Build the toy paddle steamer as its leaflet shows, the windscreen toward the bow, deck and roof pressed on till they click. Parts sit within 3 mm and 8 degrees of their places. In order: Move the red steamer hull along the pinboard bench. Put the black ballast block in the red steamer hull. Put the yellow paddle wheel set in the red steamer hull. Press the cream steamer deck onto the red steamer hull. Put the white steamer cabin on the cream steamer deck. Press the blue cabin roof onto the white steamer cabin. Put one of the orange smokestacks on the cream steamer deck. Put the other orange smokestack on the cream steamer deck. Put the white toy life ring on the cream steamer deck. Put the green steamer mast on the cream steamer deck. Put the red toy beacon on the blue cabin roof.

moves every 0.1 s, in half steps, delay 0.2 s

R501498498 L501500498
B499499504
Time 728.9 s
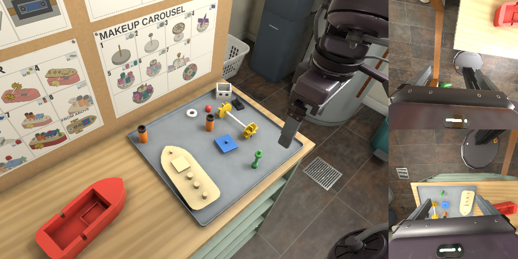C549 R555590331500600500428500430110e605523275 L415595221500600500572500569110e441521149

L501498498 B497495513
R503500497 B494490526
B491484540
B489480551
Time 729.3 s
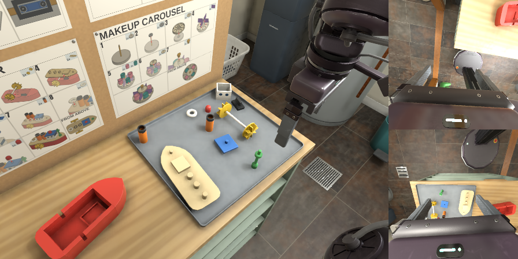C549 R551590332500600500431500428110e605523278 L417596217501600500569500572110e446521146

B487476559
B485474566
B484472572
B484471574
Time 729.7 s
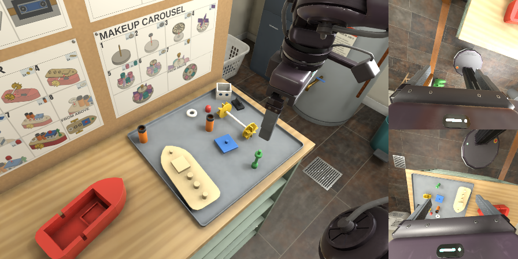C549 R542590338500600500445500417110e603523294 L429595201500600500555500583110e470521136

B485471573
B486472570
B486475565
B487478558
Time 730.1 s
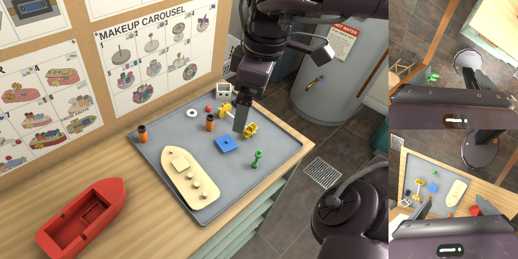C549 R525590343500600500467500406110e596523314 L450595182500600500533500594110e502521130

B489481548
B492486537
B495491524
B498496511
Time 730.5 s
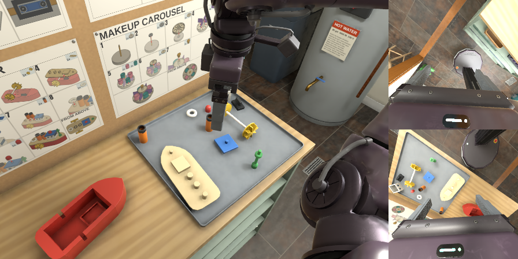C549 R516590344500600500480500402110e589523325 L463595174500600500520500598110e524521130

hold
hold
hold
hold
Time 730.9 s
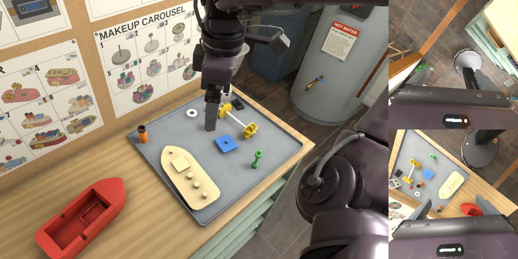C549 R514590343500600500481500402110e588523327 L463595173500600500519500598110e526521130

hold
hold
hold
hold
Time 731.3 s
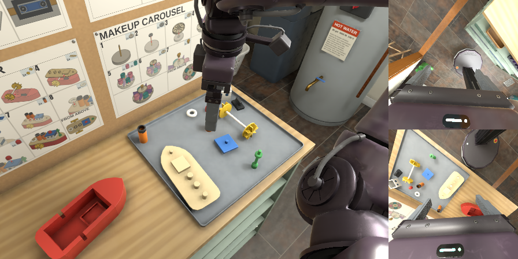C549 R514590343500600500481500402110e588523327 L463595174500600500519500598110e526521130

hold
hold
R503506499e497508501 L503506499e497508501
R503522499e497522501 L503522499e497522501
R503538499e499536502 L503538499e498536499
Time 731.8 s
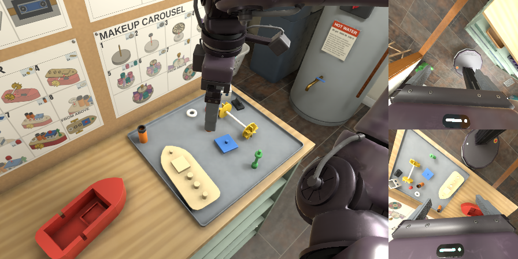C549 R514590343500600500481500402110e588524327 L463595173500600500519500598110e526522130

R503544499e499542504 L503544499e498542499
R503542499e499542502 L503544499e498542499
R503534499e497538497 L503534499e500538504
R503520499e497524497 L503518499e500524504
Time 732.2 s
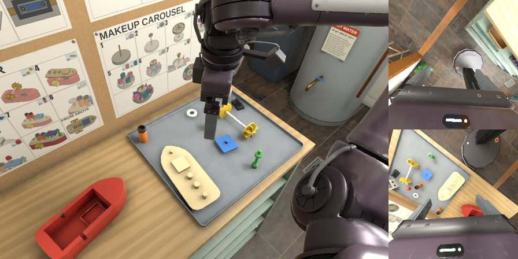C549 R514600343500600500481500402110e588533327 L463605173500600500519500598110e526531129

R503504499
hold
hold
hold
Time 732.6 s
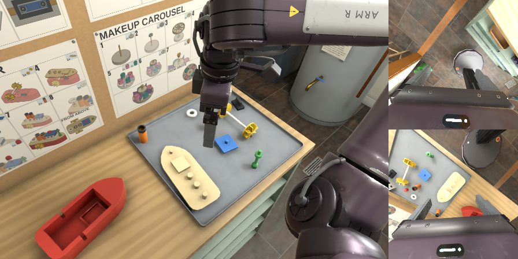C549 R515602343500600500481500402110e588536327 L463608173500600500519500598110e526534130

R484508492500492500460
R464516482500482500460
R442526472500474500460
R427534466500466500500
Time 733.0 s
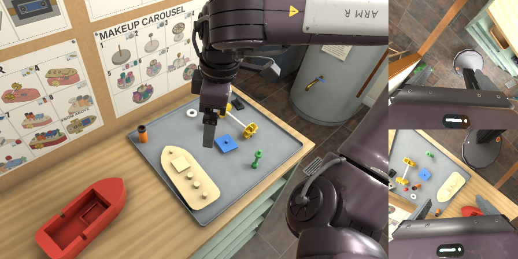C549 R511604341500600500488500401110e585535329 L464608173500600500519500598110e526534130

R419538461499462502500
R413538459499460502460 L503500499
R413538459499458502460e408500523
R413540459499456502463e400510526
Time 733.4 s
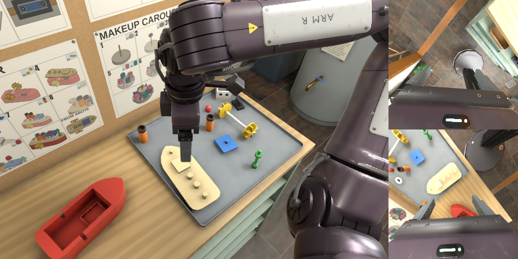C549 R495611335501600500511500401079e568534335 L463608174500600500519500598110e526534130

R411540458499456502500e399514519
R410540460499458502500e397518512
R412544460499458502500e396528510
R415550459499458502500e398534504
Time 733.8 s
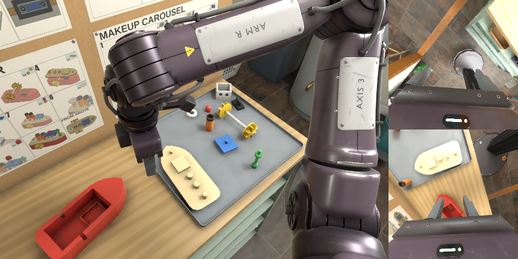C549 R475620326501600500543500410035e546536338 L463608174500600500519500598110e526534130

R422558464499456502500e405538498
R431568467499458502500e410548500
R442580474499466502500e420554502
R457588479501476503500e430560504
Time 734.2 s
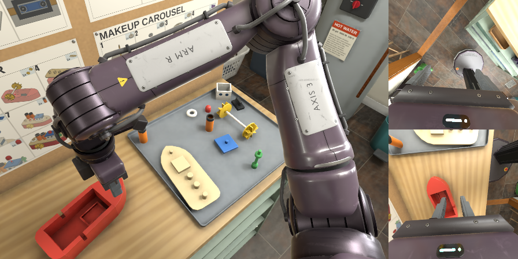C549 R457632318501600500569499428035e525544339 L463608173500600500519500598110e527534129

R473584488501488503500e449552504
R485572494
R494550498
R501530498499500502500
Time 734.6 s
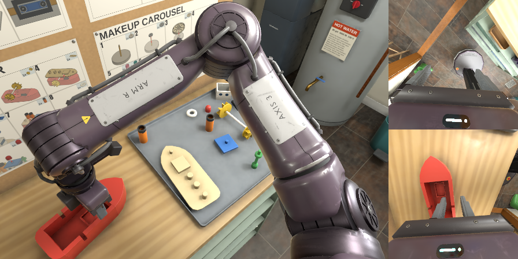C549 R448651314501600500579499439035e513555339 L463608173500600500519500598110e527534129

R503514499
R502506501
hold
hold
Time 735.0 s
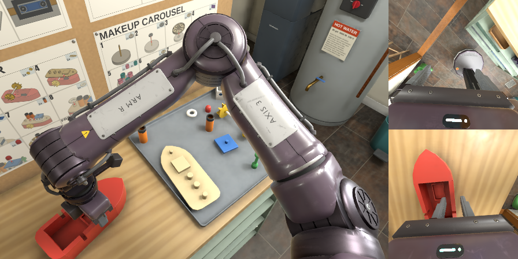C549 R448657314500600500579500439035e512557339 L463608173500600500519500598110e527534129

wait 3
R503498499
hold
R504496500
hold
hold
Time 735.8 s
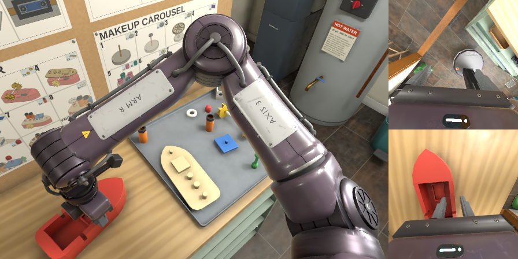C549 R448657314500600500579500439035e512557340 L463608173500600500519500598110e527534129

hold
R502510501
R502522501
R502532501
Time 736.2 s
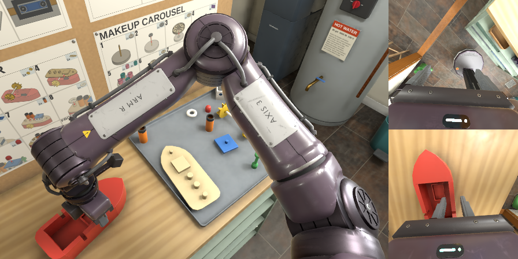C549 R448658314500600500579500439035e512557340 L463608173500600500519500598110e527534129

R502534501
R502528501
R502518501
R502508501
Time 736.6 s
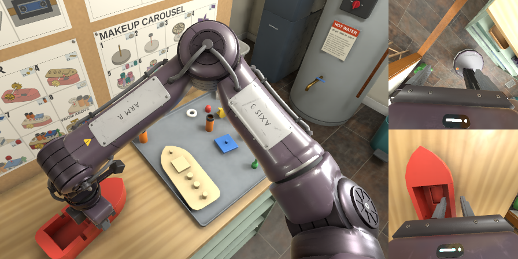C549 R448665314500600500579500439035e510560340 L463608173500600500519500598110e527534129

hold
hold
R503498499500500500466
hold
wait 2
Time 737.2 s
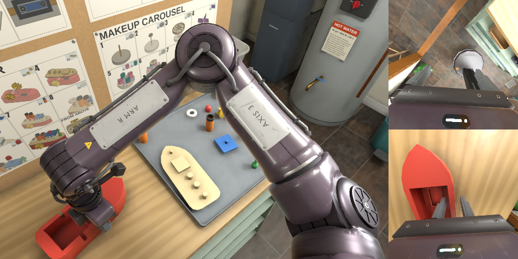C549 R448666314500600500579500439035e509561340 L463608173500600500519500598110e527534129

hold
hold
hold
hold
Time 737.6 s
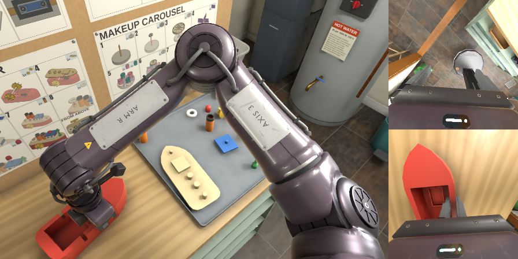C549 R448666314500600500579500439012e509561340 L463608173500600500519500598110e527534129

R508486507500490500500
R514474514500480500500
R522470527499462502500
R531476537500442500500
R534484545500432500500
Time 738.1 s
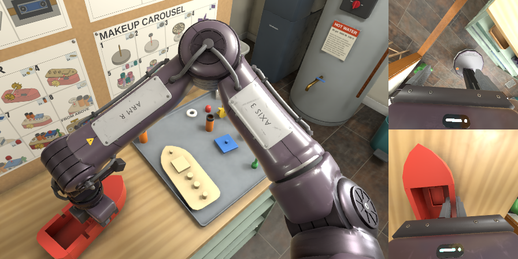C549 R450663316500600500586500448012e514558341 L463608173500600500519500598110e527534129

R537492550502428501500e536490518
R538496551502428501500
R538498553500426500500
R537502550500426500500
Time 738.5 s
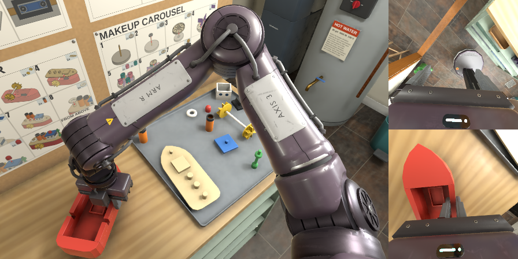C549 R457660326500600500600500498012e523555345 L463608173500600500519500598110e527534129

R535506548500430500500
R533514542502442501500
R528518534502456501500
R517518522500476500500
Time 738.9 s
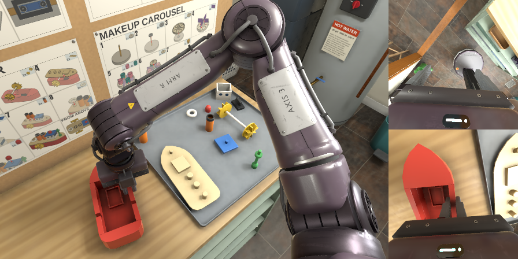C549 R466662338500600500584500554012e530553348 L463608174500600500519500598110e527534129

R509516510
R505510504
R503504499499500502500
R503500499
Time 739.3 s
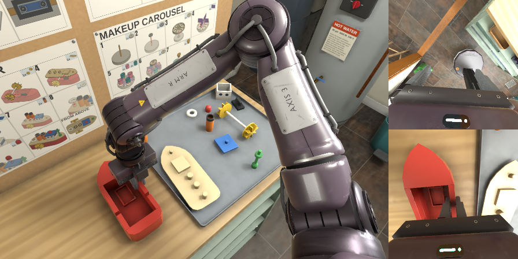C549 R468666342500600500578500562012e531554349 L463608174500600500519500598110e527534129

hold
hold
R503500499500498500514
hold
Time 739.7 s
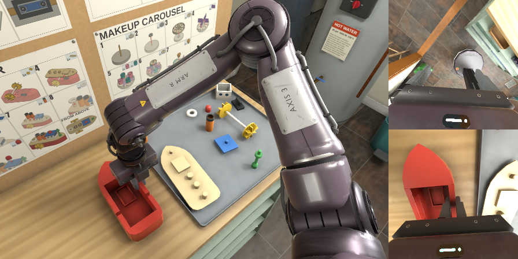C549 R468666342500600500578500563012e531554349 L463608173500600500519500598110e527534129

hold
hold
hold
hold
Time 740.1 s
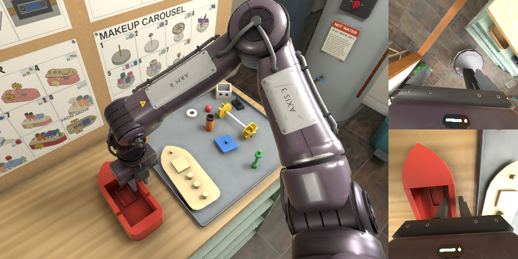C549 R468666342500600500577500563026e531554349 L463608174500600500519500598110e527534129

R503492499
R503480499
R503470499
R503462499
R503464499
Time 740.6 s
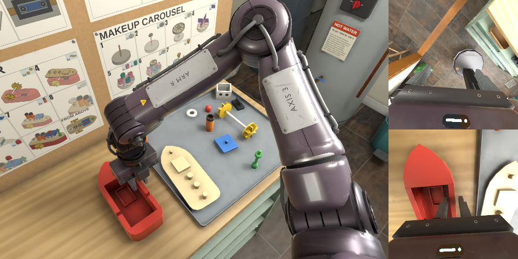C549 R468663342500600500578500563026e533553349 L463608174500600500519500598110e527534129

R501472498
R500484500
R500492500
hold
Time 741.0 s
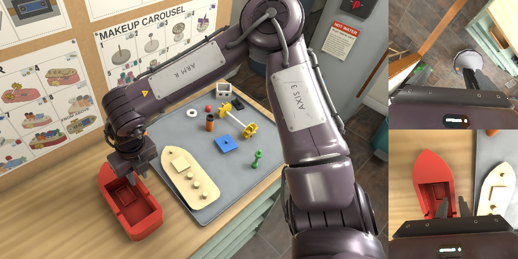C549 R468657342500600500578500563026e535551348 L463608173500600500519500598110e527534129

R503498499
hold
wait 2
R508482507500502500500
R519468518
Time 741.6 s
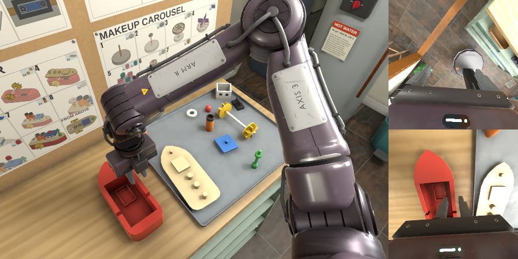C549 R468656342500600500578500563026e535550348 L463608174500600500519500598110e527534129

R537470538500504500500
R555480557500506500500
R565488572500506500500
R568496575500506500500
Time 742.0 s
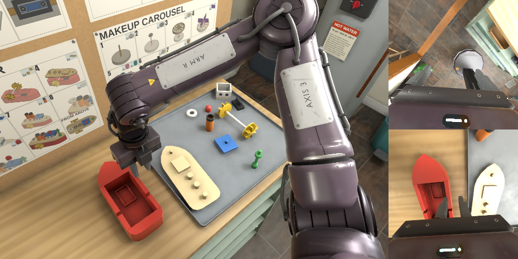C549 R475651350500600500579500561026e545550350 L463608173500600500519500598110e527534129

R570500576501506498500
R570500576503506499500
R570500576503506499500
R572500576500506500500
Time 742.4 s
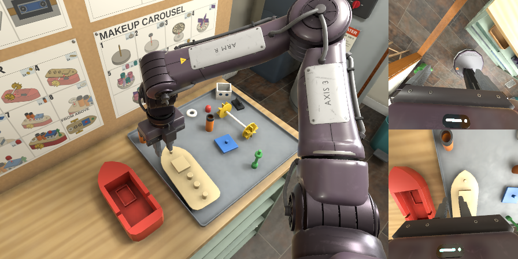C549 R490651366500600500582500557026e559553353 L463608174500600500519500598110e526534129

R572500576500508500500
R570498576503508499500
R570498574503506499500
R570500574500506500500
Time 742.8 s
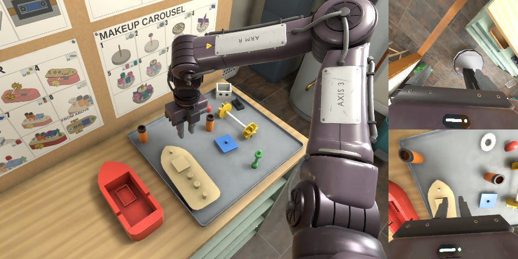C549 R504651381500600499585501553026e568553352 L464608174500600500519500598110e526534129

R570500576500506500500
R570498576503506499500
R570498576501506498500
R569500573500508500500
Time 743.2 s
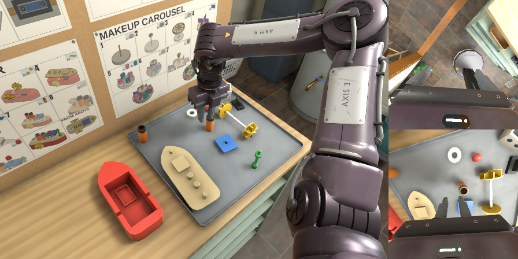C549 R521652400500600500587500549026e571552351 L463608174500600500519500598110e526534130

R570500574502508501500
R570500574503506499500
R569504573501506498500
R566510570500506500500
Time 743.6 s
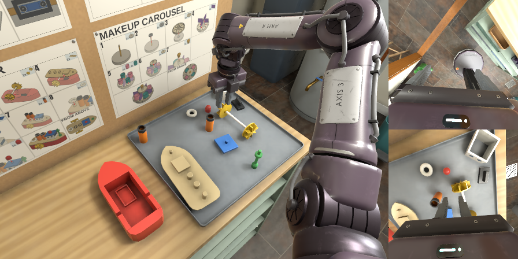C549 R536652417500600500590500544026e569555353 L463608174500600500519500598110e526534130

R553522557502504501500
R540532541
R524530522500502500500
R510522508
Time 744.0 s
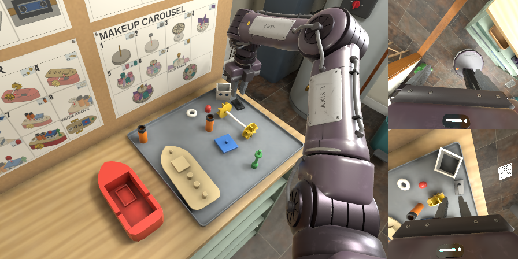C549 R547656430500600500591500541026e565563357 L463608174500600500519500598110e526534129

R503510499
R501502496
R501498498
hold
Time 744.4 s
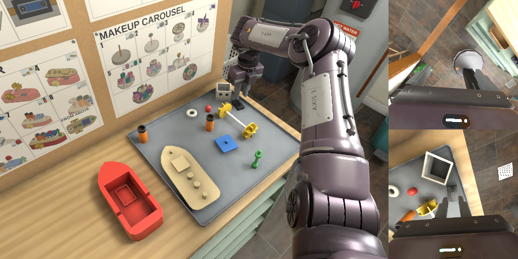C549 R549660432500600499591500541026e564566358 L463608174500600500519500598110e526534129

hold
hold
hold
hold
hold
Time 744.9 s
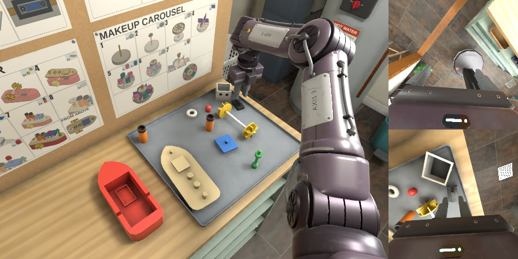C549 R549660432500600499591500541026e564566358 L463608174500600500519500598110e526534129

R502496494
hold
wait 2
R500516496
R498532495502498501500
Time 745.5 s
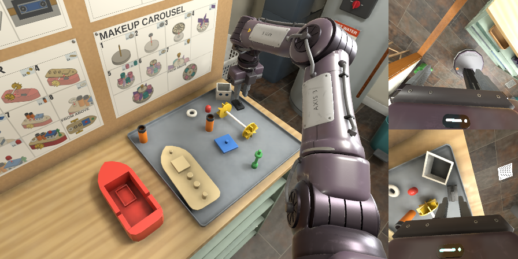C549 R549660431500600499591500541026e564566358 L463608174500600500519500598110e526534130

R499536497
R503528499
R503514497
R501502496
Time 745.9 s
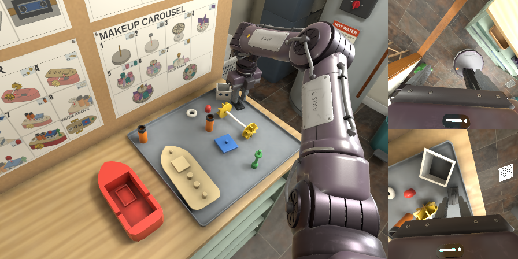C549 R548667431500600500591500541026e565569359 L463608174500600500519500598110e526534130

hold
R501498496500500500474
hold
hold
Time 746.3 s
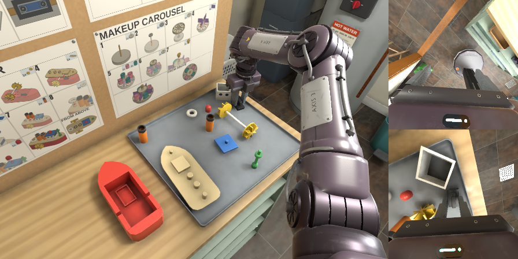C549 R548668431500600500591500541026e565570359 L463608174500600500519500598110e526534129

hold
hold
hold
hold
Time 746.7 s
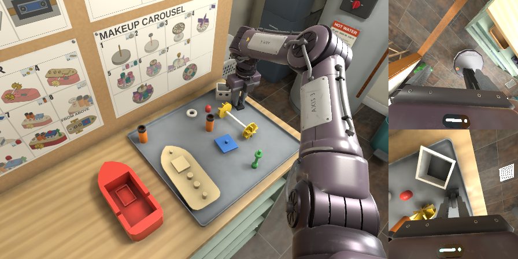C549 R549668431500600500591500541010e565570360 L463608174500600500519500598110e526534129

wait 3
R501476496
R498452493
R492428486
R481416476500498500500
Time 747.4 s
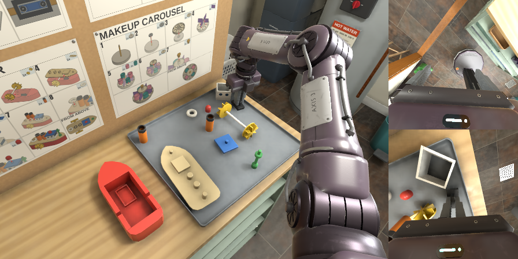C549 R548665431500600500591500541009e565567358 L463608174500600500519500598110e526534130

R466418459500496500500
R453430444498494499500
R443450431498494499500
R433470423500494500500
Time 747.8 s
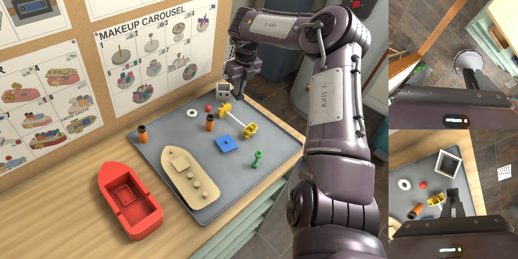C549 R543649425500600501590500543009e567554352 L463608174500600500519500598110e526534130

R430488420500494500500
R430496420500494500500
R430502420499494502500
R430502420499494502500
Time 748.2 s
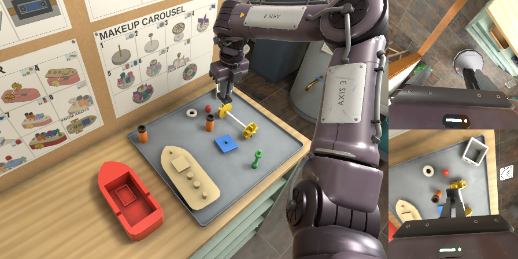C549 R528643408501600500588499547009e569548348 L463608174500600500519500598110e526534130

R430502420498494499500
R428502419498494499500
R430502420499494502500
R430502420499494502500
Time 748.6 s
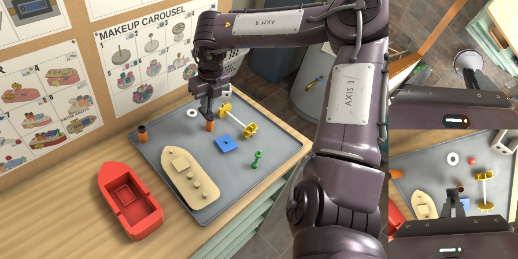C549 R509644389501600500585499552009e568548349 L463608174500600500519500598110e526534130

R431502418500494500500
R431502418500494500500
R430502420499494502500
R430502420499494502500
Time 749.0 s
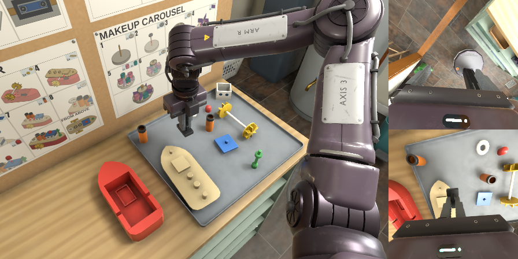C549 R495645374501600500583499555009e561550351 L463608174500600500519500598110e526534130

R430502420499494502500
R430504420500494500500
R430508420500494500500
R431514423499494502500
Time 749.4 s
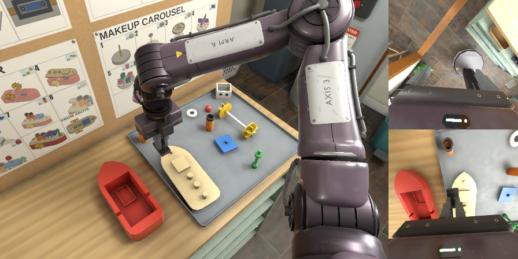C549 R477646355501600501580499559009e547548350 L463608174500600500519500598110e526534130

R436530427499494502500
R444544434499494502500e423518484
R460550453e439532496
R478548474e459532502
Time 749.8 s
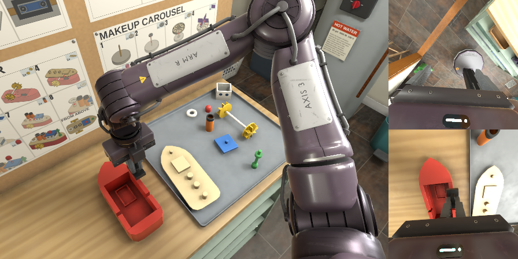C549 R463653339501600501578499563009e530549345 L463608173500600500519500598110e527534129

R491536490
R497522497
R501512498
R503508499
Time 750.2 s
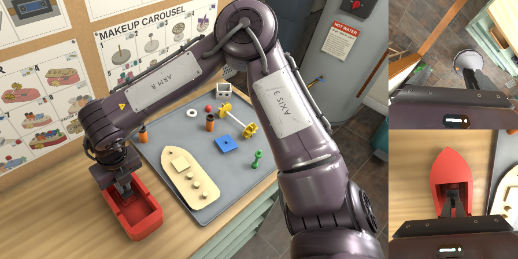C549 R459661335500600500577499563009e524554346 L463608174500600500519500598110e527534129

R502506501
hold
R502500501
hold
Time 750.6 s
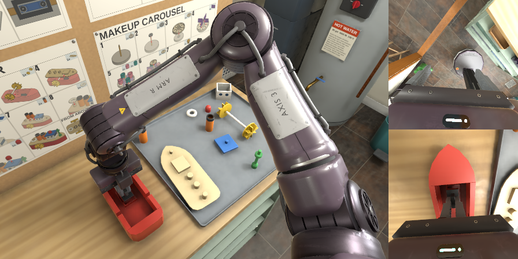C549 R459663335500600500577500563009e523555346 L463608173500600500519500598110e527534129

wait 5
R502498501
hold
R502500501
hold
hold
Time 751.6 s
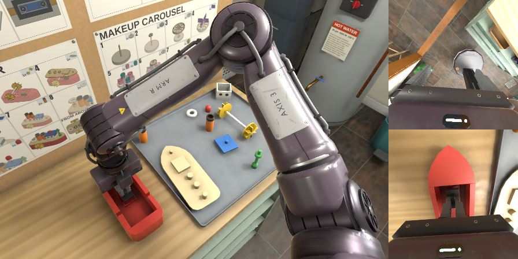C549 R459664335500600500577500563009e523555346 L463608174500600500519500598110e527534129

hold
R503502499
R503506499
R503508499
R503508499500498500500
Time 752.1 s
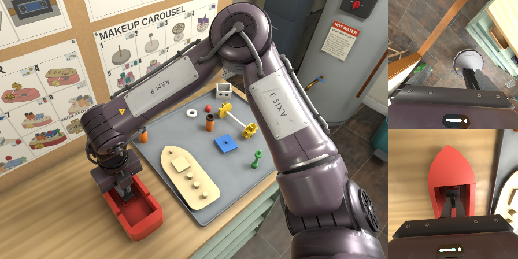C549 R459665335500600501577500563009e523555346 L463608173500600500519500598110e527534129

R503508499
R502508501
R502508501
R503508499
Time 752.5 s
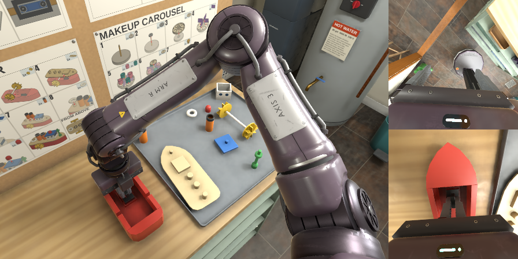C549 R459667335500600500577500564009e522556346 L463608174500600500519500598110e527534129

hold
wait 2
R502498501
hold
hold
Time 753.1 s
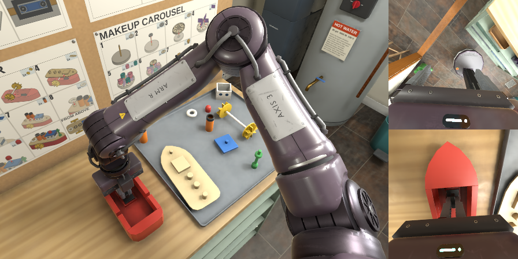C549 R459667335500600500577500564009e522556346 L463608173500600500519500598110e527534130

hold
R503500499500500500514
hold
hold
hold
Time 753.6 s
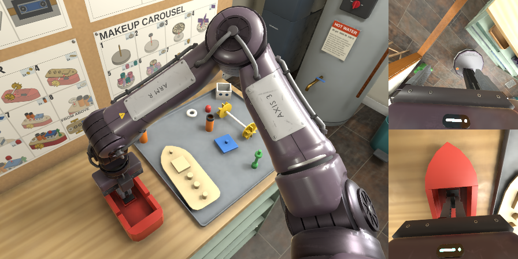C549 R459667335500600500577500564010e522556346 L463608173500600500519500598110e527534129

R501498498
R501490498
R503478499
R504464500
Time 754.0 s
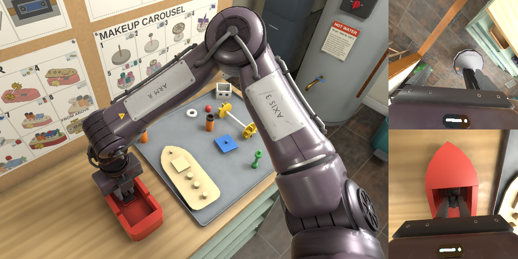C549 R459667335500600500577500564023e522556346 L463608174500600500519500598110e527534129

R504454500
R503458499
R500472500
R500484500
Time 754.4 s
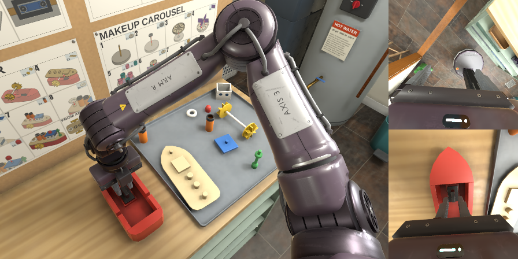C549 R459659335500600500577500564023e525553345 L463608173500600500519500598110e527534129

hold
hold
hold
R518498513500500500505
R538496529
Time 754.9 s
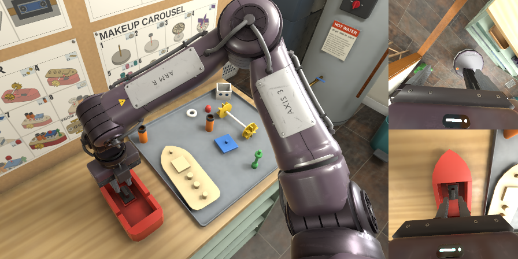C549 R459657335500600500577500564023e526552345 L463608174500600500519500598110e527534129

R557496547500502500500
R570498559
R580498565
R583496568
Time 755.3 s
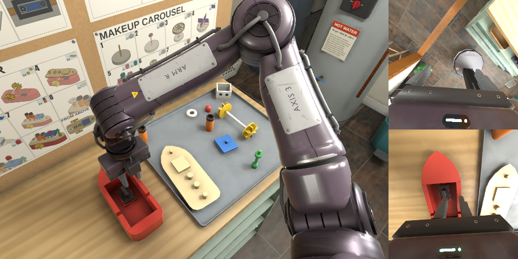C549 R468656343500600500577500564028e538553350 L463608173500600500519500598110e527534129

R585496569
R585496570
R585496569
R587496569
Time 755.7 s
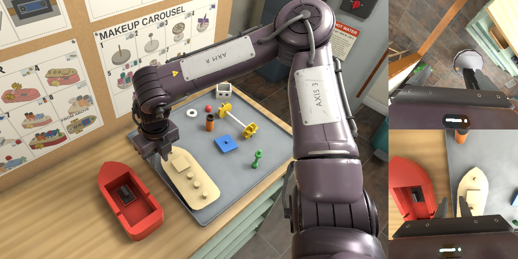C549 R486656358500600500577500564028e557558356 L463608174500600500519500598110e527534130

R585496569
R585496569
R587496569501502498500
R585494569
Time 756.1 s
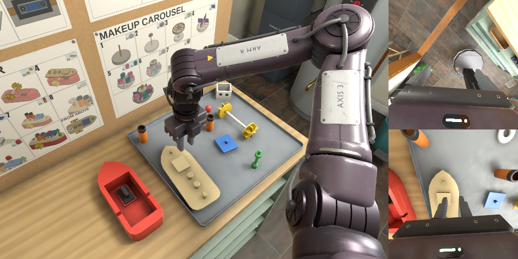C549 R507656375500600500577500564028e571556352 L464608174500600500519500598110e526534130

R586494567
R585496569
R585500569
R582502565
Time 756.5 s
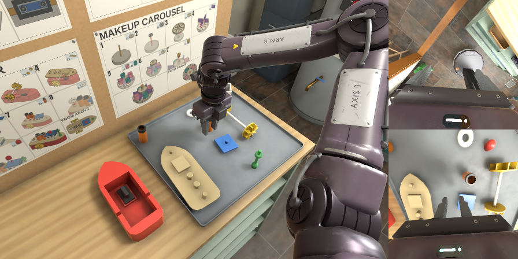C549 R523655388501600500578500563028e578551348 L463608174500600500519500598110e526534130

R571506557
R560512546
R540516530
R520514514
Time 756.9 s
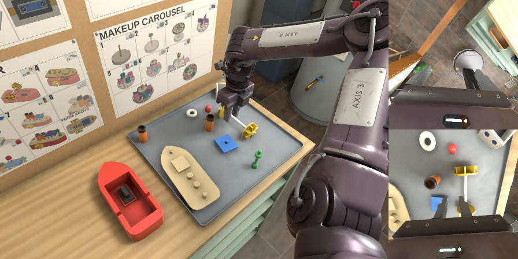C549 R540657402500600500578500563028e579551347 L464608174500600500519500598110e526534130

R509508504
hold
R501500498
hold
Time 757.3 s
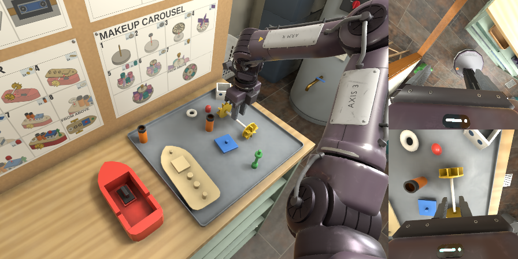C549 R544660406501600500578500563028e578553348 L463608174500600500519500598110e526534130

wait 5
R501496496
hold
R501498496
hold
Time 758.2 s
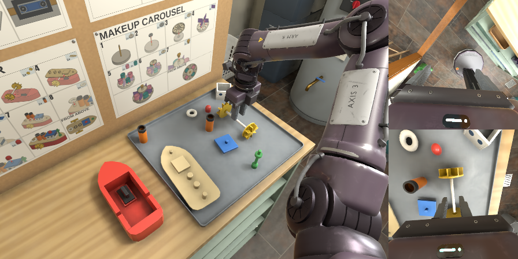C549 R544660406501600500578500563028e578552348 L463608174500600500519500598110e526534130

hold
R501514498499502502500
R501528498
R503530499
R503522499
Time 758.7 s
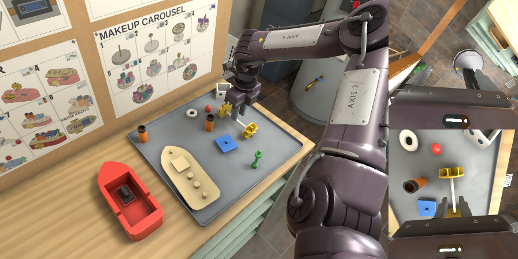C549 R544662405500600499578500563028e578554349 L463608174500600500519500598110e526534130

R501512498
hold
hold
R501498496500500500472
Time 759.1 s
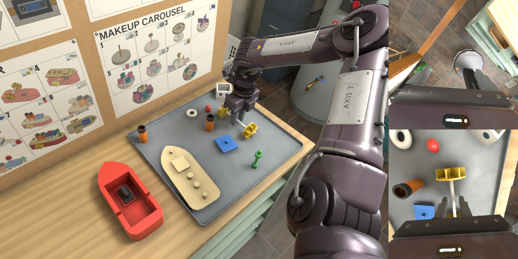C549 R544667406500600499578500562028e578556350 L463608174500600500519500598110e526534130

hold
hold
hold
hold
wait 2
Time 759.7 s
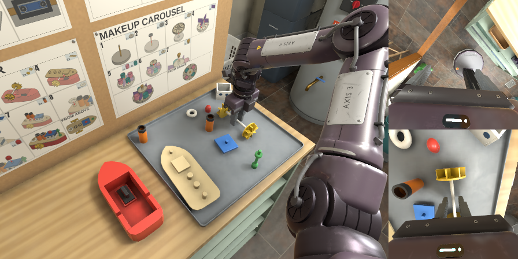C549 R544667405500600499578500562007e578556350 L463608174500600500519500598110e526534130

hold
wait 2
R501476496
R498454493502502501500
R487434482502510501500
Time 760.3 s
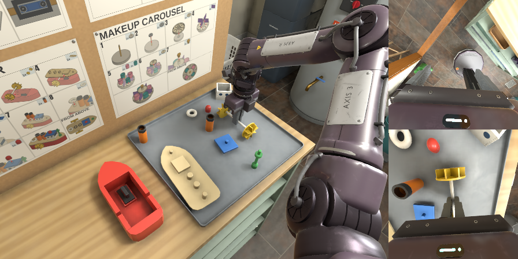C549 R544666405500600499578501562006e578555350 L463608174500600500519500598110e526534130

R473424469500522500500
R456430451500532500500
R443446436498540499500
R436464427498542499500
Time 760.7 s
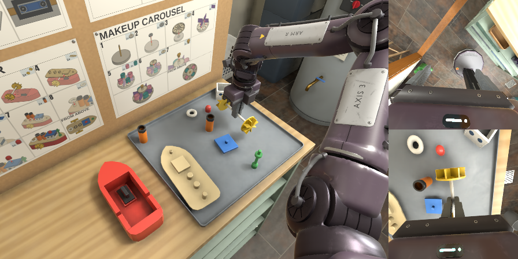C549 R538650399500600500587500550006e581549344 L464608174500600500519500598110e526534130

R433478423500542500500
R429490422500542500500
R429496422500542500500
R430498420500542500500e478520524
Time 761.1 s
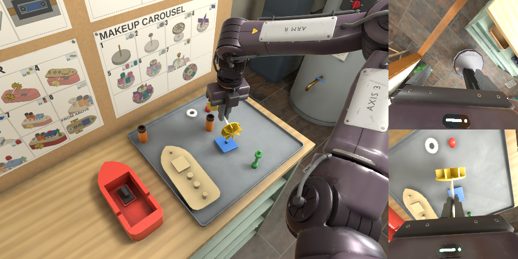C549 R524645385500600500597500523006e582550345 L463608174500600500519500598110e526534130

R430496420500544500500e463506518
R428496419500544500500e454502519
R428498419499542502500e445496516
R430498420499542502500e440500516
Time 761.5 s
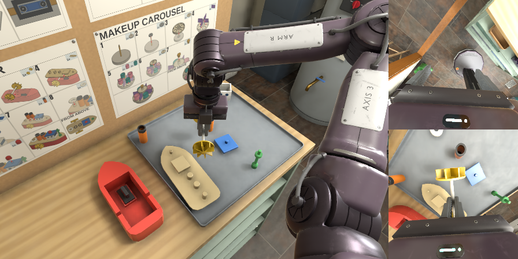C549 R508645368501600501600499491006e575552349 L463608174500600500519500598110e526534130

R430496420499544502500e433510518
R429496422499544502500e427506513
R429498422499542502500e418494501
R429502422499542502500e414484489
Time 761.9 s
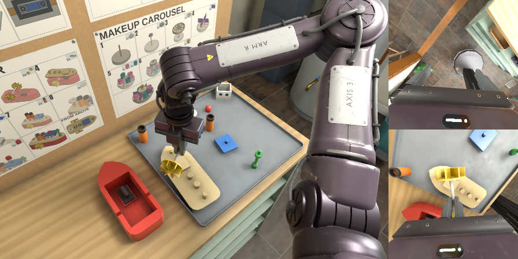C549 R490644349501600501590500455006e561552352 L463608174500600500519500598110e526534130

R429508422497542501500
R432522425497540501500e406496482
R438538432499536502500e409508485
R456548451499522502500
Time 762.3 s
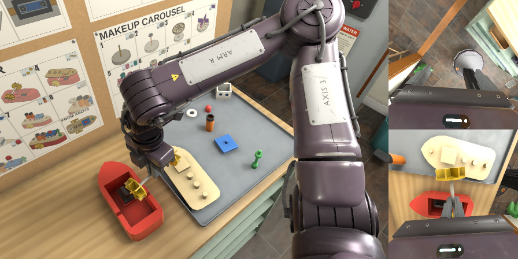C549 R475647332501600500571499430006e541550349 L463608173500600500519500598110e527534130

R476546472
R490536488
R497524497
R500514500
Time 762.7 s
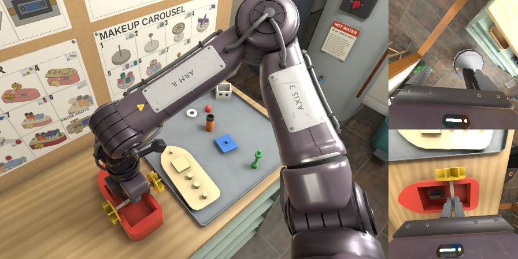C549 R468657325501600500564499423006e530552348 L463608173500600500519500598110e527534129

R502508501
R502506501
hold
R503500499
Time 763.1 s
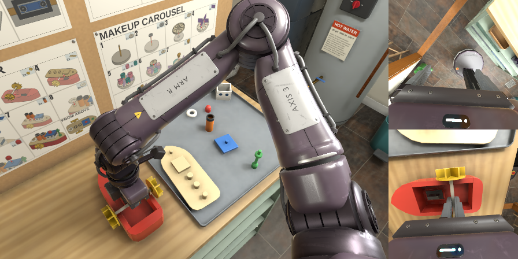C549 R467660325501600500564499423006e529553348 L463608173500600500519500598110e527534129

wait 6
R502498501
hold
R502500501
hold
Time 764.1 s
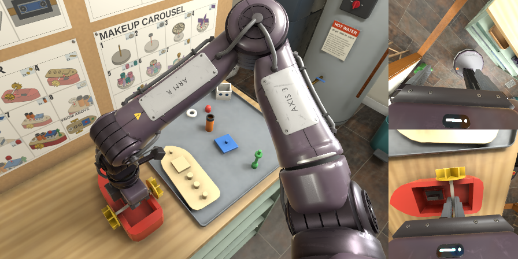C549 R467660325501600500564499423006e529553348 L463608173500600500519500598110e527534129

hold
hold
R502502501
R502506501500502500500
R501510498
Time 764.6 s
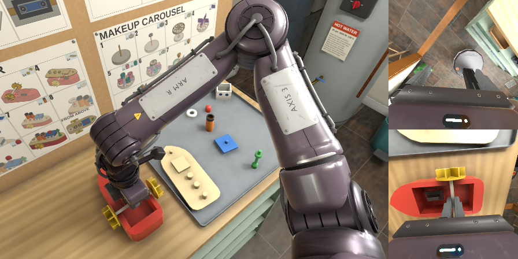C549 R467661325501600500564499423006e528554348 L463608173500600500519500598110e527534129

R501510498
R502508501
R502508501
R503508499
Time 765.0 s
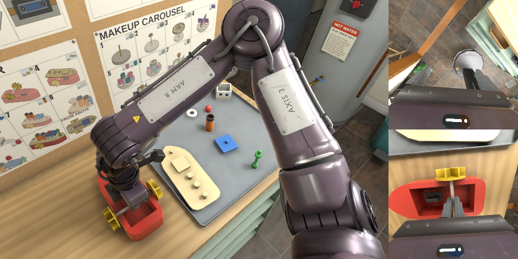C549 R467663325501600500564499423006e527554348 L463608173500600500519500598110e527534129

R503510499
R503510499500502500500
R502508501
R500508500
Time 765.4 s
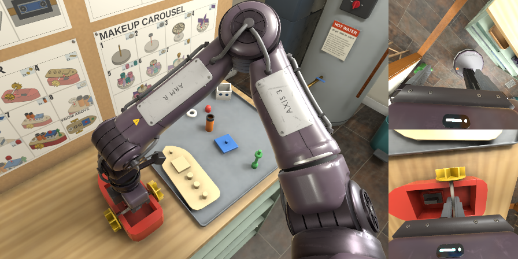C549 R467666325501600500563499422006e526555348 L463608173500600500519500598110e527534129

R503508499
R503504499
hold
hold
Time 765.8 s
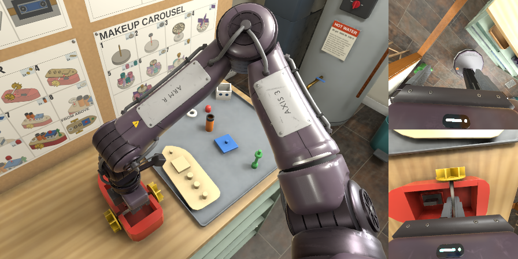C549 R467666325501600500563500422006e526556348 L463608173500600500519500598110e527534129

R502498501500500500500
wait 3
R503500499500500500514
hold
hold
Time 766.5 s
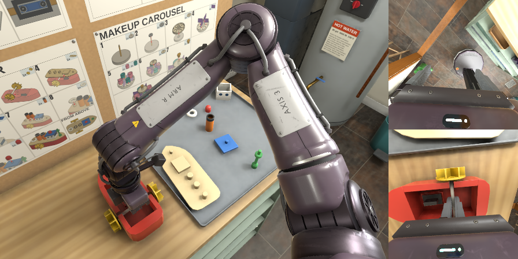C549 R467666325501600500563499422006e526556348 L463608173500600500519500598110e527534129

hold
hold
hold
R502494501
R503484499
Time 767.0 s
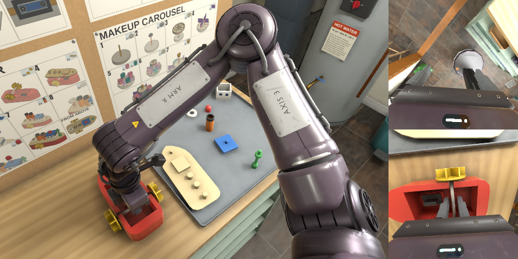C549 R467667325501600500563499422020e526556348 L463608173500600500519500598110e527534129

R503474499
R503462499
R503460499
R503470499
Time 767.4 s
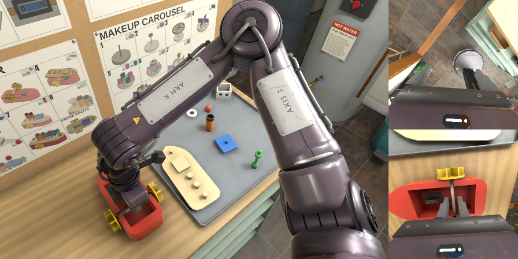C549 R467660325500600500563499422020e528554348 L463608173500600500519500598110e527534129

R502482501
R502490501
hold
hold
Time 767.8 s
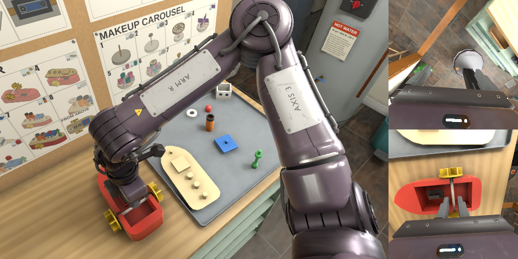C549 R467657325501600500563499422020e530552347 L463608173500600500519500598110e527534129

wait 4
R508486507500494500540
R515474516500484500500
R528476528500464500500
R539484538500446500500
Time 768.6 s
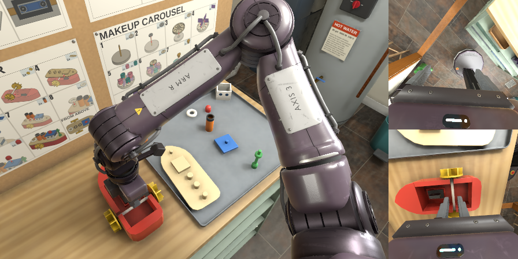C549 R468655326501600500566499425020e533551348 L463608173500600500519500598110e527534129

R546490547500436500500
R549496551500432500500
R549502553502430501500
R549504553502430501500
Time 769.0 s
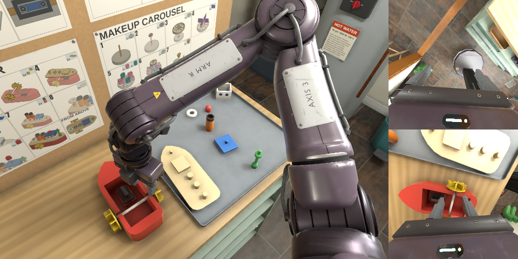C549 R478652336501600500593499464061e544551351 L463608174500600500519500598110e527534129

R549506551500430500500
R549508551500428500500
R549514551500428500500
R546518547500434500500
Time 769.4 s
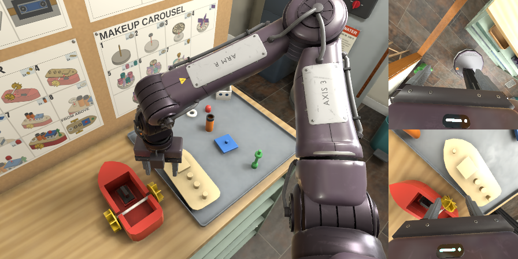C549 R488654348500600500599500517060e556552352 L463608174500600500519500598110e526534129

R539524538502448501500
R531530531502464501500
R521528519500482500500
R510520508
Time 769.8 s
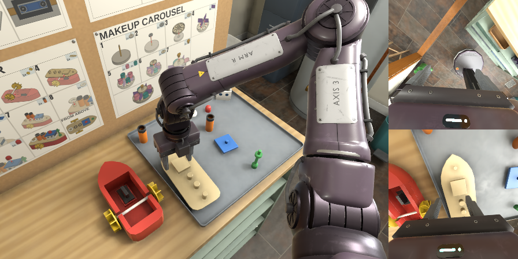C549 R497660357500600500584500554060e562552352 L463608174500600500519500598110e526534129

R504512501
hold
hold
hold
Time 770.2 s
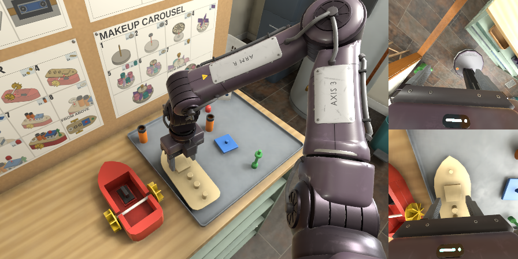C549 R498663358500600499583501556060e562554353 L463608174500600500519500598110e526534130

R503498499
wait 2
R503512499500498500500
R504524500
R504526500e487508506
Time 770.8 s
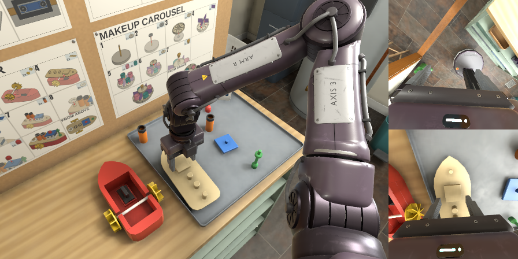C549 R498664358500600500583500556060e561554353 L463608174500600500519500598110e526534130

R503520499
hold
R501500498
R503498499502500501467
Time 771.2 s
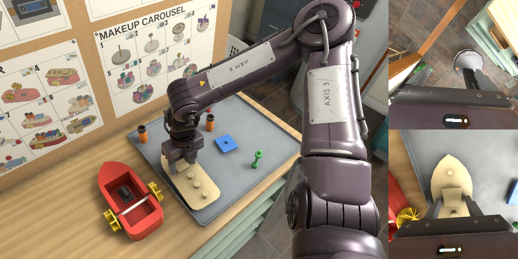C549 R498669358500600499582500557060e560556354 L463608174500600500519500598110e526534130

hold
hold
R501498498
hold
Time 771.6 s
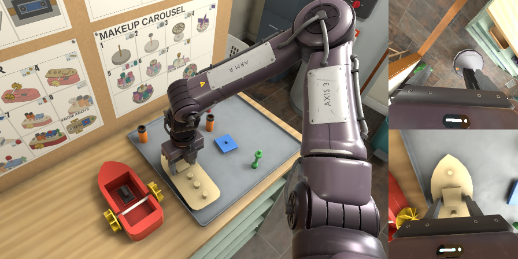C549 R498669359500600500582500557060e560556354 L463608174500600500519500598110e526534129

hold
hold
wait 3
R501478498
R497454497
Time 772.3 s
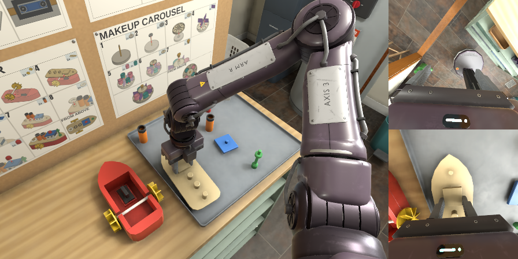C549 R498669358500600500582500557042e560556354 L463608174500600500519500598110e526534130

R485430488500498500500
R469420480500496500500
R446428469500496500500
R426444459498496499500
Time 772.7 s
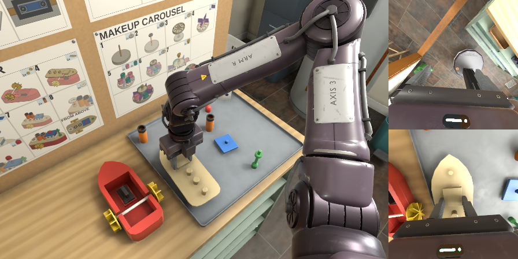C549 R494655357499600500582500558042e561550351 L464608174500600500519500598110e526534130

R414466455499494497500
R408484450500494500500
R407498448499494502500
R412508450499494502500e408510482
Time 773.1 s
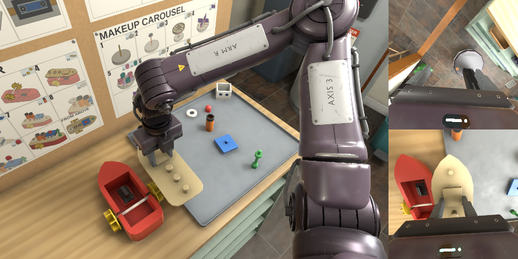C549 R476647347501600500579499561042e544546347 L463608174500600500519500598110e526534130

R430518459e424530497
R449524470499498502500e442532500
R471524485
R488518493
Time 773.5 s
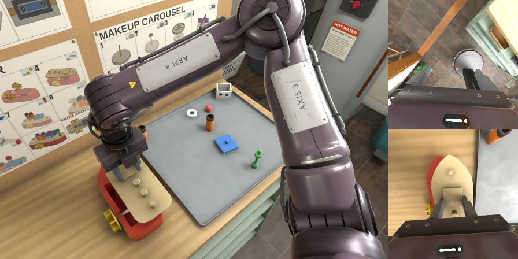C549 R459651338501600500578499563042e528550345 L463608173500600500519500598110e527534129

R497512497
R501508498
R501504498
R500502500
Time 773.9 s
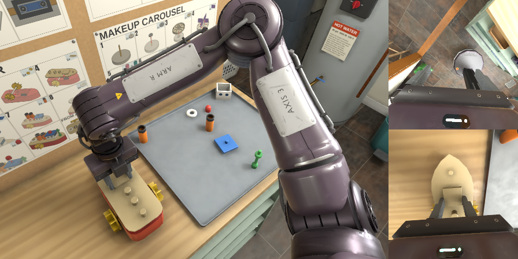C549 R457655337500600500577500563042e525551345 L463608174500600500519500598110e527534129

hold
hold
hold
hold
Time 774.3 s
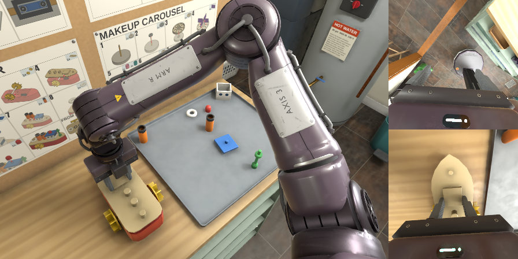C549 R457655337500600500577500563042e525552345 L463608174500600500519500598110e527534129

hold
R503500499
R503504499
R503508499
R503508499
R503506499
R503506499
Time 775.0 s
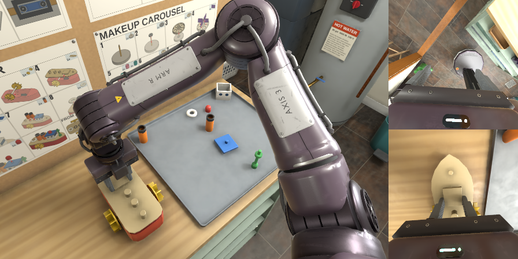C549 R457657337500600500577500563042e524552345 L463608174500600500519500598110e527534129

R503506499
hold
hold
hold
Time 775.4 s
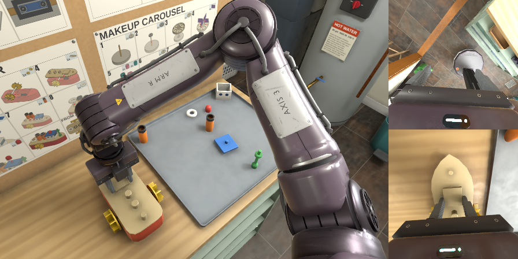C549 R457658337500600500577500563042e524553345 L463608173500600500519500598110e527534129

R503506499
R503512499
R503518499
R503522499
R503526499
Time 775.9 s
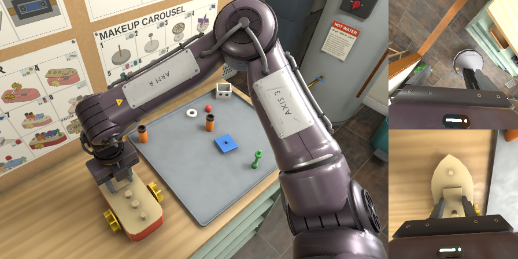C549 R457658337500600500577500563042e524553345 L464608173500600500519500598110e526534129

R503528499
hold
R503526499
R503520499
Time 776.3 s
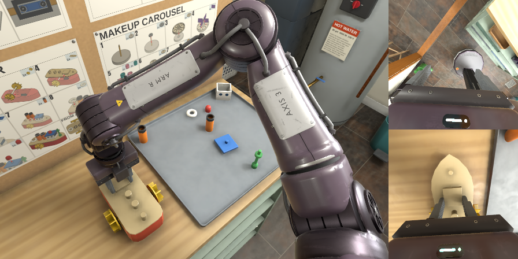C549 R457659337500600500577500563042e523553345 L464608173500600500519500598110e526534130

R503514499
R503508499
R503502499
R503500499
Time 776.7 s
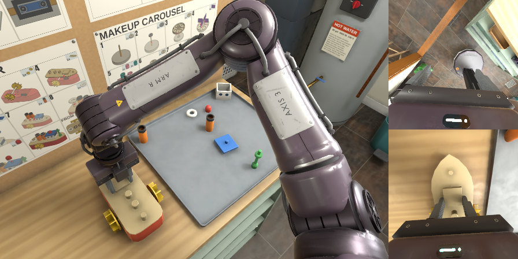C549 R457659337500600501577500563042e523553345 L463608173500600500519500598110e526534130

hold
hold
R503500497498500499514
hold
hold
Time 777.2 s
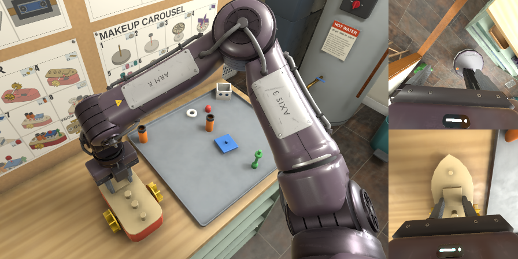C549 R457659337500600500577500563042e524553345 L463608173500600500519500598110e527534129

hold
hold
R502498501
R502492501
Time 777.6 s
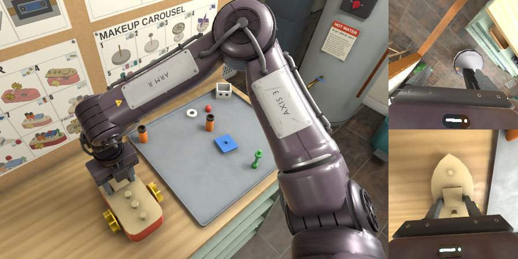C549 R457659337500600500577500563056e524553345 L463608173500600500519500598110e527534129

R502478501
R501472498
R501474498e502500501
R503482499e500508504
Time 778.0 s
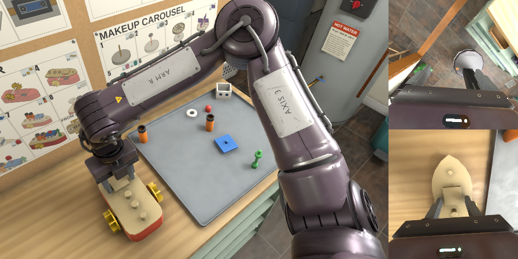C549 R457655337500600500578500563056e525551345 L463608174500600500519500598110e527534129

Re499508504
hold
R502498501
hold
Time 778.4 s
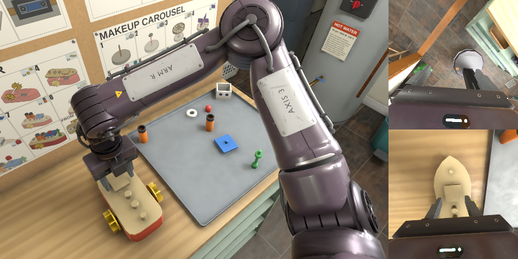C549 R457653337500600500577500563056e526553346 L463608174500600500519500598110e527534129

hold
hold
R514492514500508500518
R528486534498518499500
R543486555498532499500
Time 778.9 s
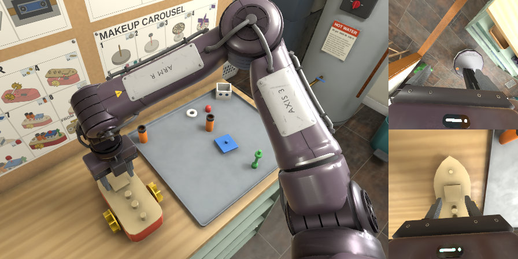C549 R458652338500600500579500561056e527553347 L463608173500600500519500598110e527534129

R555490570497544497500e552522532
R561494581496550499500
R566498587496554499500
R566500587496554499500e555518519
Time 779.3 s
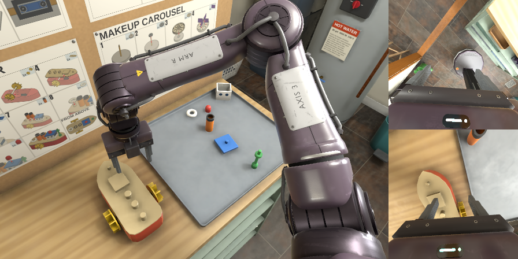C549 R469650353501600497594501534074e540557354 L463608174500600500519500598110e527534129

R566500587496554499500e547504507
R564500584496554499500e544500504
R564500584496554499500e538500502
R566500585496554499500e533502502
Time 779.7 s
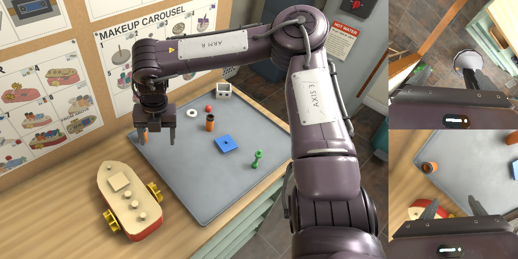C549 R483651372499600493600500493074e553560357 L463608174500600500519500598110e527534129

R566500587497554501500e528500500
R564498586497554501500e525506501
R566498585497554501500e522514504
R564500584497554501500
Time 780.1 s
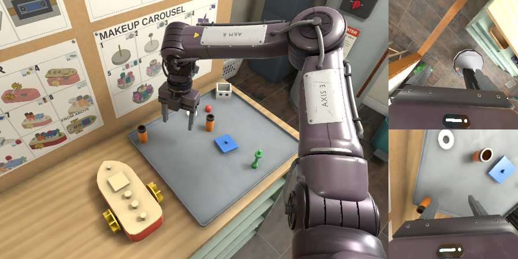C549 R499651394494599490586500449074e560561357 L463608174500600500519500598110e526534129

R564500586497554501500
R564500586499554504500
R564500586499554504500e495518507
R564500586499554504500e481512506
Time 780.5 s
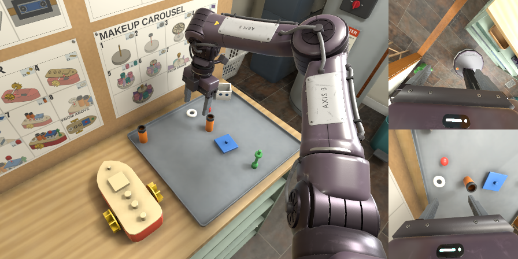C549 R513652414488599491558500418074e563566358 L463608174500600500519500598110e526534129

R564500586499554502500
R562502585500552504500
R558504584500552504500
R553510574500546504500
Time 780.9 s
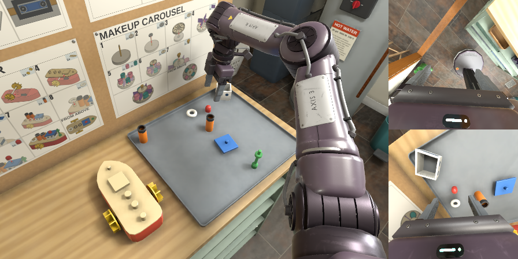C549 R526653433482598496520499402074e558570360 L463608174500600500519500598110e526534129

R545514562501538503500
R531516542502522501500
R518516520502508501500
R508510507
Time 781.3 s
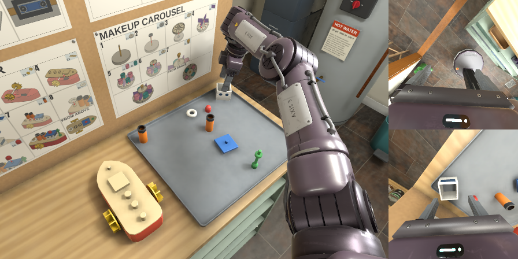C549 R535656445481598500497499400074e552579362 L463608174500600500519500598110e526534129

hold
hold
hold
hold
hold
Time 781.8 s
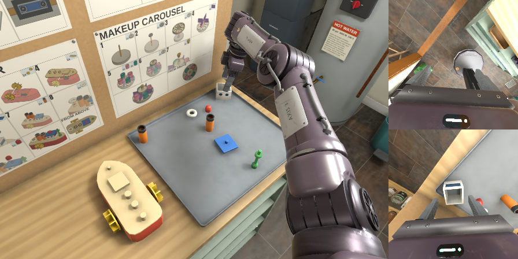C549 R535657446480598500496500400074e552581363 L463608174500600500519500598110e526534129

hold
hold
hold
R501496492
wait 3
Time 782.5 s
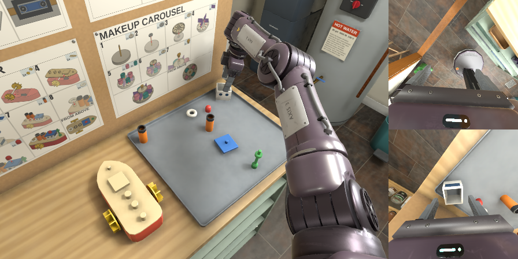C549 R535657446480598500496500400074e553580362 L463608174500600500519500598110e526534129

R500508494
R499520491
R500530494
R501532496
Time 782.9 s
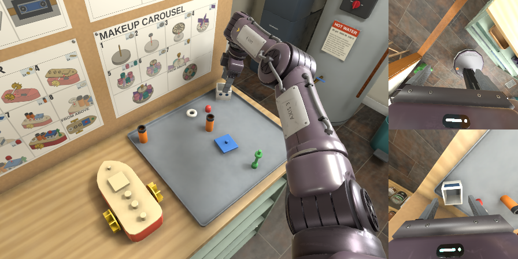C549 R535660445480598500497500400074e553581363 L463608174500600500519500598110e526534129

R503526497
R503516497
R501506496
hold
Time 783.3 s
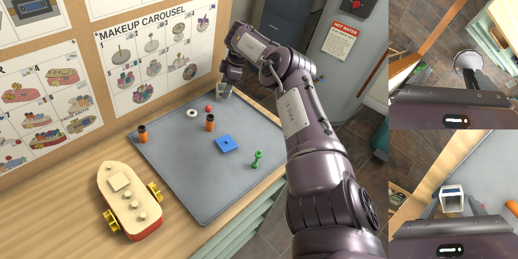C549 R535666445480598500496499400074e554583363 L463608174500600500519500598110e526534129

hold
R501498496500500500464
hold
R503496497
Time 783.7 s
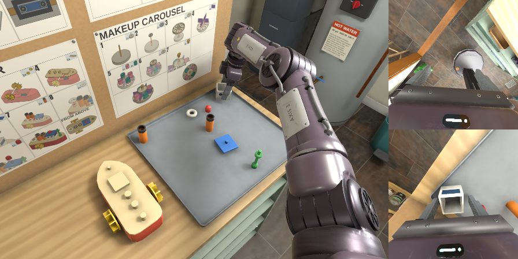C549 R535666445480598500497499400074e554583363 L463608174500600500519500598110e526534129

hold
hold
hold
hold
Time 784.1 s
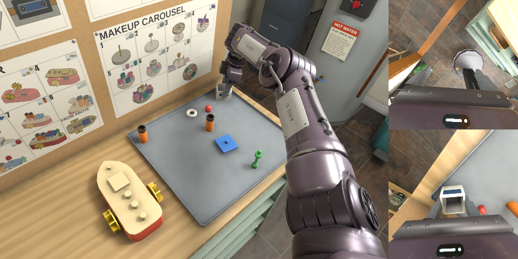C549 R535666445480598500497499400051e554583363 L463608174500600500519500598110e526534129

hold
R500476494
R496454488500498500500
R483436472500484500500
R471432453500466500500
R455440434500454500500
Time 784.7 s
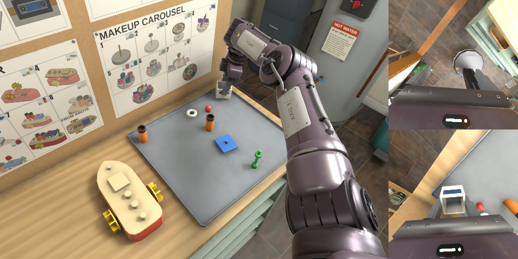C549 R533658443480598499501500400051e554578362 L463608174500600500519500598110e526534129

R445456419500450500500
R440472411498448499500
R438484408498446499500
R438490408500446500500
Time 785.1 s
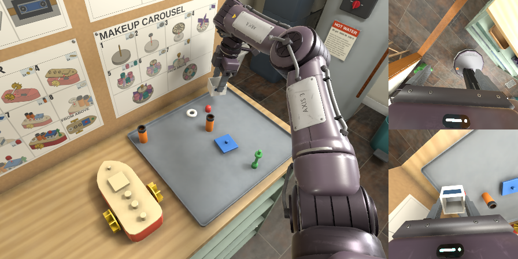C549 R523649430481598494532501405051e559568359 L463608174500600500519500598110e526534130

R438492408499446502500
R438492410499446502500
R438494410498448499500
R438494410498448499500
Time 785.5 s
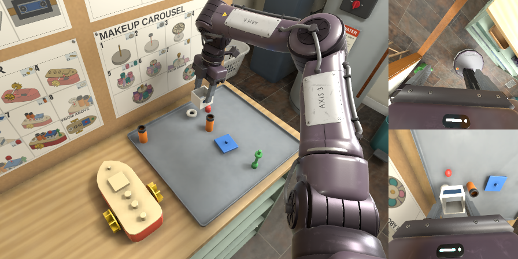C549 R507647408486598486571500430051e561562357 L463608174500600500519500598110e526534130

R437494412499448502500
R439492413499448502500
R441492413499448502500
R441492413499448502500
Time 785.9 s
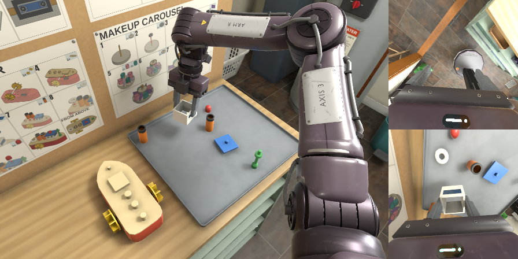C549 R495646391492598482591500459051e555556355 L463608174500600500519500598110e526534130

R439492413499448502500
R439494413500448500500
R439494413500448500500
R439494413497448501500
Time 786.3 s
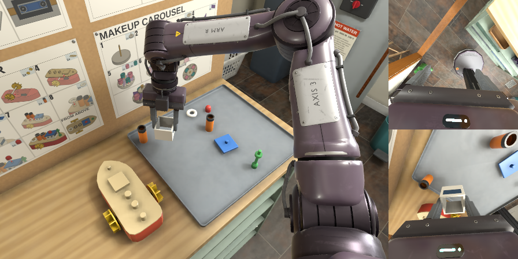C549 R479645370501598481600500503051e545551351 L463608174500600500519500598110e526534130

R440494415497448501500
R440498415500448500500e431498474
R441500420500450500500e432514481
R452506435499458502500e443522487
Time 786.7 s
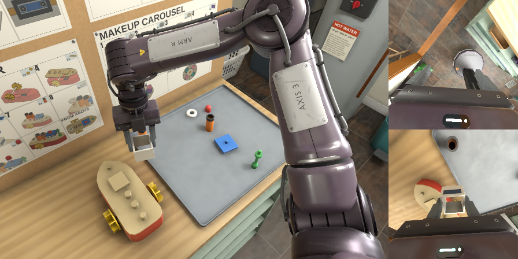C549 R467644354508598481593500538051e530547344 L463608174500600500519500598110e527534129

R465510450499470502500e457522490
R478510468499484502500e470520495
R488510481e479516499
R497510490e487512501
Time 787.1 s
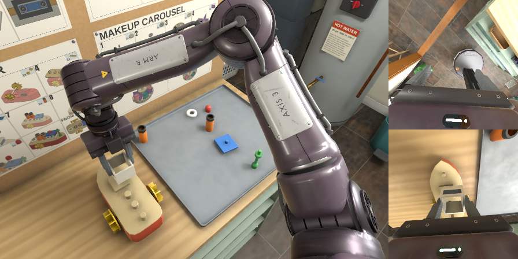C549 R456647340512598484578500563051e520552342 L463608173500600500519500598110e527534129

R500506496e489508500
R501504498
hold
R502500501
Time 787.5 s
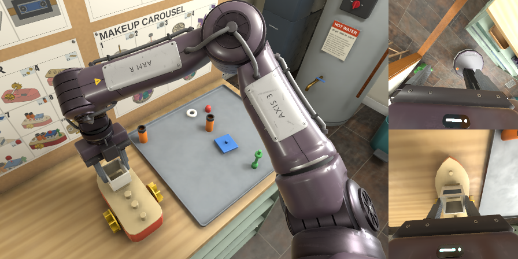C549 R455648339512598484578500563051e519553343 L463608174500600500519500598110e527534129

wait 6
R502498501
hold
hold
hold
R504502500496500494500
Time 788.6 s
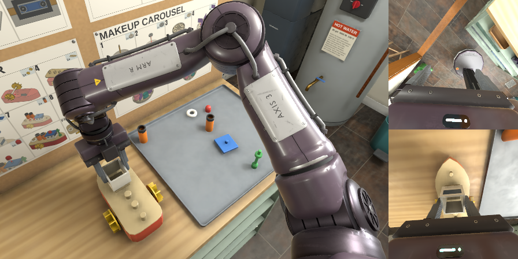C549 R455649339512598484578501563051e519553343 L463608174500600500519500598110e527534129

R503502499492500493500
R501502498494500493500
R503500499497500497500
hold
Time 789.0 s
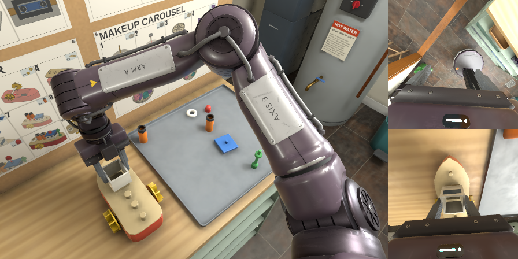C549 R455649340516597480578500563051e516554341 L463608174500600500519500598110e527534129

hold
hold
hold
R500498500
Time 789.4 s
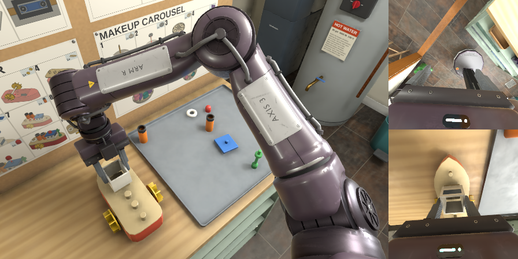C549 R455649339517597480578500563051e516554341 L463608174500600500519500598110e527534129

hold
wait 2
R503500499
R501504498
R501508498500498500500
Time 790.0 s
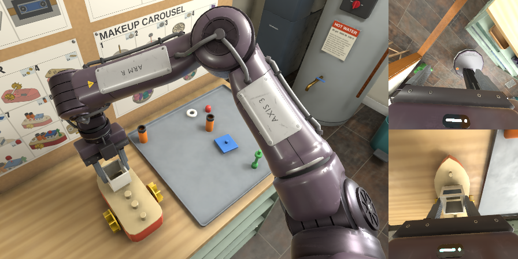C549 R455649340517597480578500563051e516554341 L463608174500600500519500598110e527534129

R503508499
R503506499
R503506499
R503508499
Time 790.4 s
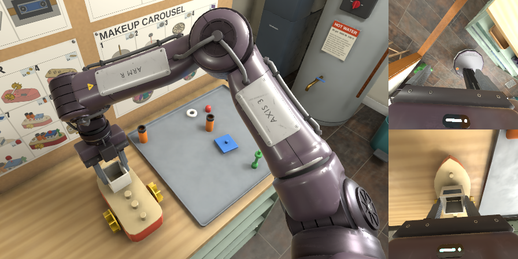C549 R455651339517597480577500563051e515555341 L463608174500600500519500598110e527534129

R503508499
R503506499
hold
hold
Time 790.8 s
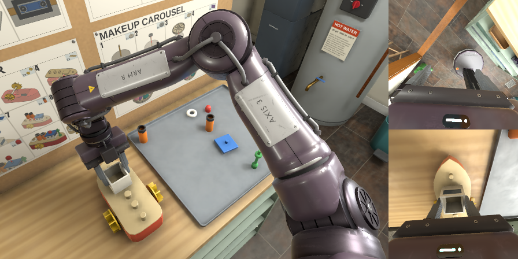C549 R455653339516597480577500563051e515556341 L463608173500600500519500598110e527534129

R500500500500500500500
hold
hold
hold
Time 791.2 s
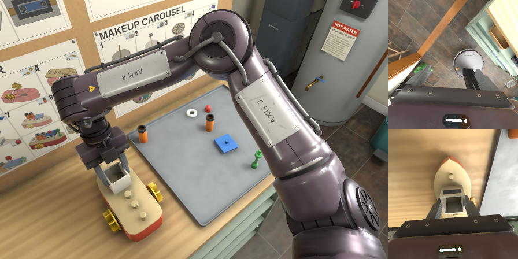C549 R455653339516597480578500563051e515556341 L463608173500600500519500598110e526534129

R503498499
hold
hold
hold
R503498499500500500514
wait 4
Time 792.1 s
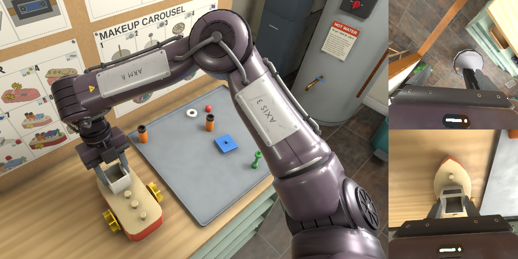C549 R455653339516597480577500563057e515556341 L463608174500600500519500598110e527534129

hold
hold
R503494499
R503486499
R503472499
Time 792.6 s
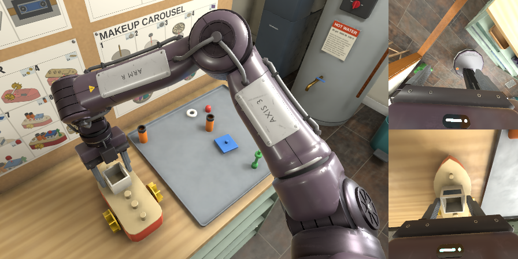C549 R455652339516597480578500563065e515555341 L463608174500600500519500598110e527534129

R504462500
R504464500
R503474499
R503486499
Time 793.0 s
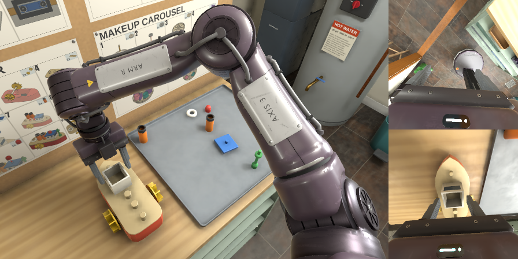C549 R455645339516597480578500563065e517552340 L463608173500600500519500598110e527534129

R500494500
hold
R503498499
hold
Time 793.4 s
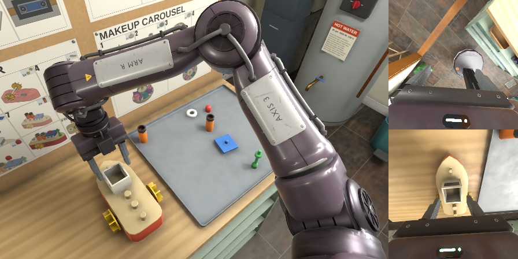C549 R455644340516597480578500563065e517551339 L463608174500600500519500598110e527534129

hold
R504498500500500500461
R518494509
R536490518501498503500
R559494531503498503500
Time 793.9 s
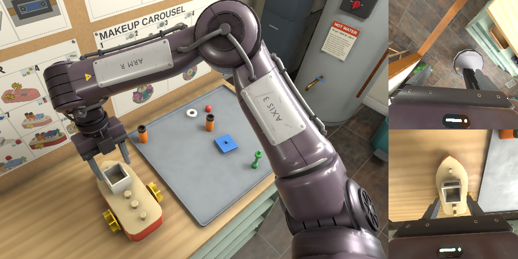C549 R457643341516597480577500563065e518551340 L463608173500600500519500598110e527534129

R576500542505498504500
R586506550507496505500
R590510551507494505500
R590512549507496505500e585502524
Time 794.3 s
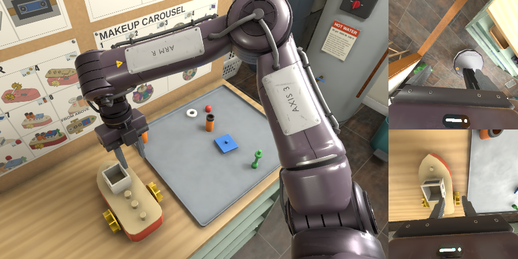C549 R474644350513598485576500565026e534550347 L464608174500600500519500598110e527534129

R592512550509496505500e589504519
R592512550509496505500e589508514
R592514550507496505500e584504504
R590514549506496507500e579500494
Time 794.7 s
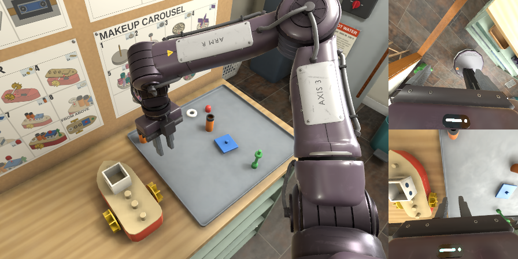C549 R494647361509599490574500568026e554551352 L463608174500600500519500598110e526534129

R590512549507496505500e576494486
R593512548507496505500e568488479
R593514548507496505500
R590520549507496505500
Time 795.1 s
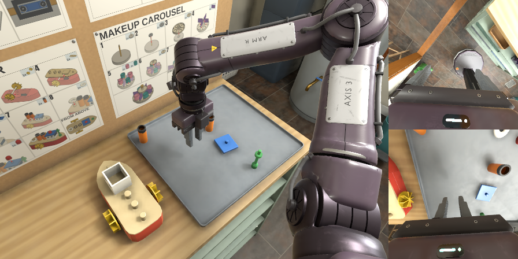C549 R511650371505600494572501570026e572550349 L463608174500600500519500598110e526534129

R586526545507496505500
R571532538505496504500
R554534527503498503500
R532530516
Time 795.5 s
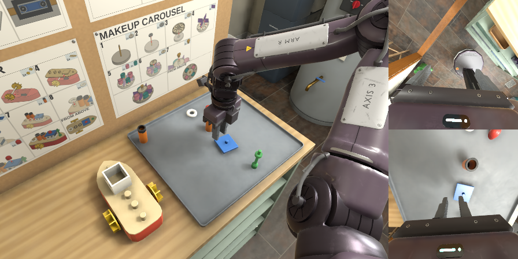C549 R530657382501600498569501572026e582548344 L464608174500600500519500598110e526534129

R515522506502500501500
R506512500
R503504499
hold
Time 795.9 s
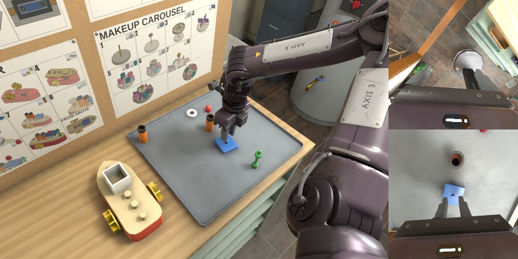C549 R533662384500600499569500572026e583549344 L463608174500600500519500598110e526534129

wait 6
R501498496
hold
hold
R500512496
R500526494
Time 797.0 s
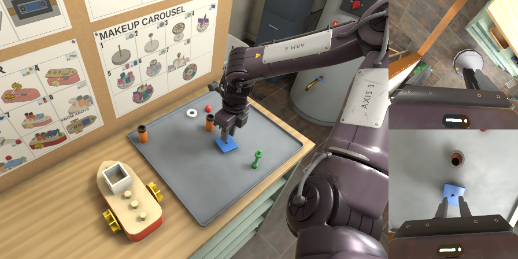C549 R533662383500600499569500572026e582549345 L463608174500600500519500598110e526534129

R500528496
R501520498
R501510498
R503502499
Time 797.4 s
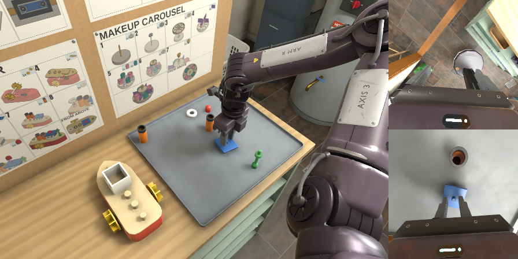C549 R533667383500600499569500572026e581552347 L463608174500600500519500598110e526534129

hold
R501498496500500500474
hold
hold
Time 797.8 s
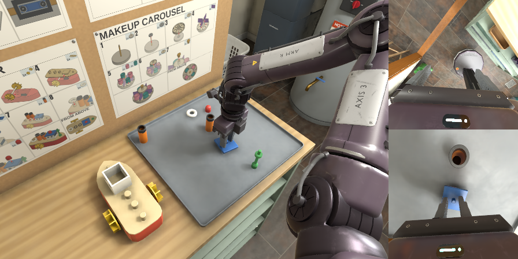C549 R533668383500600499569500572026e581552347 L463608174500600500519500598110e526534129

R503498499
hold
hold
hold
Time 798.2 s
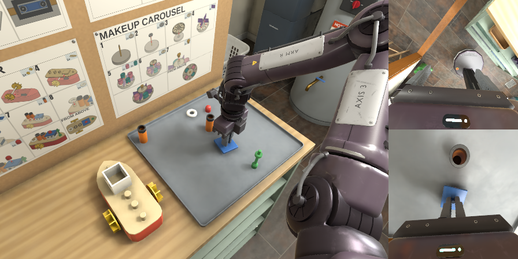C549 R533668383500600499569501572009e581552347 L463608174500600500519500598110e526534129

hold
R499476497
R492452493
R475436482502498501500
R454430470500496500500
R433442457500494500500
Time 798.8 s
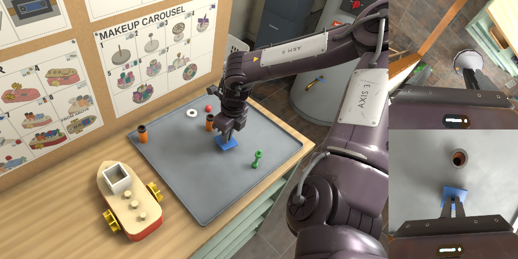C549 R530660381500600500569500573009e582549344 L463608174500600500519500598110e526534129

R417462449500492500500
R409474446500492500500
R407478446500494500500
R408478444500494500500
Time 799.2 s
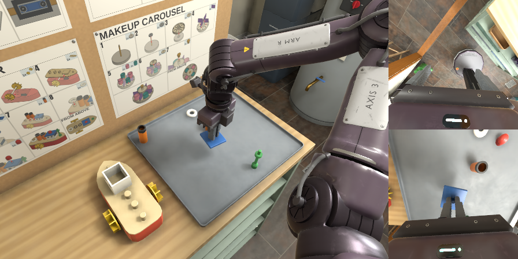C549 R515650373500600500565500576009e577549347 L463608174500600500519500598110e526534129

R408476444499494502500
R408476444499494502500e423500511
R407476446499494502500
R406476443499492502500
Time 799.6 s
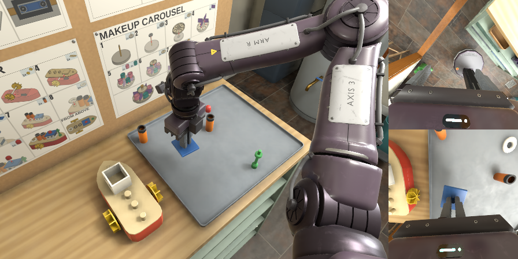C549 R495646361500600500562500579009e562551351 L463608174500600500519500598110e526534129

R406476443499492502500
R406476443499492502500
R410478444501494503500
R422488451501494503500e422498475
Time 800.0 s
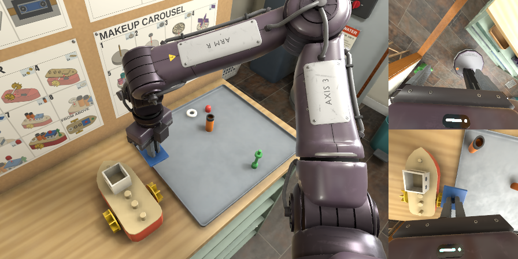C549 R471640348500600500557500582009e543546347 L463608174500600500519500598110e526534129

R438498461499494502500e436516489
R460506476e456522498
R479510488e471518502
R491510495e482512502
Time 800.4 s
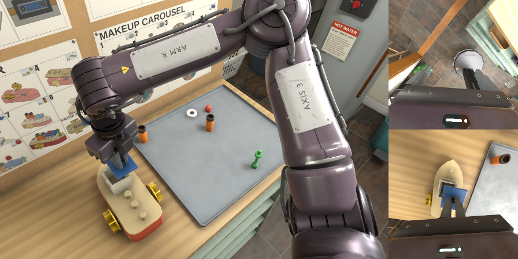C549 R457639340500600500554500584009e529547344 L463608173500600500519500598110e527534129

R498508499
R503504499
R503502499
hold
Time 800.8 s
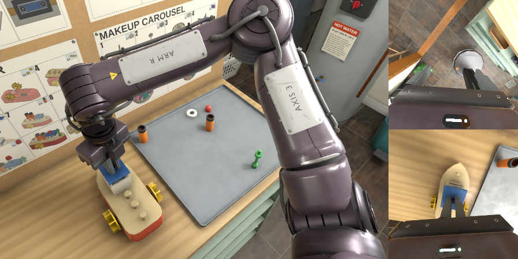C549 R455642339500600500554500584009e528549344 L463608174500600500519500598110e527534129

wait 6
R502498501
hold
hold
hold
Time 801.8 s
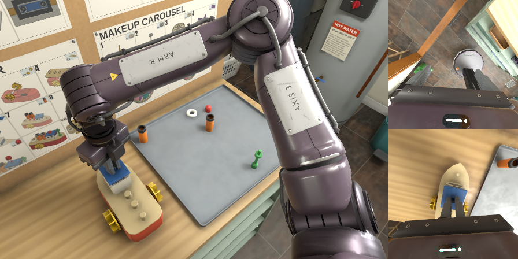C549 R455642339499600500554500584009e528549344 L463608174500600500519500598110e527534129

R503500499
R502504501
R502508501
R502510501
R503508499
R503508499
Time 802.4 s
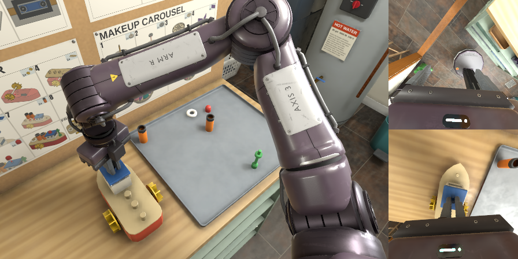C549 R455644339499600500554500584009e527549345 L463608173500600500519500598110e527534129

R503506499
hold
hold
R502504501
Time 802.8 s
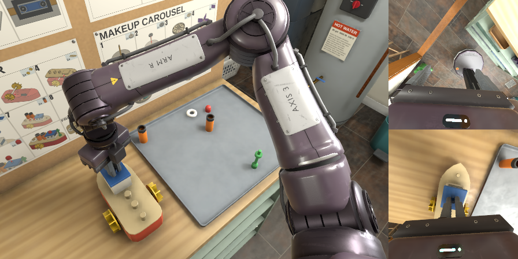C549 R455645339500600500554500584009e527550345 L463608174500600500519500598110e526534129

R502512501
R502516501
R504520501
R504524501
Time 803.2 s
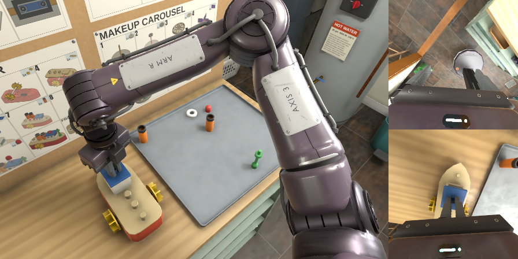C549 R455646339499600500554500584009e527550345 L464608173500600500519500598110e526534129

R504526501
hold
hold
R504518500499500497500
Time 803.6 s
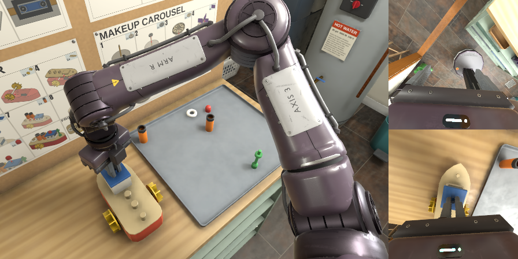C549 R455646339499600501554500584009e526550345 L464608173500600500519500598110e526534129

R504510500
R504504500
R504498500
R504496500
hold
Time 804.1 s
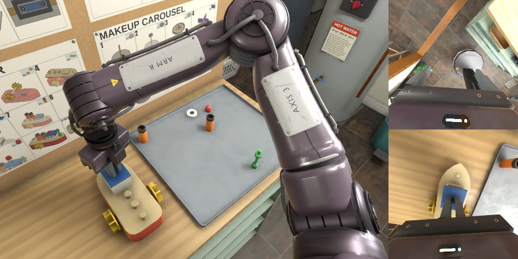C549 R455646339499600500554500584009e527550345 L463608174500600500519500598110e526534129

hold
hold
hold
R503498499500500500514
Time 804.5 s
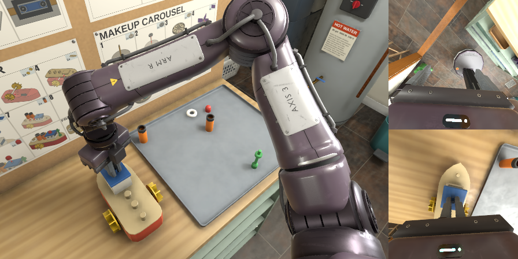C549 R455646339500600500554500584009e527550345 L463608173500600500519500598110e527534129

hold
hold
hold
hold
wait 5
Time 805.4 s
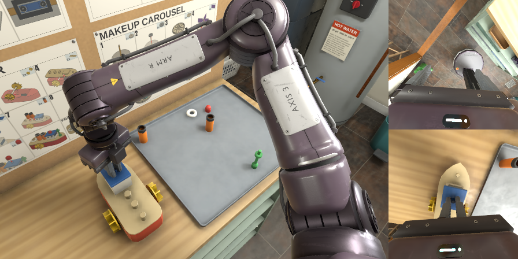C549 R455646339500600500554500584023e527550345 L463608174500600500519500598110e527534129

R500498500
R502486501
R503472499
R503470499
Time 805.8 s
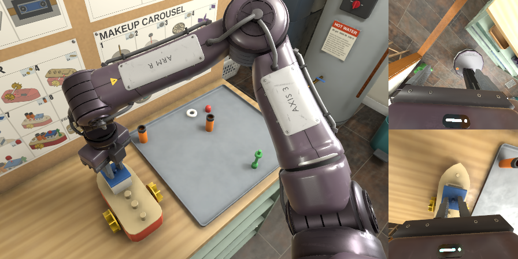C549 R455644339500600500554500584023e527549344 L463608174500600500519500598110e527534129

R503478499
R503486499
hold
hold
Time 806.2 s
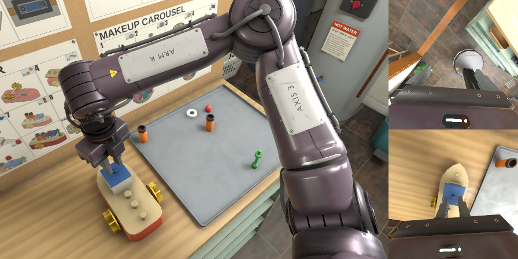C549 R455639339500600500554500584023e528547344 L463608173500600500519500598110e527534129

hold
R502494501 L503494499
R503480499e496486500 L503482499e495482502
R503464499e496468500 L503466499e495464502
R503454499e494458498 L503454499e497454503
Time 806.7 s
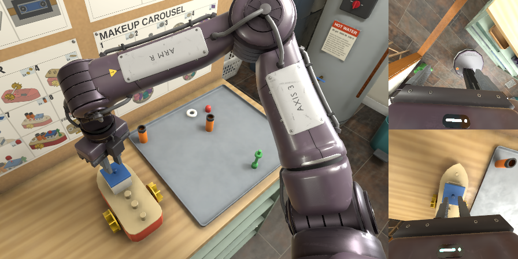C549 R455639339500600500554500584023e528546344 L463607173500600500519500598110e527532129

R503454499e494458498 L503454499e496456505
R501460498e494462498 L503462499e493460502
R501476498e494472500 L503476499e492470499
Le493486502
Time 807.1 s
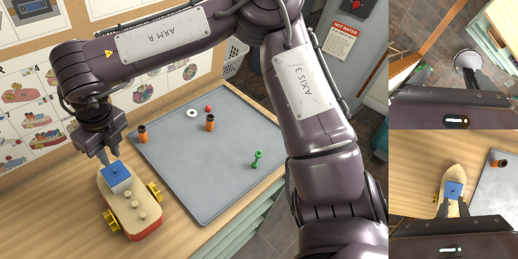C549 R455628339500600500554500584023e528537344 L463596173500600500519500598110e527523130

hold
R502498501
hold
hold
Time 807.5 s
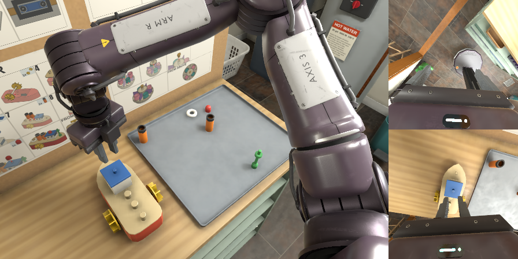C549 R455627339500600500554500584023e528536344 L463596173500600500519500598110e526522129

R507504515500488500522
R510512536500476500500
R513520556500462500500 L502500501
R515524572500450500500
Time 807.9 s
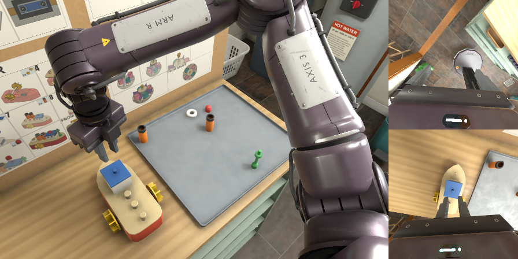C549 R456629343500600500547500588027e529536344 L463596173500600500519500598110e527522129

R518528584500444500500
R520530589499438502500
R520532589499436502500
R521534587500436500500
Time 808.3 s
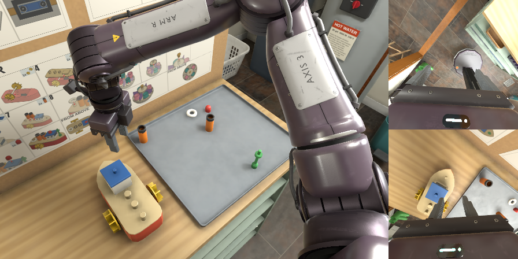C549 R459634358500600500513500599045e530537346 L463596174500600500519500598110e526522129

R519538584502438501500
R517542579502440501500
R515544561500454500500
R511542545500472500500
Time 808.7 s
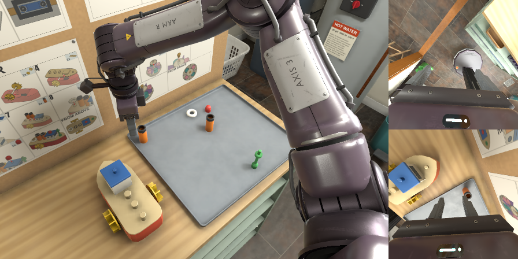C549 R463643378500600500465500594045e526541347 L463596174500600500519500598110e526522129

R506532524502486501500
R503520508
R502510501
hold
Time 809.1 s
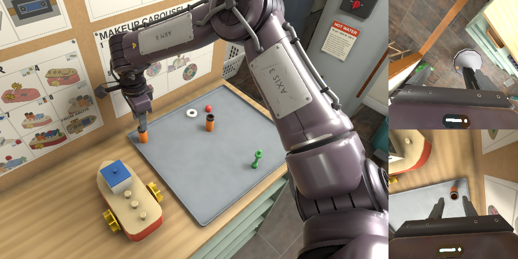C549 R465651386500600500448501585045e523545348 L463596174500600500519500598110e526522129

hold
hold
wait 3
R503510499
R503524499
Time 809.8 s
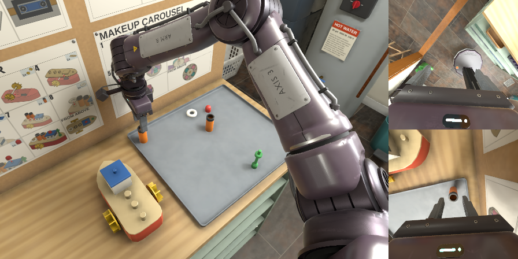C549 R465652387500600500448500585045e523546348 L463596174500600500519500598110e526522129

R503534499
R503536499
R503530499
R503518497
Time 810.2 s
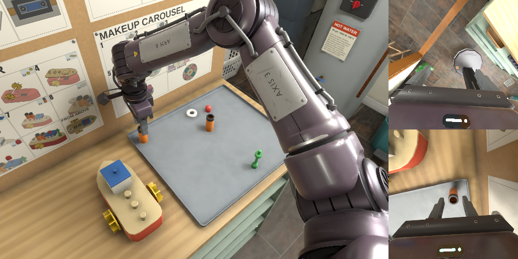C549 R465658387500600500448500585045e521549349 L463596174500600500519500598110e526522129

R501508496
hold
hold
R503496499499502502467
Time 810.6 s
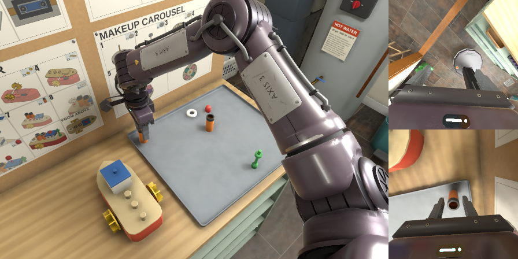C549 R465663387500600500448500585045e521551349 L463596174500600500519500598110e526522129

hold
R503498499500500500500
hold
hold
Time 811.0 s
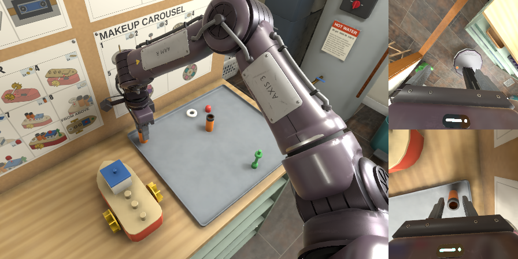C549 R465662387500600500449500586045e521551350 L463596174500600500519500598110e526522129

hold
hold
hold
hold
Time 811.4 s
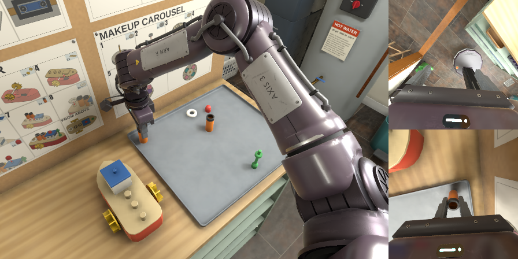C549 R465662387500600500448500586026e521551350 L463596174500600500519500598110e526522129

hold
R501476496e504494500
R502452490500504500500e512480496
R503432475500524500500e519468494
R503420458501546498500
R502418439501560498500
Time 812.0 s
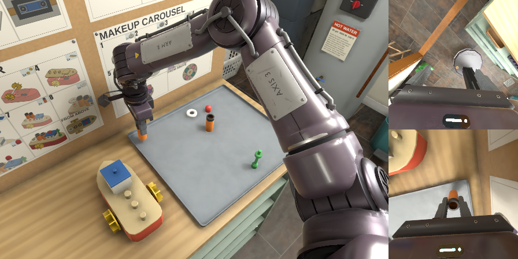C549 R465652383499600500460500592026e525547349 L463596174500600500519500598110e527522129

R501424423500568500500
R501434413500572500500
R499444406501574498500
R501450402499574497500
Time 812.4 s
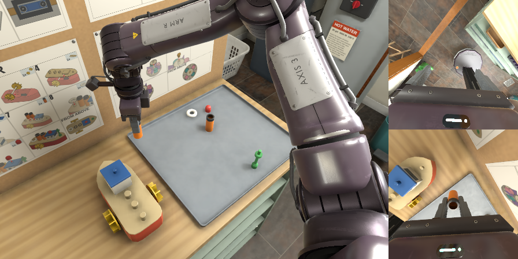C549 R464636367499600501511500599026e534539348 L463596174500600500519500598110e526522129

R500456399498572499500
R500464397500572500500
R501480396500568500500
R500512404498554499500
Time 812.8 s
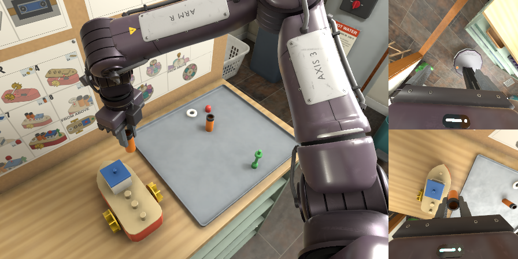C549 R464628345500600501561499579026e537537348 L463596174500600500519500598110e526522129

R501544419498538499500
R501558447498520499500
R502556473
R502542490e483522506
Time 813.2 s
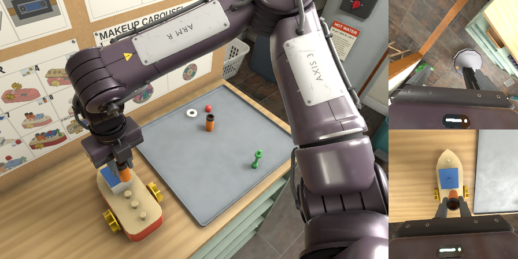C549 R464635330501600500578499563026e531539348 L463596173500600500519500598110e526522129

R503528497
R504516500
R503508499
R501504498
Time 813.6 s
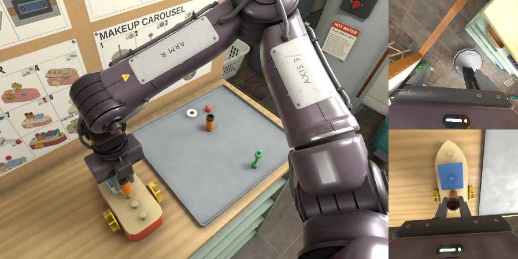C549 R464643329501600500578500563026e529542349 L463596174500600500519500598110e527522129

R500502500
R502502501
hold
hold
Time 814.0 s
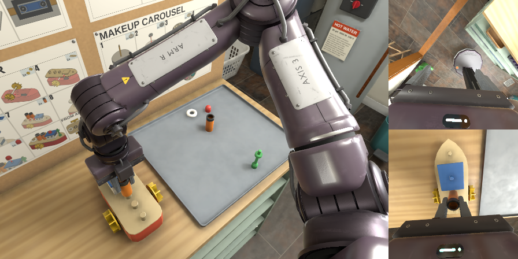C549 R463644329501600500578500563026e529543349 L463596174500600500519500598110e526522129

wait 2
R502500501
R502504501
R502506501
R502508501
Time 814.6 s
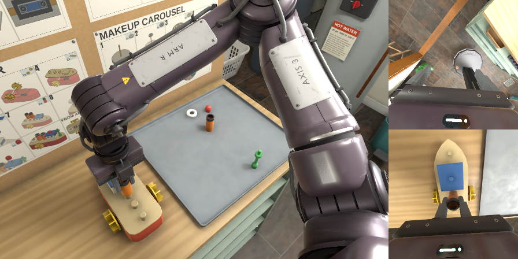C549 R463645329501600500578500563026e528543349 L463596174500600500519500598110e526522129

R502508501
R503508499
R503508499
R503510499
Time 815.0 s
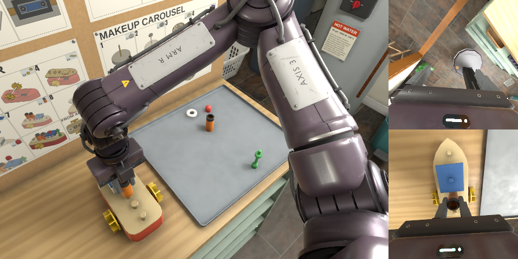C549 R463646329501600500578500563026e528544349 L463596174500600500519500598110e526522129

R503508499
R503508499
R503508499
R503508499
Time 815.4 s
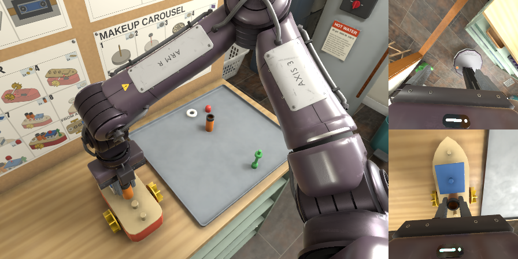C549 R463649329501600500578500563026e527544349 L463596174500600500519500598110e526522129

R503506499
hold
hold
hold
R502502501500500500514
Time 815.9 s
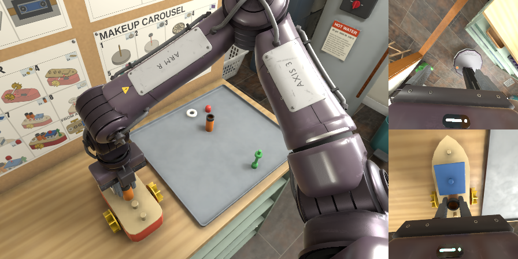C549 R463650329500600500578500563026e527545349 L463596173500600500519500598110e526522129

hold
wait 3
R503498499
R503490497
R503478499
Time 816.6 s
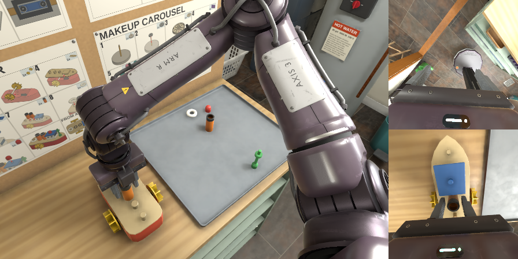C549 R463650329501600500578500563040e527545349 L463596174500600500519500598110e526522129

R503466499
R503458499
R501460498
R503472499
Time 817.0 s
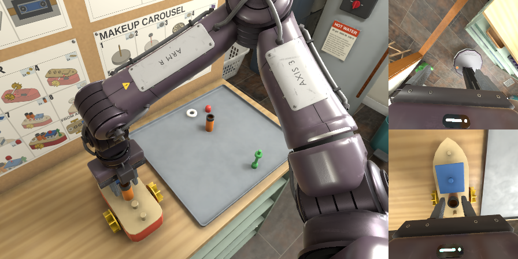C549 R464644329500600500578500563040e529542349 L463596174500600500519500598110e527522129

R503484499
R502492501
hold
hold
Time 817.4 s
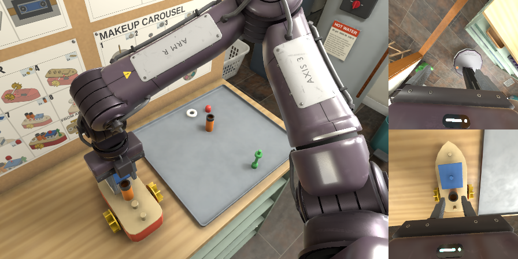C549 R464640329500600500578500563040e530541348 L463596173500600500519500598110e526522129

R503498499
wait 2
R514494514500500500504
R527490531
R541494550
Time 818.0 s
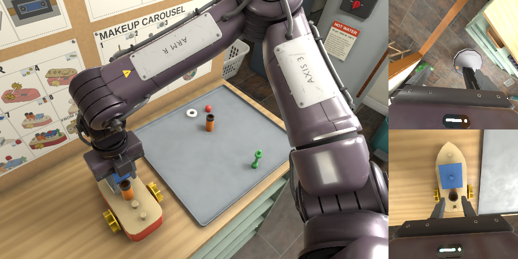C549 R465639331501600500578500563040e531541349 L463596173500600500519500598110e527522129

R553502563
R560508574
R562510579e564522522
R564512580502500501500e565518516
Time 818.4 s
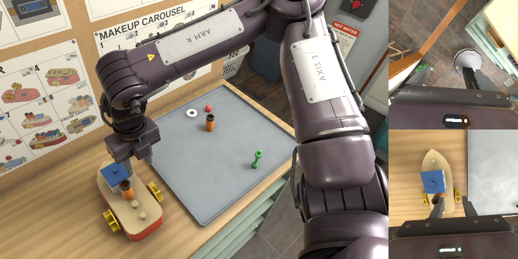C549 R475639344500600500578500563044e544545355 L463596174500600500519500598110e527522129

R565512578e558504505
R565514578e553504501
R564512580
R566514580
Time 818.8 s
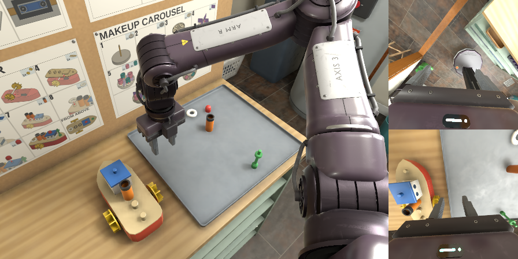C549 R490643363500600500578500563044e559548357 L463596174500600500519500598110e526522129

R566514580
R566514579
R565514576
R563514577
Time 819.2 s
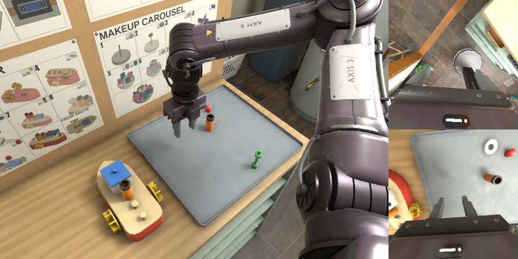C549 R503646379500600500578500563044e568548356 L463596174500600500519500598110e526522129

R562514575
R554514565
R544514553
R530512535
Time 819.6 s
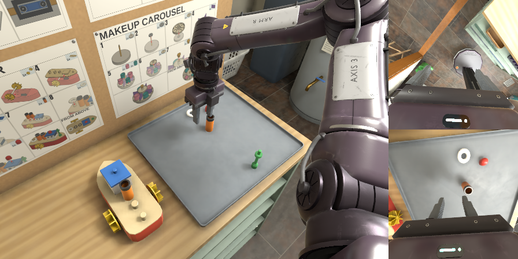C549 R517650397500600500578500563044e570547355 L463596174500600500519500598110e526522129

R519508518
R511504506
hold
hold
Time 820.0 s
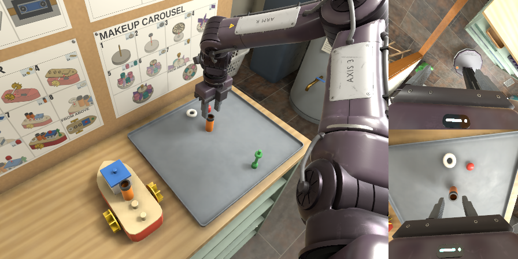C549 R520652401500600500578500563044e570548355 L463596174500600500519500598110e526522129

R501498498
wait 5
R501498496
hold
hold
R501508496
R502522494
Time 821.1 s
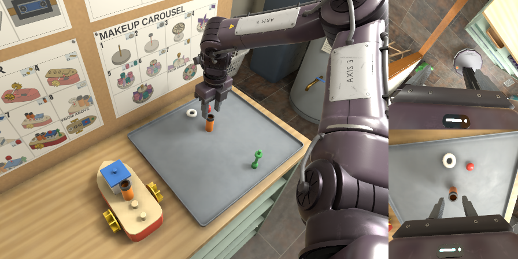C549 R520652401500600500578500563044e570548355 L463596174500600500519500598110e526522129

R501534496
R503538499
R503530499
R503520497
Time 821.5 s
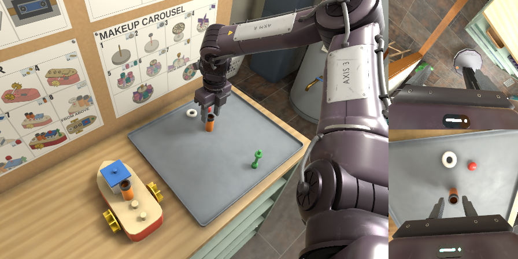C549 R520660401500600500578500563044e569552357 L463596174500600500519500598110e526522129

hold
R501500496
hold
R501498498500500500467
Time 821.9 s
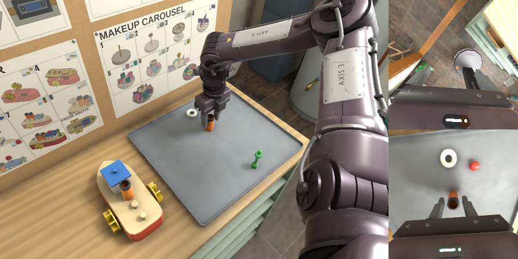C549 R520662400500600500578500563044e569553358 L463596174500600500519500598110e526522129

hold
hold
hold
hold
hold
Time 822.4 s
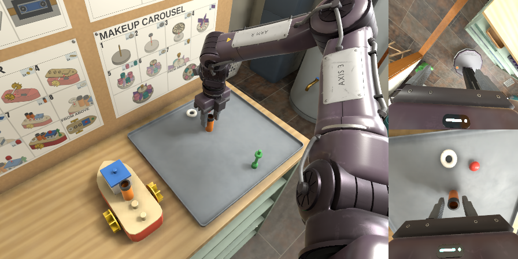C549 R520662401500600500578500563038e569553358 L463596174500600500519500598110e526522129

hold
hold
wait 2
R500478494
R494456487
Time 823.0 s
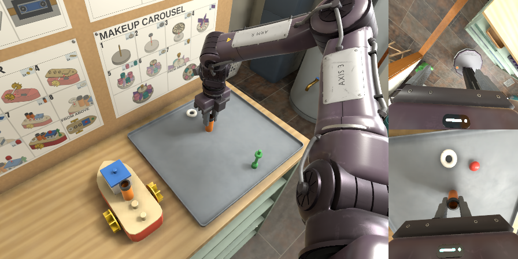C549 R520662400500600500578500563026e569553358 L463596174500600500519500598110e526522129

R483442470
R470442448
R460448431
R451458420
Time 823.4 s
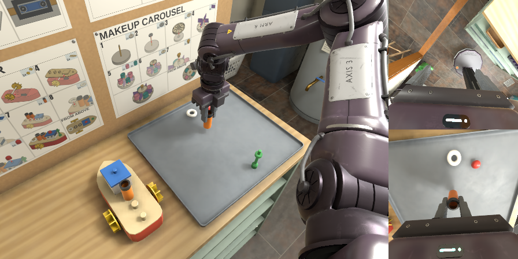C549 R515650393500600500578500563026e570547355 L463596174500600500519500598110e526522129

R449466414
R449468414
R449468414
R449468414e474498505
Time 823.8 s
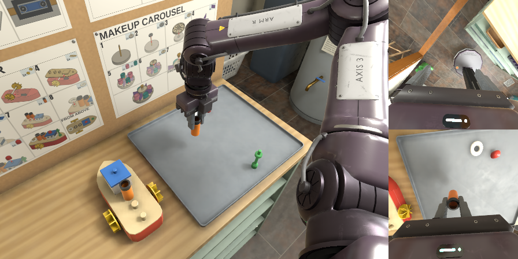C549 R503643374500600500578500563026e570546354 L463596174500600500519500598110e526522129

R449468414e461476496
R449468414e454472491
R447468414e452478492
R447468414e449476489
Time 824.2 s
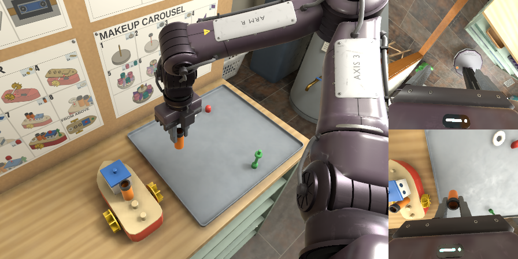C549 R492637358500600501578499563026e563542354 L463596174500600500519500598110e526521129

R449468414
R449468414
R447470414499498502500
R446480416e436480478
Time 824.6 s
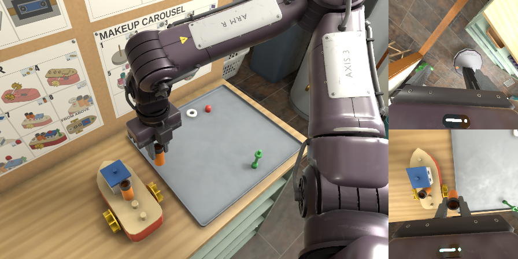C549 R479629337500600501578499563026e551536350 L463596174500600500519500598110e526522129

R454514425e431496485
R464546442
R480558467
R495552490
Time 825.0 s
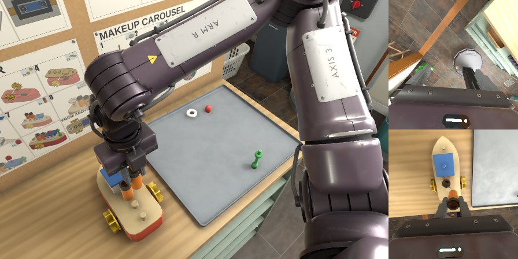C549 R470633323501600501577499563026e536534346 L463596173500600500519500598110e526521129

R502538501
R504524501
R502514501
R502510501
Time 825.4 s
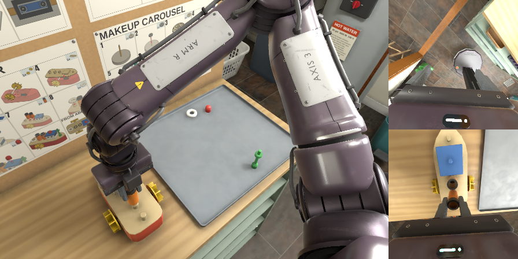C549 R469642322500600500577500563026e531537346 L464596174500600500519500598110e526522129

hold
R502502501
hold
hold
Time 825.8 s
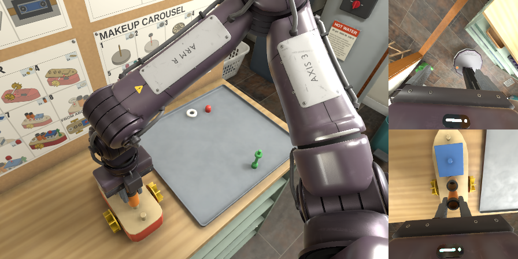C549 R469643322500600500577500563026e531537346 L463596173500600500519500598110e526522129

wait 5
R502500501
hold
hold
hold
R502500501
R502504501
R502508501
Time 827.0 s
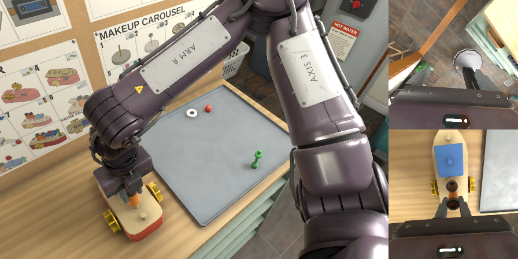C549 R469644323500600500577500563026e531538346 L463596173500600500519500598110e526522129

R502508501
R504508500
R504508500
R503508499
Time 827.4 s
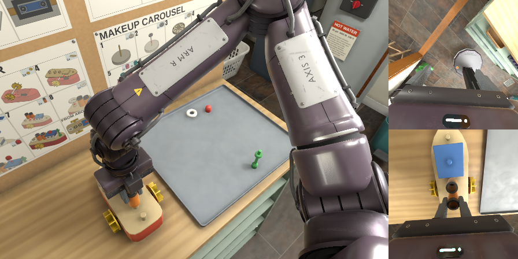C549 R469646323500600500577500563026e530538347 L463596173500600500519500598110e526522129

R502508501
R502508501
R502508501
R503508499
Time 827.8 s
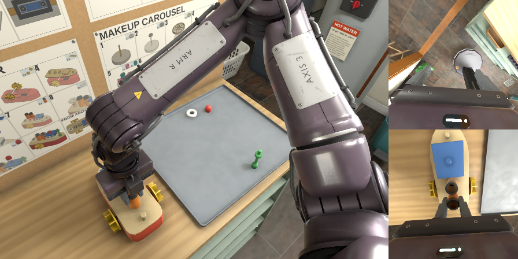C549 R469648323500600500577500563026e529539347 L463596173500600500519500598110e526522129

R503508499
R503506499
hold
hold
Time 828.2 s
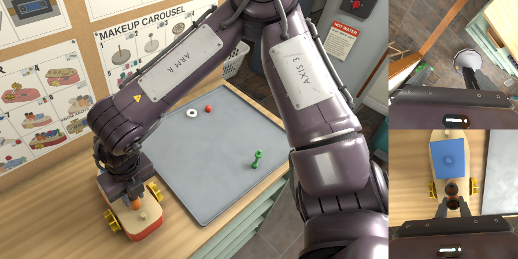C549 R469649323500600500577500563026e528540347 L463596173500600500519500598110e526521129

R502498501
hold
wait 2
R503498499500500500514
hold
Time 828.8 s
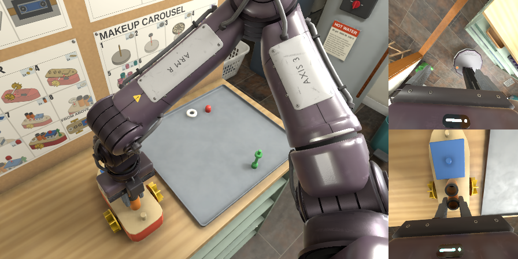C549 R469649323500600500577500563026e528540347 L463596173500600500519500598110e526522129

hold
hold
hold
R503492499
R503480499
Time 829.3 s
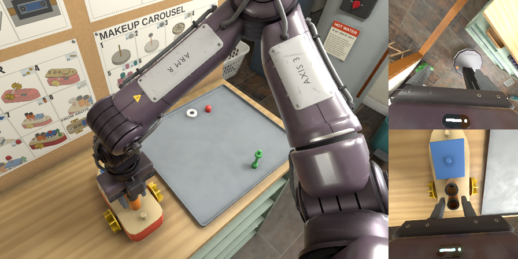C549 R469649323500600500577500563040e528540347 L463596174500600500519500598110e526522129

R503468499
R503458499
R502462501
R502474501
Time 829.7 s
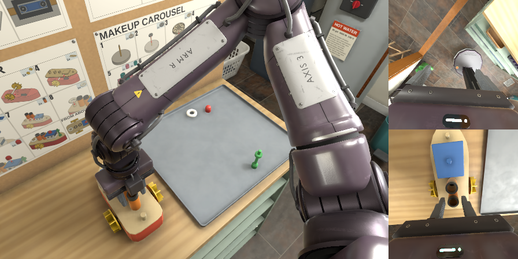C549 R469644323500600500577500563040e531537346 L463596174500600500519500598110e526522129

R503486499
hold
R502498501
hold
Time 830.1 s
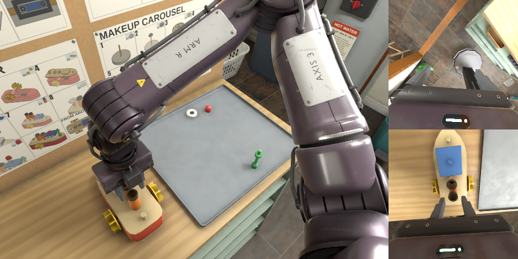C549 R469640323500600500577500563040e533536346 L463596174500600500519500598110e526522129

hold
R508494518500508500516
R517490541500516500500
R527494564499526502500
R533500583500536500500
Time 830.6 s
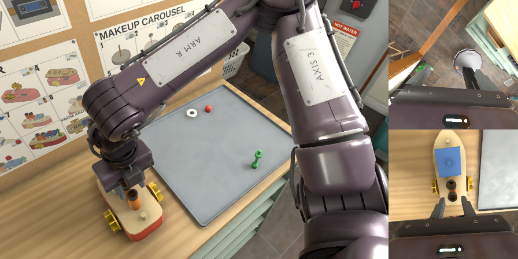C549 R470639326500600500580500560040e536537348 L463596173500600500519500598110e526522129

R536506597500542500500
R538510602500544500500
R539512600502546501500
R539512600503546499500
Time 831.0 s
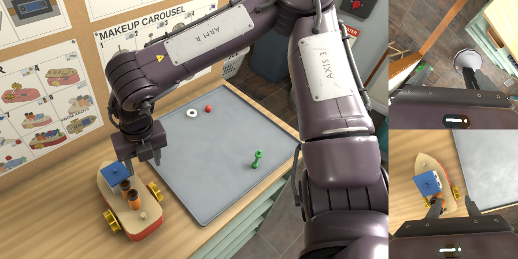C549 R478640347500600499595501532056e548543354 L463596174500600500519500598110e526522129

R539512600501546498500
R539512600500546500500e522518508
R541512601502546501500e514506503
R539512600503544499500
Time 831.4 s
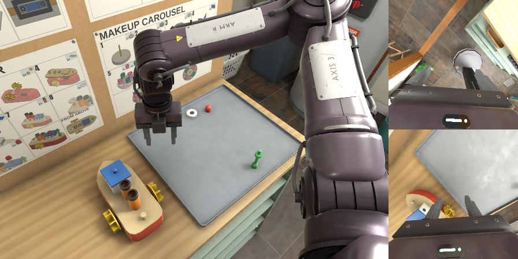C549 R485643367500600499600500501056e556549357 L463596174500600500519500598110e526522129

R539512600503544499500
R539512600502546501500
R538516598502546501500
R539522596503544499500
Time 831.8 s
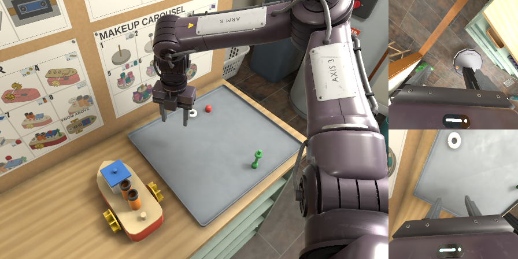C549 R494646390500600500594500467056e557552359 L463596174500600500519500598110e526521129

R536534593503544499500
R533546583502542501500
R526556561502526501500
R516558538502510501500
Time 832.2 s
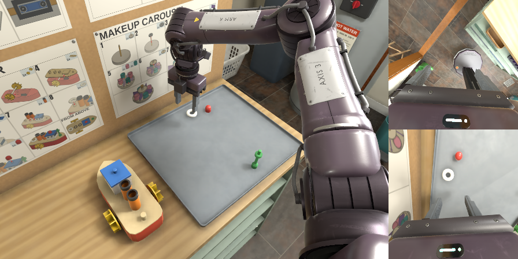C549 R502653411500600500578500437056e551558361 L463596174500600500519500598110e526521129

R508546518
R502528505
R501514498
hold
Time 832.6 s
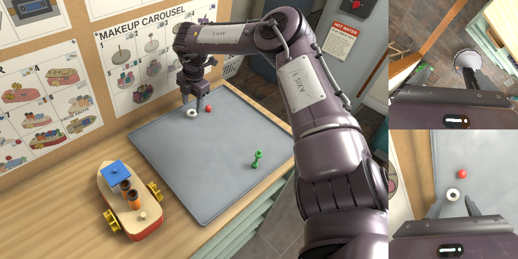C549 R505664419500600500572500431056e546564361 L463596174500600500519500598110e526521129

R501498496500500500500
hold
hold
hold
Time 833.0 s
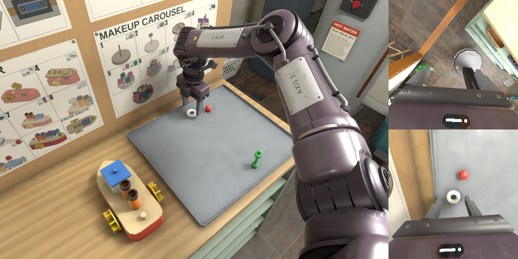C549 R505666419500600500572500431056e545564361 L463596174500600500519500598110e526521129

hold
hold
hold
R502496494
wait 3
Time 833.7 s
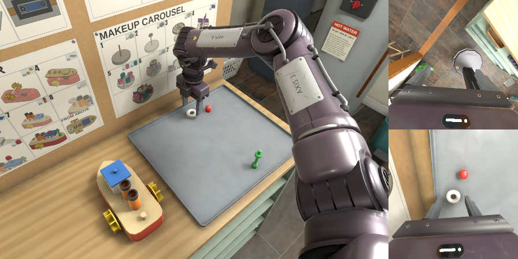C549 R504665419500600500572500431056e546564361 L463596174500600500519500598110e526521129

R503512497
R504524495
R503526497
R501520496
hold
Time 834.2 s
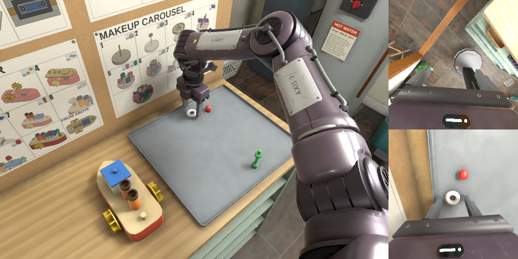C549 R505670418500600500572500431056e545566362 L463596174500600500519500598110e526521129

R501500496
hold
R503496499500500500468
hold
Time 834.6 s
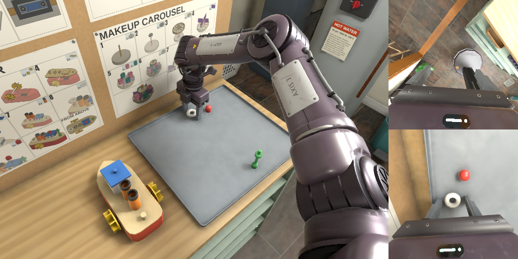C549 R505671418500600500572500431056e544566362 L463596174500600500519500598110e526521129

hold
R501498496
hold
hold
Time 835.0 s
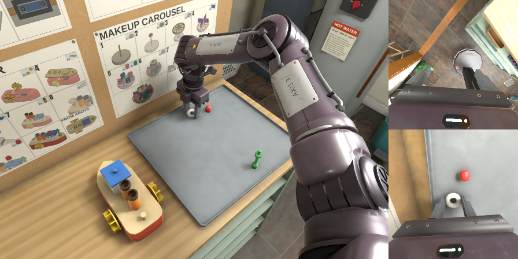C549 R505671418500600500572500431039e544566362 L463596174500600500519500598110e526521129

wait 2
R500480489500496500500
R498460478500490500500
R490452453500480500500
R486452430500470500500
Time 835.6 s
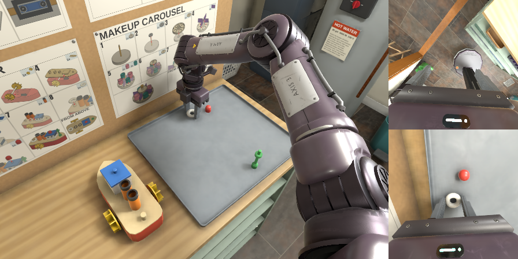C549 R504669417500600500574500432039e547564362 L463596174500600500519500598110e526521129

R481456414500464500500
R476462405500462500500
R475466401500462500500
R475466401498460499500
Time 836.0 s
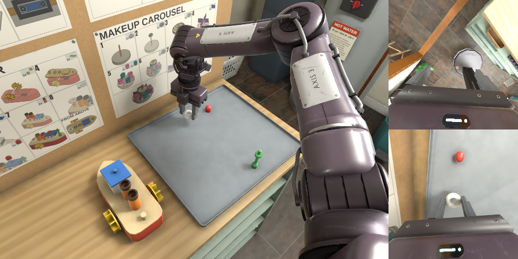C549 R500660402500600501587500452039e557559361 L464596174500600500519500598110e526521129

R475466401498460499500
R475468403497462501500
R475468403499460502500
R475466401500460500500
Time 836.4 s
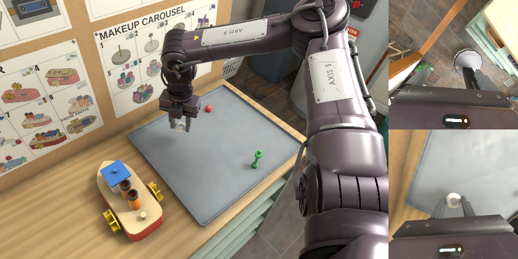C549 R494653380500600501598500480039e560554359 L463596174500600500519500598110e526521129

R475466401498462499500e479470488
R475468401498462499500e473470488
R475468401498460499500e469468486
R475468403497460501500e466464483
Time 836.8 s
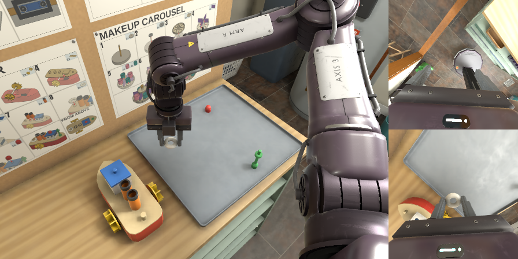C549 R488646359500600501600500510039e556548357 L463596174500600500519500598110e526521129

R475468403497460501500e461464479
R475468401499460502500
R475472401500462500500
R475480403498462499500
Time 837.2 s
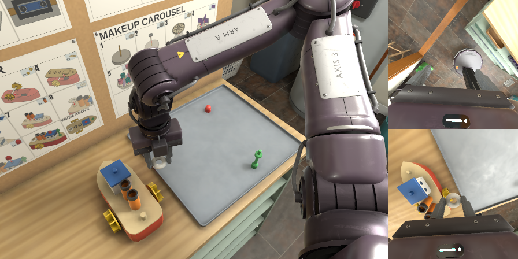C549 R482639338500600500592500540039e548540352 L463596174500600500519500598110e526521129

R477514414498470499500
R482546433497480501500
R489558462497490501500
R497552486
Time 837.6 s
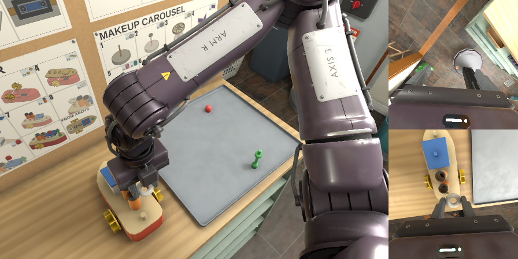C549 R477639318501600500579499561039e535535346 L463596173500600500519500598110e526521129

R501538498
R504526501
R502516501
R502508501
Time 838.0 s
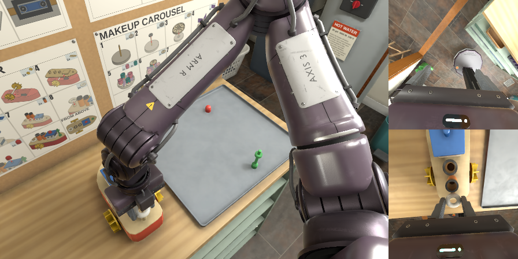C549 R475649315500600499577500564039e529538346 L463596174500600500519500598110e526522129

R500504500
R502502501
R502500501
hold
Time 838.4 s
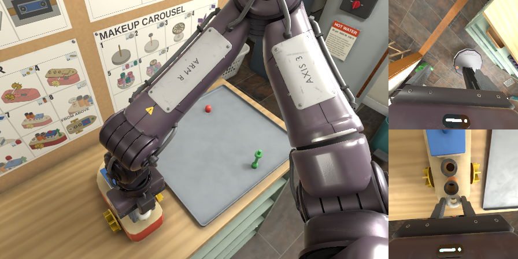C549 R475652315500600499577500563039e529538346 L463596173500600500519500598110e526522129

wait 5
R501500503
hold
R502500501
hold
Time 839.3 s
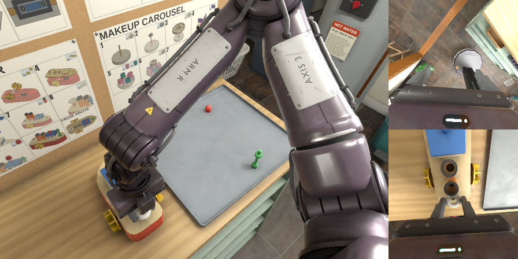C549 R475652315500600499577500563039e529539346 L463596173500600500519500598110e526521129

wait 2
R503504499
R503508499
R503510499
R503508499
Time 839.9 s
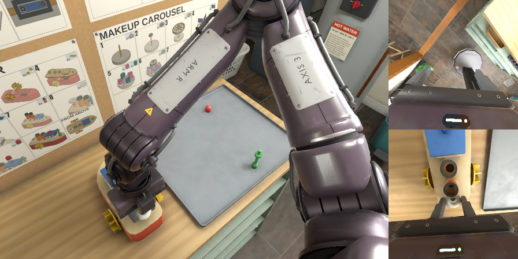C549 R475653315500600499577500563039e528539346 L463596173500600500519500598110e526521129

R502508501
R502510501
R502510501
R502510501
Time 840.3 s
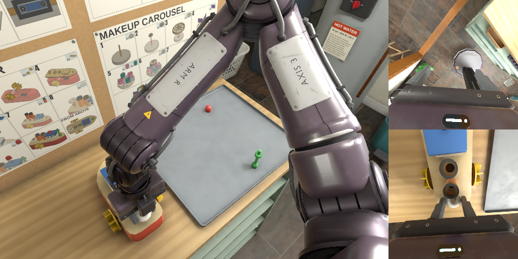C549 R475655315500600499577500563039e527540346 L463596173500600500519500598110e526521129

R503510499
R503510499
R503510499
R502508501
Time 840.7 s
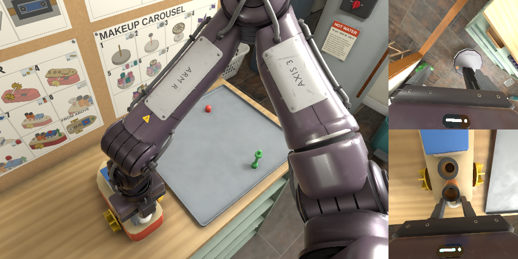C549 R475658315500600499577500563039e525541346 L463596173500600500519500598110e526522129

R502504501
R502498501
hold
hold
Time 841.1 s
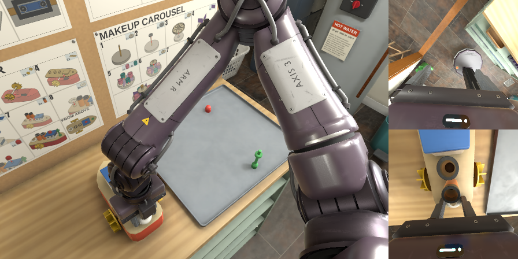C549 R475658315500600500577500563039e525541346 L463596173500600500519500598110e526521129

hold
hold
hold
R503500499500500500514
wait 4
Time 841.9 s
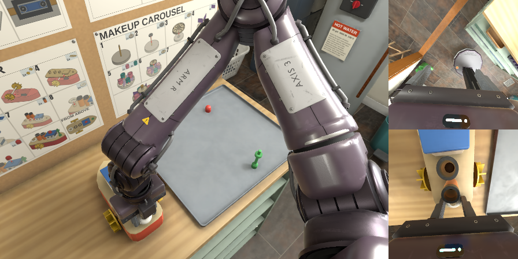C549 R475658315500600500577500563039e525541346 L463596173500600500519500598110e526521129

hold
hold
R502498501
R502492501
R502476501
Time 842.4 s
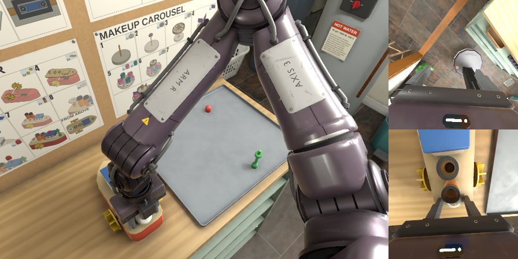C549 R475658315500600499577500563053e525541346 L463596173500600500519500598110e526522129

R502464501
R503464499
R503472499
R501484498
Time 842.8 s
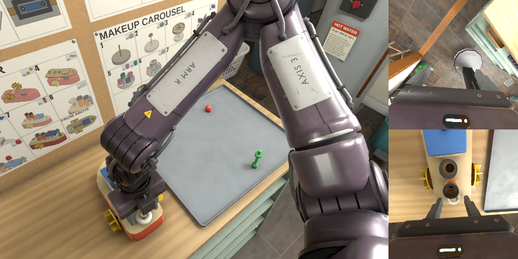C549 R475652315500600499577500563053e528539346 L463596173500600500519500598110e526522129

hold
hold
R502498501
hold
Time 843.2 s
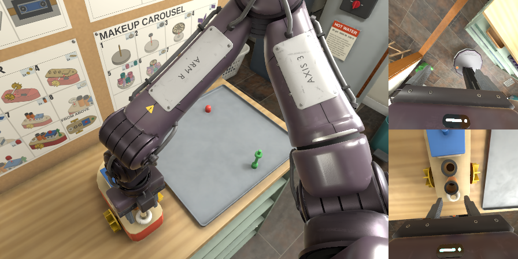C549 R475651315500600499577500563053e529538346 L463596173500600500519500598110e526521129

hold
R519498512500500500487
R536496522
R557494535
R572494542501500503500
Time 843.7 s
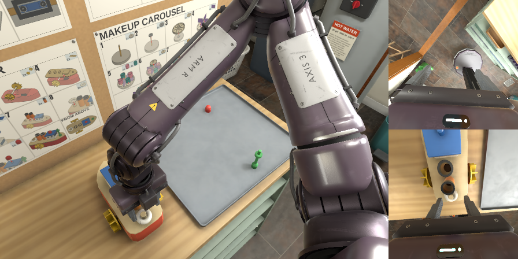C549 R480650319500600499577500563053e534538348 L463596173500600500519500598110e526522129

R577494546
R575494545
R574494543501500498500e584506504
R574494543e576472480
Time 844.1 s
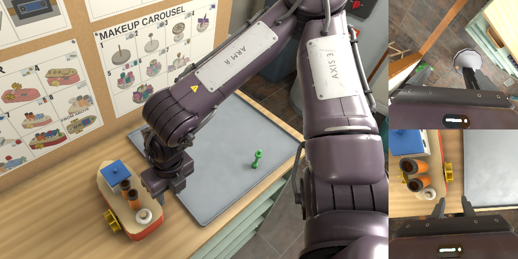C549 R495649327499600499577501563040e555545355 L464596174500600500519500598110e526522129

R577494544e577458465
R585492547e583464456
R590492551e579462449
R592492552e575466443
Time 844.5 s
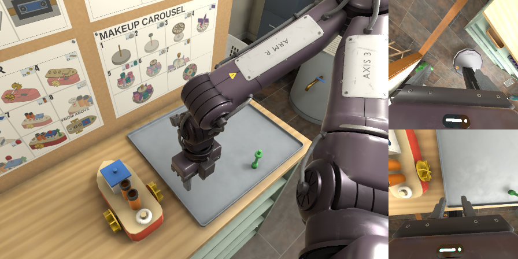C549 R513648338499600499577501564040e574538348 L463596173500600500519500598110e526521129

R591492554501502498500e579488451
R589494553e584514459
R587494552e581526460
R587494552e577532461
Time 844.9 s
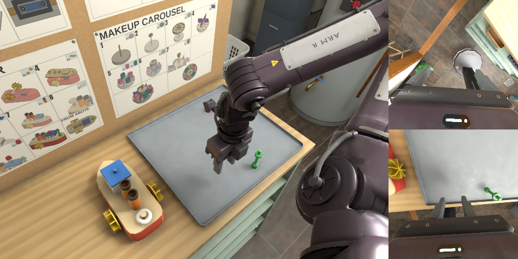C549 R531647349499600500578501563040e592535337 L463596174500600500519500598110e526521129

R585496547e570538462
R572500540e550528470
R558502533e526508476
R538502523
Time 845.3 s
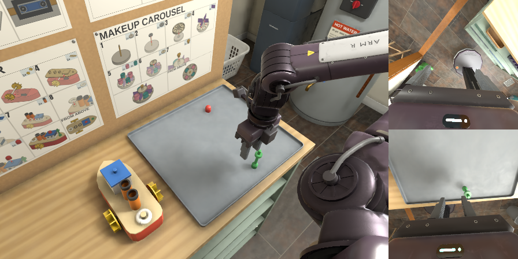C549 R548646359499600499578501563040e607542328 L464596174500600500519500598110e526521130

R521502512
R509502504
hold
hold
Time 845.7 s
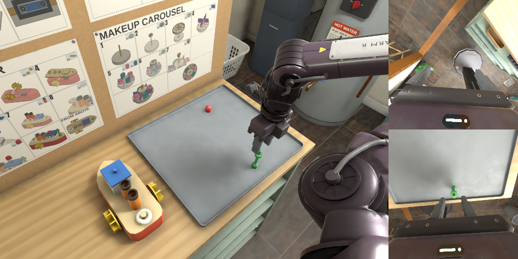C549 R554647363500600500578500563040e608541326 L463596174500600500519500598110e526521130

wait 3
R503500499
hold
hold
R502512501502502501500
R502526501
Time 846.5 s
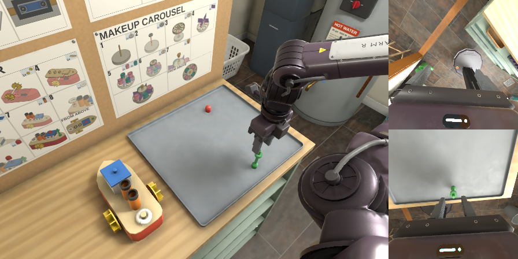C549 R554647363500600500578500563040e608541326 L463596174500600500519500598110e526521130

R502538501
R502542501
R503534499
R501524496
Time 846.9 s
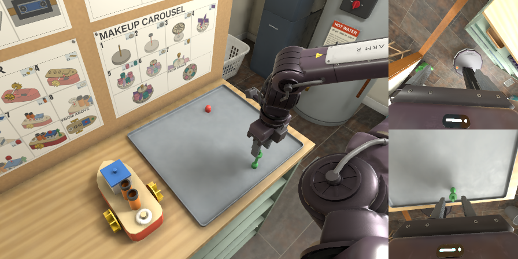C549 R554654363500600500578500562040e607544330 L463596174500600500519500598110e526521130

R501512498
hold
hold
R503498499500500500468
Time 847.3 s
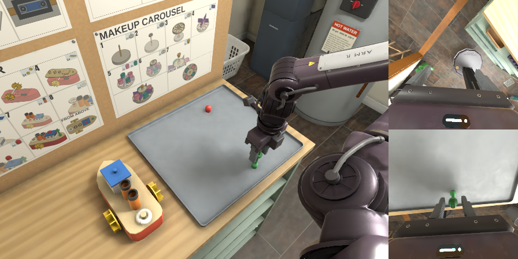C549 R554659363500600500578500562040e606545332 L463596174500600500519500598110e526521130

hold
hold
hold
hold
hold
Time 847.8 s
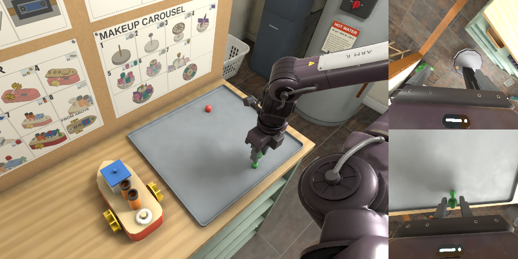C549 R554659363500600500578500562021e606545332 L463596174500600500519500598110e526521130

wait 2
R501478498
R496458499
R471454493
R438462489e483510528
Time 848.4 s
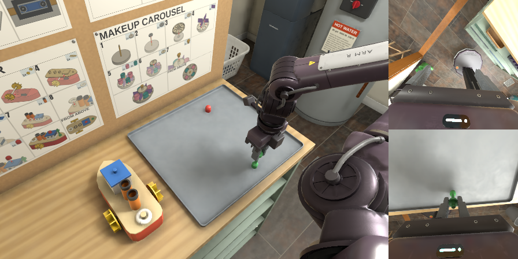C549 R554655363500600500578500562021e606543330 L463596174500600500519500598110e526521130

R412470488
R404474487
R402474487
R402474487e437522559
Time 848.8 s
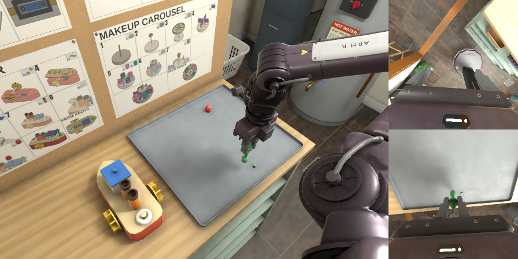C549 R536647361500600500578500562021e600546339 L463596174500600500519500598110e526521130

R403474485e424506553
R401474484499498502500e415494543
R401474486e412490535
R402476487e413506533
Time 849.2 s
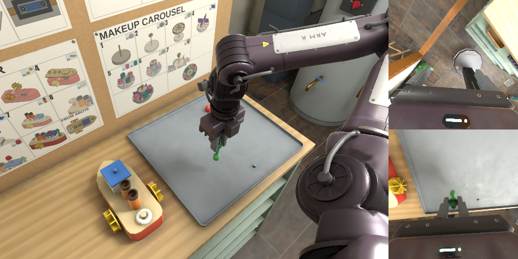C549 R517642359500600500578500562021e584548350 L463596174500600500519500598110e526521129

R411476486e423524533
R423478488e429520524
R426478491e426478502
R421476489e410436477
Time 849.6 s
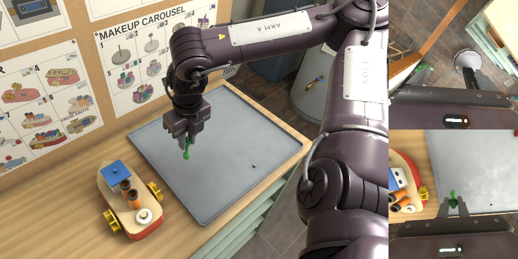C549 R494636356500600500578500563021e566550357 L463596174500600500519500598110e526521129

R409474485e402430465
R404474483
R401474484e405476468
R401474486500498500500e404486466
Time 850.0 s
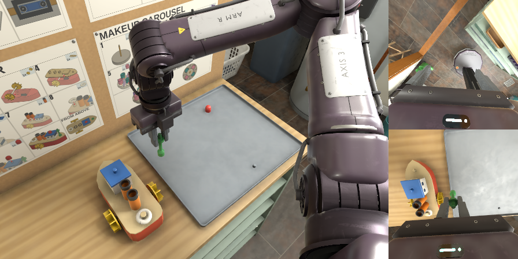C549 R478632354500600500578500563021e546538351 L463596174500600500519500598110e526521129

R404482487
R409506487e409512470
R423528488e422530481
R453542493
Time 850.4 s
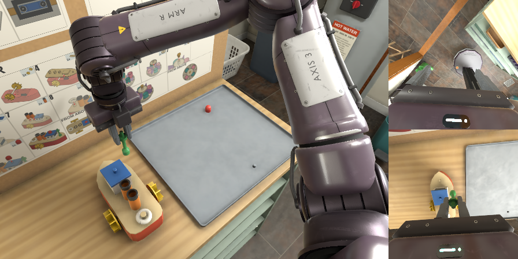C549 R453629351501600500577500563021e525537344 L463596174500600500519500598110e526521129

R480544497
R497534501
R504522501
R504512500
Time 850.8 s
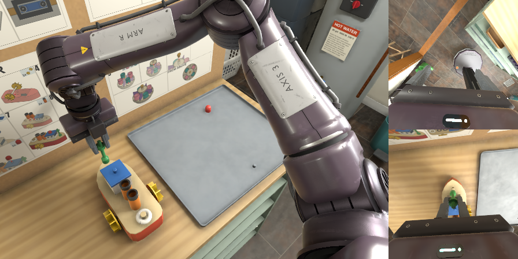C549 R446638350501600500577500563021e518542343 L463596174500600500519500598110e527522129

R503508499
R501504498
R502502501
R503500499
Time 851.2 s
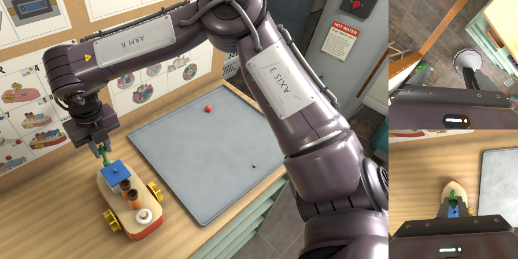C549 R446640350500600500577500563021e517543343 L463596174500600500519500598110e526521129

hold
R503498499
hold
hold
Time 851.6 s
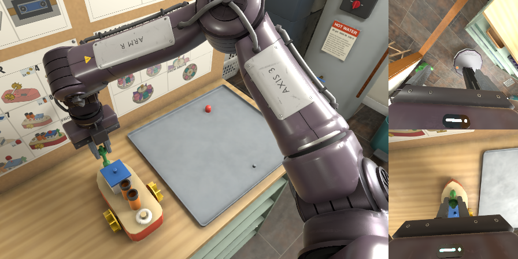C549 R446641350500600500577500563021e517543343 L463596174500600500519500598110e526521129

hold
R504502500
R504506501
R504506501
R503506499
R503508499
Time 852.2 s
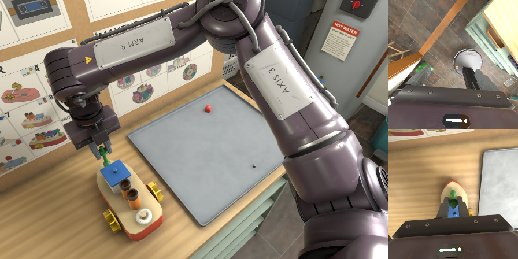C549 R446642351500600500577500563021e517544343 L463596174500600500519500598110e526521129

R503508499
R503508499
R503506499
R503506499
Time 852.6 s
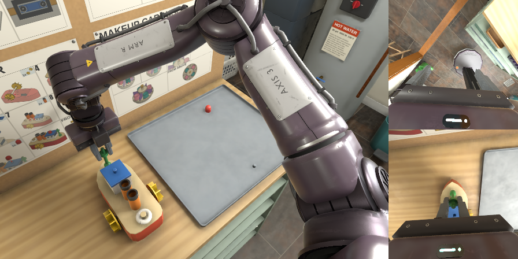C549 R446644351500600500577500563021e517545344 L463596174500600500519500598110e526521129

R503506499
hold
hold
R503500499499500502514
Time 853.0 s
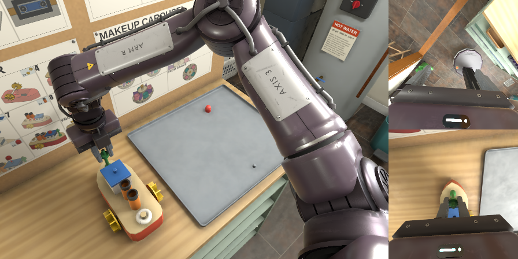C549 R446645351500600500577500563021e516545344 L463596174500600500519500598110e526521129

hold
hold
hold
hold
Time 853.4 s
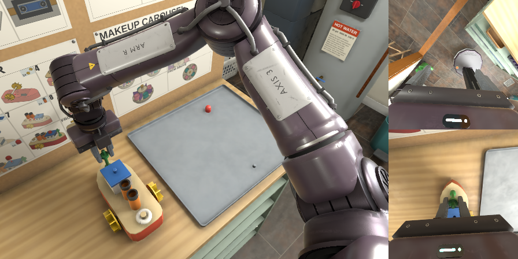C549 R446646351500600500577500563035e517546344 L463596174500600500519500598110e526521129

hold
R503494499
R503482499
R503470499
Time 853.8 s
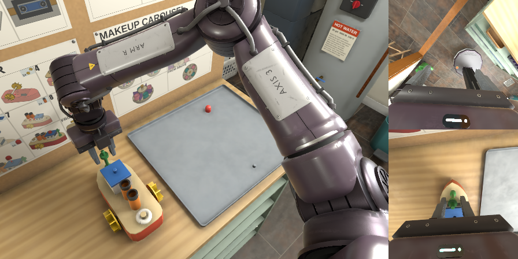C549 R446645351500600500577501563035e517545344 L463596174500600500519500598110e526521129

R503458499
R503454499
R503462499
R501476498
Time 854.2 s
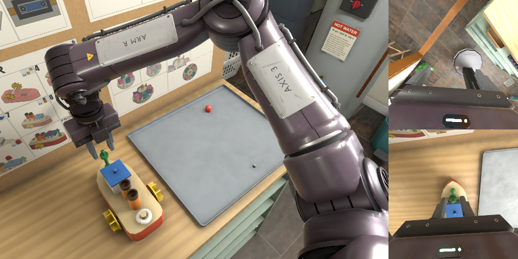C549 R446636350499600500577501563035e519542343 L463596174500600500519500598110e526521129

R500488500
hold
hold
hold
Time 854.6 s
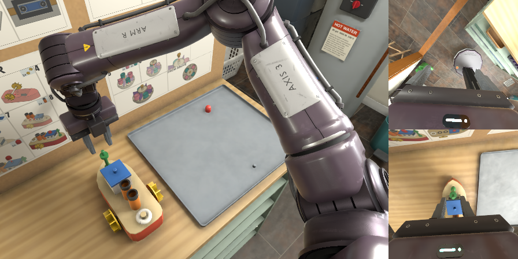C549 R446634351500600500577501563035e519540342 L463596174500600500519500598110e526521129

R506498500500500500503
R517492513500504500500
R530490528500510500500
R549498546500518500500
R564510563500526500500
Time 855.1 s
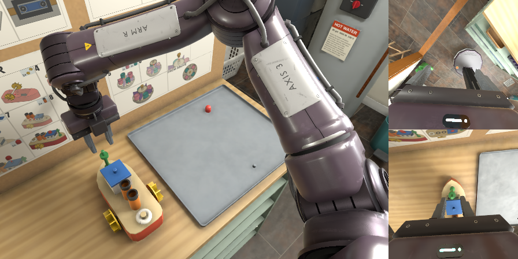C549 R449633354500600500580500561038e522540344 L463596173500600500519500598110e526521129

R573518573500530500500e553526539
R577520574500530500500
R577520574501532498500
R575520573503532499500
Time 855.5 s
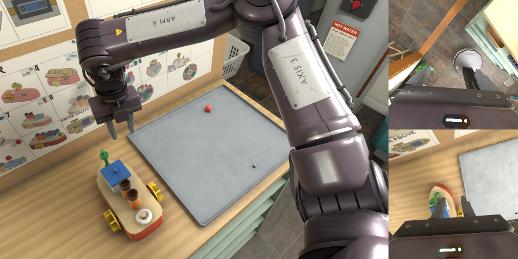C549 R464637369499600499591501542038e535545352 L463596174500600500519500598110e526522129

R575520573503532499500
R577520572500532500500
R577520572500530500500e541516511
R577522574503530499500
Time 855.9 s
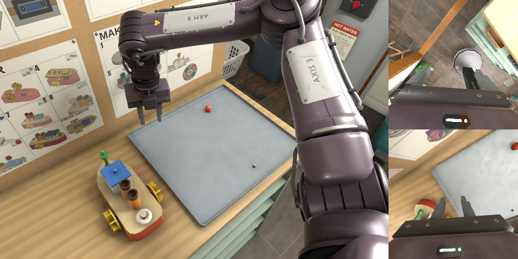C549 R479641383500600500598500522038e547551358 L463596174500600500519500598110e526522129

R577520574503532499500
R577520572500532500500
R577520572500532500500e516510504
R577520574501530498500
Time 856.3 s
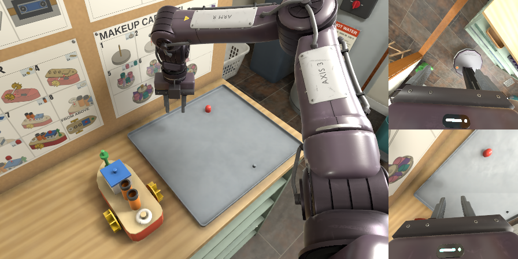C549 R497647402500600500600500495038e556556360 L463596174500600500519500598110e526522129

R573520573503530499500
R571528567503530499500
R560538555500524500500
R547544539500518500500
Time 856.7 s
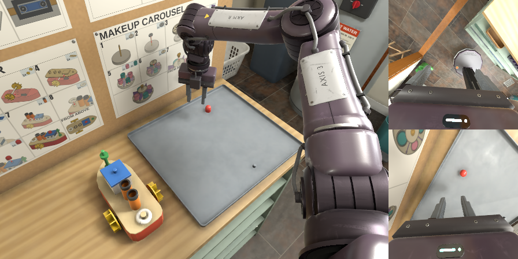C549 R513653418500600500596500472038e556560361 L463596174500600500519500598110e526522129

R526536521
R511524506
R503512499
hold
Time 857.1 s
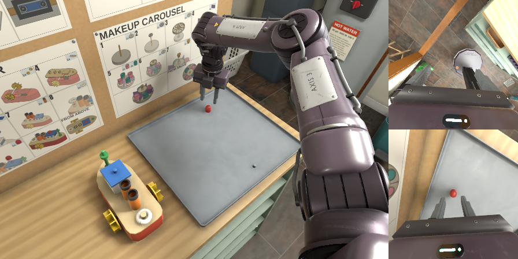C549 R520661424500600499593499464038e554565362 L463596174500600500519500598110e526522129

R501498496
hold
hold
hold
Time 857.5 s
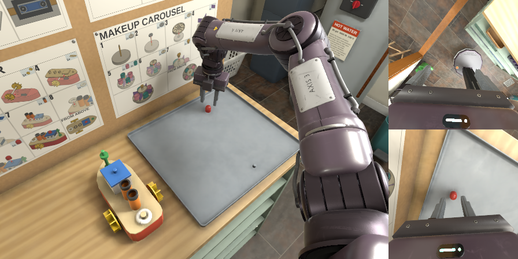C549 R520662424500600500593500464038e554565362 L463596174500600500519500598110e526522129

hold
hold
hold
R502496494
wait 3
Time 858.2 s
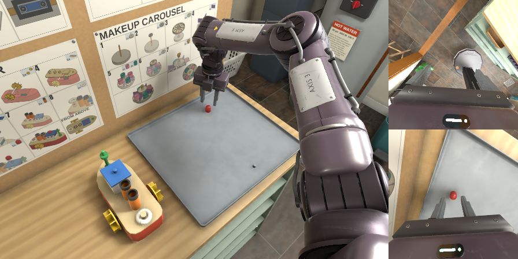C549 R520662424500600500593500464038e555565362 L463596174500600500519500598110e526521129

R502508494
R501520492500502500500
R502530494
R503534497
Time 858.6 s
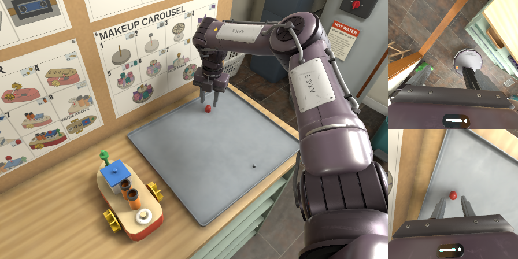C549 R520664424500600500593499464038e554566362 L463596174500600500519500598110e526521129

R503528497
R501518496502500501500
R501506496
hold
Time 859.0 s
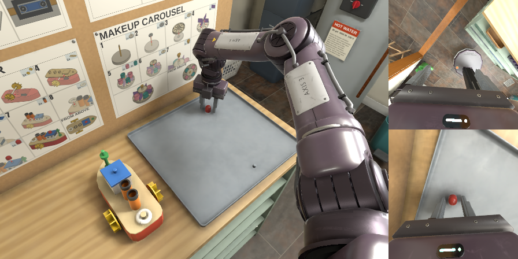C549 R520671424500600500593499463038e553568363 L463596174500600500519500598110e526521129

hold
R501498496500500500471
hold
hold
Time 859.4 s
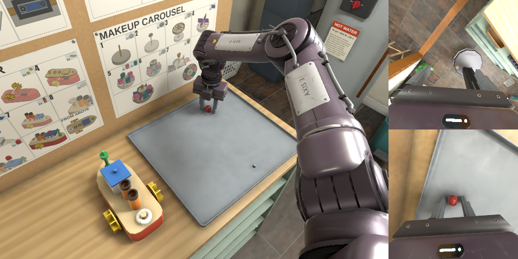C549 R520671423500600500593500463038e553568363 L463596174500600500519500598110e526522129

R503496497
hold
hold
hold
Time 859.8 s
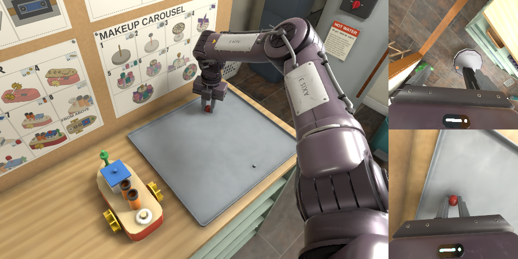C549 R520671423500600500593500463021e553568363 L463596174500600500519500598110e526521129

hold
R493484485500498500500
R480468469500496500500
R464460448500492500500
R454460429500488500500
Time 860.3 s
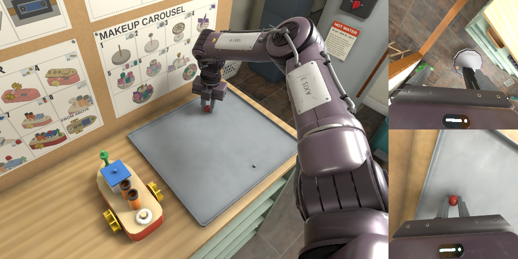C549 R517668421500600500594500465021e555567362 L463596174500600500519500598110e526521129

R445460419500486500500
R442462416500486500500
R441464413500486500500
R439464413499484502500
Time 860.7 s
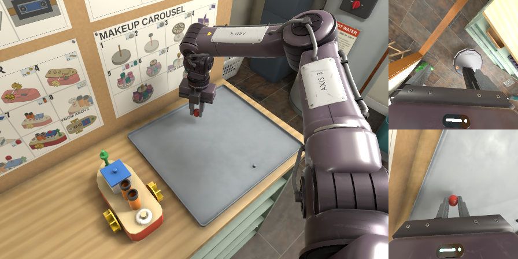C549 R505660405501600501597500474021e560563362 L463596174500600500519500598110e526521129

R441464413497484501500
R440466415498486499500
R438466415500486500500
R439466413499486502500
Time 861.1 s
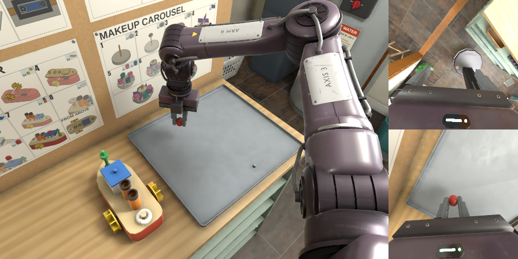C549 R491653386501600500599499486021e556557360 L463596174500600500519500598110e526521129

R439466413499486502500
R438466415500484500500
R438466415498484499500
R438466415497486501500
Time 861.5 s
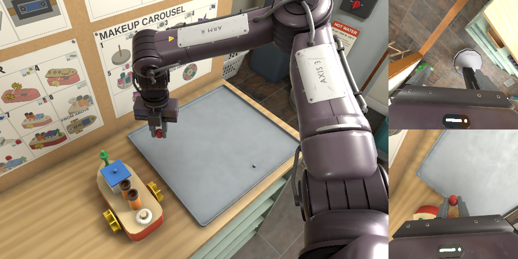C549 R477646368500600501600500497021e546549357 L463596174500600500519500598110e526521129

R438468415499486502500
R440472415499486502500
R450480428500488500500
R460488442500490500500
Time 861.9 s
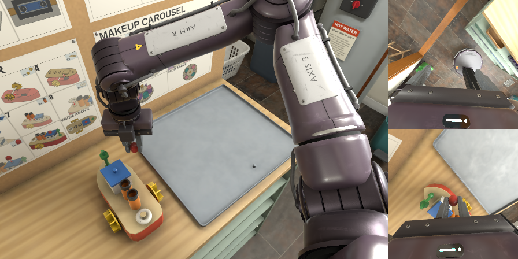C549 R463639349500600501600500508021e533542351 L463596174500600500519500598110e526521129

R473498460
R483504477
R493506489
R498506495
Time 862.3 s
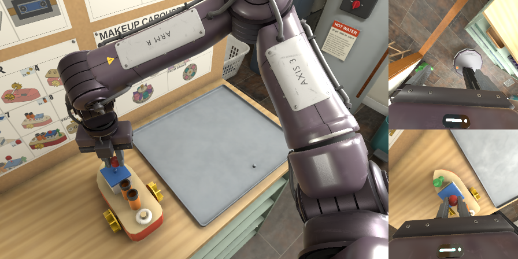C549 R455639339500600501599499512021e526540346 L463596173500600500519500598110e526522129

R501504498
R503502499
hold
hold
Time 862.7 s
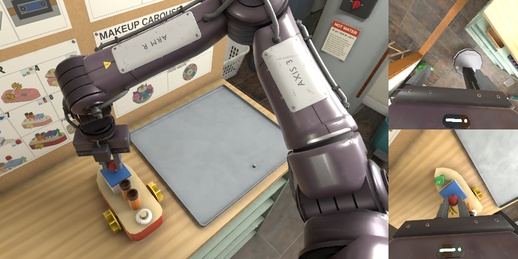C549 R455640339500600500599500512021e525541346 L463596174500600500519500598110e526522129

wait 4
R502498501
R501500503
hold
hold
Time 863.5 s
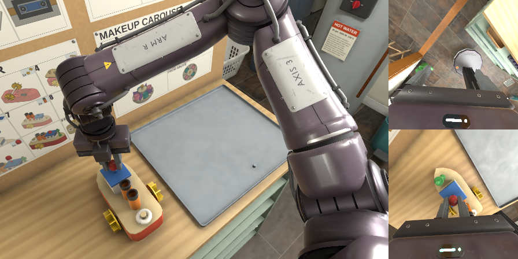C549 R455640339500600501599500512021e525541346 L463596174500600500519500598110e526522129

hold
R503500499
R503504497
R503508497
R503510499
R503508499
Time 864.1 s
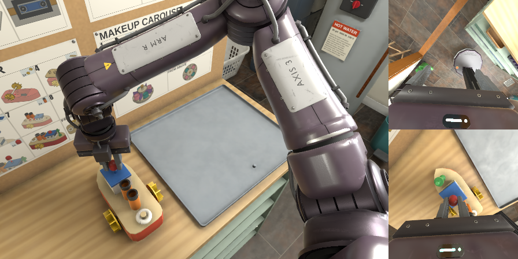C549 R455641339500600501599500512021e524542346 L463596174500600500519500598110e526522129

R503508499
R503508499
R502510501
R502508501
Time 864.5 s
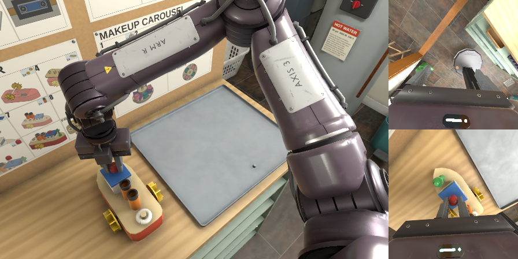C549 R455643339500600501599500512021e524542346 L463596173500600500519500598110e526522129

R503508499
R503506499
hold
hold
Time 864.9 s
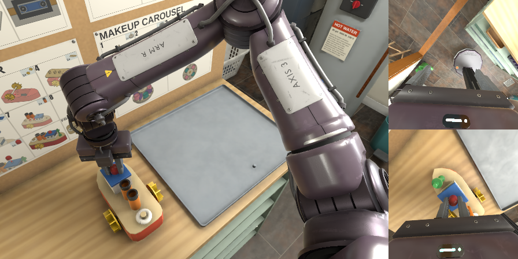C549 R455645339500600501599500512021e523543347 L463596174500600500519500598110e526521129

hold
R503502499500498500514
hold
hold
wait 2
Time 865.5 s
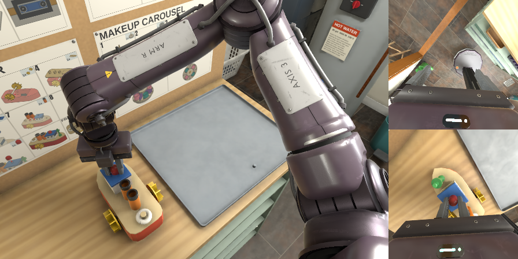C549 R455646339500600501599500513034e523543347 L463596173500600500519500598110e526522129

hold
R503488499
R503476499
R500462500
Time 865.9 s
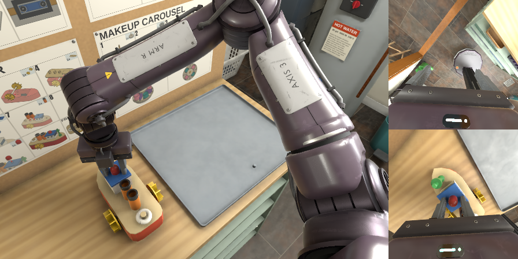C549 R455645339500600501599500513035e524543347 L463596174500600500519500598110e526522129

R502446501
R503438499
R503440497
R503452499
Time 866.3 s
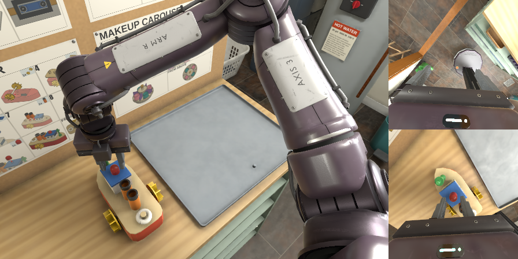C549 R455634339500600500599500513035e527539345 L463596174500600500519500598110e526522129

R500466500
R502482501
R502492501
R503496499
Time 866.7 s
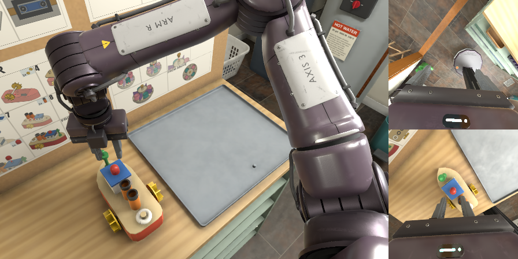C549 R455627339500600501599500513035e528535344 L463596173500600500519500598110e526522129

hold
hold
hold
hold
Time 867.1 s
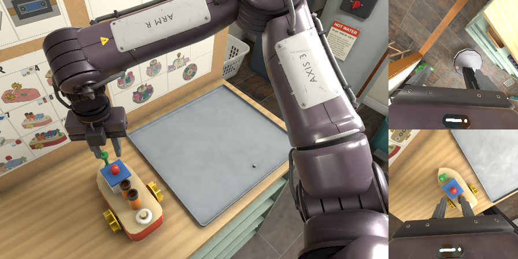C549 R455626339500600500599500513035e528535344 L463596174500600500519500598110e526521129

hold
hold
hold
hold
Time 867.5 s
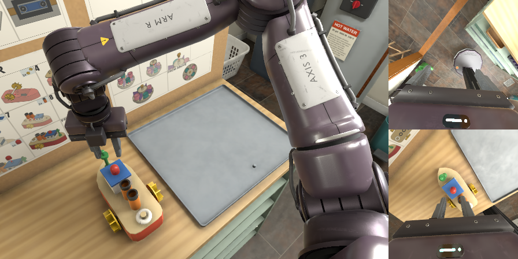C549 R455626339500600500599500513035e528535344 L463596174500600500519500598110e526522129

hold
hold
hold
hold
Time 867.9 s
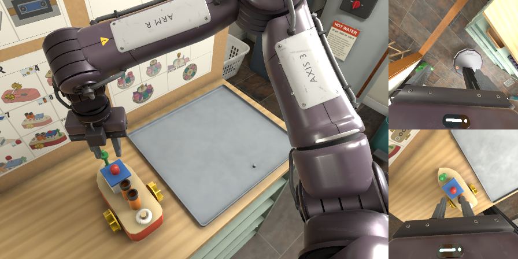C549 R455627339500600500599500513035e528535344 L463596174500600500519500598110e526522129

done
